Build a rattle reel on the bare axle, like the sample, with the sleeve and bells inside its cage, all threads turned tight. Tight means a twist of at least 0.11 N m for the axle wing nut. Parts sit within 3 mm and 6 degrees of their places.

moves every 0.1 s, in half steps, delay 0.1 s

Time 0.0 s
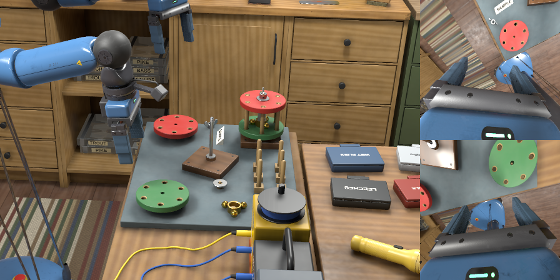C528 R464678581513599505486507401094e382637602 L483653672515599493433505426094e401624691

hold
B499498498
B495491494
B490482489
B485474484
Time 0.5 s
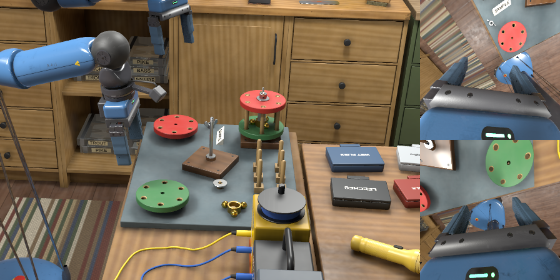C528 R463678578513599505485507401094e381637600 L483653669515599492432504427094e401624689

R498502489 B482469480
B480465478
B480464477
L499498502 B480465477
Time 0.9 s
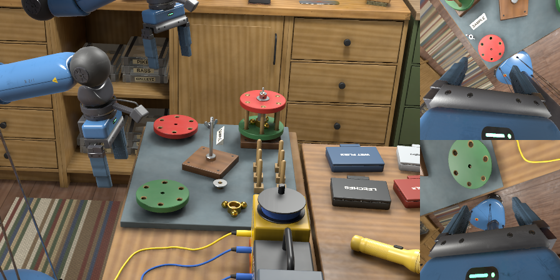C528 R455678554514599504479507403094e376637584 L481653643514599492428505431094e401624671

B482469480
B485475484
B490482488
B495490492
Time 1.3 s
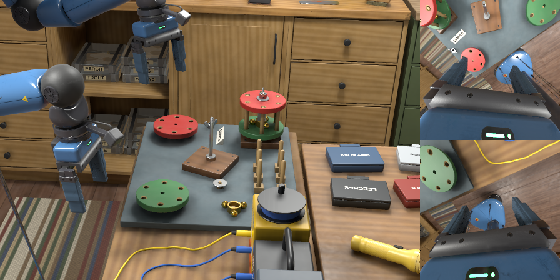C528 R447678533514599504473508404094e369637567 L478653621514599491424505435094e400624652

hold
hold
hold
hold
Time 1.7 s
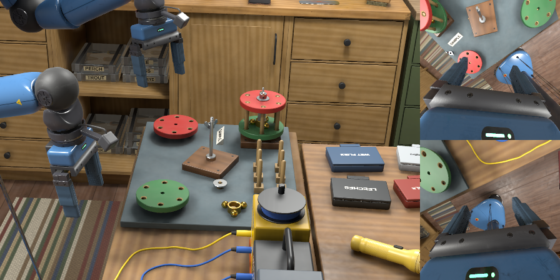C528 R446678532514599503473507404094e368637564 L478653619514599491423505436094e399624649

hold
hold
hold
hold
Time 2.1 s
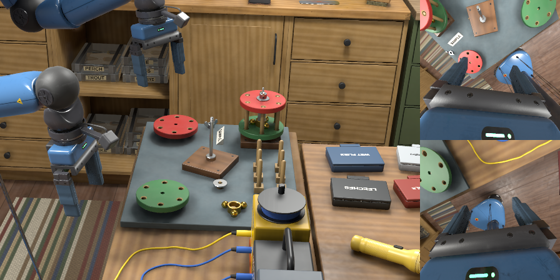C528 R446678531514599503473507404094e368637564 L478653619514599491423505436094e399624649

hold
hold
R503504510500496500460 L495508507500502497500
R506512516500490500460 L493514510497504493500
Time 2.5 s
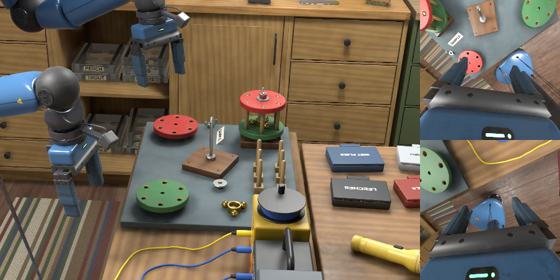C528 R447678532514599503473507404094e368637564 L478653619514599491423505436094e399624649

R518516520497482493460 L493518510493508485500
R531514522495476487460 L496516509489512477500
R540510519491474481460 L496516512488516472500
R548506515489474477462 L497514510488518469500
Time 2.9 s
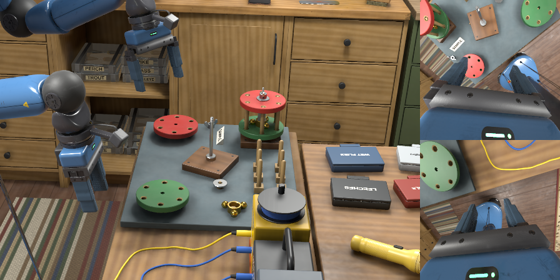C528 R452681536520598503488506401053e367637563 L477657621526595484420512441094e392629653

R550504513487474476500 L497516510490518469500
R550502513487474476500 L497516510492518467460
R548502515487474476500 L497516510493516465460
R546500515486474475500 L496516512493516465460
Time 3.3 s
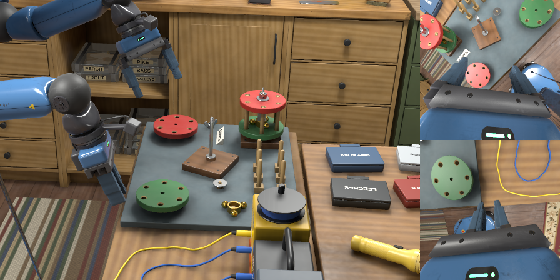C528 R463682539536593499508496400022e366637563 L476660624545585472417528451094e378634659

R544498517486474475500 L493518513496514465500
R543494519486474475500 L494518515498512464460
R542494520486474475500 L493520517500512463460
R539494521483476476500 L493520517502510462461
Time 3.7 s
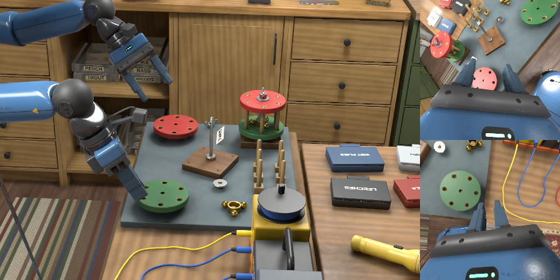C528 R473682543553585499526482405022e364637563 L475664626562570464423548459054e363637663

R536494521483478476500 L492520519505506462500
R534494522483478476500 L492520519505504462500
R530492524481478474500 L493522520510502463500
R527492524481478474500 L494522523511498464500
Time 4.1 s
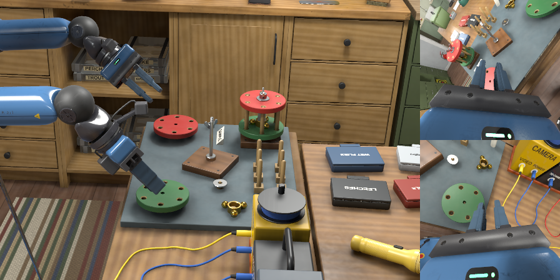C528 R481680548568573498537464414022e362637562 L473669631578551463438570465022e350638666

R524492522480478476500 L491520523513496465500
R521492522479480475500 L491522523516494464500
R515494523479482475500 L491522523519492467500
R511492523479482475500 L491520523520490468500
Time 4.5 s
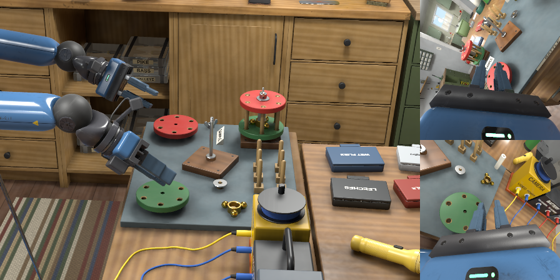C528 R486679553581559500541444428022e360636562 L471674636590532471460587472022e342637667

R508492520476484475500 L491520523523488472500
R503494520476484475500 L491522523524486473500
R496496519476486475500 L490520520523486475500
R493496517475488477500 L490520520522486479500
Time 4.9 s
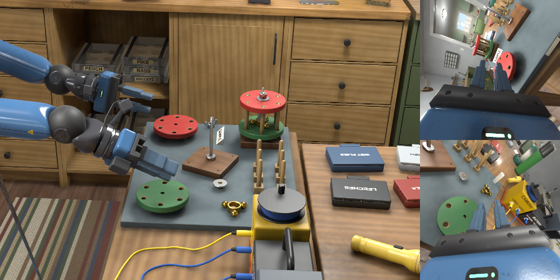C528 R487677557590543501536425445022e357636561 L469679640597516484482597486022e341637668

R488496516473488476500 L492520519520486485500
R483498513473490476500 L493520517517488490500
R476498510473492476500 L495518514512492497500
R471498509470494476500 L496516509
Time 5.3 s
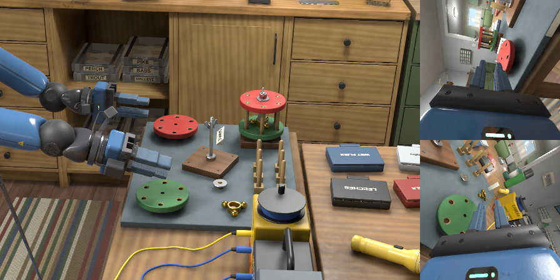C528 R484677560596526501525410464022e353635560 L467683644600507495493600499022e344637668

R464498509470494476500 L498510503
R461500506472496477500
R453506503472498480500
R448514504472498485500
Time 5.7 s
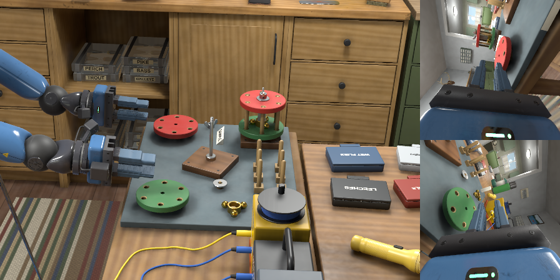C528 R476677562600510501510401486022e348633558 L467685645600508495492600500022e345637668

R449526506480498493500
R457536506489498502500
R470530503495498504500
R483520503498498503500
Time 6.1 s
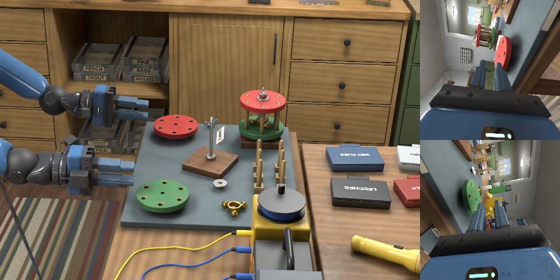C528 R466683563600506501506400500022e343632557 L467685645600508495492600500022e344637668

R494510501
hold
R500500500
hold
hold
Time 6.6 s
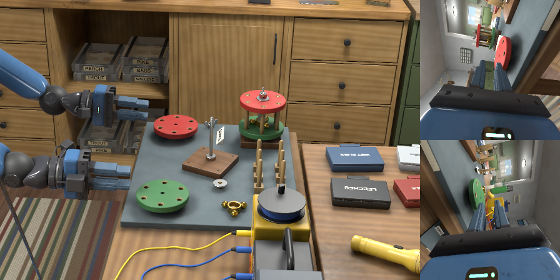C528 R464685563600507502507400500022e343631557 L467685645600508495492600500022e344637668

hold
R500510500502504501500
R500522500502506501500
R502532501500506500500
R502536501500508500500
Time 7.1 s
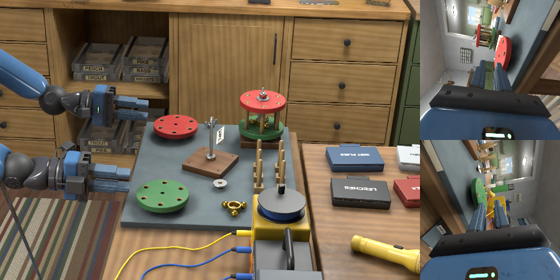C528 R464687563600508499508400499022e344632555 L467685645600508495492600500022e344637668

R504532501
R508524499
R517512497
R523502499
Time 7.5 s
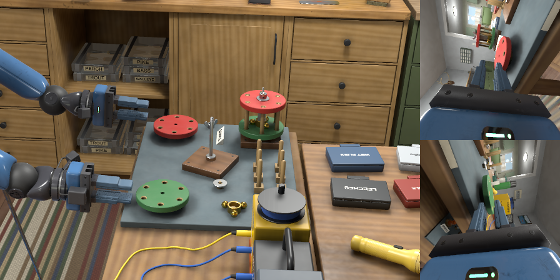C528 R465694563600508496508400499022e350634554 L467685645600508495492600500022e344637668

R526500499
R526500499
R522500501
R516500499
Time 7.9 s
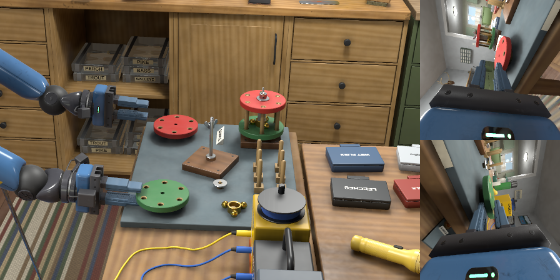C528 R471695563600508496508400499022e355635556 L467685645600508495492600500022e344637668

R508498499
R503498500
hold
R500500500500500500478
hold
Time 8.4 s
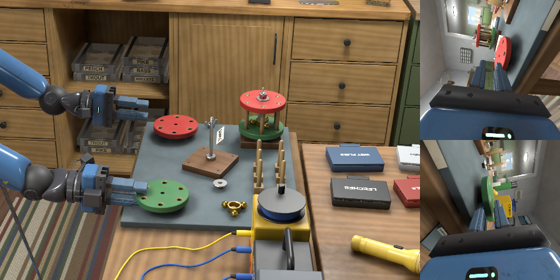C528 R473695563600508496508400499022e356635557 L467685645600508495492600500022e344637668

hold
hold
hold
hold
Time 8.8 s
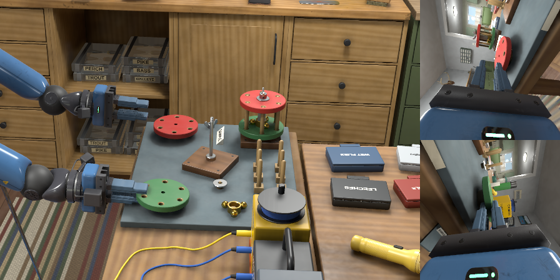C528 R473694563600507496507400499013e357635557 L467685645600508495492600500022e344637668

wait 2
R499496502498500499500
R499490502499500494500
R500480500500500490500
R500474500500500490500
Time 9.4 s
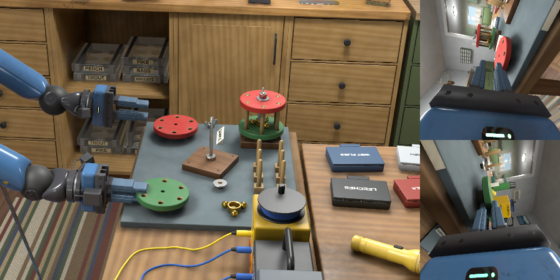C528 R473693563600505496505400500012e357636557 L467685645600508495492600500022e344637668

R504460508500500493500
R510446520
R520432537501496498500
R530424551500494500500
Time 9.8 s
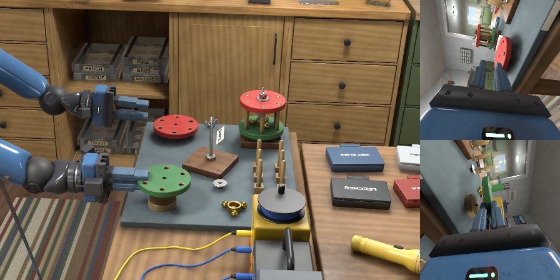C528 R474685565600500496500400500012e354635555 L467685645600508495492600500022e344637668

R539424565500494500500
R544432573500494500500
R549444579498494499500
R550456585498494499500
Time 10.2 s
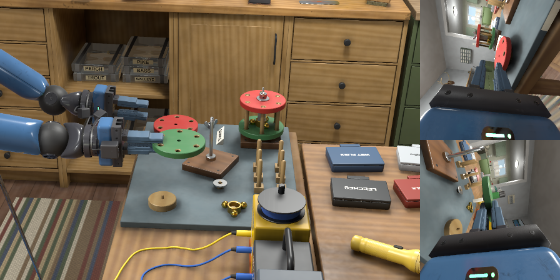C528 R482669578600501500501400499012e356635552 L467685645600508495492600500022e344637668

R548468584500494500500
R547484578500494500500
R539500565
R530510551500498500500
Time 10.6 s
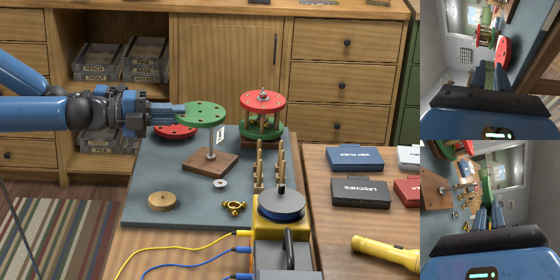C528 R493662596600500504500400500012e369637555 L467685645600508495492600500022e344637668

R517512532
R510512514
hold
R499500502
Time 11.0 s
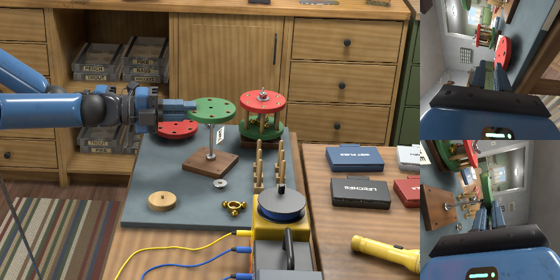C528 R498665604600500505500400500012e376638559 L467685645600508495492600500022e344637668

hold
hold
hold
R500504500501498498500
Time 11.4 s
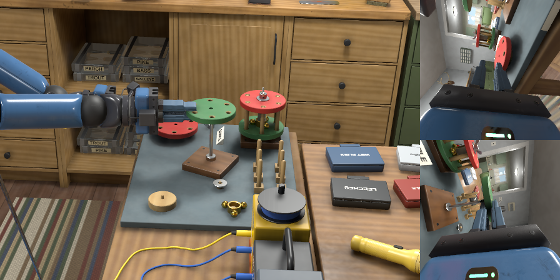C528 R498665604600500505500400500012e376638560 L467685645600508495492600500022e344637668

R500510500
R500512500
R498512499498500499500
R498516499
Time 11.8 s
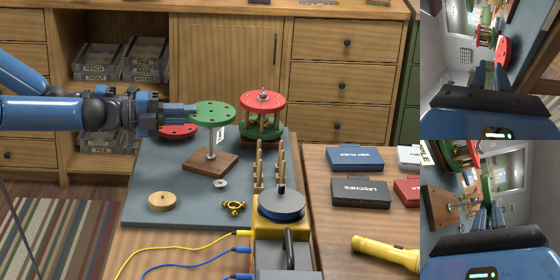C528 R498667604600500506500400499012e377638560 L467685645600508495492600500022e344637668

R500524500
R499542502
R499556502
R500558500
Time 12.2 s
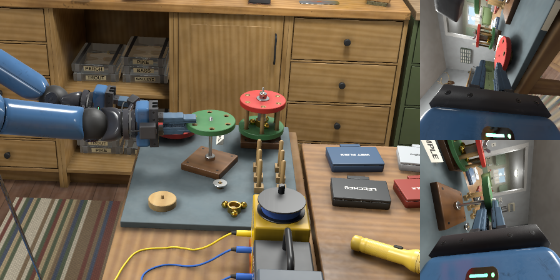C528 R498674604600499506499400500012e379638561 L467685645600508495492600500022e344637668

R500554500
R500542500
R500530500
R498522499
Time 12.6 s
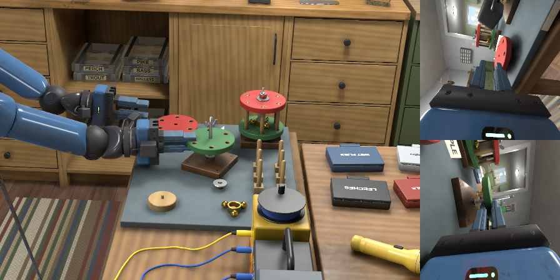C528 R498685604600499506499400500012e385637565 L467685645600508495492600500022e344637668

R498514499500500500525
R500506500
hold
hold
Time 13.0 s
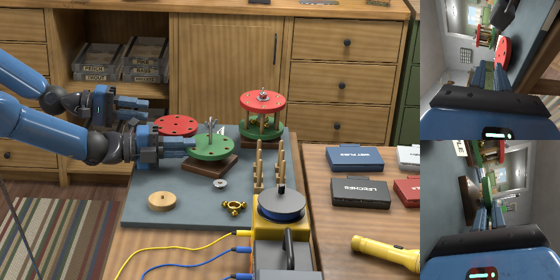C528 R498688604600499506499400500014e388637567 L467685645600508495492600500022e344637668

hold
hold
hold
hold
R488500499
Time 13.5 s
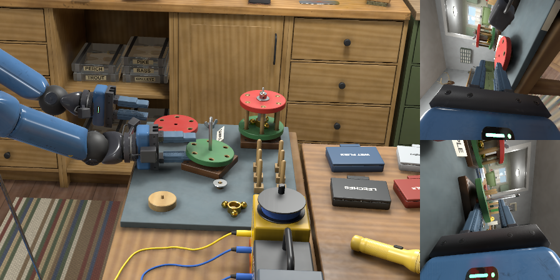C528 R498688604600499506499400500037e388637567 L467685645600508495492600500022e344637668

R474500499
R465500497
R462498495
R468490490504500498500
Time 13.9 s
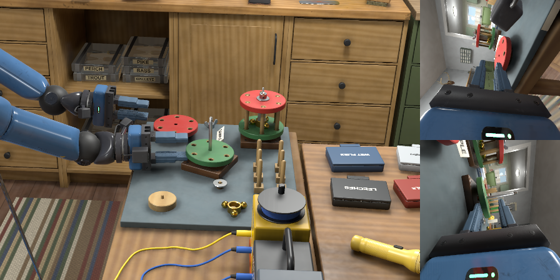C528 R492688604600500506500400500037e384637565 L467685645600508495492600500022e344637668

R480480480508498499500
R497472470519498501500
R514468463528498503500
R522468462534496504500
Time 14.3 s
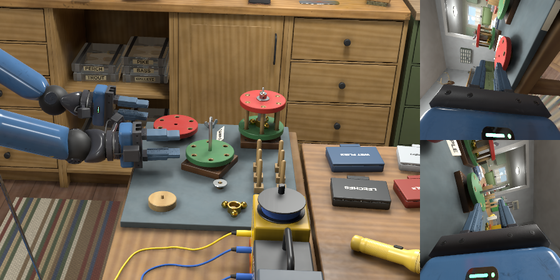C528 R489683599600499507500401489037e376638560 L467685645600508495492600500022e344637668

R527470463536496508500
R530474462536496511500
R535474461536498511503
R536478460535500513500
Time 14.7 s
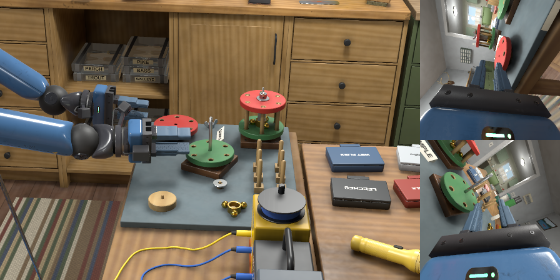C528 R495677590599504510507407463037e372638558 L467685645600508495492600500022e344637668

R537480458536500516500
R540482457534500517500
R542484459533500519500
R542488459533502519500
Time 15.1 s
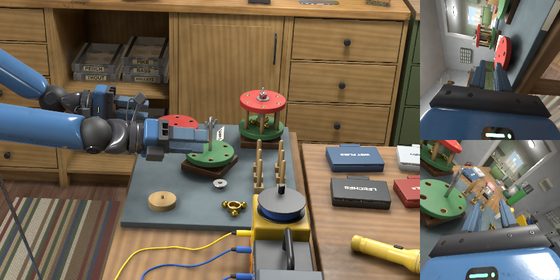C528 R504673581598513513518422440040e372638559 L467685645600508495492600500022e344637668

R543490457532504520500
R543494457531506522500
R542496459530508524500
R540502457526508526500
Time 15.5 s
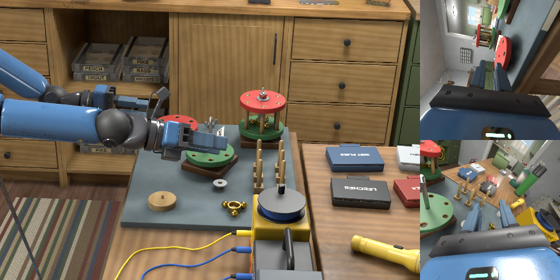C528 R513671573596525514526442423040e378638560 L467685645600508495492600500022e344637668

R541504460526510526500
R540506462525512527500
R538508464523512529500
R538510468522514528500
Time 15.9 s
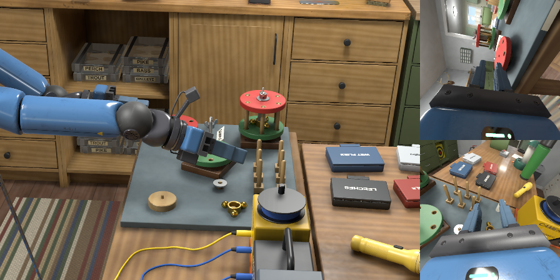C528 R522672564590541513529464411040e389637559 L467685645600508495492600500022e344637668

R535514471521514530500
R531516473518516530500
R530518475518516530500
R530520479515514530500
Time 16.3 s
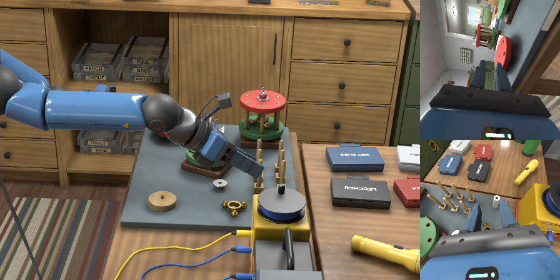C528 R530675558580559511525485404040e402634558 L467685645600508495492600500022e344637668

R530522482512514528500
R528524485509512526500
R521522491506508522500
R515518496502504514500
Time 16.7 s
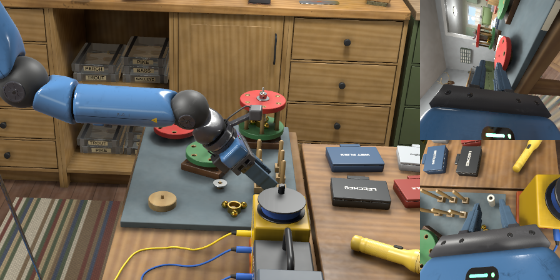C528 R536680554568573510517498401040e416629556 L467685645600508495492600500022e344637668

R510512500501500508500
R504504501
hold
R500500500
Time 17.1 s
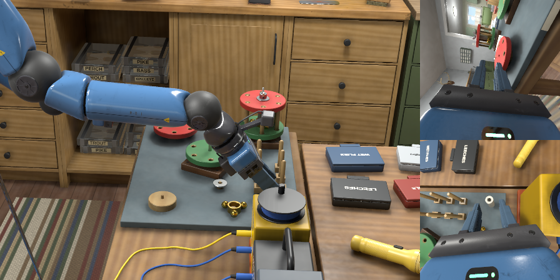C528 R538683554564576511517500401040e422625555 L467685645600508495492600500022e344637668

hold
hold
hold
R504506501
R510516503
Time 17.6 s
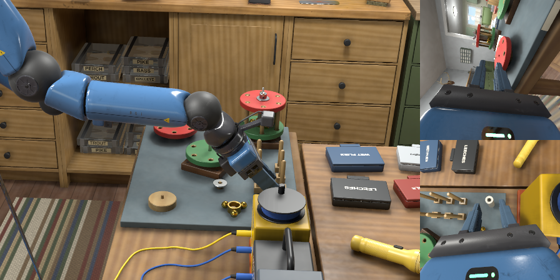C528 R538683554564576511517500401040e422625555 L467685645600508495492600500022e344637668

R518524506
R524530505
R525528503
R519522504
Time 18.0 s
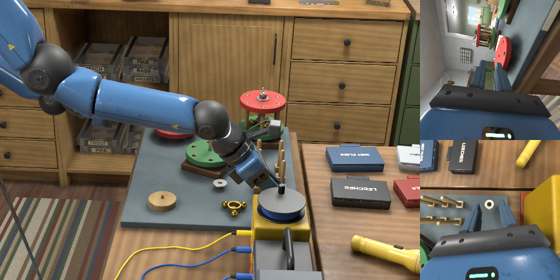C528 R543689554564576511517500401040e428622555 L467685645600508495492600500022e344637668

R512514504
R506510502
hold
R502500501
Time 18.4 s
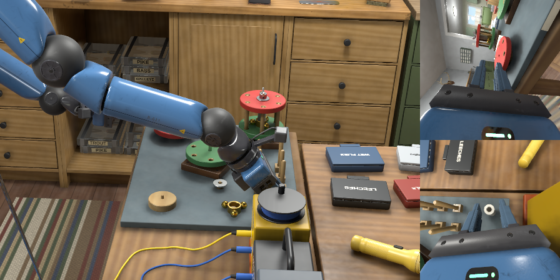C528 R545692555564576511517500401040e434617555 L467685645600508495492600500022e344637668

hold
R500500500500500500460
hold
hold
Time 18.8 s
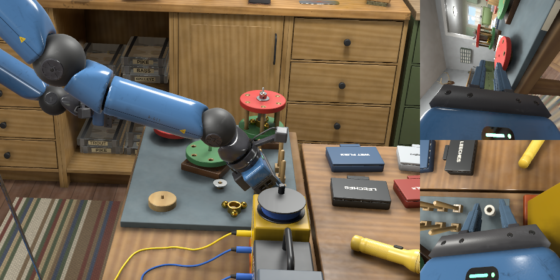C528 R545692555564576511517500401040e434617555 L467685645600508495492600500022e344637668

hold
hold
hold
hold
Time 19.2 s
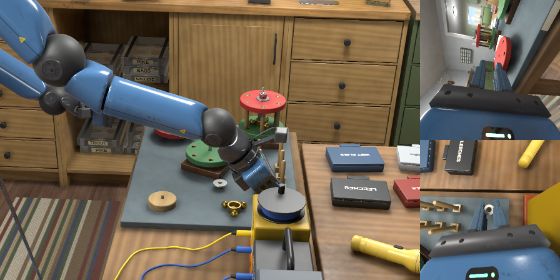C528 R545692555564576511517500401019e434617555 L467685645600508495492600500022e344637668

R500498500
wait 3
R500488500
R499472502
R495456507
R488448516500498500500
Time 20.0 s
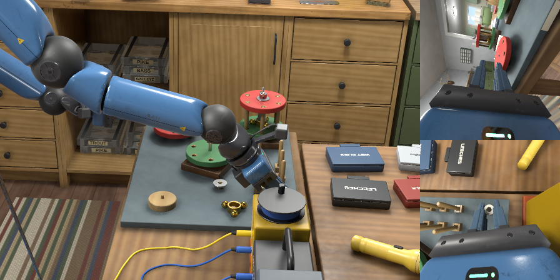C528 R545689555564576511517500401019e432618555 L467685645600508495492600500022e344637668

R473442537500490500500
R455440559500484500500
R446444572500480500500
R443450580500478500500
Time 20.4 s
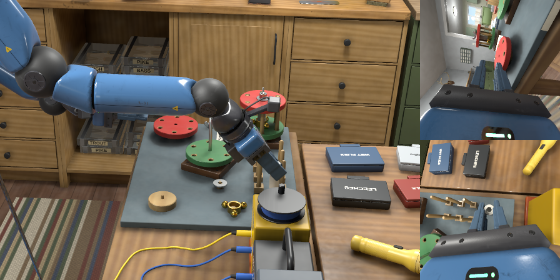C528 R540677563563576514523499403019e423625558 L467685645600508495492600500022e344637668

R441456583502478501500
R439458585502478501500
R439460585500478500500
R438464583500478500500
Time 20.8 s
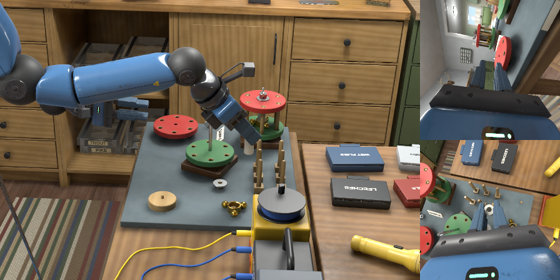C528 R527666581560576524538500408019e412630562 L467685645600508495492600500022e344637668

R439468582502480501500
R445472576502482501500
R453480565500486500500
R464488550500490500500
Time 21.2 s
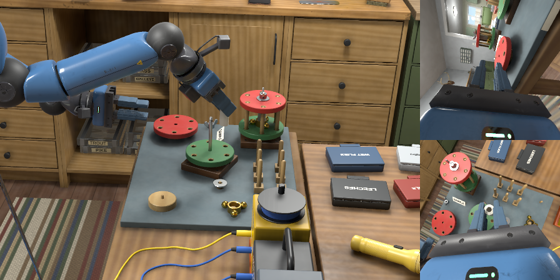C528 R514659598555577533551500414019e405633565 L467685645600508495492600500022e345637668

R477498533
R487502518
R494502508
hold
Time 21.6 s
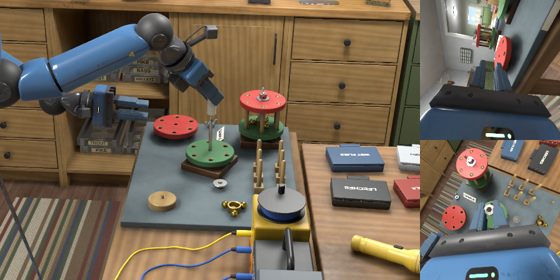C528 R508658606554577535555499416018e402634566 L467685645600508495492600500022e344637668

R500500500500498500500
hold
R500500500
hold
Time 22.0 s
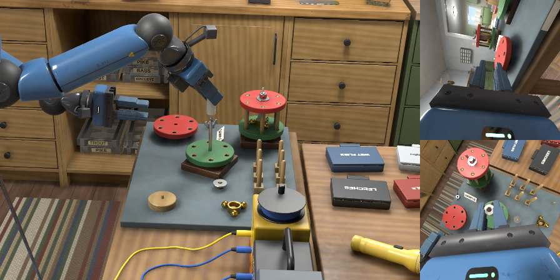C528 R508658606554577535556500417018e401634566 L467685645600508495492600500022e344637668

hold
R500504500
R500510500
R500512500
R500514500
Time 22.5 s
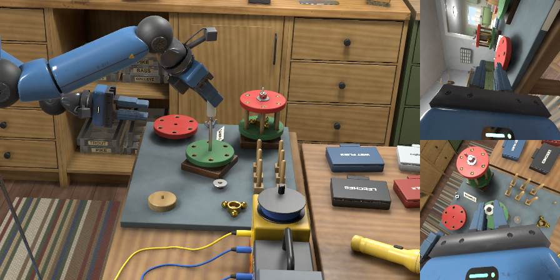C528 R508660606554577535556500417018e401634566 L467685645600508495492600500022e344637668

R500518500
R498526499
R497540500
R500554500
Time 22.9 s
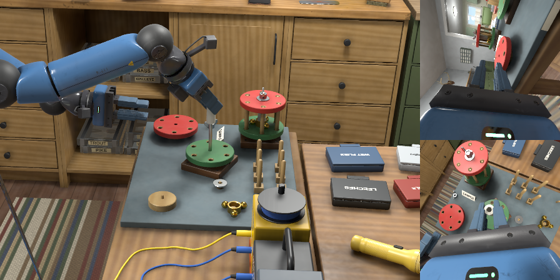C528 R508665606554577535556500417018e400634566 L467685645600508495492600500022e344637668

R500558500
R500556500
R500544500
R498532499
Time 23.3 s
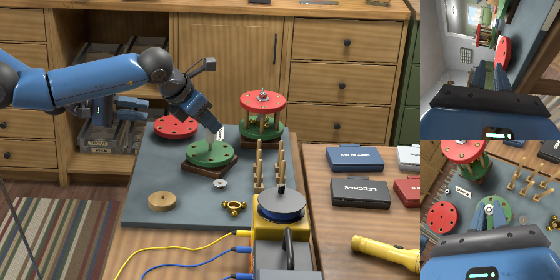C528 R508677606554577535556500417018e399635565 L467685645600508495492600500022e344637668

R498522499
R500514500502500501515
R500506500
hold
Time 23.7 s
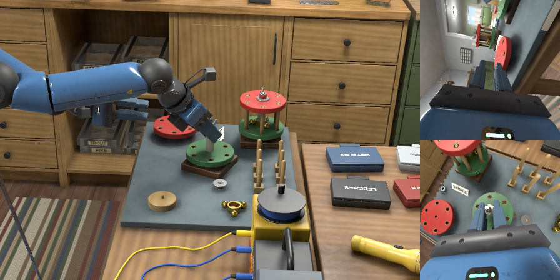C528 R508682606553577536556500417019e399635565 L467685645600508495492600500022e344637668

hold
hold
hold
hold
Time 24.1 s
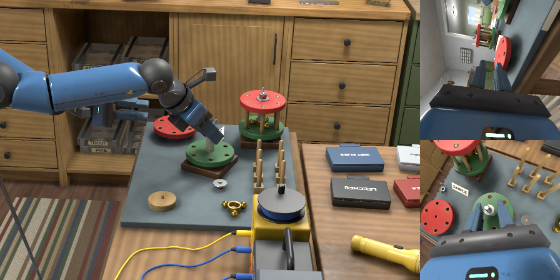C528 R508682606553577536556500417033e399635565 L467685645600508495492600500022e344637668

hold
R493490495
R484478491
R476466485
R475460477
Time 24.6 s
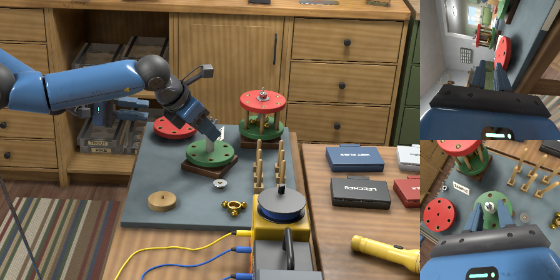C528 R506679605553577536556500417033e397635565 L467685645600508495492600500022e344637668

R484474461499502502500
R499492443498504503500
R516512423495506507500
R528526407494508508503
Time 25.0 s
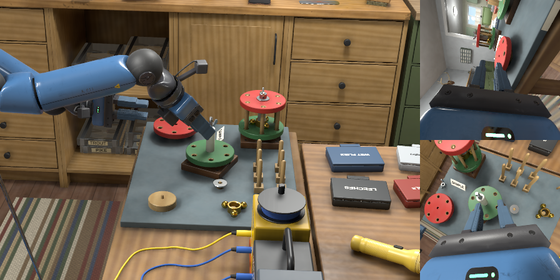C528 R503674595553578534554500416033e394636563 L467685645600508495492600500022e344637668

R537536401495510511500
R538540402495510511500
R536540408493510510500
R534538414493510510500
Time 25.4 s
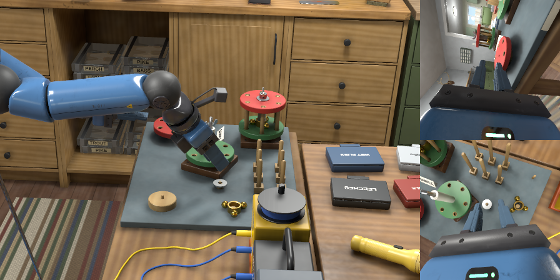C528 R511683573549583527548501412036e401634560 L467685645600508495492600500022e344637668

R530534431494508508500
R524528449497506505500
R518522468
R510514483
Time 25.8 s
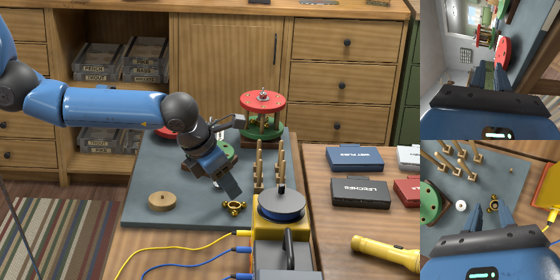C528 R517690559545586522543501410036e411631556 L467685645600508495492600500022e344637668

R505506493
hold
R499500502499500502500
hold
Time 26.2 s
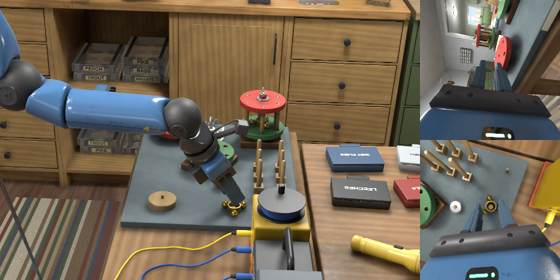C528 R518691558546586522543500410036e413630555 L467685645600508495492600500022e344637668

hold
hold
R503504500498496499500
R504512501498494499500
R509520504500494500500
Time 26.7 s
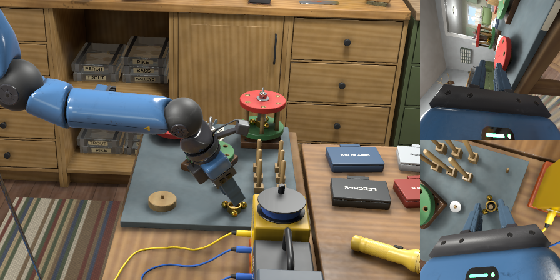C528 R518692558545587522544500410036e413630555 L467685645600508495492600500022e344637668

R513524507
R513520507
R508516506
hold
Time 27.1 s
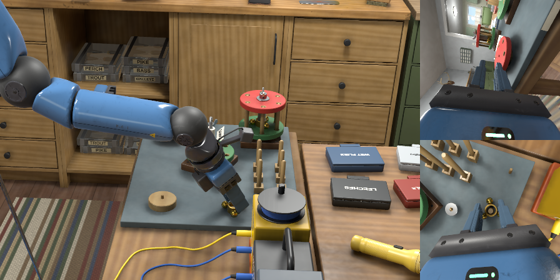C528 R521696559544587523547500411036e417628555 L467685645600508495492600500022e344637668

hold
hold
R498500499500500500463
hold
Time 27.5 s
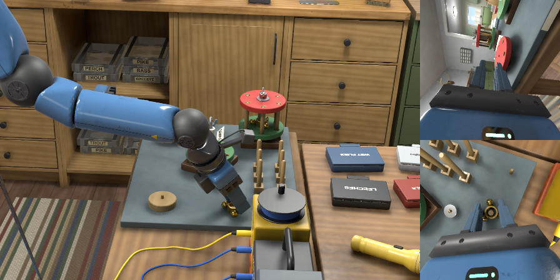C528 R521697560544587523547500411036e418628555 L467685645600508495492600500022e344637668

hold
hold
hold
hold
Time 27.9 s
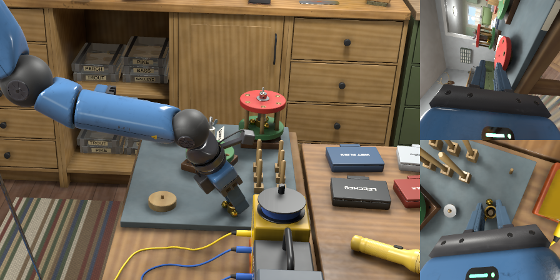C528 R521697559544587523547500411028e418628555 L467685645600508495492600500022e344637668

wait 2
R500486500
R500472503
R497454515
R492438529500498500500
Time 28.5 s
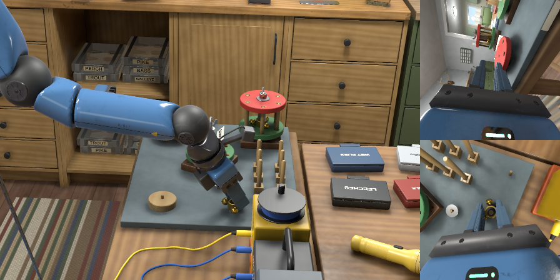C528 R521695560544587523547500411028e417628555 L467685645600508495492600500022e344637668

R487430550500496500500
R481430568500494500500
R479432578500494500500
R476438581500494500500
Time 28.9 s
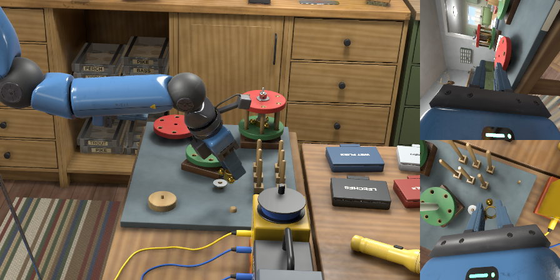C528 R519680570544587524549499413028e413630558 L467685645600508495492600500022e344637668

R476444586500494500500
R476450589502494501500
R476460589503494500500
R478468583501494498500
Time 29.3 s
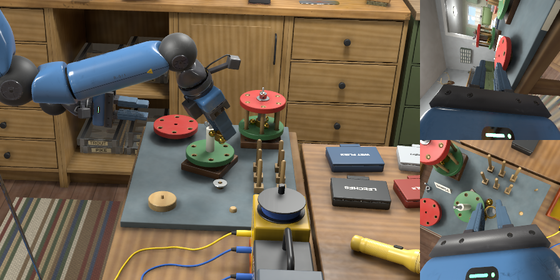C528 R513668588543587526552499415028e410631564 L467685645600508495492600500022e344637668

R480480569500496500500
R485488556
R490498535500498500500
R494504518
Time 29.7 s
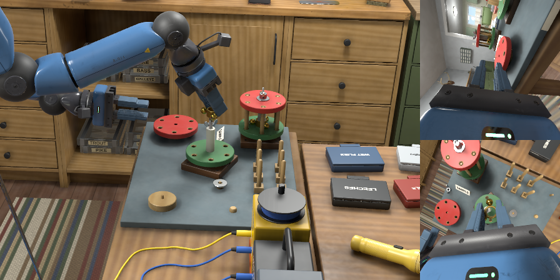C528 R509663604542586527555499416028e409631568 L467685645600508495492600500022e344637668

R497506508
hold
hold
hold
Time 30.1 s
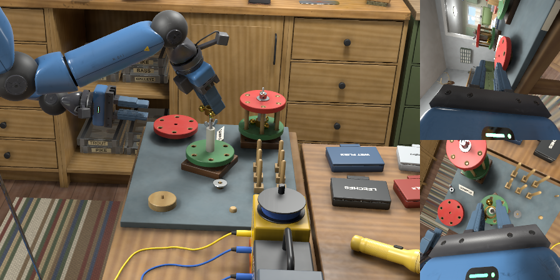C528 R508664607542586527555499417028e409631569 L467685645600508495492600500022e344637668

hold
hold
hold
R501498498
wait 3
R500504500502500501500
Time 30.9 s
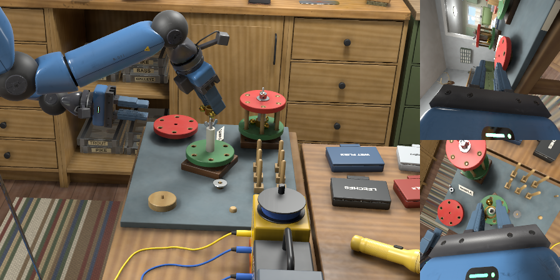C528 R508664606542586527555499417028e409631569 L467685645600508495492600500022e344637668

R500510500
R500512500
R497514500
R497522500
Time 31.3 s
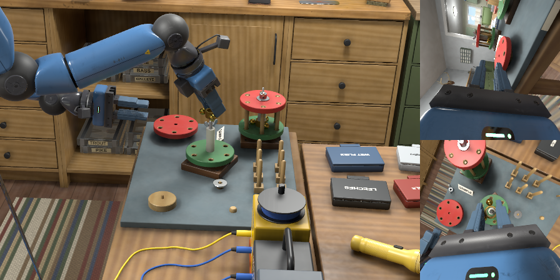C528 R509666606542586528555500417028e409631569 L467685645600508495492600500022e344637668

R500528500
R500526500
R500524500
R500522500
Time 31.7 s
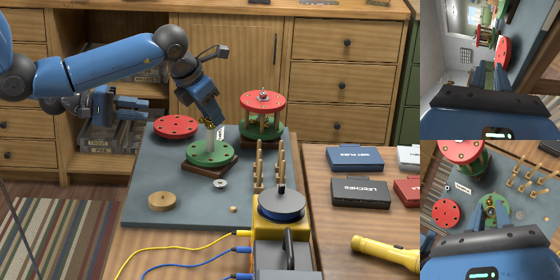C528 R508672606542587528555500417028e408632569 L467685645600508495492600500022e344637668

R498526499
R498538499
R500548500
R500544500
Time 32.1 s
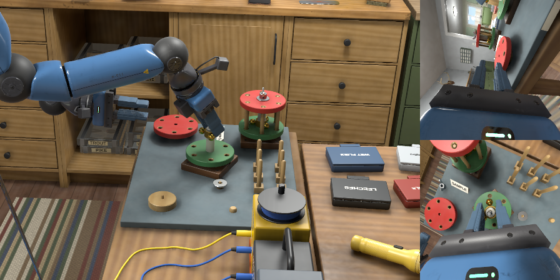C528 R508679606542587528555500417028e407632568 L467685645600508495492600500022e344637668

R500536500
R498526499
R500516500500500500510
R498506499500500500508
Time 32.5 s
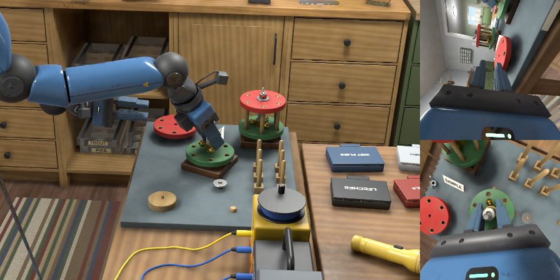C528 R508687606542587528555500417028e407632568 L467685645600508495492600500022e344637668

R500500500
hold
hold
hold
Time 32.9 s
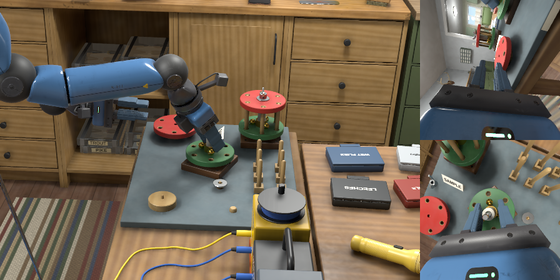C528 R508687606542586528555500417036e407632568 L467685645600508495492600500022e344637668

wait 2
R495488497
R489476492
R478456486500498500500
R472438480500494500500
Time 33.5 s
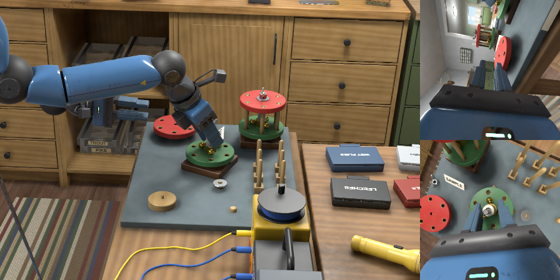C528 R507683605542586528555500417036e406633568 L467685645600508495492600500022e344637668

R476428475500488500500
R489430475501482498488
R515448476503480500500
R541468477502480501500
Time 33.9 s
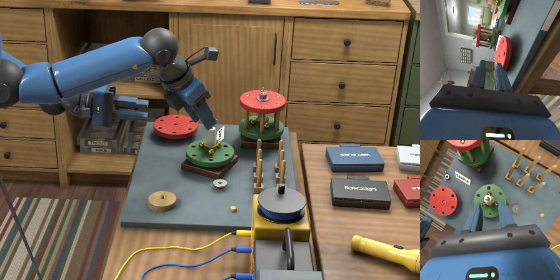C528 R503669600540586533564500423036e402634565 L467685645600508495492600500022e344637668

R569492483500478500500 L502500501502500501500
R585512487501474498500
R586524493501474498500
R579530500501476498500
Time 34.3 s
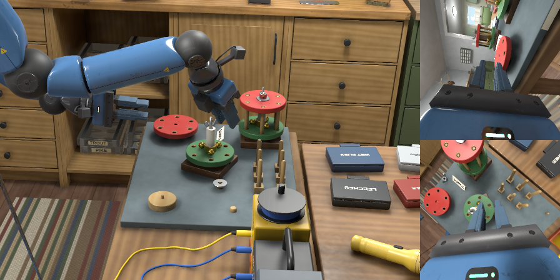C528 R518668596533585540577501436024e417628564 L467685645600508495492600501022e344637668

R561532504501482498500 L498500499
R544530507501488498500
R524524507501492498500
R511516505
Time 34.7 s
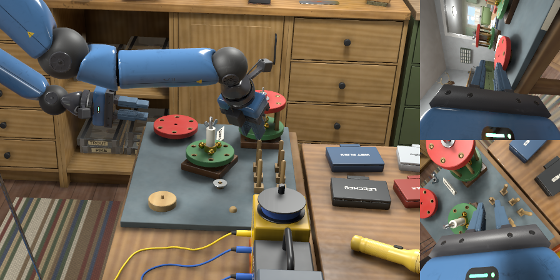C528 R531675597528585545584501446024e434617564 L467685645600508496492600501022e344637668

R503508502
hold
R499500502
hold
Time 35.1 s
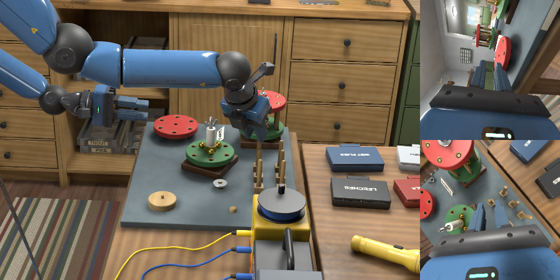C528 R532677598528585545585500447024e436615565 L467685645600508495492600501022e344637668

hold
hold
R504510505
R506522512498500499500
R508528516
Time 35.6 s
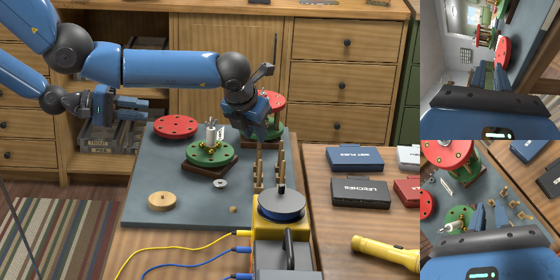C528 R532678599528585545585500447024e437614565 L467685645600508495492600501022e344637668

R510530517
R510524514
R506516509
hold
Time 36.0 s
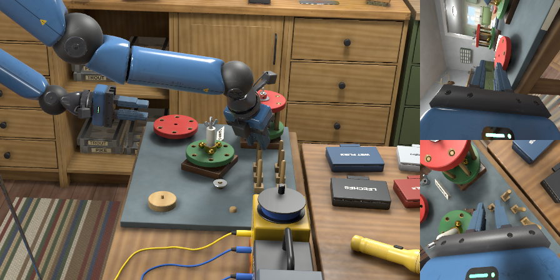C528 R534684602528585545585500447024e441610567 L467685645600508495492600501022e344637668

R500500500
hold
R500500500500502500476
hold
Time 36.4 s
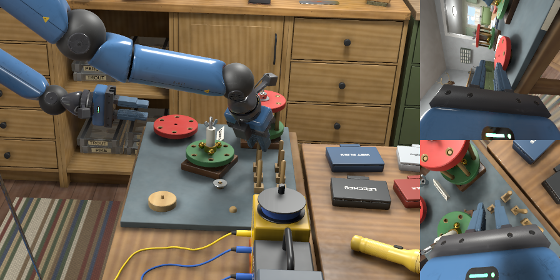C528 R534685602528585545585500447024e442609567 L467685645600508495492600501022e344637668

hold
hold
hold
hold
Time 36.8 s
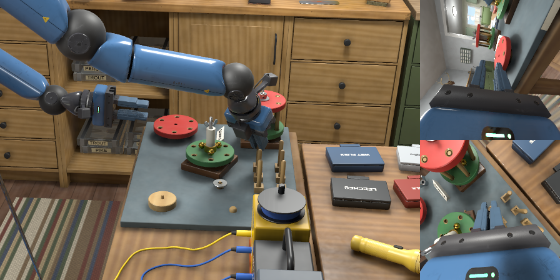C528 R534685602529585544584500446009e442609567 L467685645600508495492600501022e344637668

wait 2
R500488500
R499476502
R498466503
R494460508
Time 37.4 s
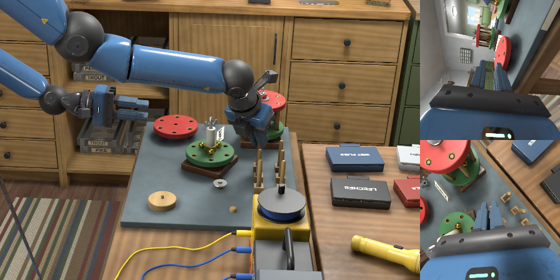C528 R534682603529585544584500446009e441610567 L467685645600508495492600501022e344637668

R483460524500506500500
R467464543500514500500
R446468552500522500500
R428468552500526500500
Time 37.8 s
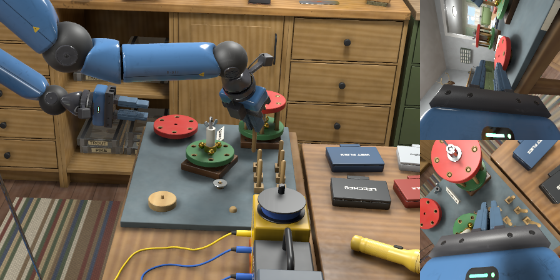C528 R531674608531585543581500442009e434617569 L467685645600508495492600501022e344637668

R414472537500528500500
R408480518500528500500
R411490498502526501500
R421498483502524501500
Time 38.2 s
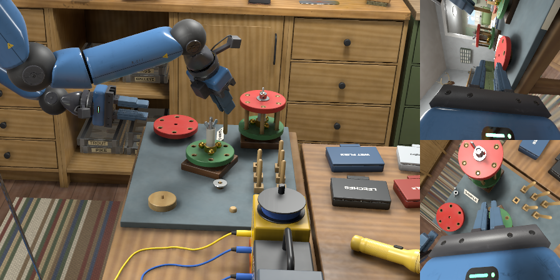C528 R513668616540585535567499426009e414629571 L467685645600508495492600500022e344637668

R439510476500518500500
R457518477500512500500
R476520485500508500500
R490518493
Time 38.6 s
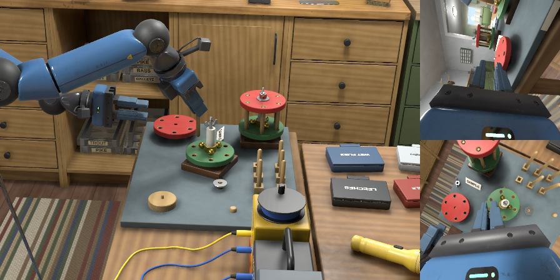C528 R499669611544585530556500417009e399634568 L467685645600508495492600501022e344637668

hold
hold
hold
hold
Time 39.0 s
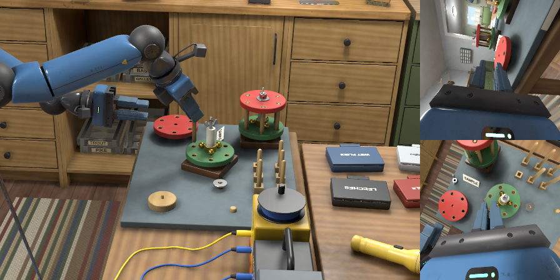C528 R498672610545585529555499417009e397635567 L467685645600508495492600501022e344637668

hold
R499504502
R497510500
R497514500
R500512500
R500512500
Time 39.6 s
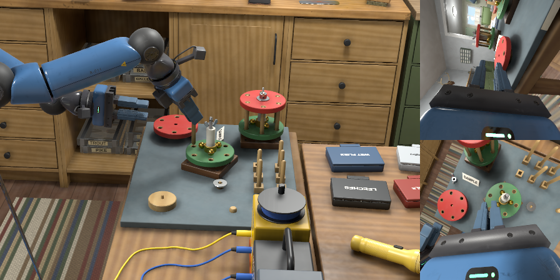C528 R497674611545585529555499417009e397635567 L467685645600508495492600501022e344637668

R500510500
R500506500
hold
R500500500
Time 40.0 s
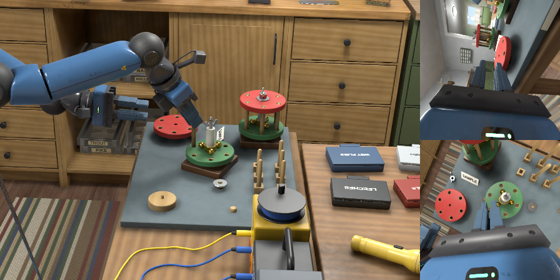C528 R497676611544585529555500417009e397635567 L467685645600508495492600501022e344637668

hold
hold
R500500500502500501513
hold
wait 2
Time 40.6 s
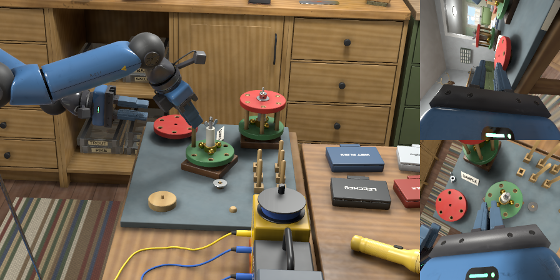C528 R497676611544585529555500417009e397635567 L467685645600508495492600501022e344637668

hold
hold
R497494498
R492484494
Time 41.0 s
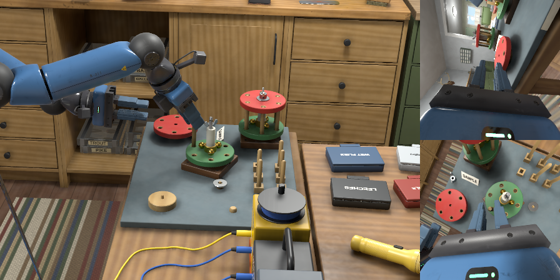C528 R497676611544585529555500417022e397635567 L467685645600508495492600501022e344637668

R487474491
R482466487
R491464481
R513468475499502502500
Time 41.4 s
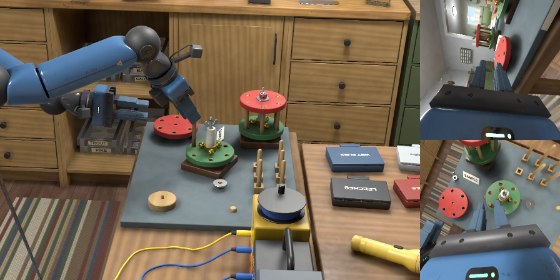C528 R495671609544585529555500417022e394636566 L467685645600508495492600501022e344637668

R543478467498504503500
R569490458498508503500
R584504455498510503503
R590516454497510505500
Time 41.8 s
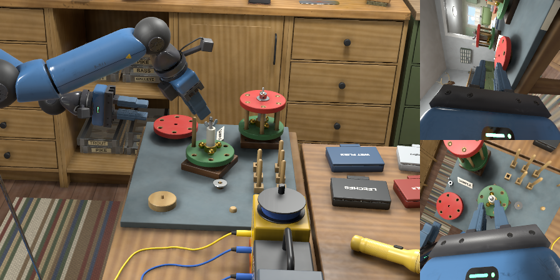C528 R503666602544586527552500415022e402634566 L467685645600508495492600501022e344637668

R585524457497510505500
R577528461498508503500
R562530468499508502500
R548528478499506502500
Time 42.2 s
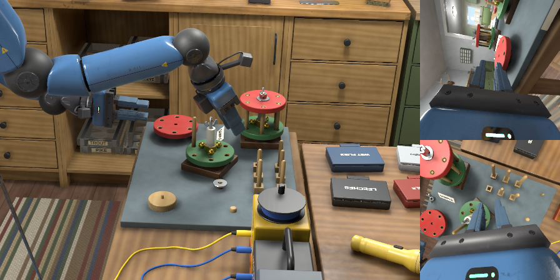C528 R522671592542588522546500411025e418627566 L467685645600508495492600501022e344637668

R535524486
R522516494498502499500
R510510497
hold
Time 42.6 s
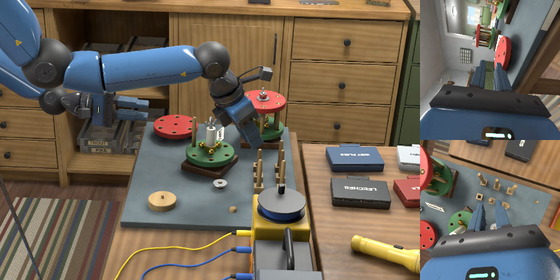C528 R530676588542588521544500410025e426623566 L467685645600508495492600501022e344637668

hold
hold
hold
hold
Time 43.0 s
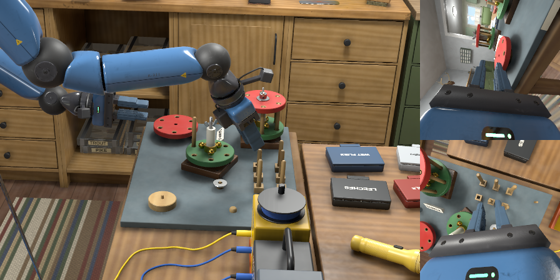C528 R530677588542588520543500410025e426623566 L467685645600508495492600501022e344637668

R505510503
R511522505
R514528508
R516530509
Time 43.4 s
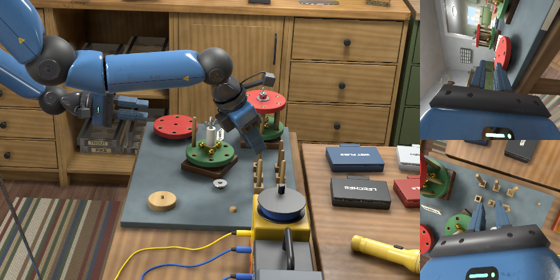C528 R532680589542588520543500410025e427622566 L467685645600508495492600501022e344637668

R513526507
R507516505
R503508502
hold
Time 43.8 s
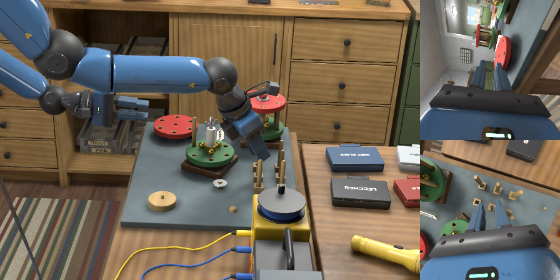C528 R534685590542588520543500410025e431619567 L467685645600508495492600501022e344637668

hold
R498498499500500500475
hold
hold
hold
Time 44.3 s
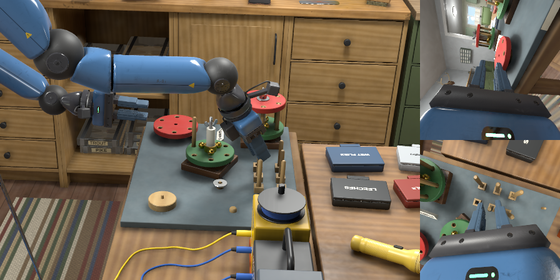C528 R534685590542588520543500410025e431619567 L467685645600508495492600501022e344637668

hold
hold
hold
hold
R500488500
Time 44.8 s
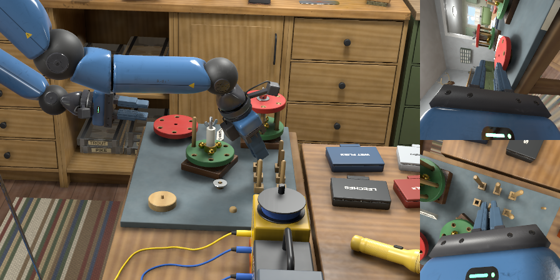C528 R534685590542588520543500410008e431619567 L467685645600508495492600501022e344637668

R499474502
R493462503500498500500
R485454504500494500500
R467458508500484500500
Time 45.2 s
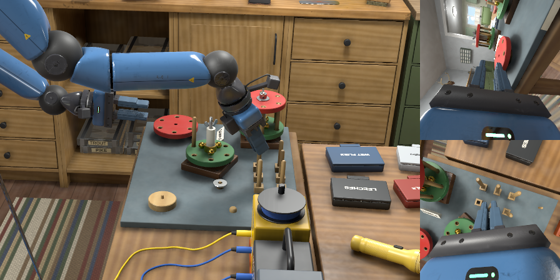C528 R534680591542588520544500410008e430620567 L467685645600508495492600501022e344637668

R448466514500474500500
R436472518500466500500
R430474519502462501500
R427480519502462501500
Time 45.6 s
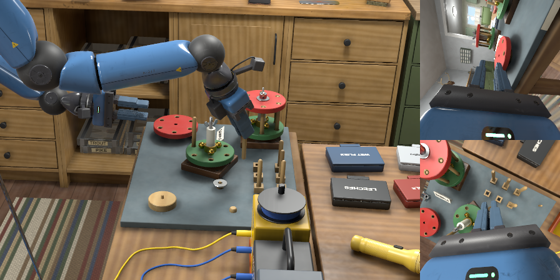C528 R524672593539588527559499419008e422625566 L467685645600508495492600501022e344637668

R426484521502462501500
R429490520499464502500
R433496518499468502500
R442506515502472501500
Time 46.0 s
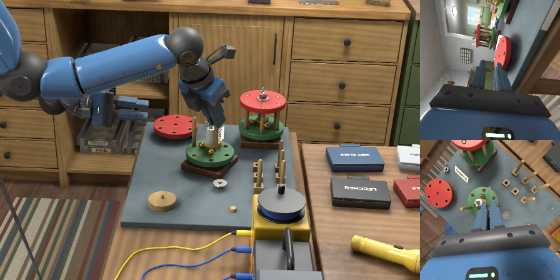C528 R508668598529588537579500439008e413630565 L467685645600508495492600501022e344637668

R456514513502478501500
R474518506500488500500
R489518502
R497512500500498500500
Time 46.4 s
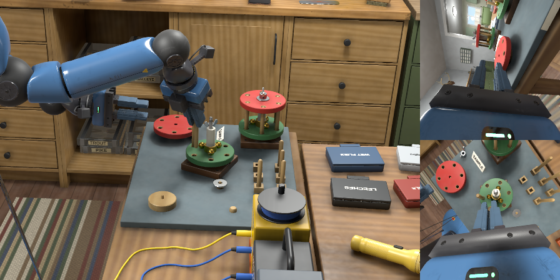C528 R498670600523588541588500452008e407632564 L467685645600508495492600501022e344637668

hold
hold
R500498500
hold
hold
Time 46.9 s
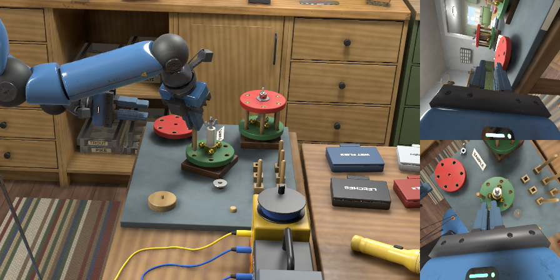C528 R498672600522588541588500453008e406633564 L467685645600508495492600501022e344637668

hold
R500504500
R498510499
R498512499
R498512499
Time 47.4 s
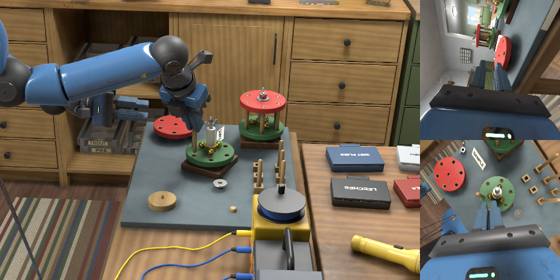C528 R497673600522588541588500453008e406633564 L467685645600508495492600501022e344637668

R500512500
R500510500
hold
hold
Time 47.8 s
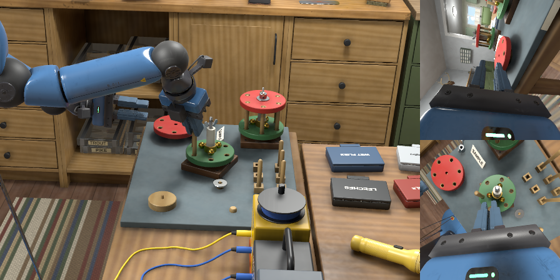C528 R497676600522588541588500453008e406633564 L467685645600508495492600501022e344637668

hold
hold
hold
R500500500500500500514
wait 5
R497494498
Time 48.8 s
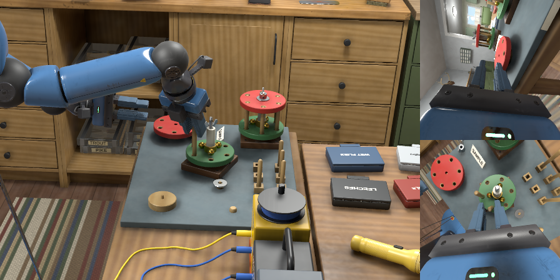C528 R497676600522588541588500453022e406633564 L467685645600508495492600501022e344637668

R495484494
R494474488
R493464483
R500466476500504500500
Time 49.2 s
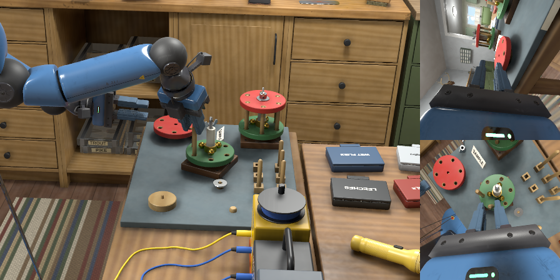C528 R497673599522588541588500453022e405633564 L467685645600508495492600501022e344637668

R518478471500510500500
R540492465501518498500
R562506458504526498500
R574514455504532498500
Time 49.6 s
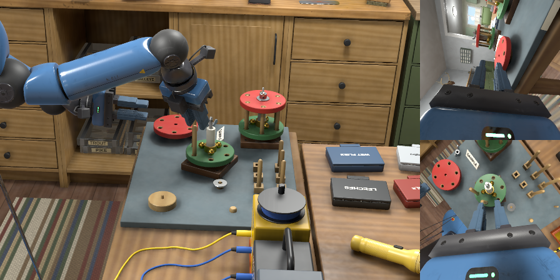C528 R500668593526588540584500446022e407632562 L467685645600508495492600501022e344637668

R577518454503534495500
R576520456503534495500
R571522460502532497500
R563520467502528497500
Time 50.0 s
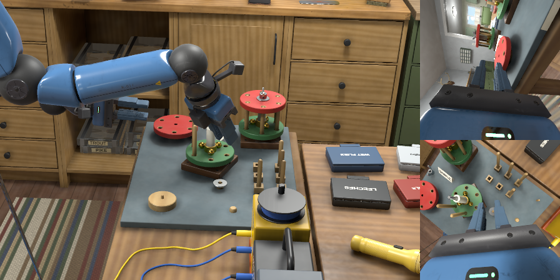C528 R517672583537586535569500427022e415629560 L467685645600508495492600501022e344637668

R550518474502522497500
R537514482500514497500
R523512492
R512506497501502498500
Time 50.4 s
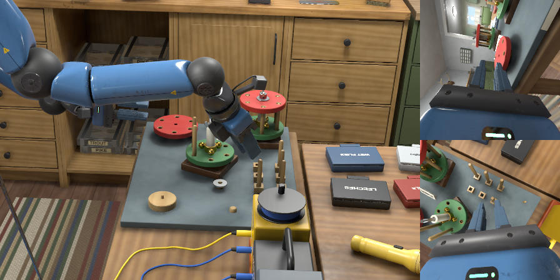C528 R528676577544585530556500417022e423625559 L467685645600508495492600501022e344637668

hold
R500500500
hold
hold
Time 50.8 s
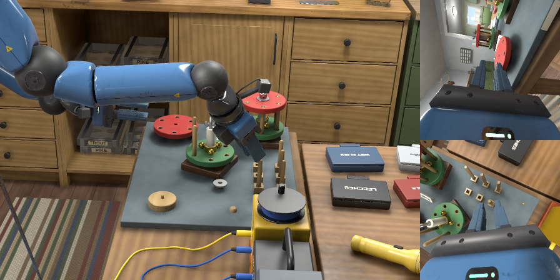C528 R530677576544585530555500417022e424624559 L467685645600508495492600501022e344637668

hold
R505510503
R509522509497500500500
R512528511
R515528510
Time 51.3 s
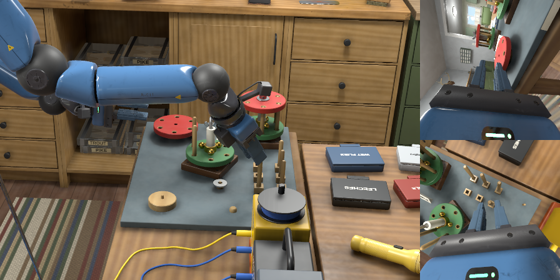C528 R531679577544585529555500417022e425624560 L467685645600508495492600501022e344637668

R513524509
R510516507
R503508502
hold
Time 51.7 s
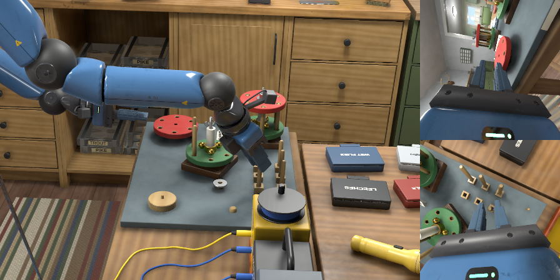C528 R534685579544585529555499417022e429621561 L467685645600508495492600501022e344637668

hold
R500498500500500500478
R500500500
hold
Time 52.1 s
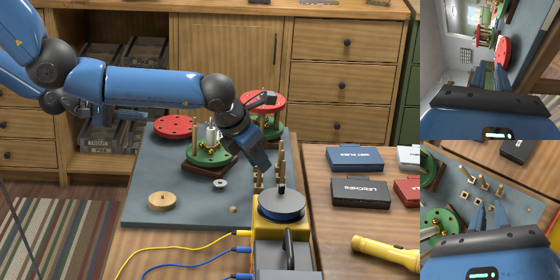C528 R534685579544585529555499417022e429621561 L467685645600508495492600501022e344637668

hold
hold
hold
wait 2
R500488500
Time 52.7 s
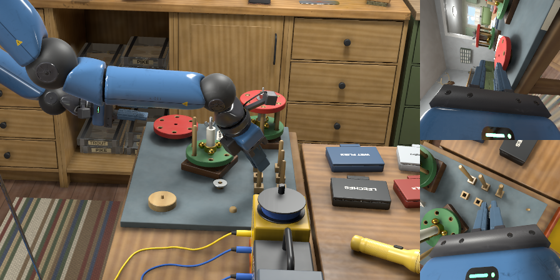C528 R534685579544585529555499417009e429621561 L467685645600508495492600501022e344637668

R499474502
R498462503
R496456512
R486456537
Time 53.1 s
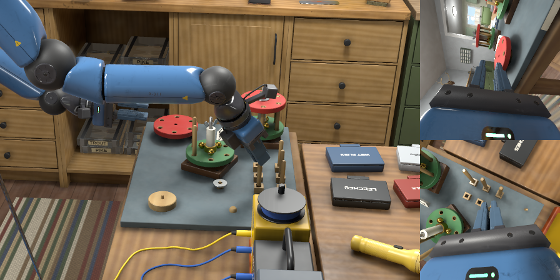C528 R534680579544585529555499417009e428622561 L467685645600508495492600501022e344637668

R474458560500498500500
R461464578500496500500
R452470584500494500500
R444476585500494500500
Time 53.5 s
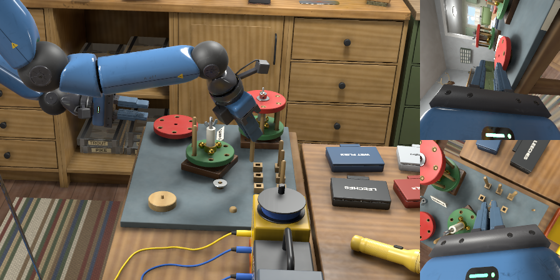C528 R528671591544585529556499417009e423625565 L467685645600508495492600501022e344637668

R439482582502496501500
R436490572502496501500
R439500562500496500500
R447512546500496500500
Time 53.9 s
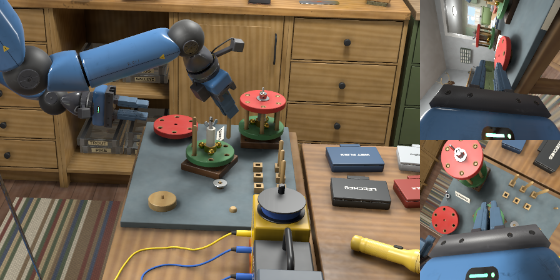C528 R515667609543585531559499419009e414629570 L467685645600508495492600501022e344637668

R461520531
R477520518
R490518507
R499510502
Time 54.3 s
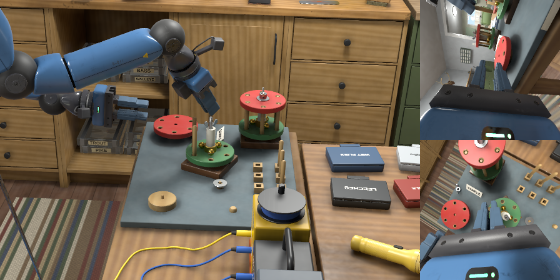C528 R506670616542585531561499420009e407632571 L467685645600508495492600501022e344637668

hold
hold
hold
hold
R501504498503498500500
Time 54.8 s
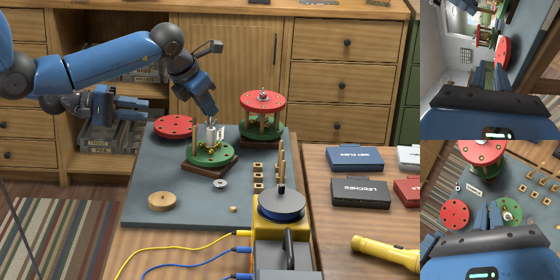C528 R506672617542585531561499420009e407632571 L467685645600508495492600501022e344637668

R501510498
R501512498
R500512500
R500512500
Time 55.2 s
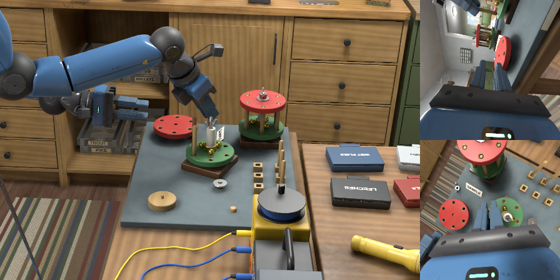C528 R507674616542585533561500421009e407632571 L467685645600508495492600501022e344637668

R499510502
R500504500
hold
hold
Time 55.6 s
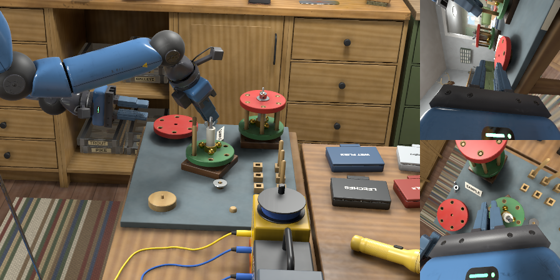C528 R507676617542585533561500421009e407632571 L467685645600508495492600501022e344637668

hold
hold
R500500500500500500513
hold
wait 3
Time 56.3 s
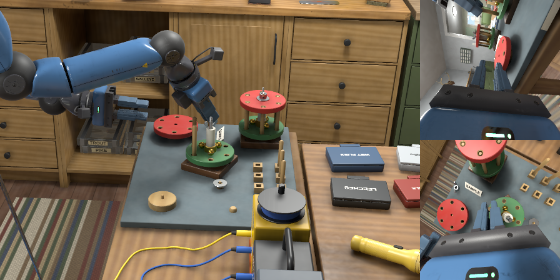C528 R507676616542585533561500421015e407632570 L467685645600508495492600501022e344637668

hold
R497494498
R490482493
R485468490
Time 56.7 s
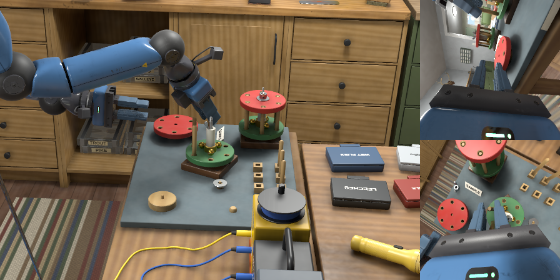C528 R506675616542585533561500421022e407632570 L467685645600508495492600501022e344637668

R479456485
R492454487501502498500
R517462497501504498500
R548480502502508497500
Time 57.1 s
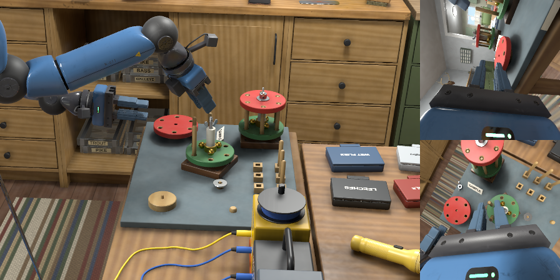C528 R504666613543584533560500420022e404633569 L467685645600508495492600501022e344637668

R579500503503510495500
R598518494503512492503
R603528480504514491500
R594534464506514492500
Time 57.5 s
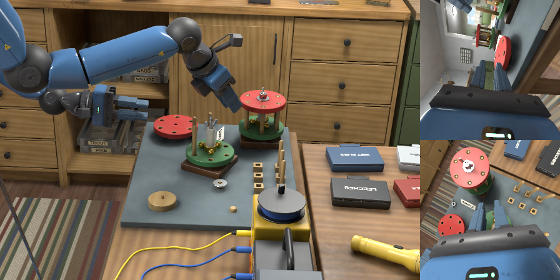C528 R522667613549581531554500416022e415628572 L467685645600508495492600500022e344637668

R581534452506514492500
R566532449504512491500
R548526453503510492500
R532520462
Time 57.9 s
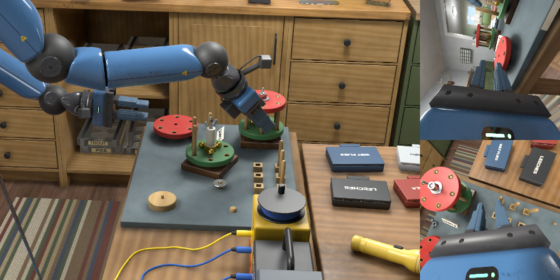C528 R538674603556577529546500411025e426622570 L467685645600508495492600501022e344637668

R519516477501504498500
R511508488
R502504497
hold
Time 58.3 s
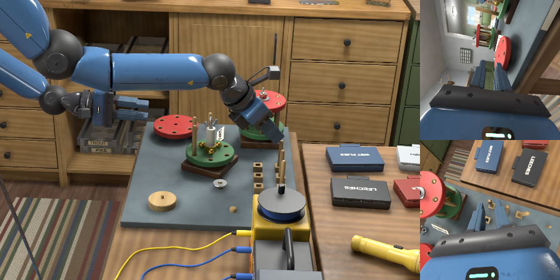C528 R542677599558576528543500410025e430619569 L467685645600508495492600501022e344637668

hold
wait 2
R507510505
R513520509498500499500
R519526511
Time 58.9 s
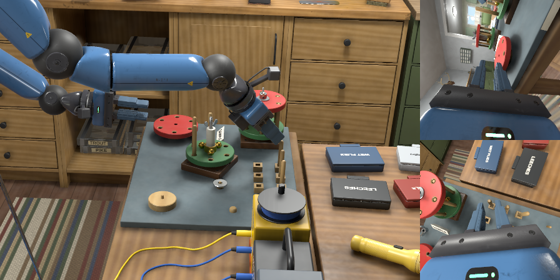C528 R543678599558576528543500410025e431619569 L467685645600508495492600501022e344637668

R519528511
R516522509
R511514505
hold
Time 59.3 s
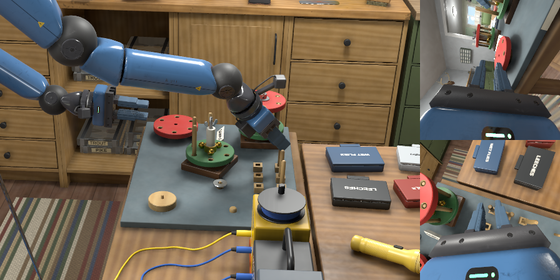C528 R547684601558576528543499410025e438613571 L467685645600508495492600501022e344637668

R500500500
R498500499
R500500500500500500475
hold
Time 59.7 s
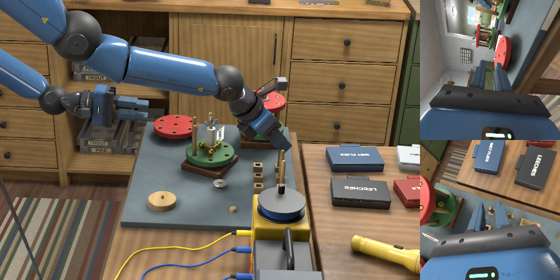C528 R547685602558576528543499410025e440611572 L467685645600508495492600501022e344637668

hold
hold
hold
hold
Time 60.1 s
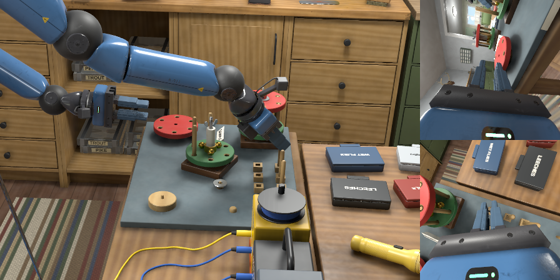C528 R548685602558576528543499410009e440611572 L467685645600508495492600501022e344637668

hold
hold
R498486499
R498472499
R496462499
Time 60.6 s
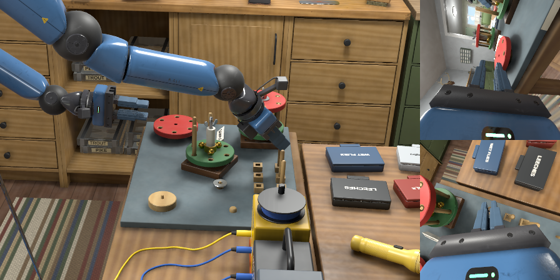C528 R547684602558576528543499410008e439612571 L467685645600508495492600501022e344637668

R487458498
R459460493500498500500
R429468489500496500500
R409476486500494500500
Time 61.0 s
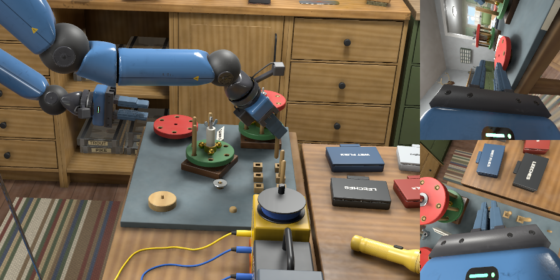C528 R543675601558576528544499410009e431619570 L467685645600508495492600501022e344637668

R400482485500494500500
R401488483500494500500
R407494485502494501500
R425498488
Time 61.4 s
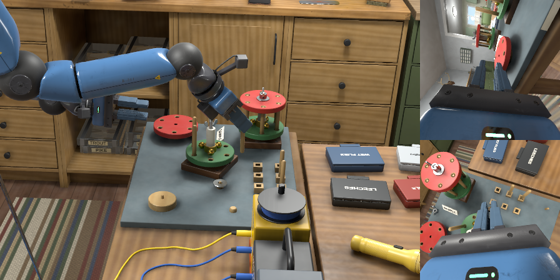C528 R522671597557576530547499412009e410631566 L467685645600508495492600501022e344637668

R443502491500496500500
R462506495
R478508496
hold
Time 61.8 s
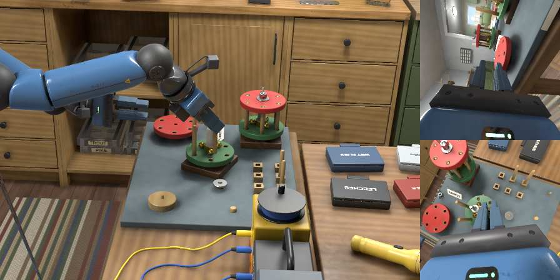C528 R509671595556576532550499413009e398635563 L467685645600508495492600501022e344637668

R497502500
hold
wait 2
R498504499
R498508499502500501500
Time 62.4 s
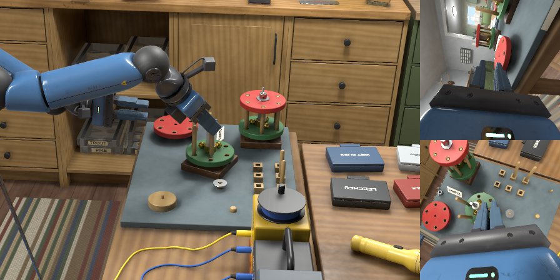C528 R508672595556576532550499413009e397635563 L467685645600508495492600501022e344637668

R498512499
R500512500
R500512500
R500510500
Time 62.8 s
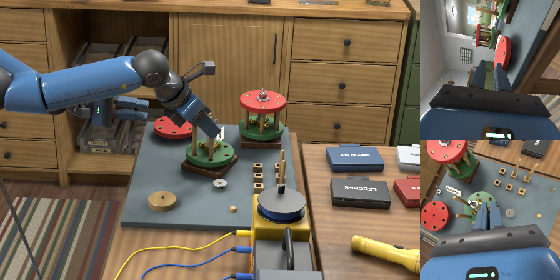C528 R508674595556576532550500413009e396635563 L467685645600508495492600501022e344637668

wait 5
R499500502500500500513
hold
hold
hold
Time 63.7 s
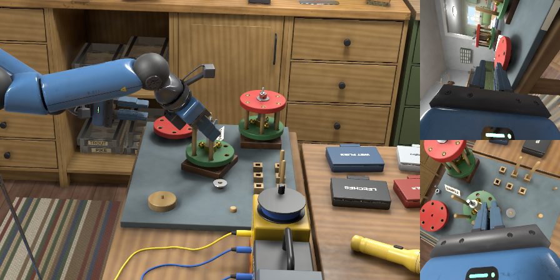C528 R508675595556576532550500413009e396635563 L467685645600508495492600501022e344637668

hold
hold
R497496498
R490486493
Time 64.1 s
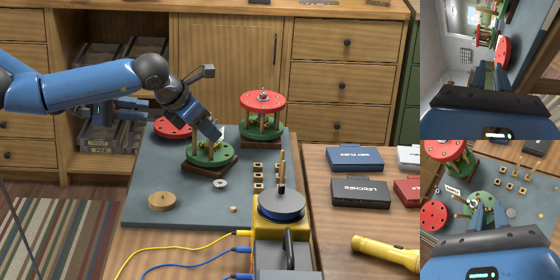C528 R508676595556576532550500413022e396635563 L467685645600508495492600501022e344637668

R484476488
R478468486
R488466486
R510472485499502502500
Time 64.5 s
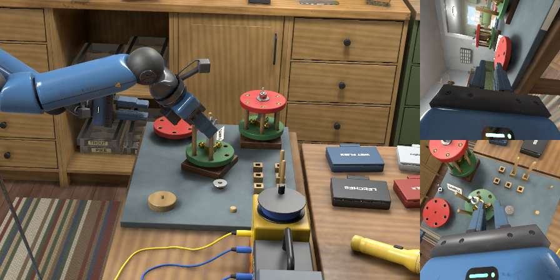C528 R504671593556576532550500413022e393636562 L467685645600508495492600501022e344637668

R544480487498504503500
R571490490497508508500
R589502490496510509503
R597514488496510509500
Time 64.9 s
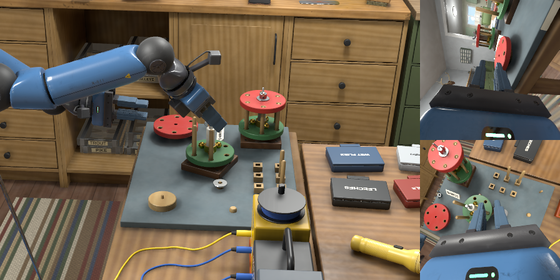C528 R512666590555578530547501412022e402634563 L467685645600508495492600501022e344637668

R593522490496510509500
R585528492494510508500
R571530494495510507500
R556528498497508505500
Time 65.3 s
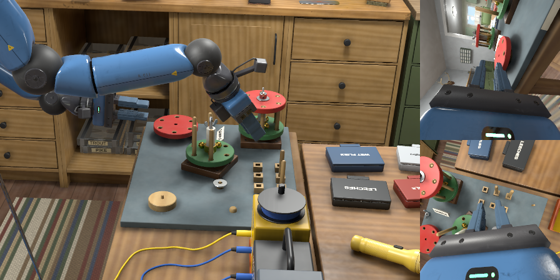C528 R533671588551583523540501408025e423624565 L467685645600508495492600501022e344637668

R538522498
R522516501
R510510500
hold
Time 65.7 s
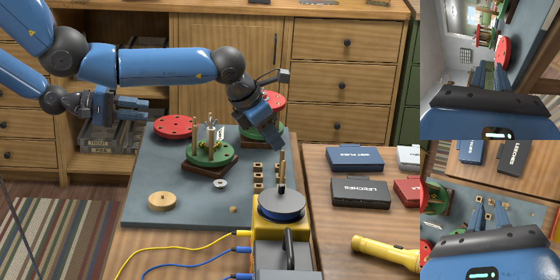C528 R542676588549585520537500407025e434617567 L467685645600508495492600501022e344637668

hold
hold
hold
hold
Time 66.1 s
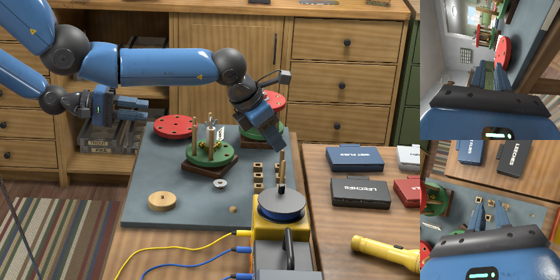C528 R542677588550585520537500407025e435616567 L467685645600508495492600501022e344637668

R505512503
R511522505499502502500
R514528508
R517528507500500500500
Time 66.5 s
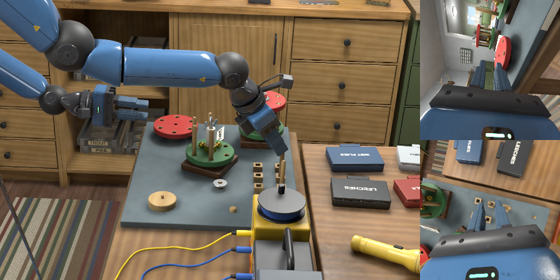C528 R544680589549585519536500407025e437614567 L467685645600508495492600501022e344637668

R514524505
R509516504
R503508502
hold
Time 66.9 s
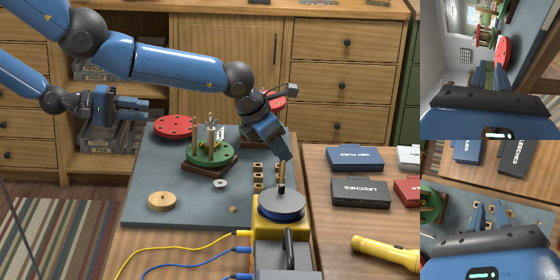C528 R547685590549585519537500407025e443608568 L467685645600508495492600501022e344637668

hold
R500498500500500500475
hold
hold
hold
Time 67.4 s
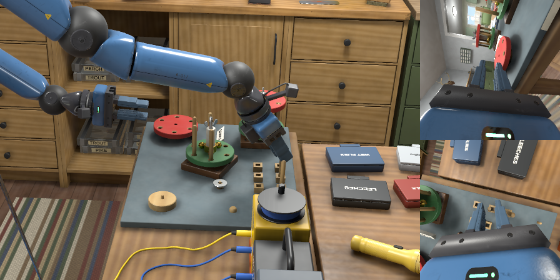C528 R547685590549585519537500407025e443608569 L467685645600508495492600501022e344637668

hold
hold
hold
hold
R500488500
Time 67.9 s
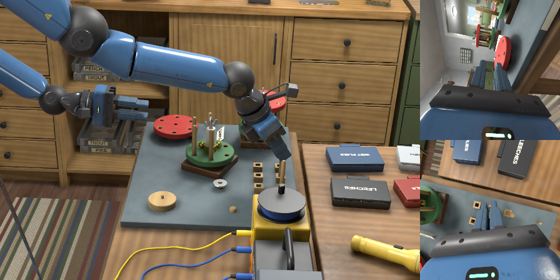C528 R547685590549585519537500407008e443608569 L467685645600508495492600501022e344637668

R500476500
R496466502
R489460505500496500500
R476462517500488500500
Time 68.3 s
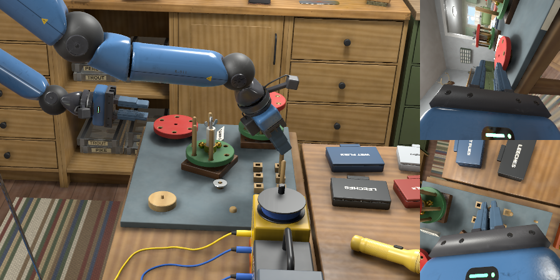C528 R546679590549585519537500407008e441610568 L467685645600508495492600501022e344637668

R459470530500478500500
R448480539500470500500
R441484544500466500500
R437488546500464500500
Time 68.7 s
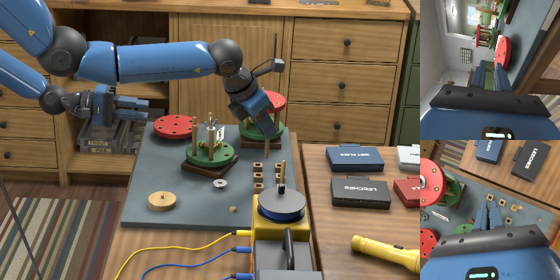C528 R537673597545585527553499415008e433618568 L467685645600508495492600501022e344637668

R436490545502464501500
R441492541502468501500
R446496538500470500500
R454500533500476500500
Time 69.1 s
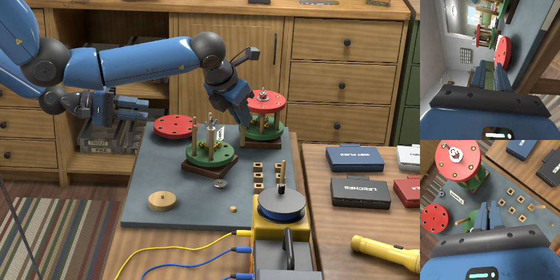C528 R524671606537585538573500431008e424624569 L467685645600508495492600501022e344637668

R461500526502482501500
R474502519502490501500
R485504511500496500500
R492504504
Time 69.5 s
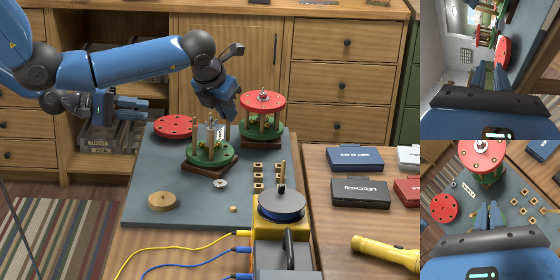C528 R516671612532585543580500440008e420626569 L467685645600508495492600501022e344637668

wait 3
R500500500
hold
hold
R500504500
R500510500
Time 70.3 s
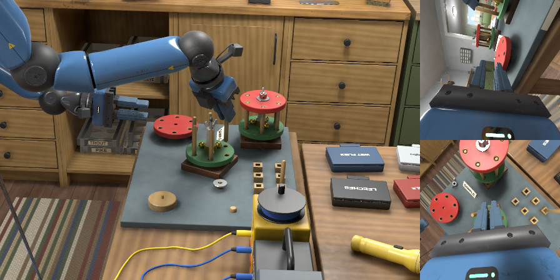C528 R516672612532585542580500440008e419626569 L467685645600508495492600501022e344637668

R500512500
R500512500
R500512500
R500510500
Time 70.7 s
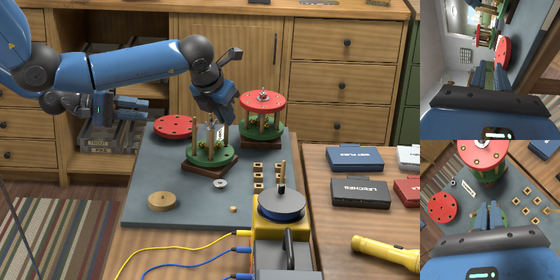C528 R516674612532585542580500440008e419626569 L467685645600508495492600501022e344637668

hold
hold
hold
hold
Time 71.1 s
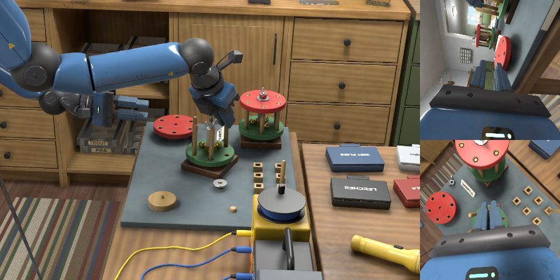C528 R516676612532585542580500440008e419626569 L467685645600508495492600501022e344637668

hold
R500500500500500500514
hold
hold
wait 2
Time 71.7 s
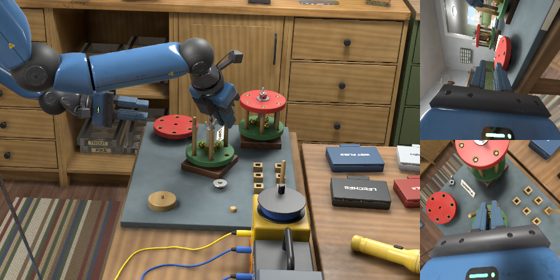C528 R516676612532585542580500440018e419626569 L467685645600508495492600501022e344637668

hold
R498494496
R493484493
R489474487
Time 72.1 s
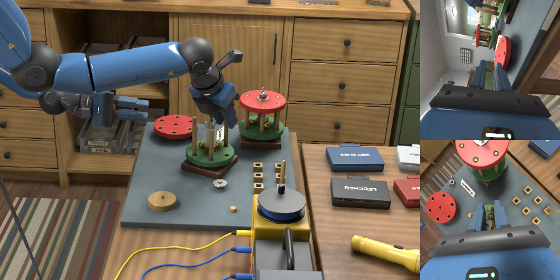C528 R516675611532585542580500440022e419627569 L467685645600508495492600501022e344637668

R488466482
R497468476500502500500
R517478470500506500500
R541490460500516500500
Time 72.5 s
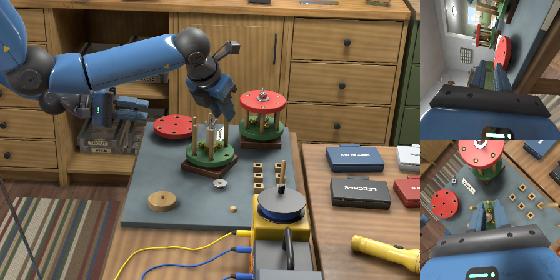C528 R514669607533585542579500439022e417628568 L467685645600508495492600501022e344637668

R562504448499526502500
R571512438500532500500
R572518431500534500500
R564520428500534500500
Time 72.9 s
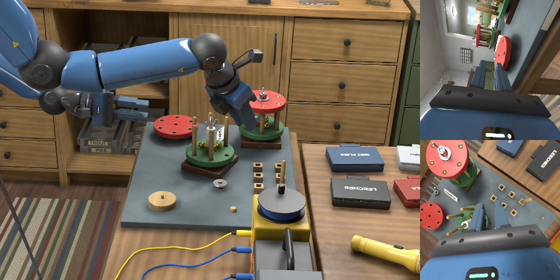C528 R528670595540585535566500425022e424624566 L467685645600508495492600501022e344637668

R554520431500532500500
R543520437498528499500
R533518447498520499500
R522516462498514499500
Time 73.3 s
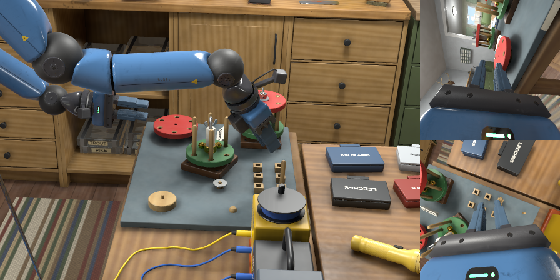C528 R539674581546585525548500412022e432619563 L467685645600508495492600501022e344637668

R515512479
R507506490
R502502497
hold
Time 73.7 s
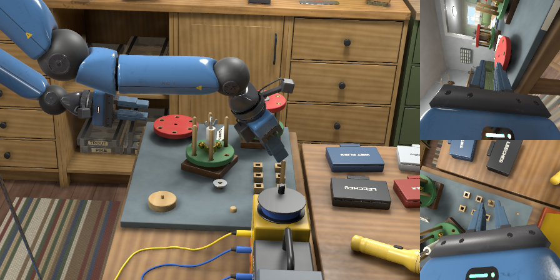C528 R542677576548585523544500410022e435617561 L467685645600508495492600501022e344637668

hold
hold
hold
R505510503
R510522507503502500500
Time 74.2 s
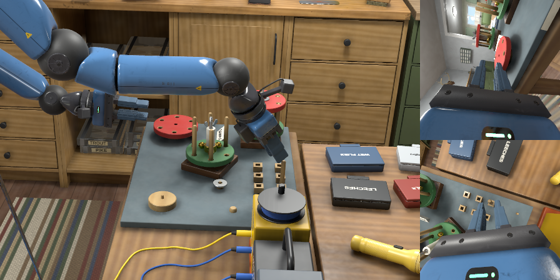C528 R542677576548585523544499410022e435617561 L467685645600508495492600501022e344637668

R516528509
R517528507
R513524507
R508516506
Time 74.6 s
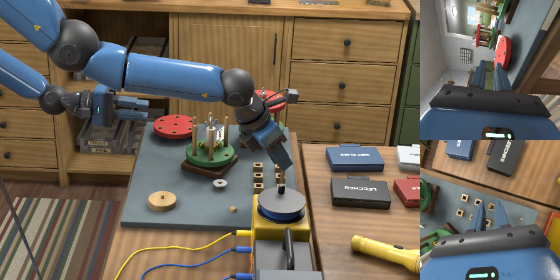C528 R545683578548585523543501410022e440612562 L467685645600508495492600501022e344637668

R505506503
hold
hold
R498498499500500500478
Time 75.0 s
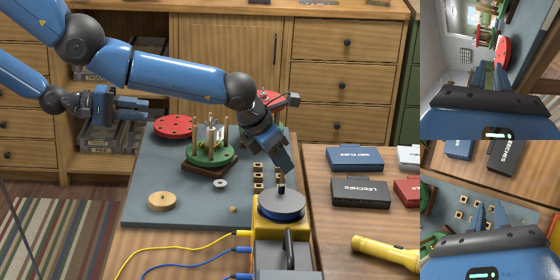C528 R546685579548585523543500410022e442609562 L467685645600508495492600501022e344637668

hold
R500500500
hold
R500500500
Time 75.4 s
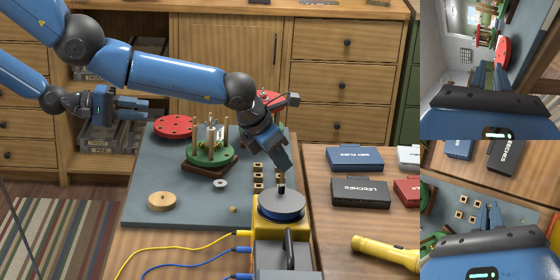C528 R546685578548585523543500410009e442609562 L467685645600508495492600501022e344637668

hold
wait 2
R500486500
R499472502
R495462504500496500500
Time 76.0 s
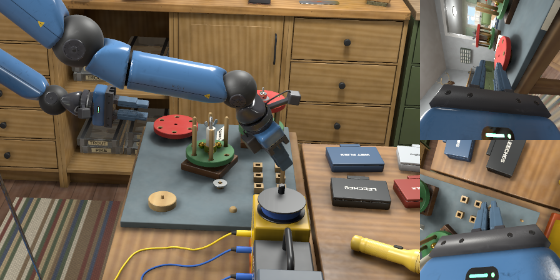C528 R546683578548585523543500410008e442610562 L467685645600508495492600501022e344637668

R489460509500492500500
R482468514500482500500
R475480521500470500500
R471486523500464500500
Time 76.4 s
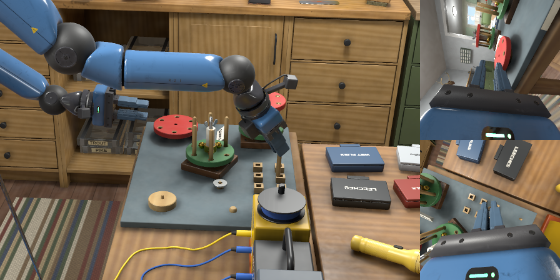C528 R543676581545585528552500415008e438614562 L467685645600508495492600501022e344637668

R468488524500462500500
R467490526502462501500
R466492527502462501500
R464492526500462500500
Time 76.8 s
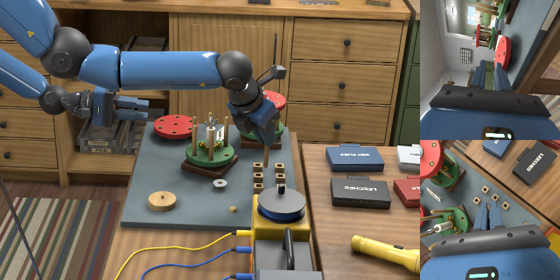C528 R536673587536585540574500433008e436616561 L467685645600508495492600501022e344637668

R464492526500462500500
R464494526500462500500
R465494524500462500500
R465496524500462500500
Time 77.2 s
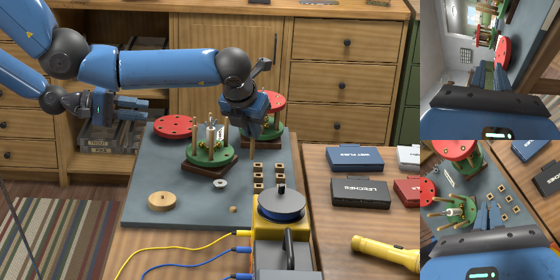C528 R528672592523585548590500457008e435616561 L467685645600508495492600501022e344637668

R465496524502462501500
R465498524500462503500
R466496523500466500500
R472498519500472500500
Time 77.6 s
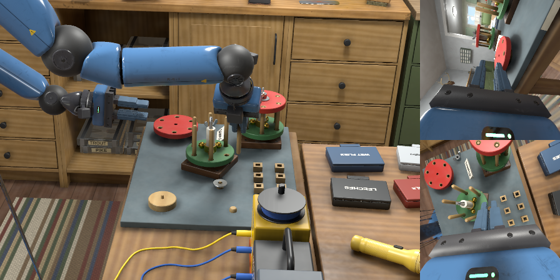C528 R521671598508585553599500484008e436615562 L467685645600508495492600501022e344637668

R474502516500478500500
R479502512500486500500
R483504510500492500500
hold
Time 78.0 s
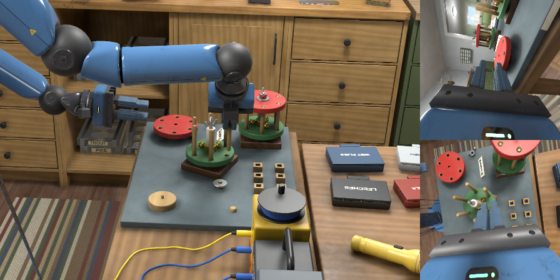C528 R516672601501585553600500498008e436615564 L467685645600508495492600501022e344637668

hold
R500500500
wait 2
R500504500
R500510500499500502500
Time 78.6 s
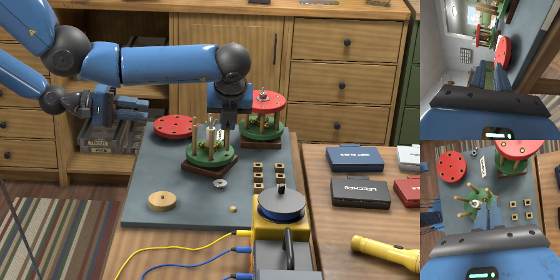C528 R515672601500585553600500499008e435616564 L467685645600508495492600501022e344637668

R502512501
R502512501
R500512500
R498510499
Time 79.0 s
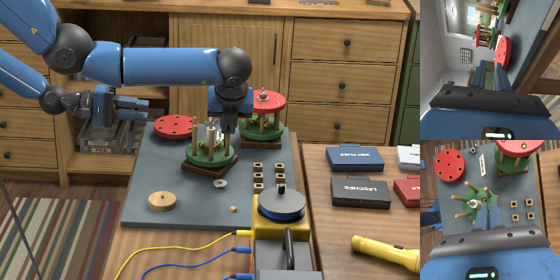C528 R515675601500585553600501499008e436615564 L467685645600508495492600501022e344637668

hold
hold
hold
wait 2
R500502500500500500514
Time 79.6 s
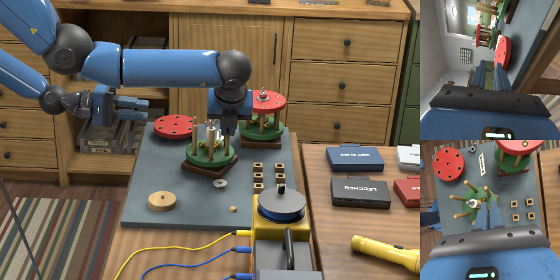C528 R515676601500585553600500499008e436615564 L467685645600508495492600501022e344637668

hold
hold
hold
hold
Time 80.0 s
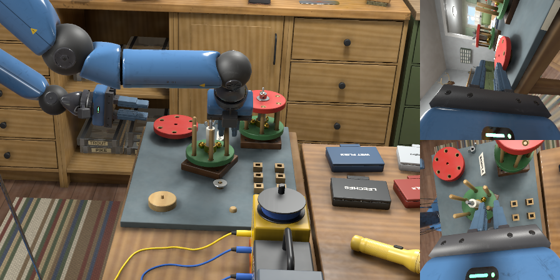C528 R515676601500585553600500499022e436615564 L467685645600508495492600501022e344637668

hold
R500492497
R500482490
R497472483
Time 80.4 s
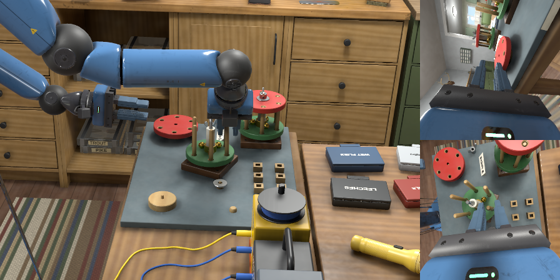C528 R515675601500585553600500499022e436615564 L467685645600508495492600501022e344637668

R498464479498496499500
R496468485497488498500
R493480495495480494500
R490490503491472491500
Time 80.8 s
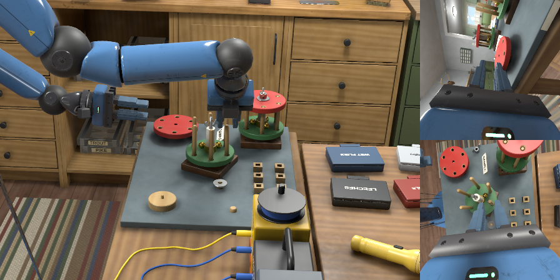C528 R515668597498586552600499505022e436616563 L467685645600508495492600501022e344637668

R491494506490466490500
R491496506490464490540
R490496507491464491540
R490496507491464491540
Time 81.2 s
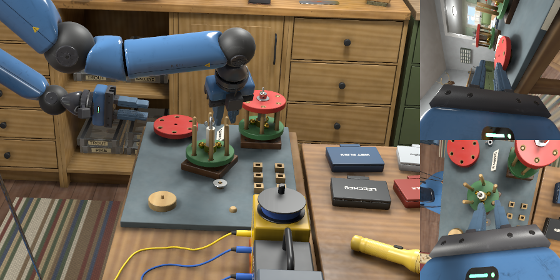C528 R513667599493590544595493531022e437614565 L467685645600508495492600501022e344637668

R491496506491464489540
R491496506491464489537
R493498507490464490500
R493498507490464490500
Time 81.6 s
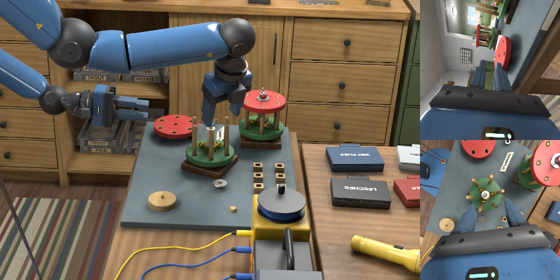C528 R511667600489593535582488556066e438613568 L467685645600508495492600501022e344637668

R493498507490466490500
R492498504490466490500
R491498506490464490500
R493500507490464490500
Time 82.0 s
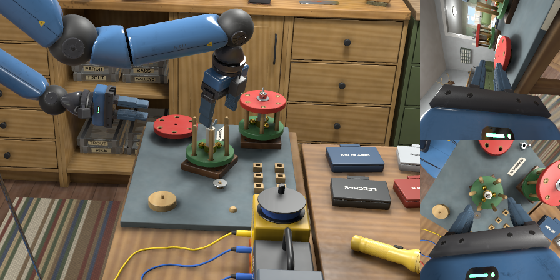C528 R509666601488596524563488577076e438613571 L467685645600508495492600501022e344637668

R494500505491464489500
R494500505491464489500
R493500507490466490500
R494500508490466490500
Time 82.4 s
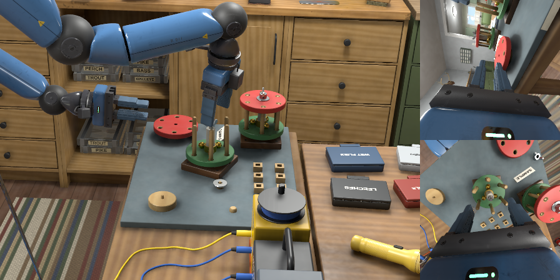C528 R508666603491599514539490592076e436614574 L467685645600508495492600501022e344637668

R495502507490464490500
R495502507491464491500
R494504505491466491500
R495506504491472491500
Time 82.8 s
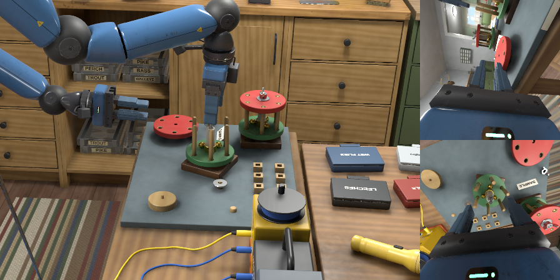C528 R507667604495600505512495599076e434615577 L467685645600508495492600501022e344637668

R498506503493476493500
R499508502496482495500
R499508502498490496500
R499506502498496499500
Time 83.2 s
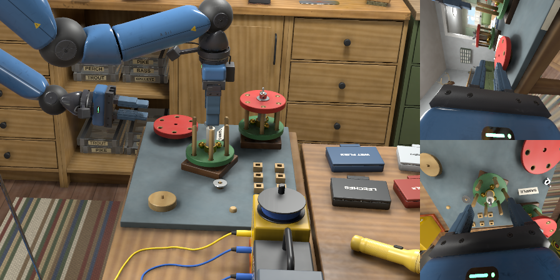C528 R506669605500600501496499600076e431617578 L467685645600508495492600501022e344637668

hold
hold
R500500500
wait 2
R497508500
R496516499501502498500
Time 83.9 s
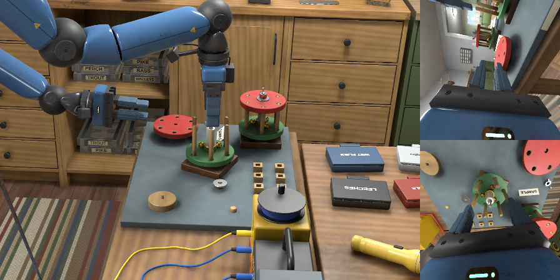C528 R506669605500600500495500600076e431617579 L467685645600508495492600501022e344637668

R496522499
R498522499500502500500
R498526499
R497536498499500502500
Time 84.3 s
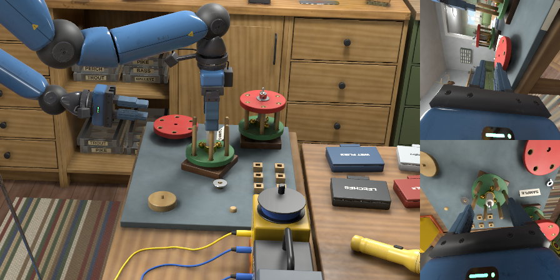C528 R506672605501600500496500600076e430618578 L467685645600508495492600501022e344637668

R497544498
R496548495
R496550495
hold
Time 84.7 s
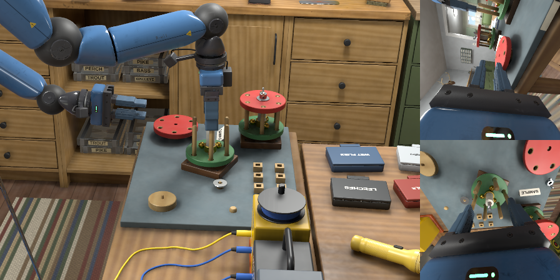C528 R506672605503600500496500600076e430617579 L466685645600508495492600501022e344637668

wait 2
R495552494
R496552495
R498552496
R497552498
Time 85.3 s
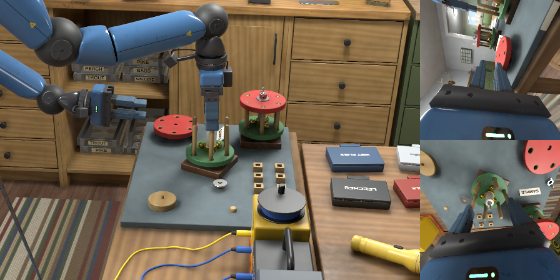C528 R506672605503600500496500600076e431617579 L466685645600508495492600501022e344637668

R493552500
R490552497
R489552495
R493546490
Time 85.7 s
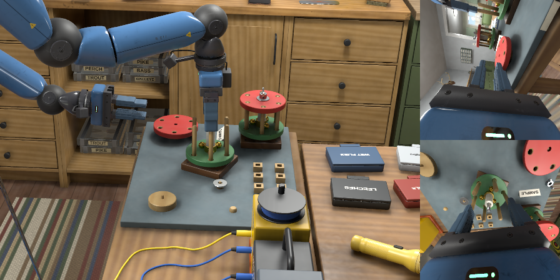C528 R506673606502600500496500600076e430618579 L466685645600508495492600501022e344637668

R494542488
R497542488
R500542490
R500542493
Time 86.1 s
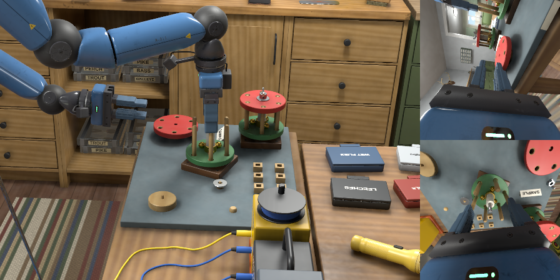C528 R506673605503600500496500600076e430618578 L466685645600508495492600500022e344637668

R500542497
R497542500
hold
R494542498
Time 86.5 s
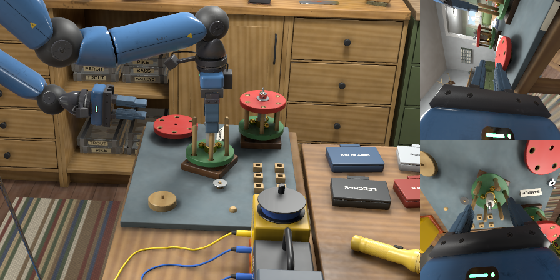C528 R506673605502600500496500600076e431617579 L466685645600508495492600501022e344637668

R493542495
hold
hold
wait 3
R495532497
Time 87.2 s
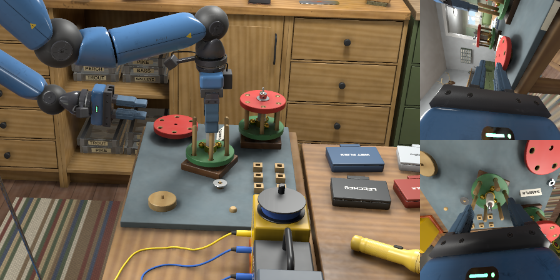C528 R506673605502600500496500600076e430618578 L466685645600508495492600501022e344637668

R497522498
R498506499
R499490502
R499482502
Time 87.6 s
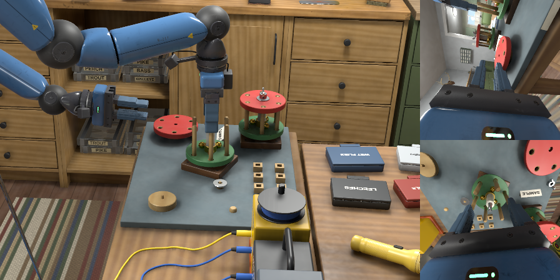C528 R506673605500600500496500600076e430618578 L467685645600508495492600500022e344637668

R499478502500506500500
R496488499500538500500
R498496499500574500500
R501500498500590500500
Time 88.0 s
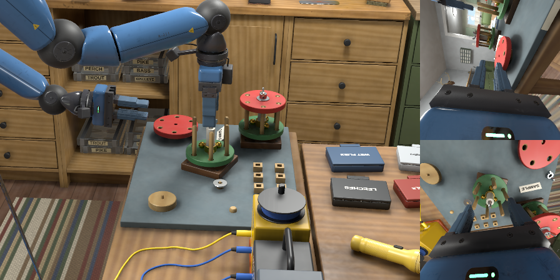C528 R505670605500600500516500599076e430618579 L467685645600508495492600501022e344637668

R503502500500592500500
R500502500500592500500
R500502500500584500500
R500508500500552500500
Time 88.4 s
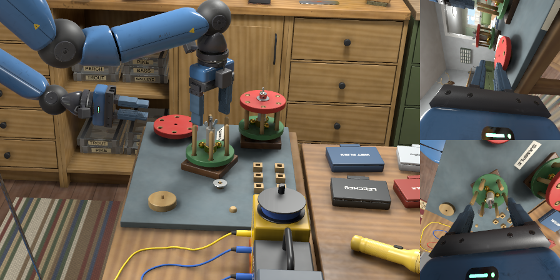C528 R506670605500600500575500566076e430617579 L467685645600508495492600501022e344637668

R498514499
R498518499500504500500
R498522499
R498528499
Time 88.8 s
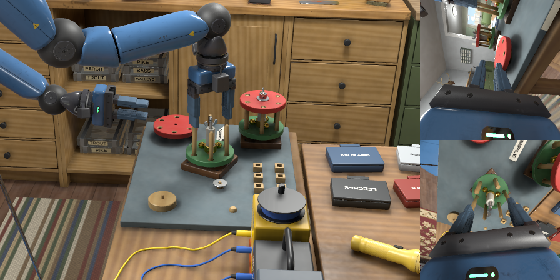C528 R506672605500600500585500553076e431617579 L467685645600508495492600501022e344637668

R497536498500498500500
R497544498
R497548498
R498548496
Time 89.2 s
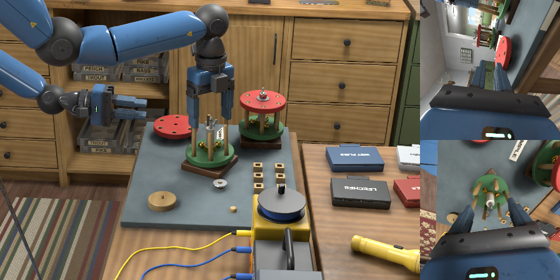C528 R505673605501600500585499553076e431617579 L466685645600508495492600501022e344637668

R498540496
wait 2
R497532498
R497520498
R498504499
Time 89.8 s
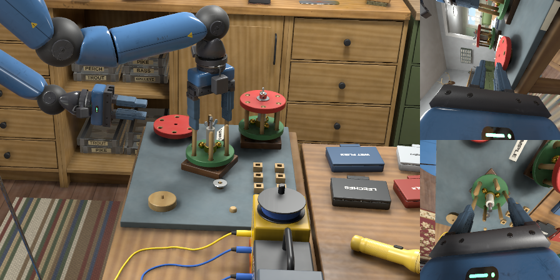C528 R506673605501600500585499553076e431617579 L466685645600508495492600501022e344637668

R500490500
R500482500
R497478500500506500500
R497488500500538500500
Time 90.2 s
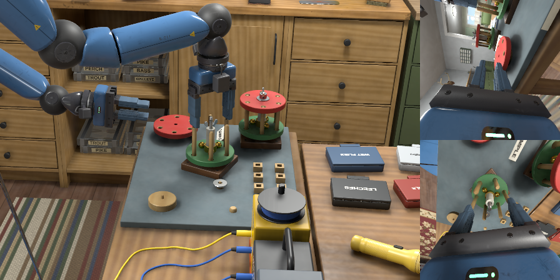C528 R506671605500600500584500554076e430618579 L467685645600508495492600500022e344637668

R500496500500572500500
R500500500500588500500
R500502500500592500500
R500502500500592500500
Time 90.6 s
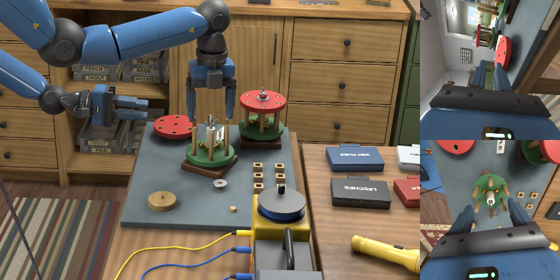C528 R505670605500600500599500511076e431617579 L467685645600508495492600501022e344637668

R500502500500586500500
R500506500500554500500
R498514499
R498518499
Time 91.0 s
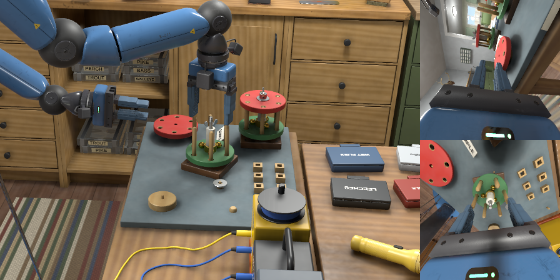C528 R506671605499600500589501455076e431617579 L467685645600508495492600501022e344637668

R498522499
R498528499
R497536498
R496544495499500502500
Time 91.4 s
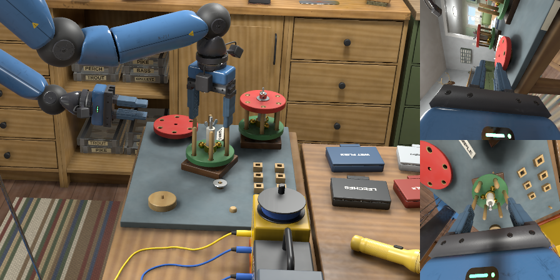C528 R506672605500600500589500454076e431617579 L466685645600508495492600501022e344637668

R496548495
R495546497
hold
hold
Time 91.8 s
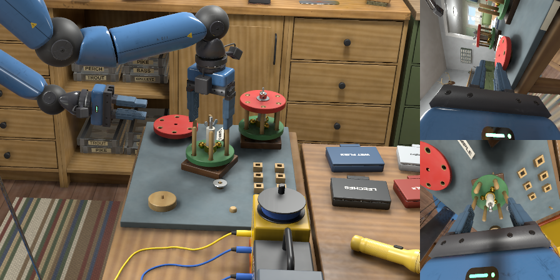C528 R506673605501600500588499453076e431617579 L466685645600508495492600501022e344637668

R496528495
R496514495
R498490499
R501464498
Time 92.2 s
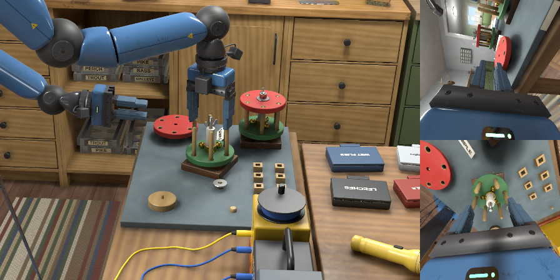C528 R506673605500600500588500453076e430618578 L466685645600508495492600501022e344637668

R504452483505500496500
R501460464510504493500
R502488442518506488500
R508518427525508486468
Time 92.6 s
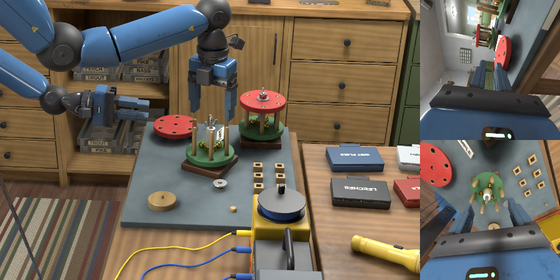C528 R506665601502600504588500452076e429619576 L467685645600508495492600500022e344637668

R512548425527510483500
R512566435528510481500
R512576449527510483500
R511576464526510484500
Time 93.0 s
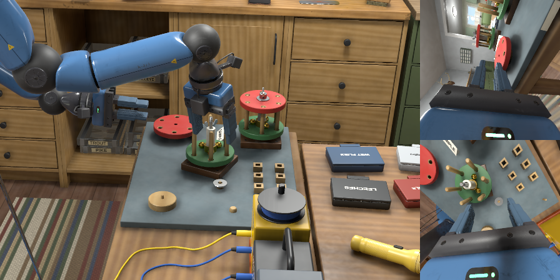C528 R508674586516596523584499446067e420626564 L467685645600508495492600501022e344637668

R509566477520508485500
R508552489514506490500
R507538497508502496500
R506524502
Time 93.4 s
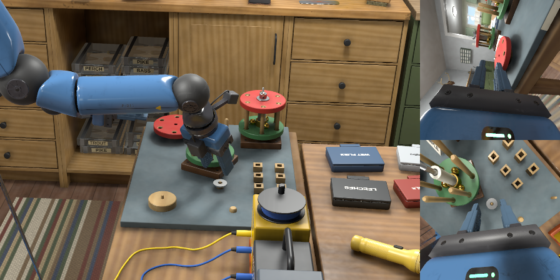C528 R510688580526589536581500441044e415629559 L467685645600508495492600501022e344637668

R503510502501500498500
hold
hold
R497500500
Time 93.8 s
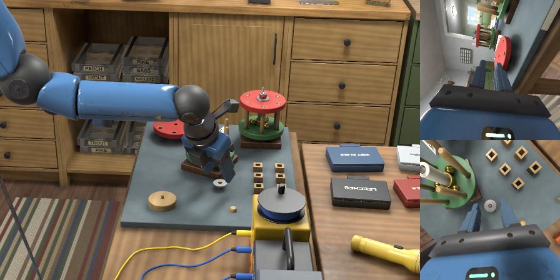C528 R512692580527588538581500441044e416629559 L467685645600508495492600501022e344637668

hold
hold
hold
R502508504 L500510500
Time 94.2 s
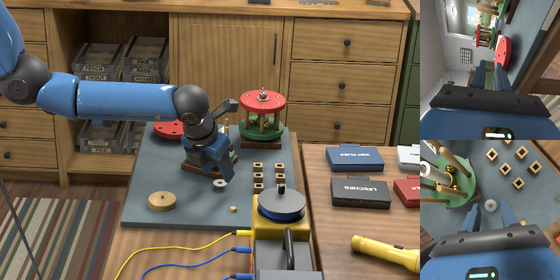C528 R511692580528588538581500441044e416629559 L467685645600508495492600501022e344637668

R503516507 L500520497
R504518508 L500530497498498499500
R507518507 L500536497
R505516506 L504532498
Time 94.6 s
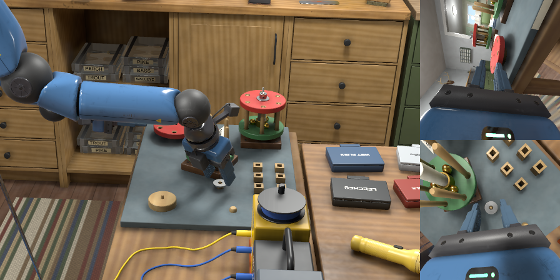C528 R512695582527588538581500441044e417628560 L467690645600507496493600500022e347637668

R504512505 L511522498
L517512500
L523504499
R500500500 L524500500
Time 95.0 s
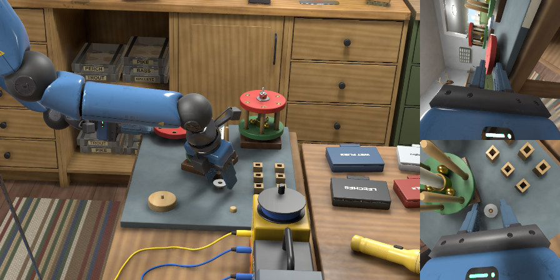C528 R513697583527588538581500441044e419627560 L470694644600507496493600500022e353638666

L524498500
L520500500
L516500499
L508500499
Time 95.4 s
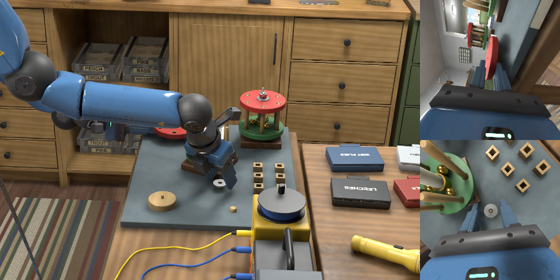C528 R513697583527588538581500441044e419627560 L475694644600507496493600500022e358638664

hold
hold
R497500500498500499460 L500500500500500500478
R500500500498500499460 L500500500
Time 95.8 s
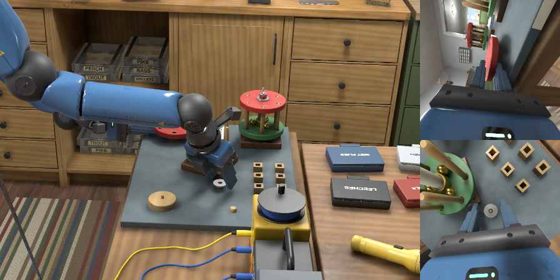C528 R513697583528588538581500441044e419627560 L475694644600508496492600500022e359638664

R500500500500500500460
hold
hold
R500498500500500500465
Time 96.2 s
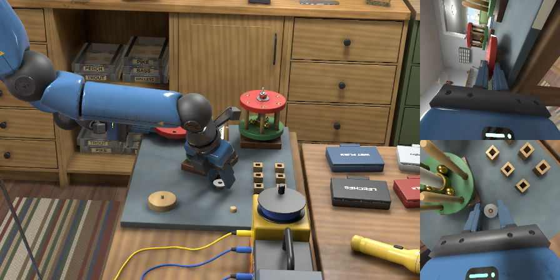C528 R513697583528588537581500441031e418627560 L476694644600507496493600500013e359638664

hold
R500500500
hold
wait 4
R500486500 L499496502500500497500
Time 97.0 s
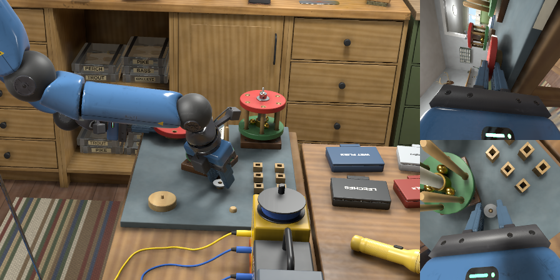C528 R513697583528588537581500441031e419627560 L476694644600507496493600500013e359638664

R500470500 L497490500500500493500
R500446500 L500480500500500490500
R499424502 L501472498500500490500
R500410500 L505460493500500493500
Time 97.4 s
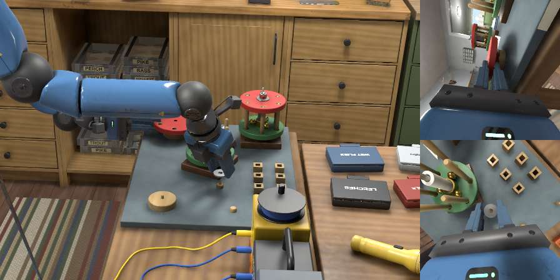C528 R513689583528588537581499441031e417628560 L475692644600502496498600500013e359638664

R500410500 L507448483
R500422500 L516434467501498498500
R500438500 L527424453500496500500
R500458500 L534424438498496499500
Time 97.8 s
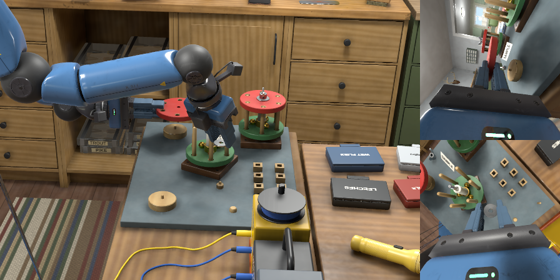C528 R513670583528589537581499441031e417628560 L478679639600500498500600500013e356638665

R500474500 L538430429500496497500
L543442423501496498500
L545454419500496500500
R500500500 L543470420500496500500
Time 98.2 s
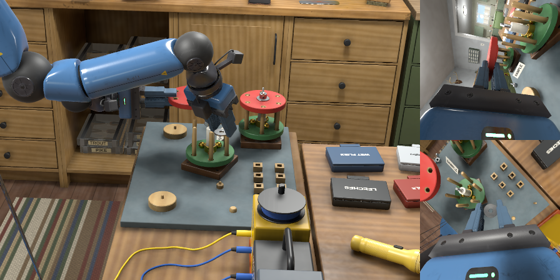C528 R513666583528589537581500441031e418628560 L487665623600499501501600500013e362637661

L540484423500496500500
L535500437
L527510453
L515512472500500500500
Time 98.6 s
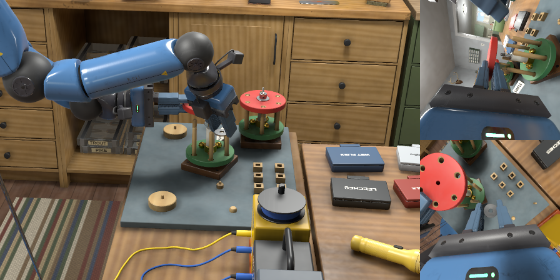C528 R513666583528589537581500441031e418628560 L495663608600499503501600500013e375634650

L506510485
L502506494
hold
hold
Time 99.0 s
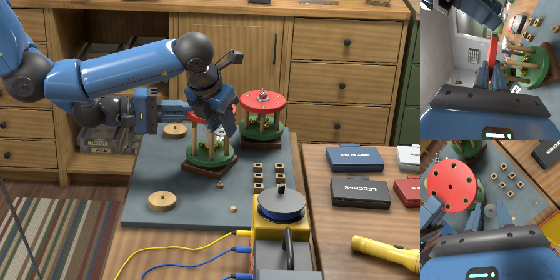C528 R513666583528589537581500441031e418628560 L497665605600499503501600500013e380632646

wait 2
L500504500502498501500
L499510502
L499512502
L500514500
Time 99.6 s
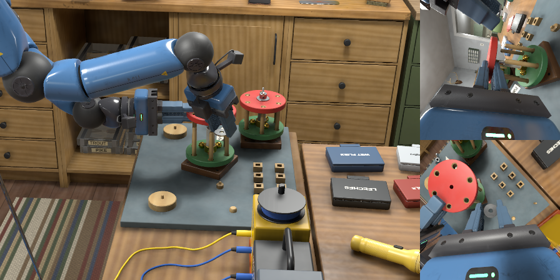C528 R513666583528589537581500441031e418628560 L497666605600500504500600500013e381632645

L500514500
L498516499
L498516499
L500512500
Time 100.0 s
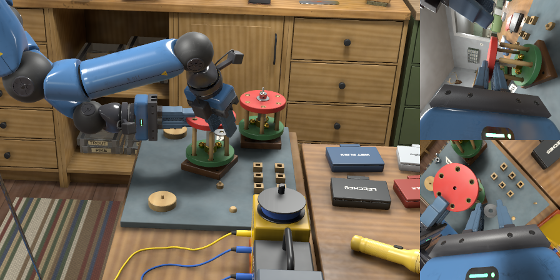C528 R513666583528589537581500441031e418628560 L497670605600500504500600500013e383631644

L500512500
L499514502
L499516502
L500516500
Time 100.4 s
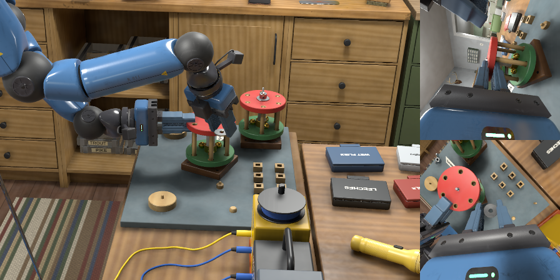C528 R513666583528589537581500441031e418628560 L497673605600499504501600500013e385629642

L500506500499500502500
hold
hold
hold
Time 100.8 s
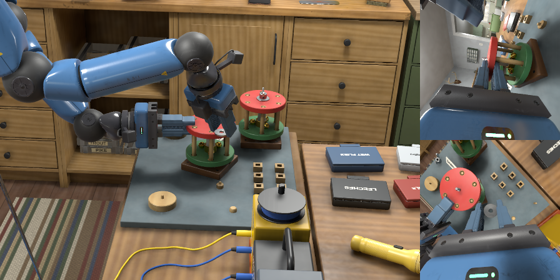C528 R513666583528588537581500441031e418628560 L497674605600500504500600500013e386629642

hold
R499498509500502500500
R496498522500504500500
R491498543500510500500
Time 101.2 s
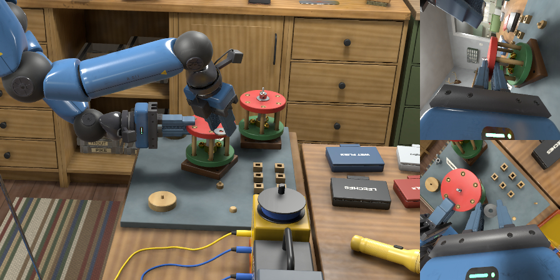C528 R512666584528589537580500440031e417628560 L497674605600500504500600500013e386629642

R487496560500516500500
R484496570500518500500
R484498570500520500500
R489498561501518498500
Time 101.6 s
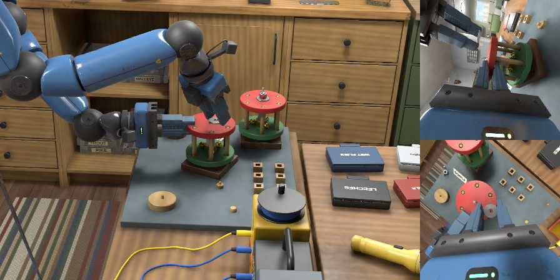C528 R510665597532589533573500431031e414629565 L497674605600500504500600500013e386629642

R492500546501512498500
R493504530500506500500
R496504517
R498504506
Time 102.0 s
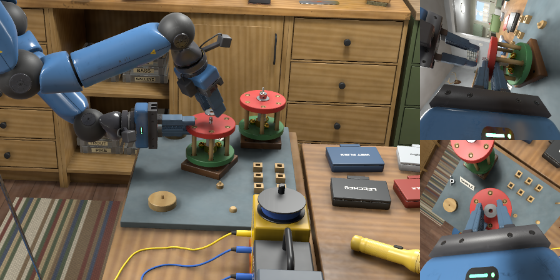C528 R508665606535588531567499425031e411630569 L497674605600500504500600500013e386629642

R499502502
R500500500
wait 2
R500504500502500501500
R500508500
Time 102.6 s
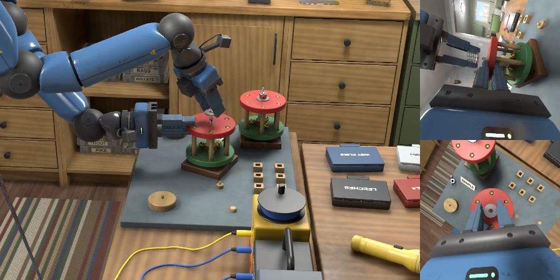C528 R508666607535588531567499426031e411630569 L497674605600500504500600500013e386629642

R500510500
R500510500
R498512499
R498512499
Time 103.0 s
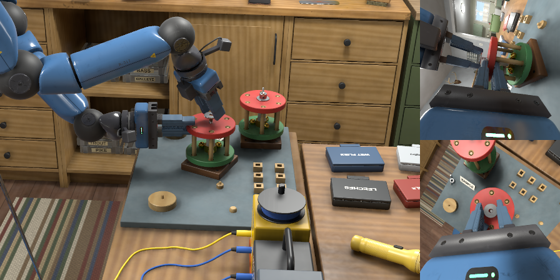C528 R508668607535588531567500426031e411630569 L497674605600500504500600500013e386629642

R500514500
R502512501500500500510 L500504500
R502506501500500500509
hold
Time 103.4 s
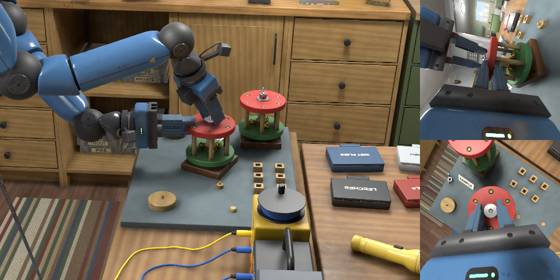C528 R508670607535588531567500425031e411631568 L497674605600500504500600500013e386629641

hold
hold
hold
hold
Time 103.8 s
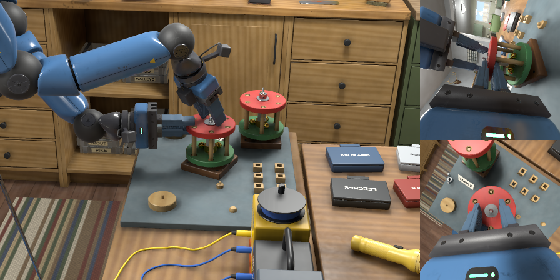C528 R508671607535588531567500425040e411631569 L497674605600499504501600500013e386629641

hold
R495488497
R493476495
R494468505501500498500
R498468523
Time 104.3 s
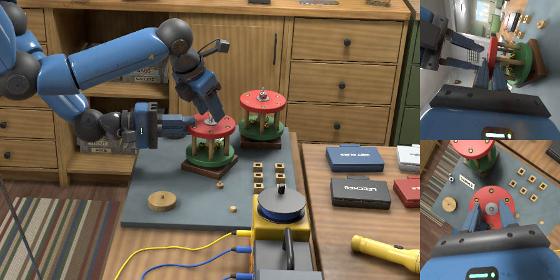C528 R507667606535588531567500425040e410631568 L497674605600499504501600500013e386629641

R503482554505498496500
R508500585509498491492
R505524597510498490500
R499544598510498490500
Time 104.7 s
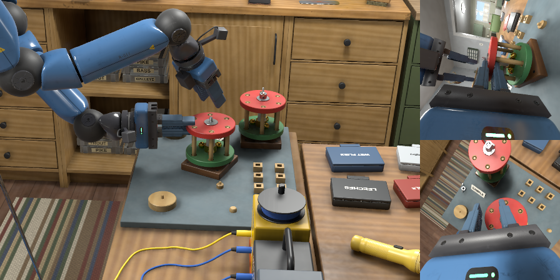C528 R508665620539585536567500426040e411630572 L497674605600499504501600500013e386629641

R494558594510496490500
R492564587511496488500
R490568576511498488500
R488568568510498490500
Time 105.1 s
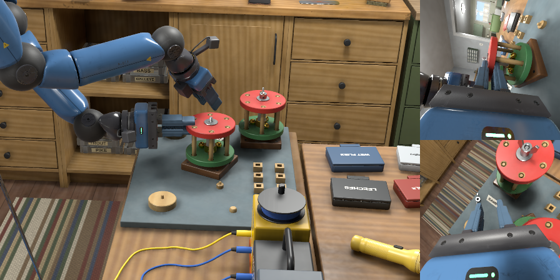C528 R506678640544579543569500428032e410630577 L497674605600499504501600500013e386629641

R489560553507498493500
R492550539506498495500
R495536524
R498522513
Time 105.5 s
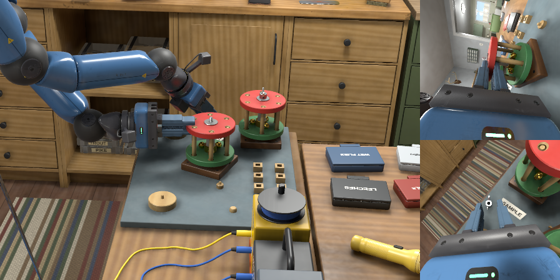C528 R504690651547575547570500429032e411628581 L497674605600499504501600500013e386629641

hold
hold
R500500500
hold
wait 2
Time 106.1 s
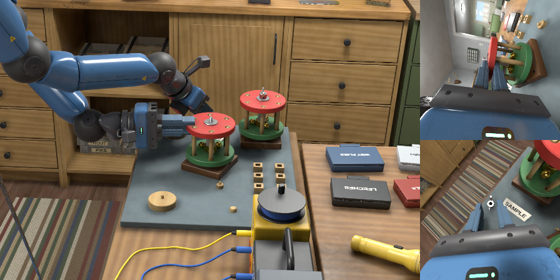C528 R504692652547574547570500429032e411628582 L497674605600499504501600500013e386629641

R505510503
R509518509498498499500
R512520514
R514520515
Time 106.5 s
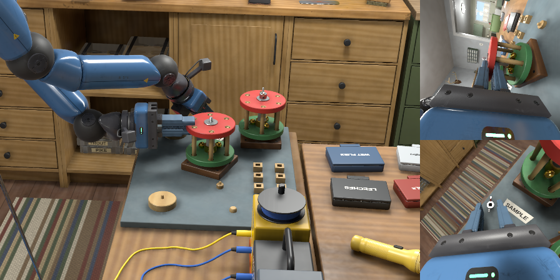C528 R505694653547574547571500429032e413626584 L497674605600499504501600500013e386629641

R512516511
R508512506
R505506503
hold
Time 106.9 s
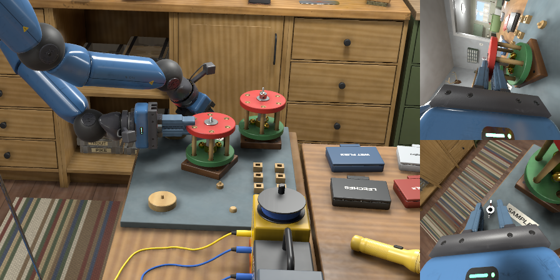C528 R508698655547574547571500429032e418623587 L497674605600499504501600500013e386629641

R500498500
R500498500500500500468
hold
hold
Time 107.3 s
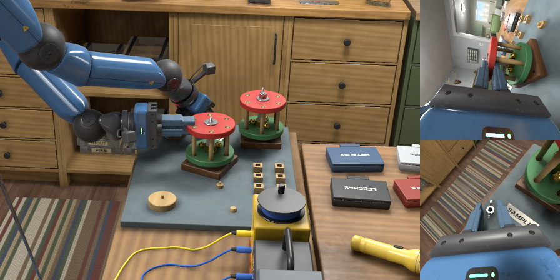C528 R508698655547574547571500429032e418623587 L497674605600499504501600500013e386629641

hold
hold
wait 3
R500488500
R501472498
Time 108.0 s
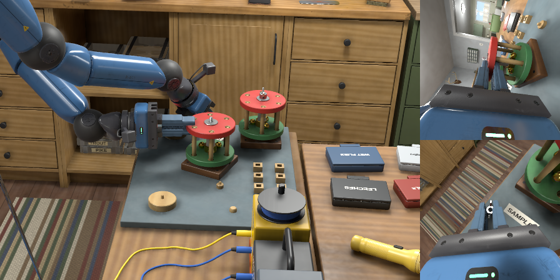C528 R508698655547574547571500429016e418622587 L497674605600499504501600500013e386629641

R500450486500502500500
R499432470500506500500
R499422450500508500500
R501420434500510500500
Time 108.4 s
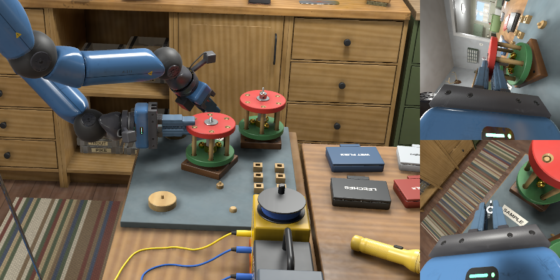C528 R508687652548574546569499428016e413626583 L497674605600499504501600500013e386629641

R501424422500510500500
R501432417500512500500
R501442410500512500500
R501452405500510500500
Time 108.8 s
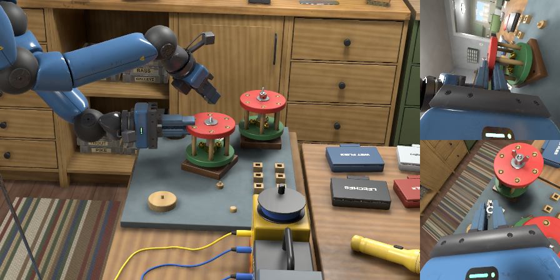C528 R507671636552574542564500423016e406631575 L497674605600499504501600500013e386629641

R501466405500510500500
R500480407500510500500
R500494421500508500500
R501506440
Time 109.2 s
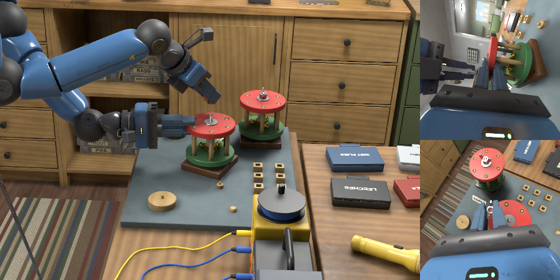C528 R507662616555574539558500418016e400634568 L497674605600499504501600500013e386629641

R502512462500502500500
R501514478
hold
hold
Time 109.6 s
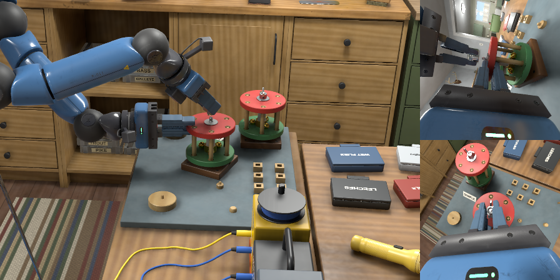C528 R507664606556574537556500417016e398635565 L497674605600499504501600500013e386629641

hold
hold
hold
R502506501
R502512501499500502500
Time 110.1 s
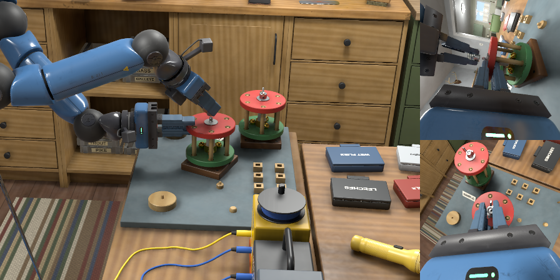C528 R507665606556574537556500417016e398635565 L497674605600499504501600500013e386629641

R502514501
R501512498
R500512500
hold
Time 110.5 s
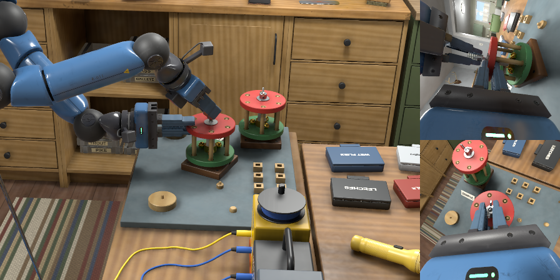C528 R507667606556575537556500417016e398635565 L497674605600500504500600500013e386629641

hold
R502500501500500500526
hold
hold
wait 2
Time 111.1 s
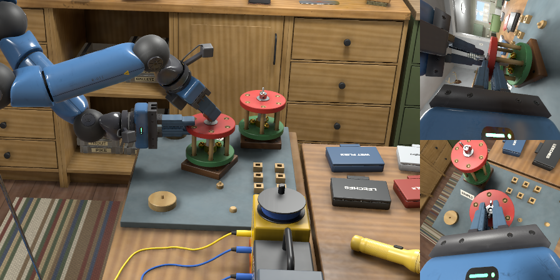C528 R507668606556575537556500417017e398635565 L497674605600499504501600500013e386629641

hold
R498498499
R492490494
R485480490
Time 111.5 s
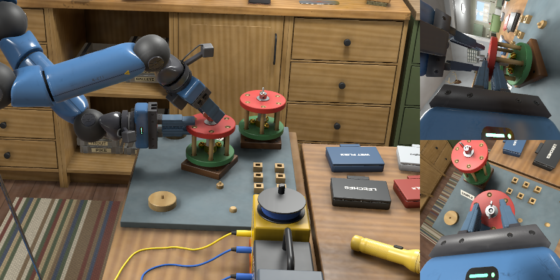C528 R507668606556575537556500417042e398635565 L497674605600499504501600500013e386629641

R480472486495494497500
R479470485490488493500
R485478490483480493500
R495488497477474491500
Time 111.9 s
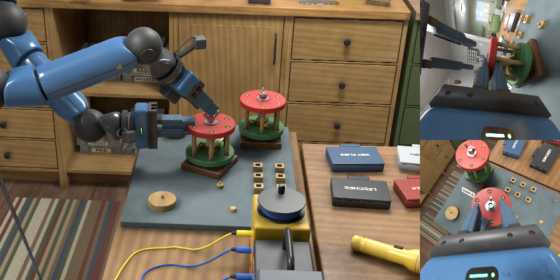C528 R503662603556574536559495419042e394636564 L497674605600499504501600500013e386629641

R500494500475472490500
R500494500475470490500
R500494500477470491500
R500496500477472491490
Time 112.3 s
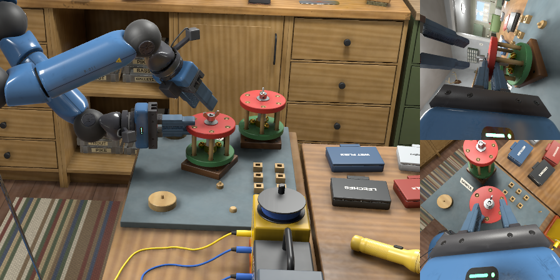C528 R502660603554577534573477436042e396636564 L497674605600499504501600500013e386629641

R502496501477472491500
R502496501477470491500
R504496501476470493500
R503496502477470494500
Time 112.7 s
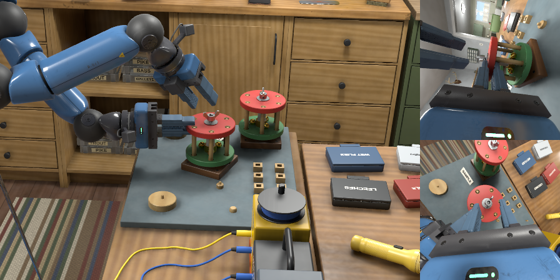C528 R502659603552579533583462459042e398635565 L497674605600499504501600500013e386629641

R503496502477470494500
R503498502477468494500
R504498501477468494500
R503500502479470495500
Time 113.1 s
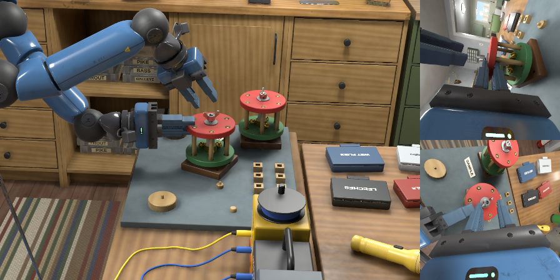C528 R503658603549582530587453487032e401634566 L497674605600499504501600500013e386629641

R503502502479470495500
R505500503478468496500
R505500503478468496500
R503502502478468496500
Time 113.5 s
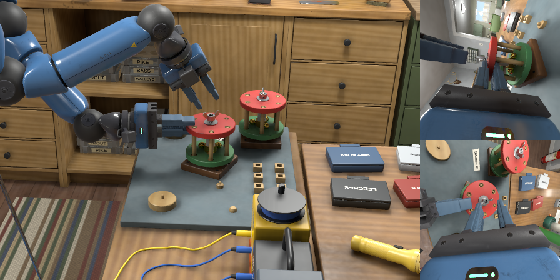C528 R504658604545585528585450516032e404633567 L497674605600499504501600500013e386629641

R503502502480468498500
R503502502481466499500
R504504501481466499500
R504504501481468499500
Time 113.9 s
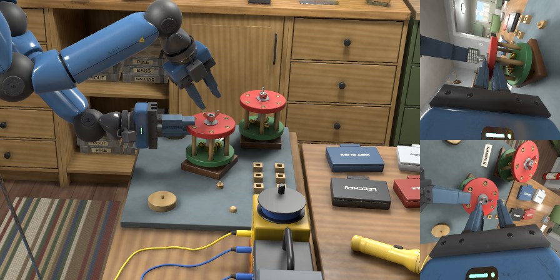C528 R505659604540588525576453545032e408632569 L497674605600499504501600500013e386629641

R502506501480468500500
R502504501480466500500
R503504502482466502500
R503504502482466502500
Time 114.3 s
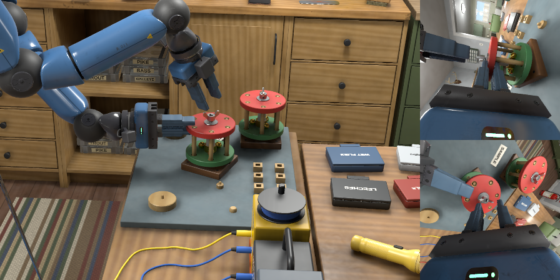C528 R505660605535592521561461569032e412630570 L497674605600499504501600500013e386629641

R502504501483466503500
R502504501483464503500
R502504501483464503500
R502504501485466504500
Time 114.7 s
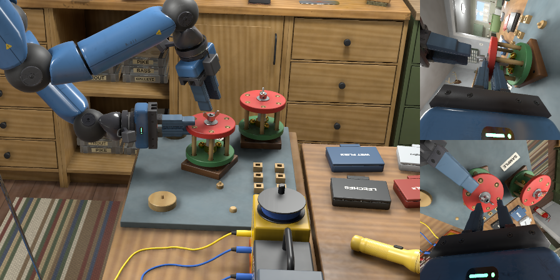C528 R506661605528595517541473587032e416628572 L497674605600499504501600500013e386629641

R500506500485466507500
R502506501485464507500
R502506501485464507500
R500504500485466507500
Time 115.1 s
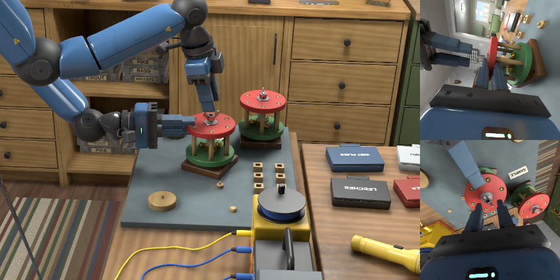C528 R506662605520597512516484597032e421625574 L497674605600499504501600500013e386629641

R498504499487466508500
R500504500489464509500
R500506500489466512500
R502506501490470510500
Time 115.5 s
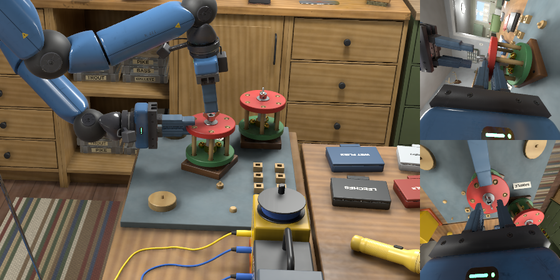C528 R506663605512599507490495599032e425622576 L497674605600499504501600500013e386629641

R500506500492474511500
R500504500493480510500
R500504500495488507500
R500504500498494506500
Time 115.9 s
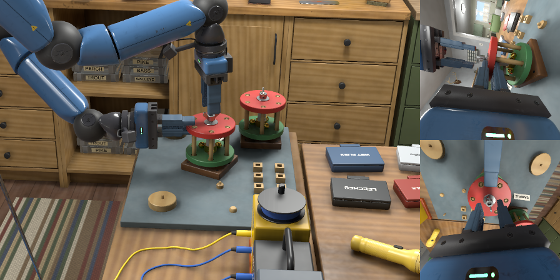C528 R506664605503600502471499596032e430618578 L497674605600499504501600500013e386629641

R500502500
hold
hold
hold
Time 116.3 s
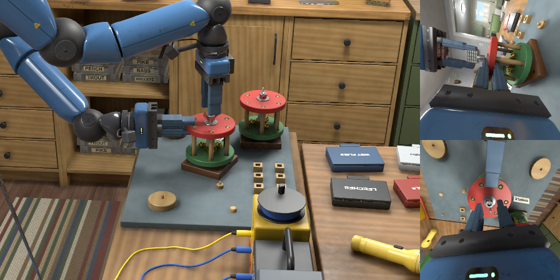C528 R506665605500600501468499595032e431617579 L497674605600499504501600500013e386629641

hold
R501510498498500499500
R500520497
R498522499
R500518500
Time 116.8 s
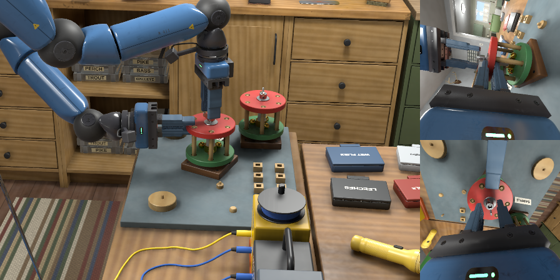C528 R506668605500600500468500595032e430617579 L497674605600499504501600500013e386629641

R500510500
hold
hold
R500500500499500502468
hold
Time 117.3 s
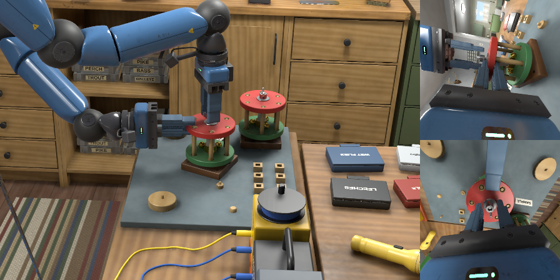C528 R506670605500600500468500595032e430618579 L497674605600499504501600500013e386629641

R502500501500500500500
hold
hold
hold
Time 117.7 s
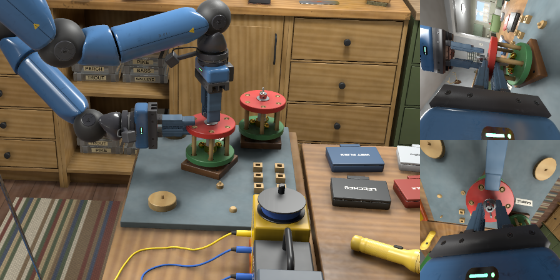C528 R506670605500600500468500595020e431617579 L497674605600499504501600500013e386629641

R500500500
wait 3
R500502500
R500502500500506500500
R500504500500540500500
R500504500500578500500
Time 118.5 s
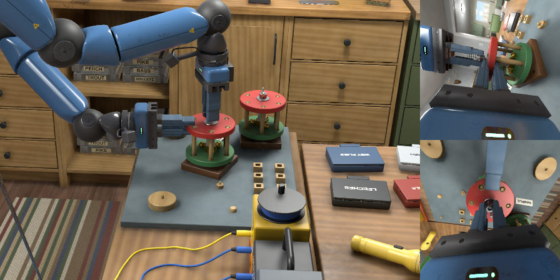C528 R506670605500600500470500595017e431617579 L497674605600499504501600500013e386629641

R500504500500594500500
R500504500500598500500
R500504500500598500500
R500504500500598500500
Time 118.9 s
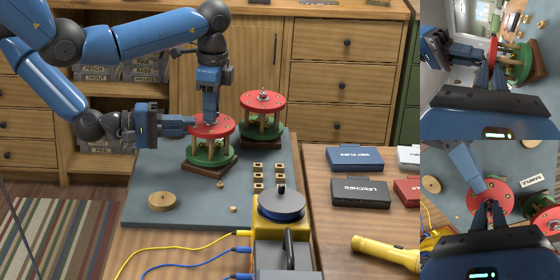C528 R506670605500600500533500594017e431617579 L497674605600499504501600500013e386629641

R500504500500598500500
R500504500500598500500
R498504499500598500500
R498504499500598500500
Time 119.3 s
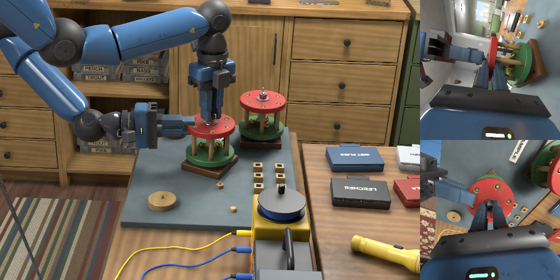C528 R506670605500600500588500548017e431617579 L497674605600499504501600500013e386629641

R498504499500598500500
R498504499500598500500
R498504499500598500500
R498504499500598500500
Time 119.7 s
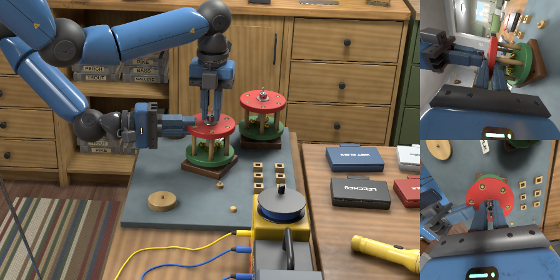C528 R506670605500600500597500477017e431617579 L497674605600499504501600500013e386629641

R498504499500598500500
R498504499500592500500
R498504499500558500500
hold
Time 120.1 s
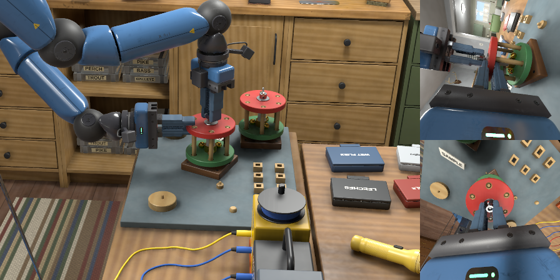C528 R506670605500600500558500419017e431617579 L497674605600499504501600500013e386629641

hold
hold
R497504500499502502525
hold
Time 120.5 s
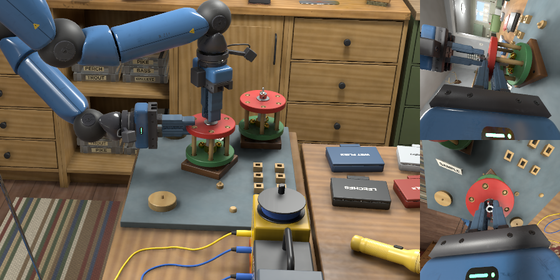C528 R506670605500600500551500414017e431617579 L497674605600499504501600500013e386629641

hold
hold
hold
hold
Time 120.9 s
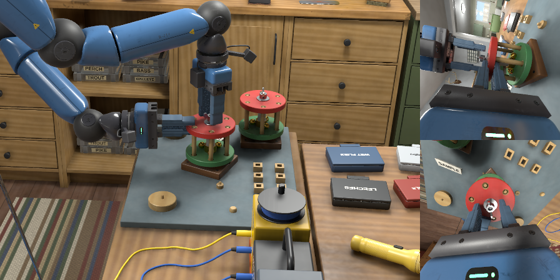C528 R506670605500600500550500413042e431617579 L497674605600499504501600500013e386629641

R501498498500476500500
R501498498500434500500
R500500500500406500500
R500500500502398501500
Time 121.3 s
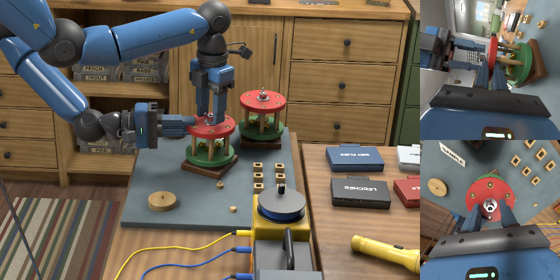C528 R506670605500600500575500434042e431617579 L497674605600499504501600500013e386629641

R500500500502396501500
R501500498500396500500
R500500500500396500500
R502500501500396500500
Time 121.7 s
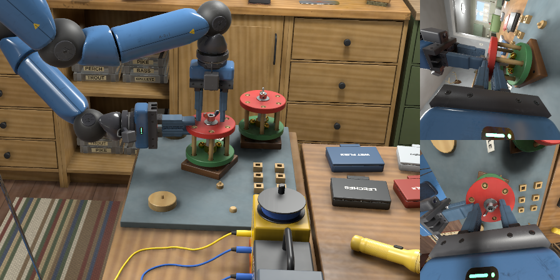C528 R506670605500600500600501507042e431617579 L497674605600499504501600500013e386629641

R502500501500396500500
R500500500500398500500
R500498500500398500500
R500500500500396500500
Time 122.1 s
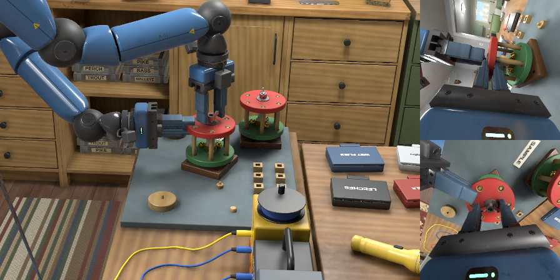C528 R506670605500600500566500575042e431617579 L497674605600499504501600500013e386629641

R500500500500396500500
R500500500500396500500
R500500500500396500500
R501500498500396500500
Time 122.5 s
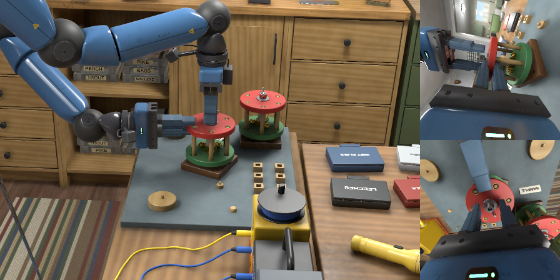C528 R506670605500600500493500600042e430617579 L497674605600499504501600500013e386629641

R501500498500396500500
R500500500500398500500
R500500500500398500500
R500500500500396500500
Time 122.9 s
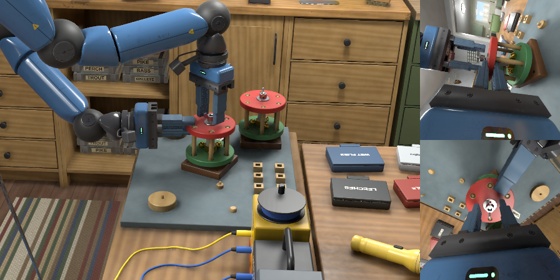C528 R506670605500600500425500566042e430618579 L497674605600499504501600500013e386629641

R500500500500396500500
R500500500500396500500
R500498500498396499500
R502498501498396499500
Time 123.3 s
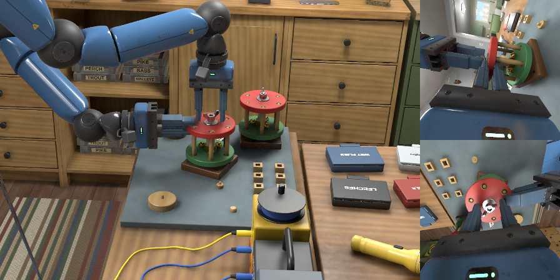C528 R506670605500600500400500493042e430618578 L497674605600499504501600500013e386629641

R502500501500396500500
R500500500500396500500
R500500500500398500500
R500500500500398500500
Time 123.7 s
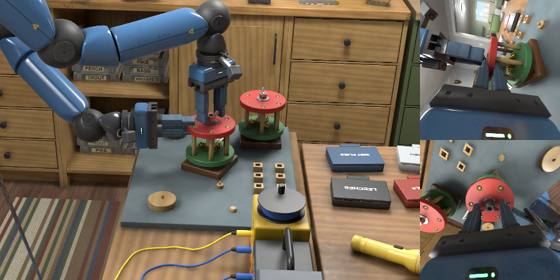C528 R506670605500600500434500425042e430618578 L497674605600499504501600500013e386629641

R500500500500396500500
R500500500500396500500
R500500500500420500500
R500500500500462500500
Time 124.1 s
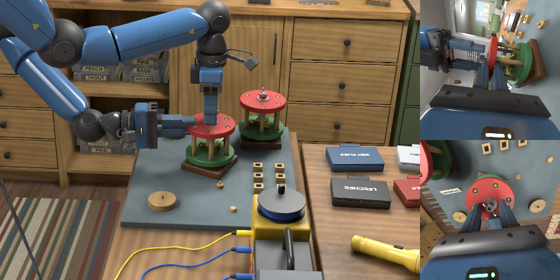C528 R506670605500600500504500400042e430617579 L497674605600499504501600500013e386629641

R500500500500490500500
hold
R500500500500500500460
R500500500500500500460
R501500498500500500460
hold
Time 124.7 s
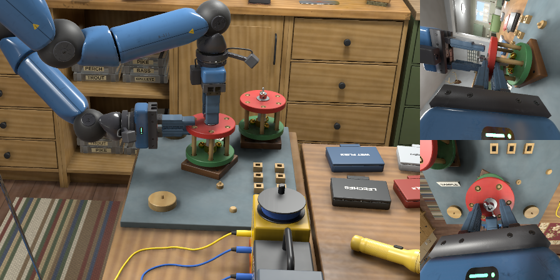C528 R505670605500600500514500401042e430618579 L497674605600499504501600500013e386629641

hold
R502500501500502500469
hold
R500500500500500500500
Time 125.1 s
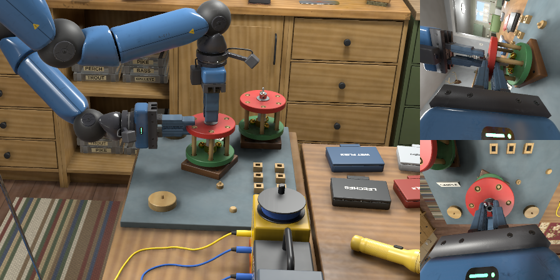C528 R506670605500600500513500401017e431617579 L497674605600499504501600500013e386629641

R500500500500522500500
R500500500500564500500
R500500500500594500500
R500500500500604500500
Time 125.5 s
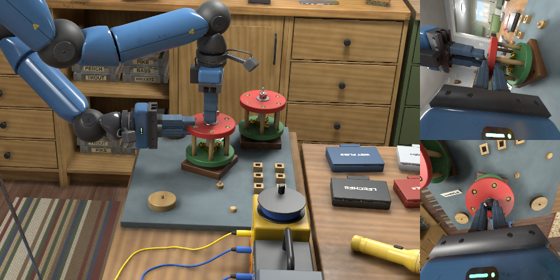C528 R506670605500600500482500402016e430618578 L497674605600499504501600500013e386629641

R500500500500604500500
R500500500500604500500
R501500498500604500500
R501500498500604500500
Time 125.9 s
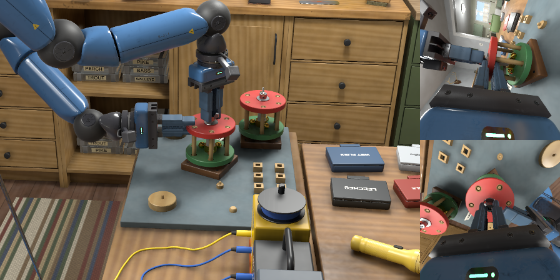C528 R506670605500600500417501444016e430618579 L497674605600499504501600500013e386629641

R501500498500604500500
R498500499500604500500
R498500499500604500500
R498500499500604500500
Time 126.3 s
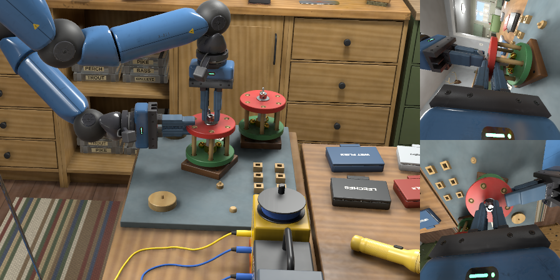C528 R506670605501600500402501519016e430618579 L497674605600499504501600500013e386629641

R498500499500604500500
R498500499500602500500
R498500499500602500500
R498500499500604500500
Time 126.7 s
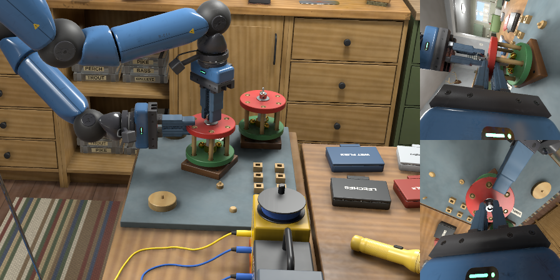C528 R506670605501600500443501582016e430617579 L497674605600499504501600500013e386629641

R498500499500604500500
R497500500500604500500
R497500500502604501500
R497500500502604501500
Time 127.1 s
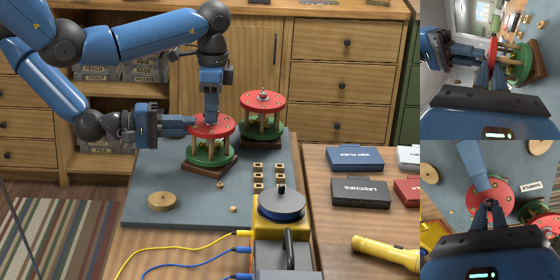C528 R506670605501600499519500598016e431617579 L497674605600499504501600500013e386629641

R497500500500604500500
R497500500500604500500
R497500500502604501500
R497500500502604501500
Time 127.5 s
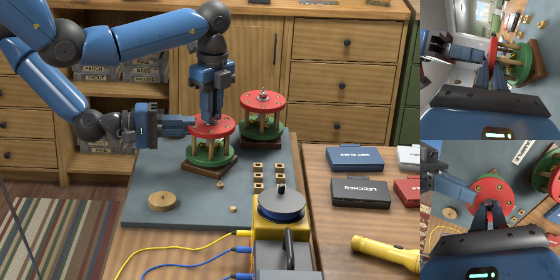C528 R506670605500600499583500556016e431617579 L497674605600499504501600500013e386629641

R499500502500602500500
R499500502500602500500
R499500502502604501500
R499500502502604501500
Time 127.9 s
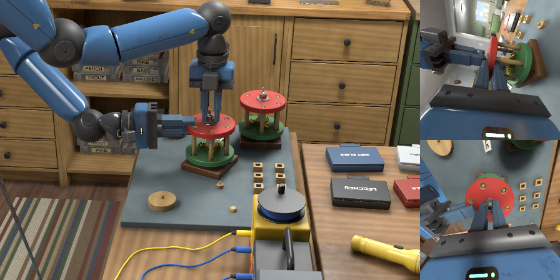C528 R506670605500600500598500482016e431617579 L497674605600499504501600500013e386629641

R499500502500604500500
R500500503500604500500
R500500503500580500500
R500500503500538500500
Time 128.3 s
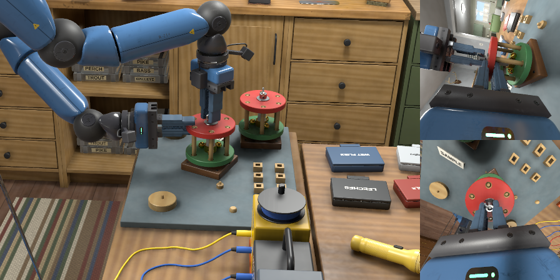C528 R506670605500600500558500418016e431617579 L497674605600499504501600500013e386629641

R502500501500510500500
hold
hold
R502500501500500500526
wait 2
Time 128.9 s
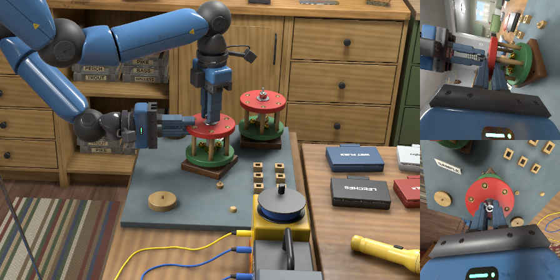C528 R506670605500600500549500413016e431617579 L497674605600499504501600500013e386629641

hold
hold
hold
R498500499500476500500
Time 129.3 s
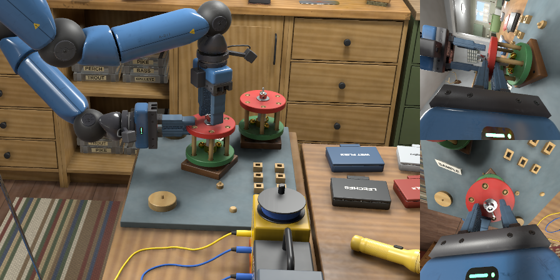C528 R506670605500600500550500413042e431617579 L497674605600499504501600500013e386629641

R498500499500434500500
R500500500500406500500
R500500500500398500500
R500500500500396500500
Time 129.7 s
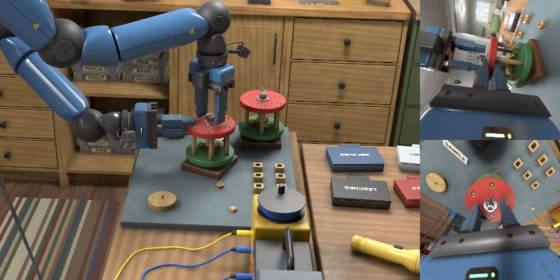C528 R506670605500600500581500441042e431617579 L497674605600499504501600500013e386629641

R500500500500396500500
R500500500500396500500
R500500500500396500500
R500500500499396502500
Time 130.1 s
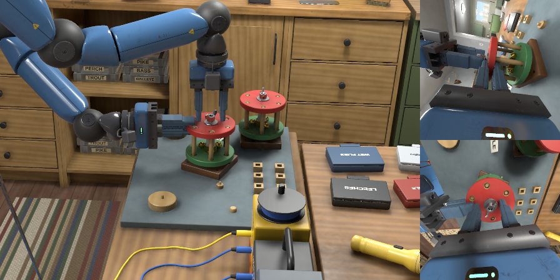C528 R506670605500600500599500516042e430618579 L497674605600499504501600500013e386629641

R503500500499396502500
R503500500500396500500
R500500500500396500500
R500500500500396500500
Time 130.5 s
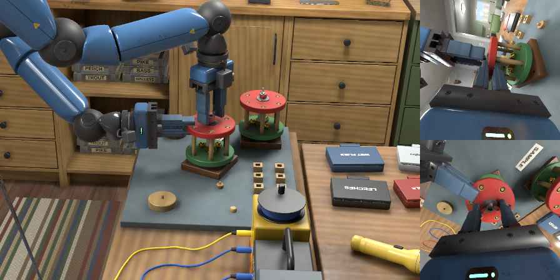C528 R506670605500600499558500581042e431617579 L497674605600499504501600500013e386629641

R500500500500396500500
R500500500500396500500
R500500500500396500500
R500500500500396500500
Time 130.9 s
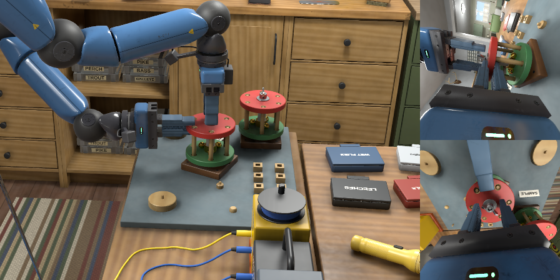C528 R506670605501600500483500599042e430618579 L497674605600499504501600500013e386629641

R500500500499396502500
R500500500499396502500
R500500500500396500500
R500500500500396500500
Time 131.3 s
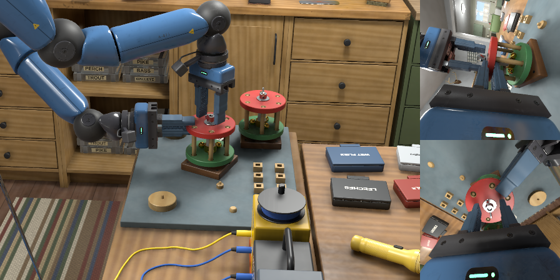C528 R506670605500600500418500558042e430617579 L497674605600499504501600500013e386629641

R500500500500398500500
R502500501500396500500
R502500501500396500500
R500498500500396500500
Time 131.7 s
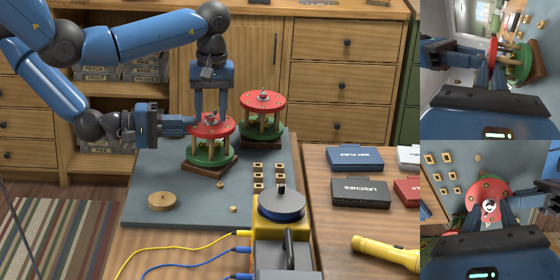C528 R506670605500600500401500483042e430617579 L497674605600499504501600500013e386629641

R500500500500396500500
R501500498500396500500
R500500500500396500500
R500500500500396500500
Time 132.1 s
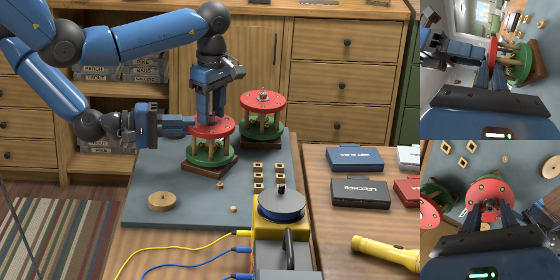C528 R506670605500600500443500418042e430617579 L497674605600499504501600500013e386629641

R500500500500396500500
R500500500500420500500
R500500500500462500500
hold
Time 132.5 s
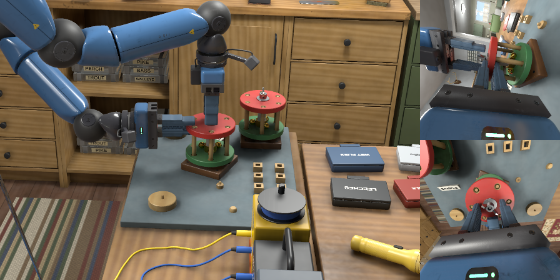C528 R506670605500600500511500401042e430617579 L497674605600499504501600500013e386629641

hold
R500500500500500500460
R500500500500500500460
R500500500500502500460
hold
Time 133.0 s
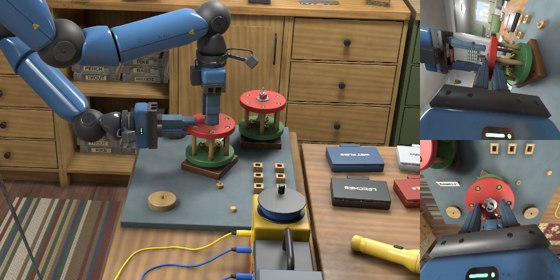C528 R506670605500600500515500401042e430617579 L497674605600499504501600500013e386629641

R502500501500500500472
hold
R502500501500522500500
R502500501500564500500
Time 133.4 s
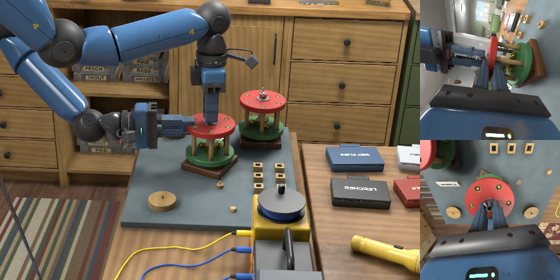C528 R505670605500600500515500401017e430617579 L497674605600499504501600500013e386629641

R502500501500594500500
R502500501500604500500
R503500500500604500500
R501500498500604500500
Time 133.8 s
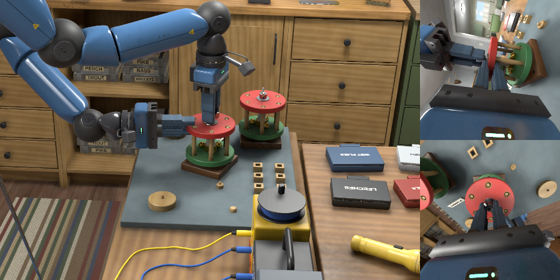C528 R506671605500600500455500411017e430617579 L497674605600499504501600500013e386629641

R501500498500604500500
R501500498500604500500
R501500498500604500500
R501500498500604500500
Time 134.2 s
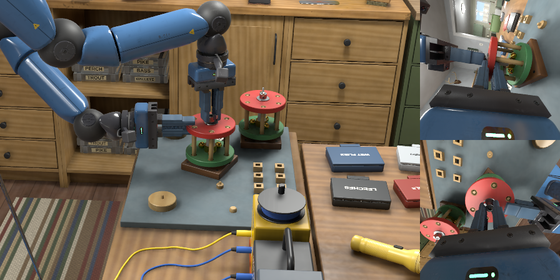C528 R506671605500600500405500469017e430617579 L497674605600499504501600500013e386629641

R500500497500604500500
R500500497500604500500
R498500499500604500500
R498500499500604500500
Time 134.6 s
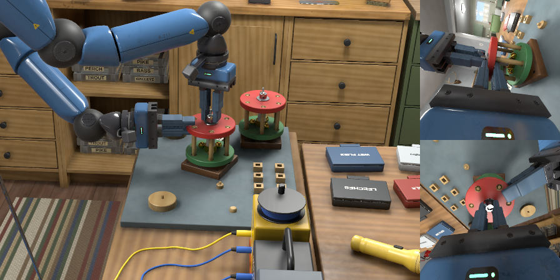C528 R506671605500600500411500545017e430617579 L497674605600499504501600500013e386629641

R497500498500604500500
R497500498499604502500
R496500499499602502500
R496500499499602502500
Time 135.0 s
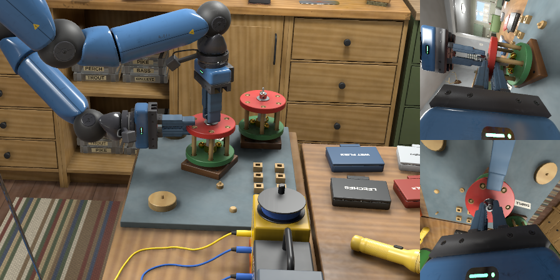C528 R506671605501600500469500595017e431617579 L497674605600499504501600500013e386629641

R496500499499604502500
R497500500502604501500
R497500500502604501500
R496500502500604500500
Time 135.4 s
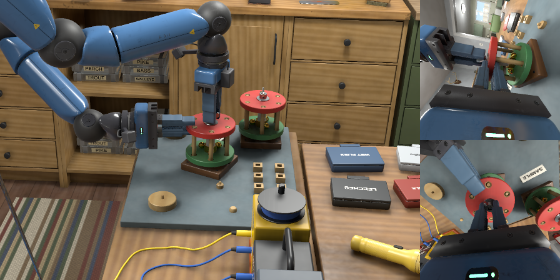C528 R506671605500600500545500589017e431617579 L497674605600499504501600500013e386629641

R496500502500604500500
R496500502502604501500
R498500503502604501500
R498500503502604501500
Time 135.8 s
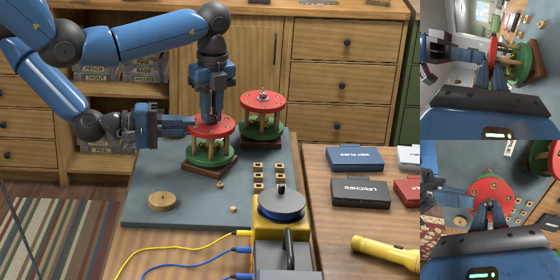C528 R506671605500600500595500531017e431617579 L497674605600499504501600500013e386629641

R498500503500602500500
R499500504500602500500
R500500503502604501500
R500500503500604500500
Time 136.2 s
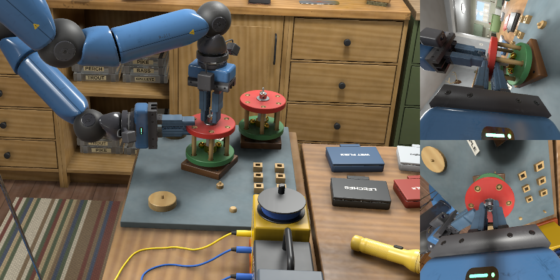C528 R506671605500600500589500455017e431617579 L497674605600499504501600500013e386629641

R500500503500580500500
R500500503501538498500
R500500503501510498500
hold
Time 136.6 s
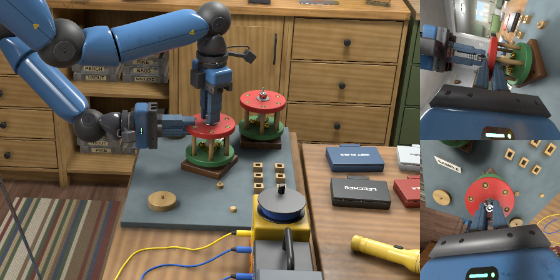C528 R505671605500600500551500414017e430617579 L497674605600499504501600500013e386629641

hold
R502500501500500500525
hold
hold
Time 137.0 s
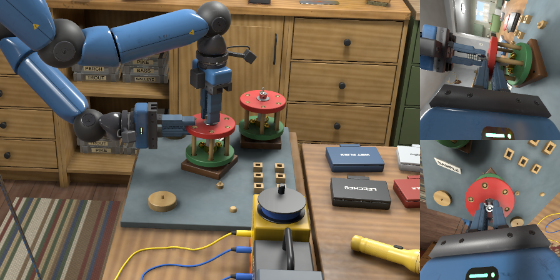C528 R506671605500600500550500414017e430617579 L497674605600499504501600500013e386629641

hold
hold
hold
R500500500500476500500
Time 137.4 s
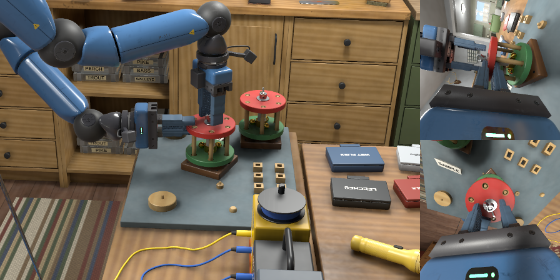C528 R506671605500600500550500414042e431617579 L497674605600499504501600500013e386629641

R500500500500434500500
R500500500500406500500
R500500500500398500500
R500500500500396500500
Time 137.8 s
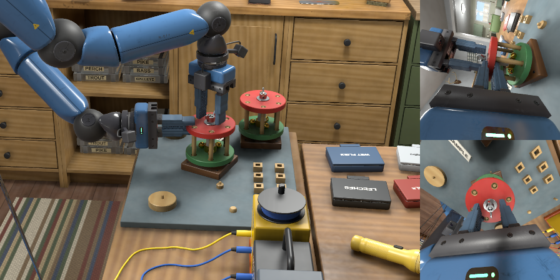C528 R506671605500600500587500450042e431617579 L497674605600499504501600500013e386629641

R500500500500396500500
R500500500500396500500
R500500500500396500500
R500500500499396502500
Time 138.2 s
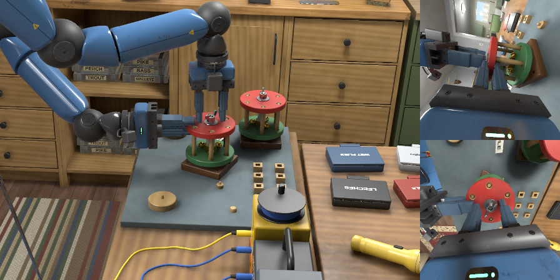C528 R506671605500600500596500526042e430617579 L497674605600499504501600500013e386629641

R500500500499396502500
R502500501500396500500
R502500501500396500500
R500500500500398500500
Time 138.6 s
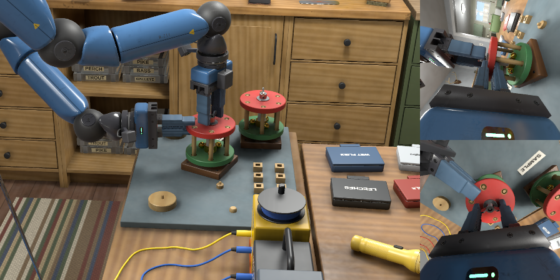C528 R506671605500600500549500587042e431617579 L497674605600499504501600500013e386629641

R500498500500398500500
R501500498500396500500
R501500498500396500500
R500500500500396500500
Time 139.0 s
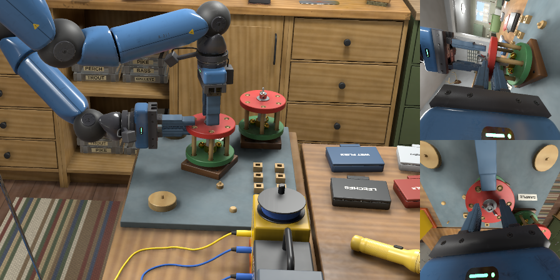C528 R506671605500600500474500596042e430617579 L497674605600499504501600500013e386629641

R500500500500396500500
R500500500500396500500
R500500500500396500500
R500500500500396500500
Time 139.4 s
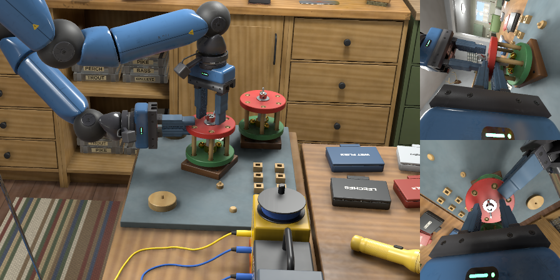C528 R506671605501600500413500549042e430618578 L497674605600499504501600500013e386629641

R500500500500396500500
R500500500500396500500
R500500500498398499500
R500500500498398499500
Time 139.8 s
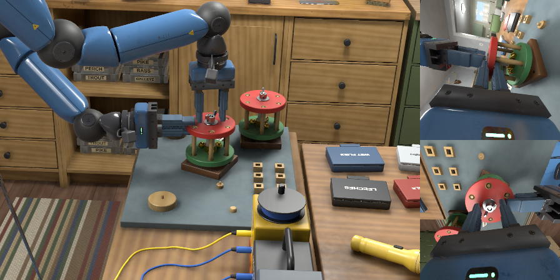C528 R506671605500600501404500473042e430618578 L497674605600499504501600500013e386629641

R500500500500396500500
R500500500500396500500
R500500500500396500500
R502500501500396500500
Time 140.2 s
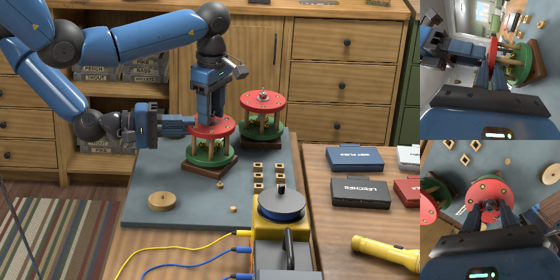C528 R506671605500600500451501413042e430618578 L497674605600499504501600500013e386629641

R502500501500396500500
R500500500500420500500
R500500500500462500500
hold
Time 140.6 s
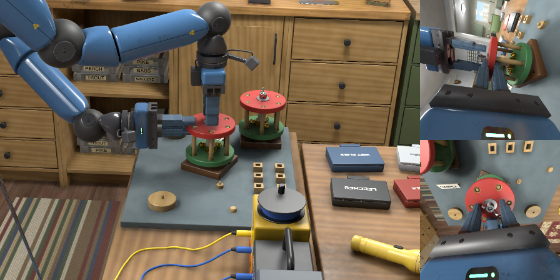C528 R506671605500600500513501401042e431617579 L497674605600499504501600500013e386629641

hold
R500498500500500500460
R500498500500500500460
R500500500500500500460
hold
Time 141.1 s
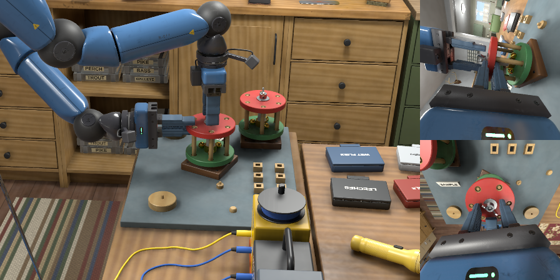C528 R506671605500600501515501401042e430617579 L497674605600499504501600500013e386629641

R500500500500500500464
hold
hold
hold
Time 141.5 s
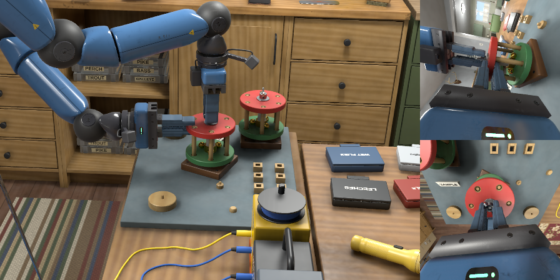C528 R506671605500600501515501401017e430617578 L497674605600499504501600500013e386629641

R500500500500524500500
R502500501500566500500
R502500501500594500500
R500500500500602500500
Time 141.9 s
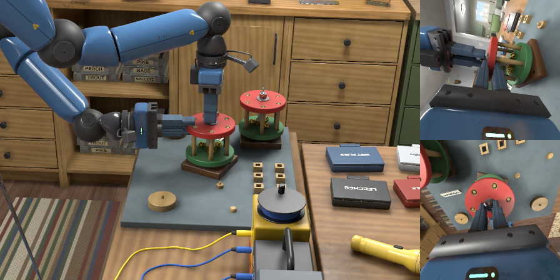C528 R506671605500600501482501402017e430618578 L497674605600499504501600500013e386629641

R500500500500604500500
R500500500500604500500
R500500500500604500500
R500500500500604500500
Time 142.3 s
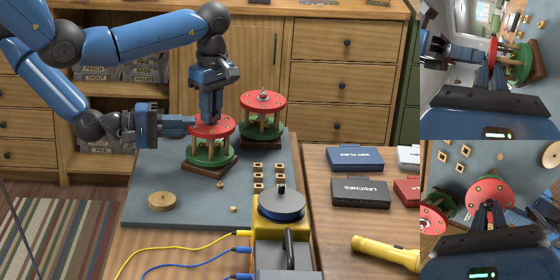C528 R506671605500600500418501443017e430618579 L497674605600499504501600500013e386629641

R500500500500604500500
R500500500500604500500
R500500500500604500500
R498500499500604500500
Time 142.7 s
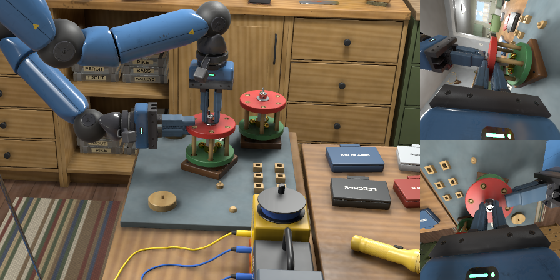C528 R506671605501600500402501518017e430618579 L497674605600499504501600500013e386629641

R498500499500604500500
R498500499500602500500
R498500499500604500500
R498500499500604500500
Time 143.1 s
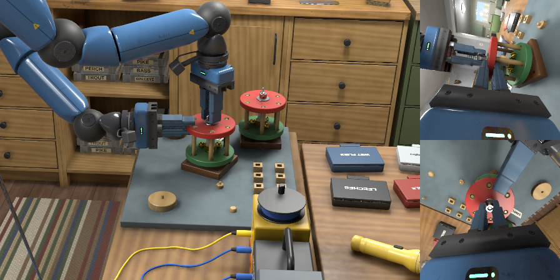C528 R506671605500600500443501582017e430617579 L497674605600499504501600500013e386629641

R498500499500604500500
R497500500500604500500
R497500500500604500500
R497500500500604500500
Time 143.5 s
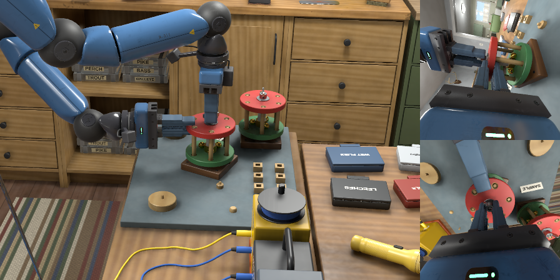C528 R506671605500600499518501598017e431617579 L497674605600499504501600500013e386629641

R497502500502604501500
R497502500502604501500
R497500500500604500500
R499500502500604500500
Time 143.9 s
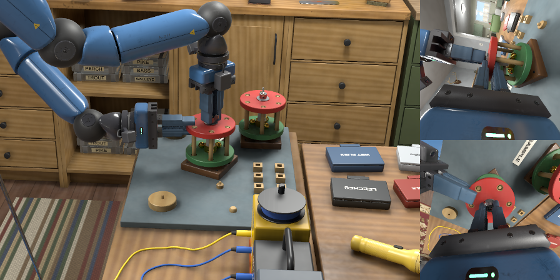C528 R506671605500600500582500557017e431617579 L497674605600499504501600500013e386629641

R499500502500604500500
R499500502500602500500
R499500502500604500500
R499500502500604500500
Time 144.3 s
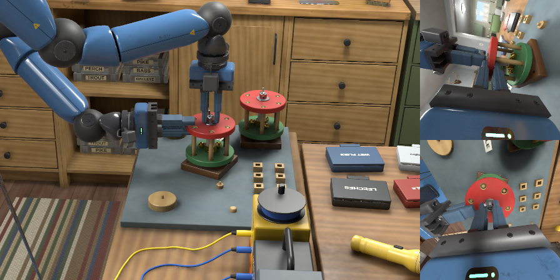C528 R506671605500600500598500482017e431617579 L497674605600499504501600500013e386629641

R499502502500604500500
R500502503500604500500
R500500503500580500500
R502500501500538500500
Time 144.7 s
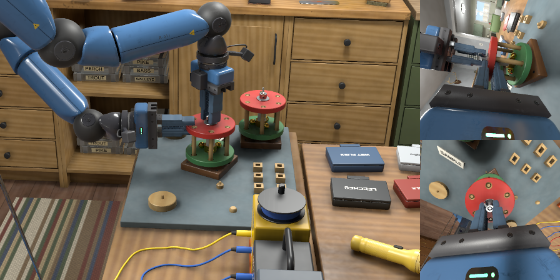C528 R506671605499600500558500419017e431617579 L497674605600499504501600500013e386629641

hold
hold
R502500501500500500525
hold
hold
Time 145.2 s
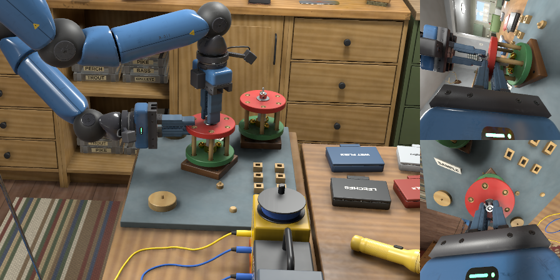C528 R506671605499600500550500414017e431617579 L497674605600499504501600500013e386629641

hold
hold
hold
R498500499500492500500
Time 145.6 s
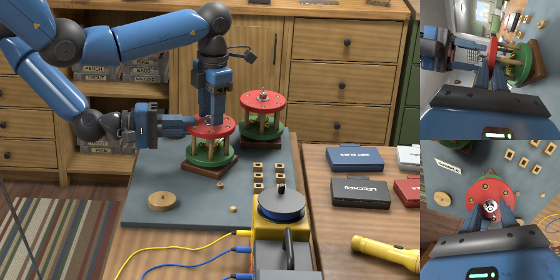C528 R506671605500600500550500414042e431617579 L497674605600499504501600500013e386629641

R500500500500456500500
R500500500500418500500
R500500500500400500500
R500502500500396500500
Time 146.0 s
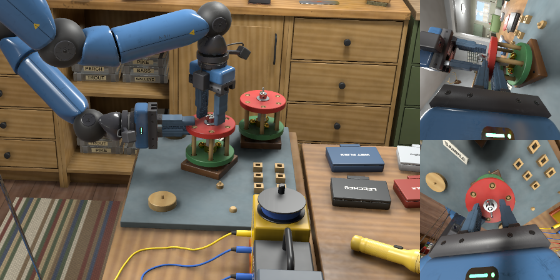C528 R506671605500600500581500442042e431617579 L497674605600499504501600500013e386629641

R500500500500396500500
R500500500500396500500
R500500500500396500500
R500500500500396500500
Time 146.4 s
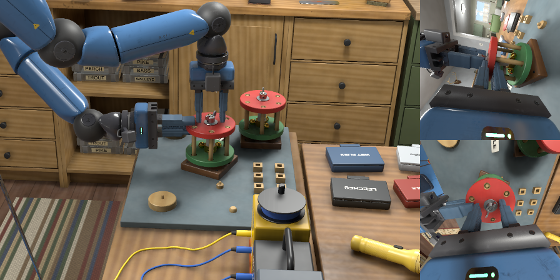C528 R506671605500600500599500517042e431617579 L497674605600499504501600500013e386629641

R500500500500396500500
R500500500500398500500
R501500498500396500500
R501500498499396502500
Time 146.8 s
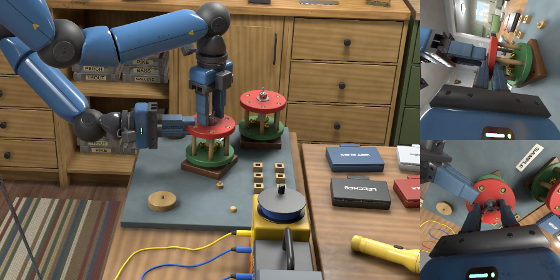C528 R506671605500600500558500581042e430618579 L497674605600499504501600500013e386629641

R500500500499396502500
R502500501500396500500
R502500501500396500500
R500500500500398500500
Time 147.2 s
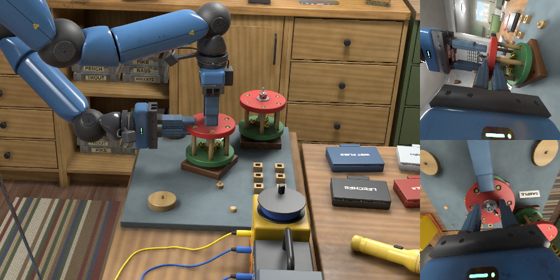C528 R506671605500600500483501599042e430617579 L497674605600499504501600500013e386629641

R500498500500398500500
R500500500500396500500
R500500500500396500500
R500500500500396500500
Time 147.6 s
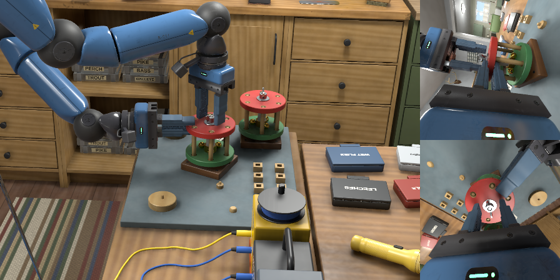C528 R506671605501600500418501558042e430618579 L497674605600499504501600500013e386629641

R500500500500396500500
R500500500500396500500
R500500500500396500500
R500500500500396500500
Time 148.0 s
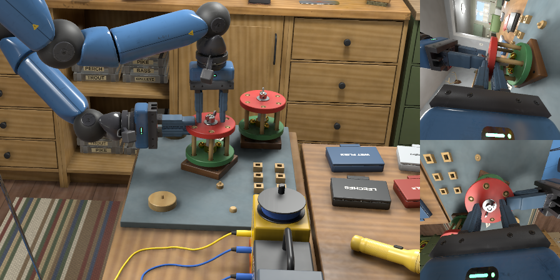C528 R506671605500600500401501483042e430618578 L497674605600499504501600500013e386629641

R500500500500398500500
R500500500500396500500
R500500500500396500500
R500500500500396500500
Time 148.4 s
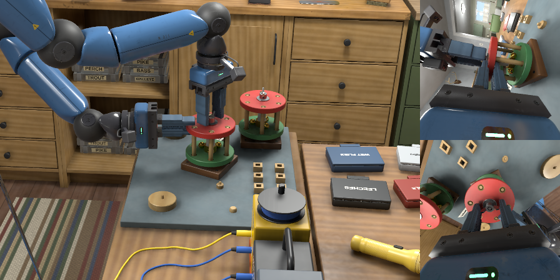C528 R506671605500600501443500418042e430618578 L497674605600499504501600500013e386629641

R502500501500396500500
R502500501500404500500
R500500500500440500500
hold
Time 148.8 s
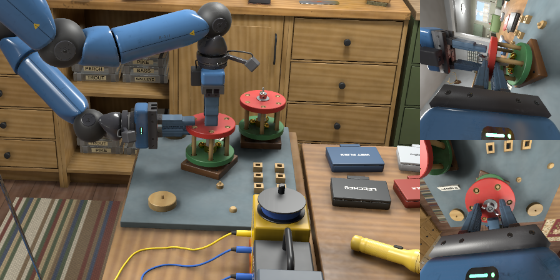C528 R506671605499600500511500401042e431617579 L497674605600499504501600500013e386629641

hold
R501498498501500498460
R501500498501500498460
R500500500500500500460
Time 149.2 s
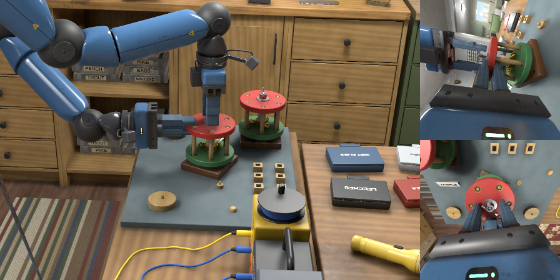C528 R506671605500600501515501401042e430618578 L497674605600499504501600500013e386629641

hold
hold
R502500501500502500469
hold
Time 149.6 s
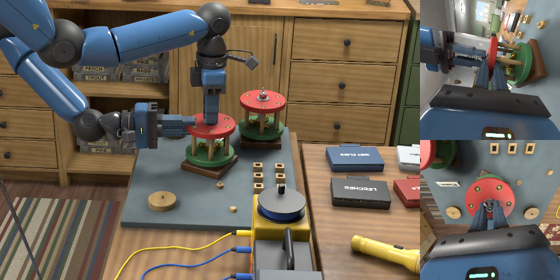C528 R506671605500600501515501401017e430618578 L497674605600500504500600500013e386629641

hold
R502500501500506500500
R502500501500544500500
R502500501500584500500
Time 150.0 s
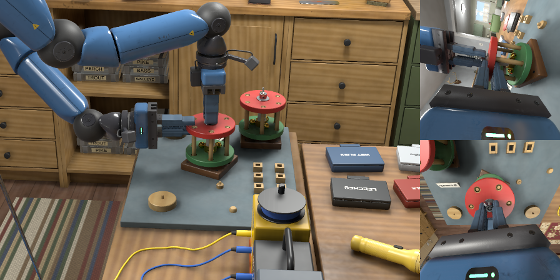C528 R506671605500600501508501400017e430617578 L497674605600499504501600500013e386629641

R502500501500602500500
R502500501500604500500
R500500500500604500500
R501500498500606500500
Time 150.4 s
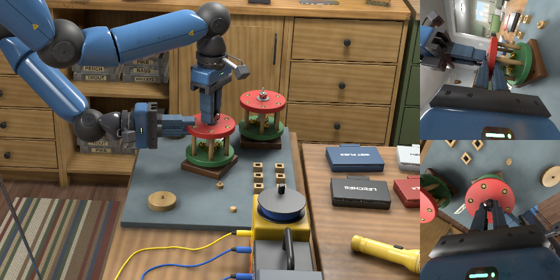C528 R506671605500600501437501422017e430618578 L497674605600499504501600500013e386629641

R501500498500606500500
R501500498500606500500
R500500500500606500500
R500500500500606500500
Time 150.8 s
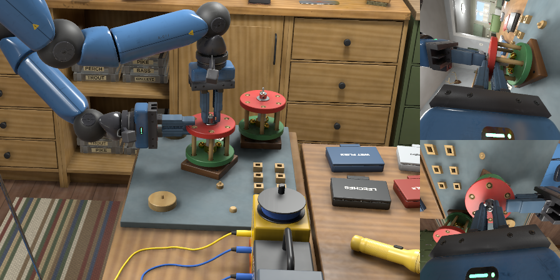C528 R506671605501600500400501491017e430618579 L497674605600499504501600500013e386629641

R498500499500606500500
R498500499500606500500
R498500499500604500500
R498500499500604500500
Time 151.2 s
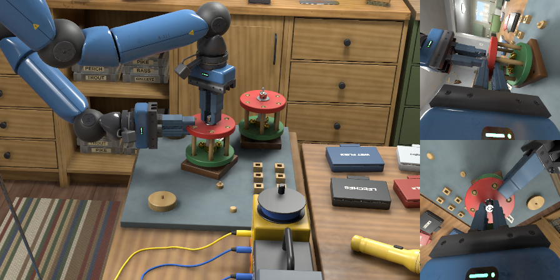C528 R506671605501600500424501565017e430618579 L497674605600499504501600500013e386629641

R498500499500606500500
R498500499502606501500
R498500499502606501500
R497500500500606500500
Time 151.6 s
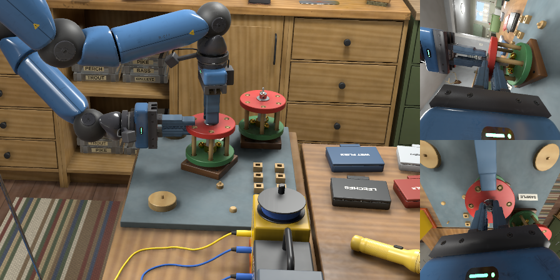C528 R506671605500600500493500600017e431617579 L497674605600500504500600500013e386629641

R497500500500606500500
R497502500502606501500
R497502500502606501500
R499502502502606501500
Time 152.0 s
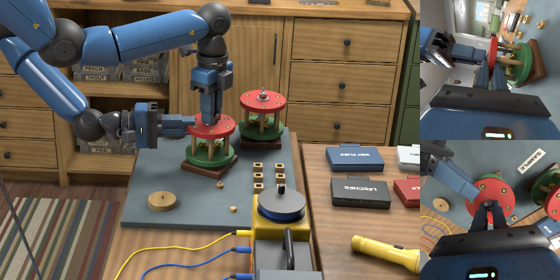C528 R506671605500600499567500574017e431617579 L497674605600500504500600500013e386629642

R499502502500606500500
R499502502500606500500
R499502502500606500500
R499502502500600500500
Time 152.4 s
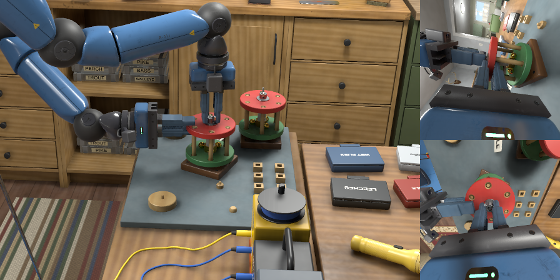C528 R506671605500600500600500504017e431617579 L497674605600500504500600500013e386629642

R499500502500564500500
hold
hold
hold
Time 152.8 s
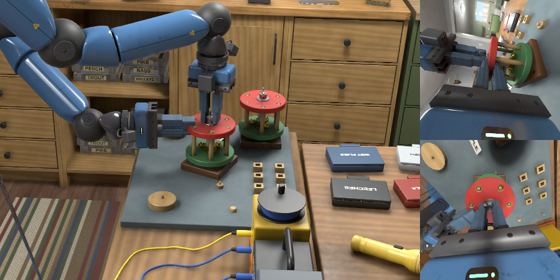C528 R506671605500600499595500467017e431617579 L497674605600500504500600500013e386629642

hold
R500500503502502501527 L499504502500500500515
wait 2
L500500500
R500500500
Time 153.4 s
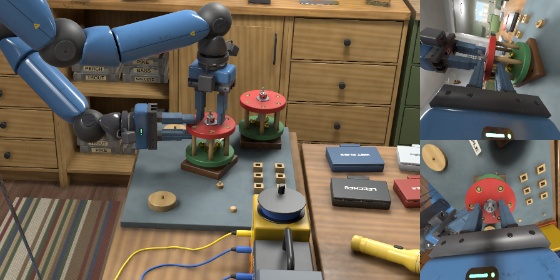C528 R506671605499600500594501467044e431617579 L497675605600500504500600500028e386629642

hold
R498492499 L493498500
R498478499 L481500499
R497468498503500492500 L468500500
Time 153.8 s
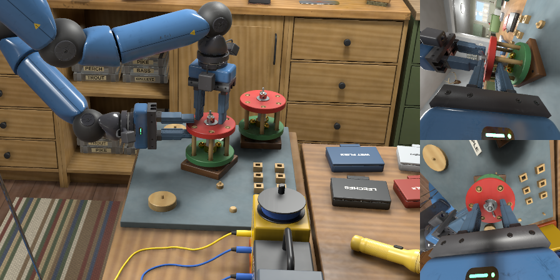C528 R506670605499600500594501467044e431617579 L496675605600500504500600500028e385629642

R493464495508500481500 L458498500
R484466488513500475500 L448494507
R472472480513500475500 L443486521
R456480469513500475500 L445482529
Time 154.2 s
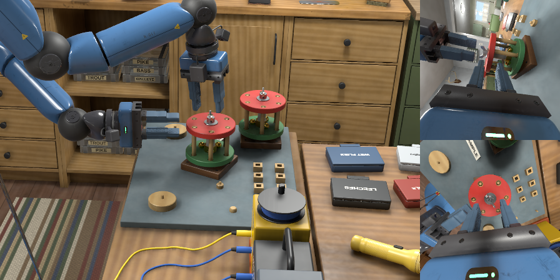C528 R504663603513599507594490466044e424623575 L486674606600500504500600500028e377633647

R437486457514500470500 L449482530
R431488453514500470500 L460486525
R440490457512500477500 L473490517
R456494469509500484500 L487494508
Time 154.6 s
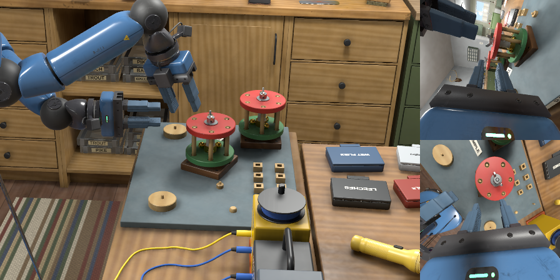C528 R490659594534593517590474464044e402634567 L476671612600500504500600500028e364637657

R474498479505500489500
R487498491 L502500501
R497500498501500498500
hold
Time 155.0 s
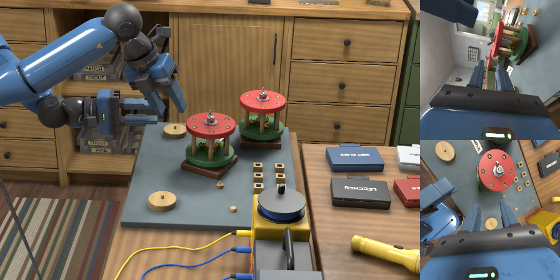C528 R485658590540589520588469463044e390637563 L475670612600500504500600500028e362637658

R498500499
hold
hold
hold
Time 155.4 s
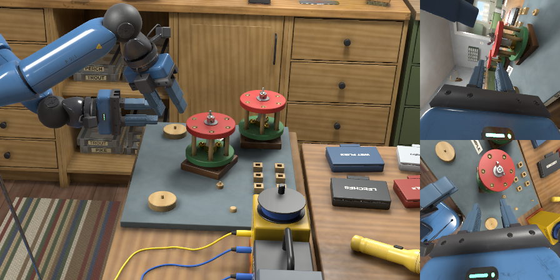C528 R485659590540589521588469463044e389637562 L475670613600500504500600500028e362637658

hold
hold
R502502501
hold
hold
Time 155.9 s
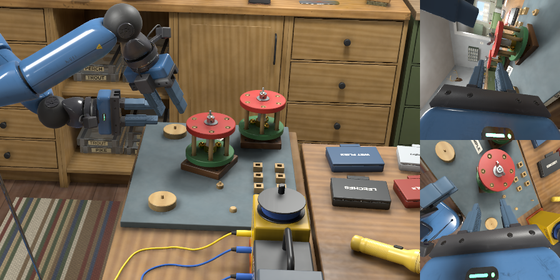C528 R485659590540589520588469463044e389637562 L475670613600500504500600500028e362637658

hold
hold
hold
hold
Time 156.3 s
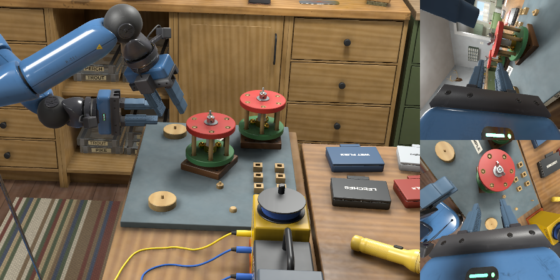C528 R485659590540589521588469463044e389637562 L475670613600500504500600500028e362637658

hold
hold
hold
hold
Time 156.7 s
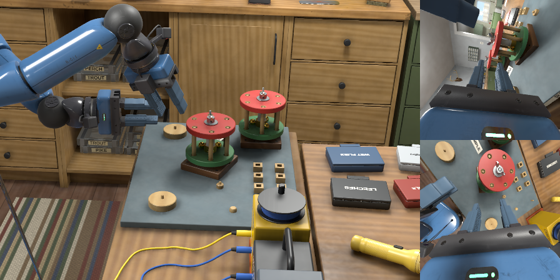C528 R485659590540589520588469463044e389637562 L475670613600500504500600500028e362637658

done
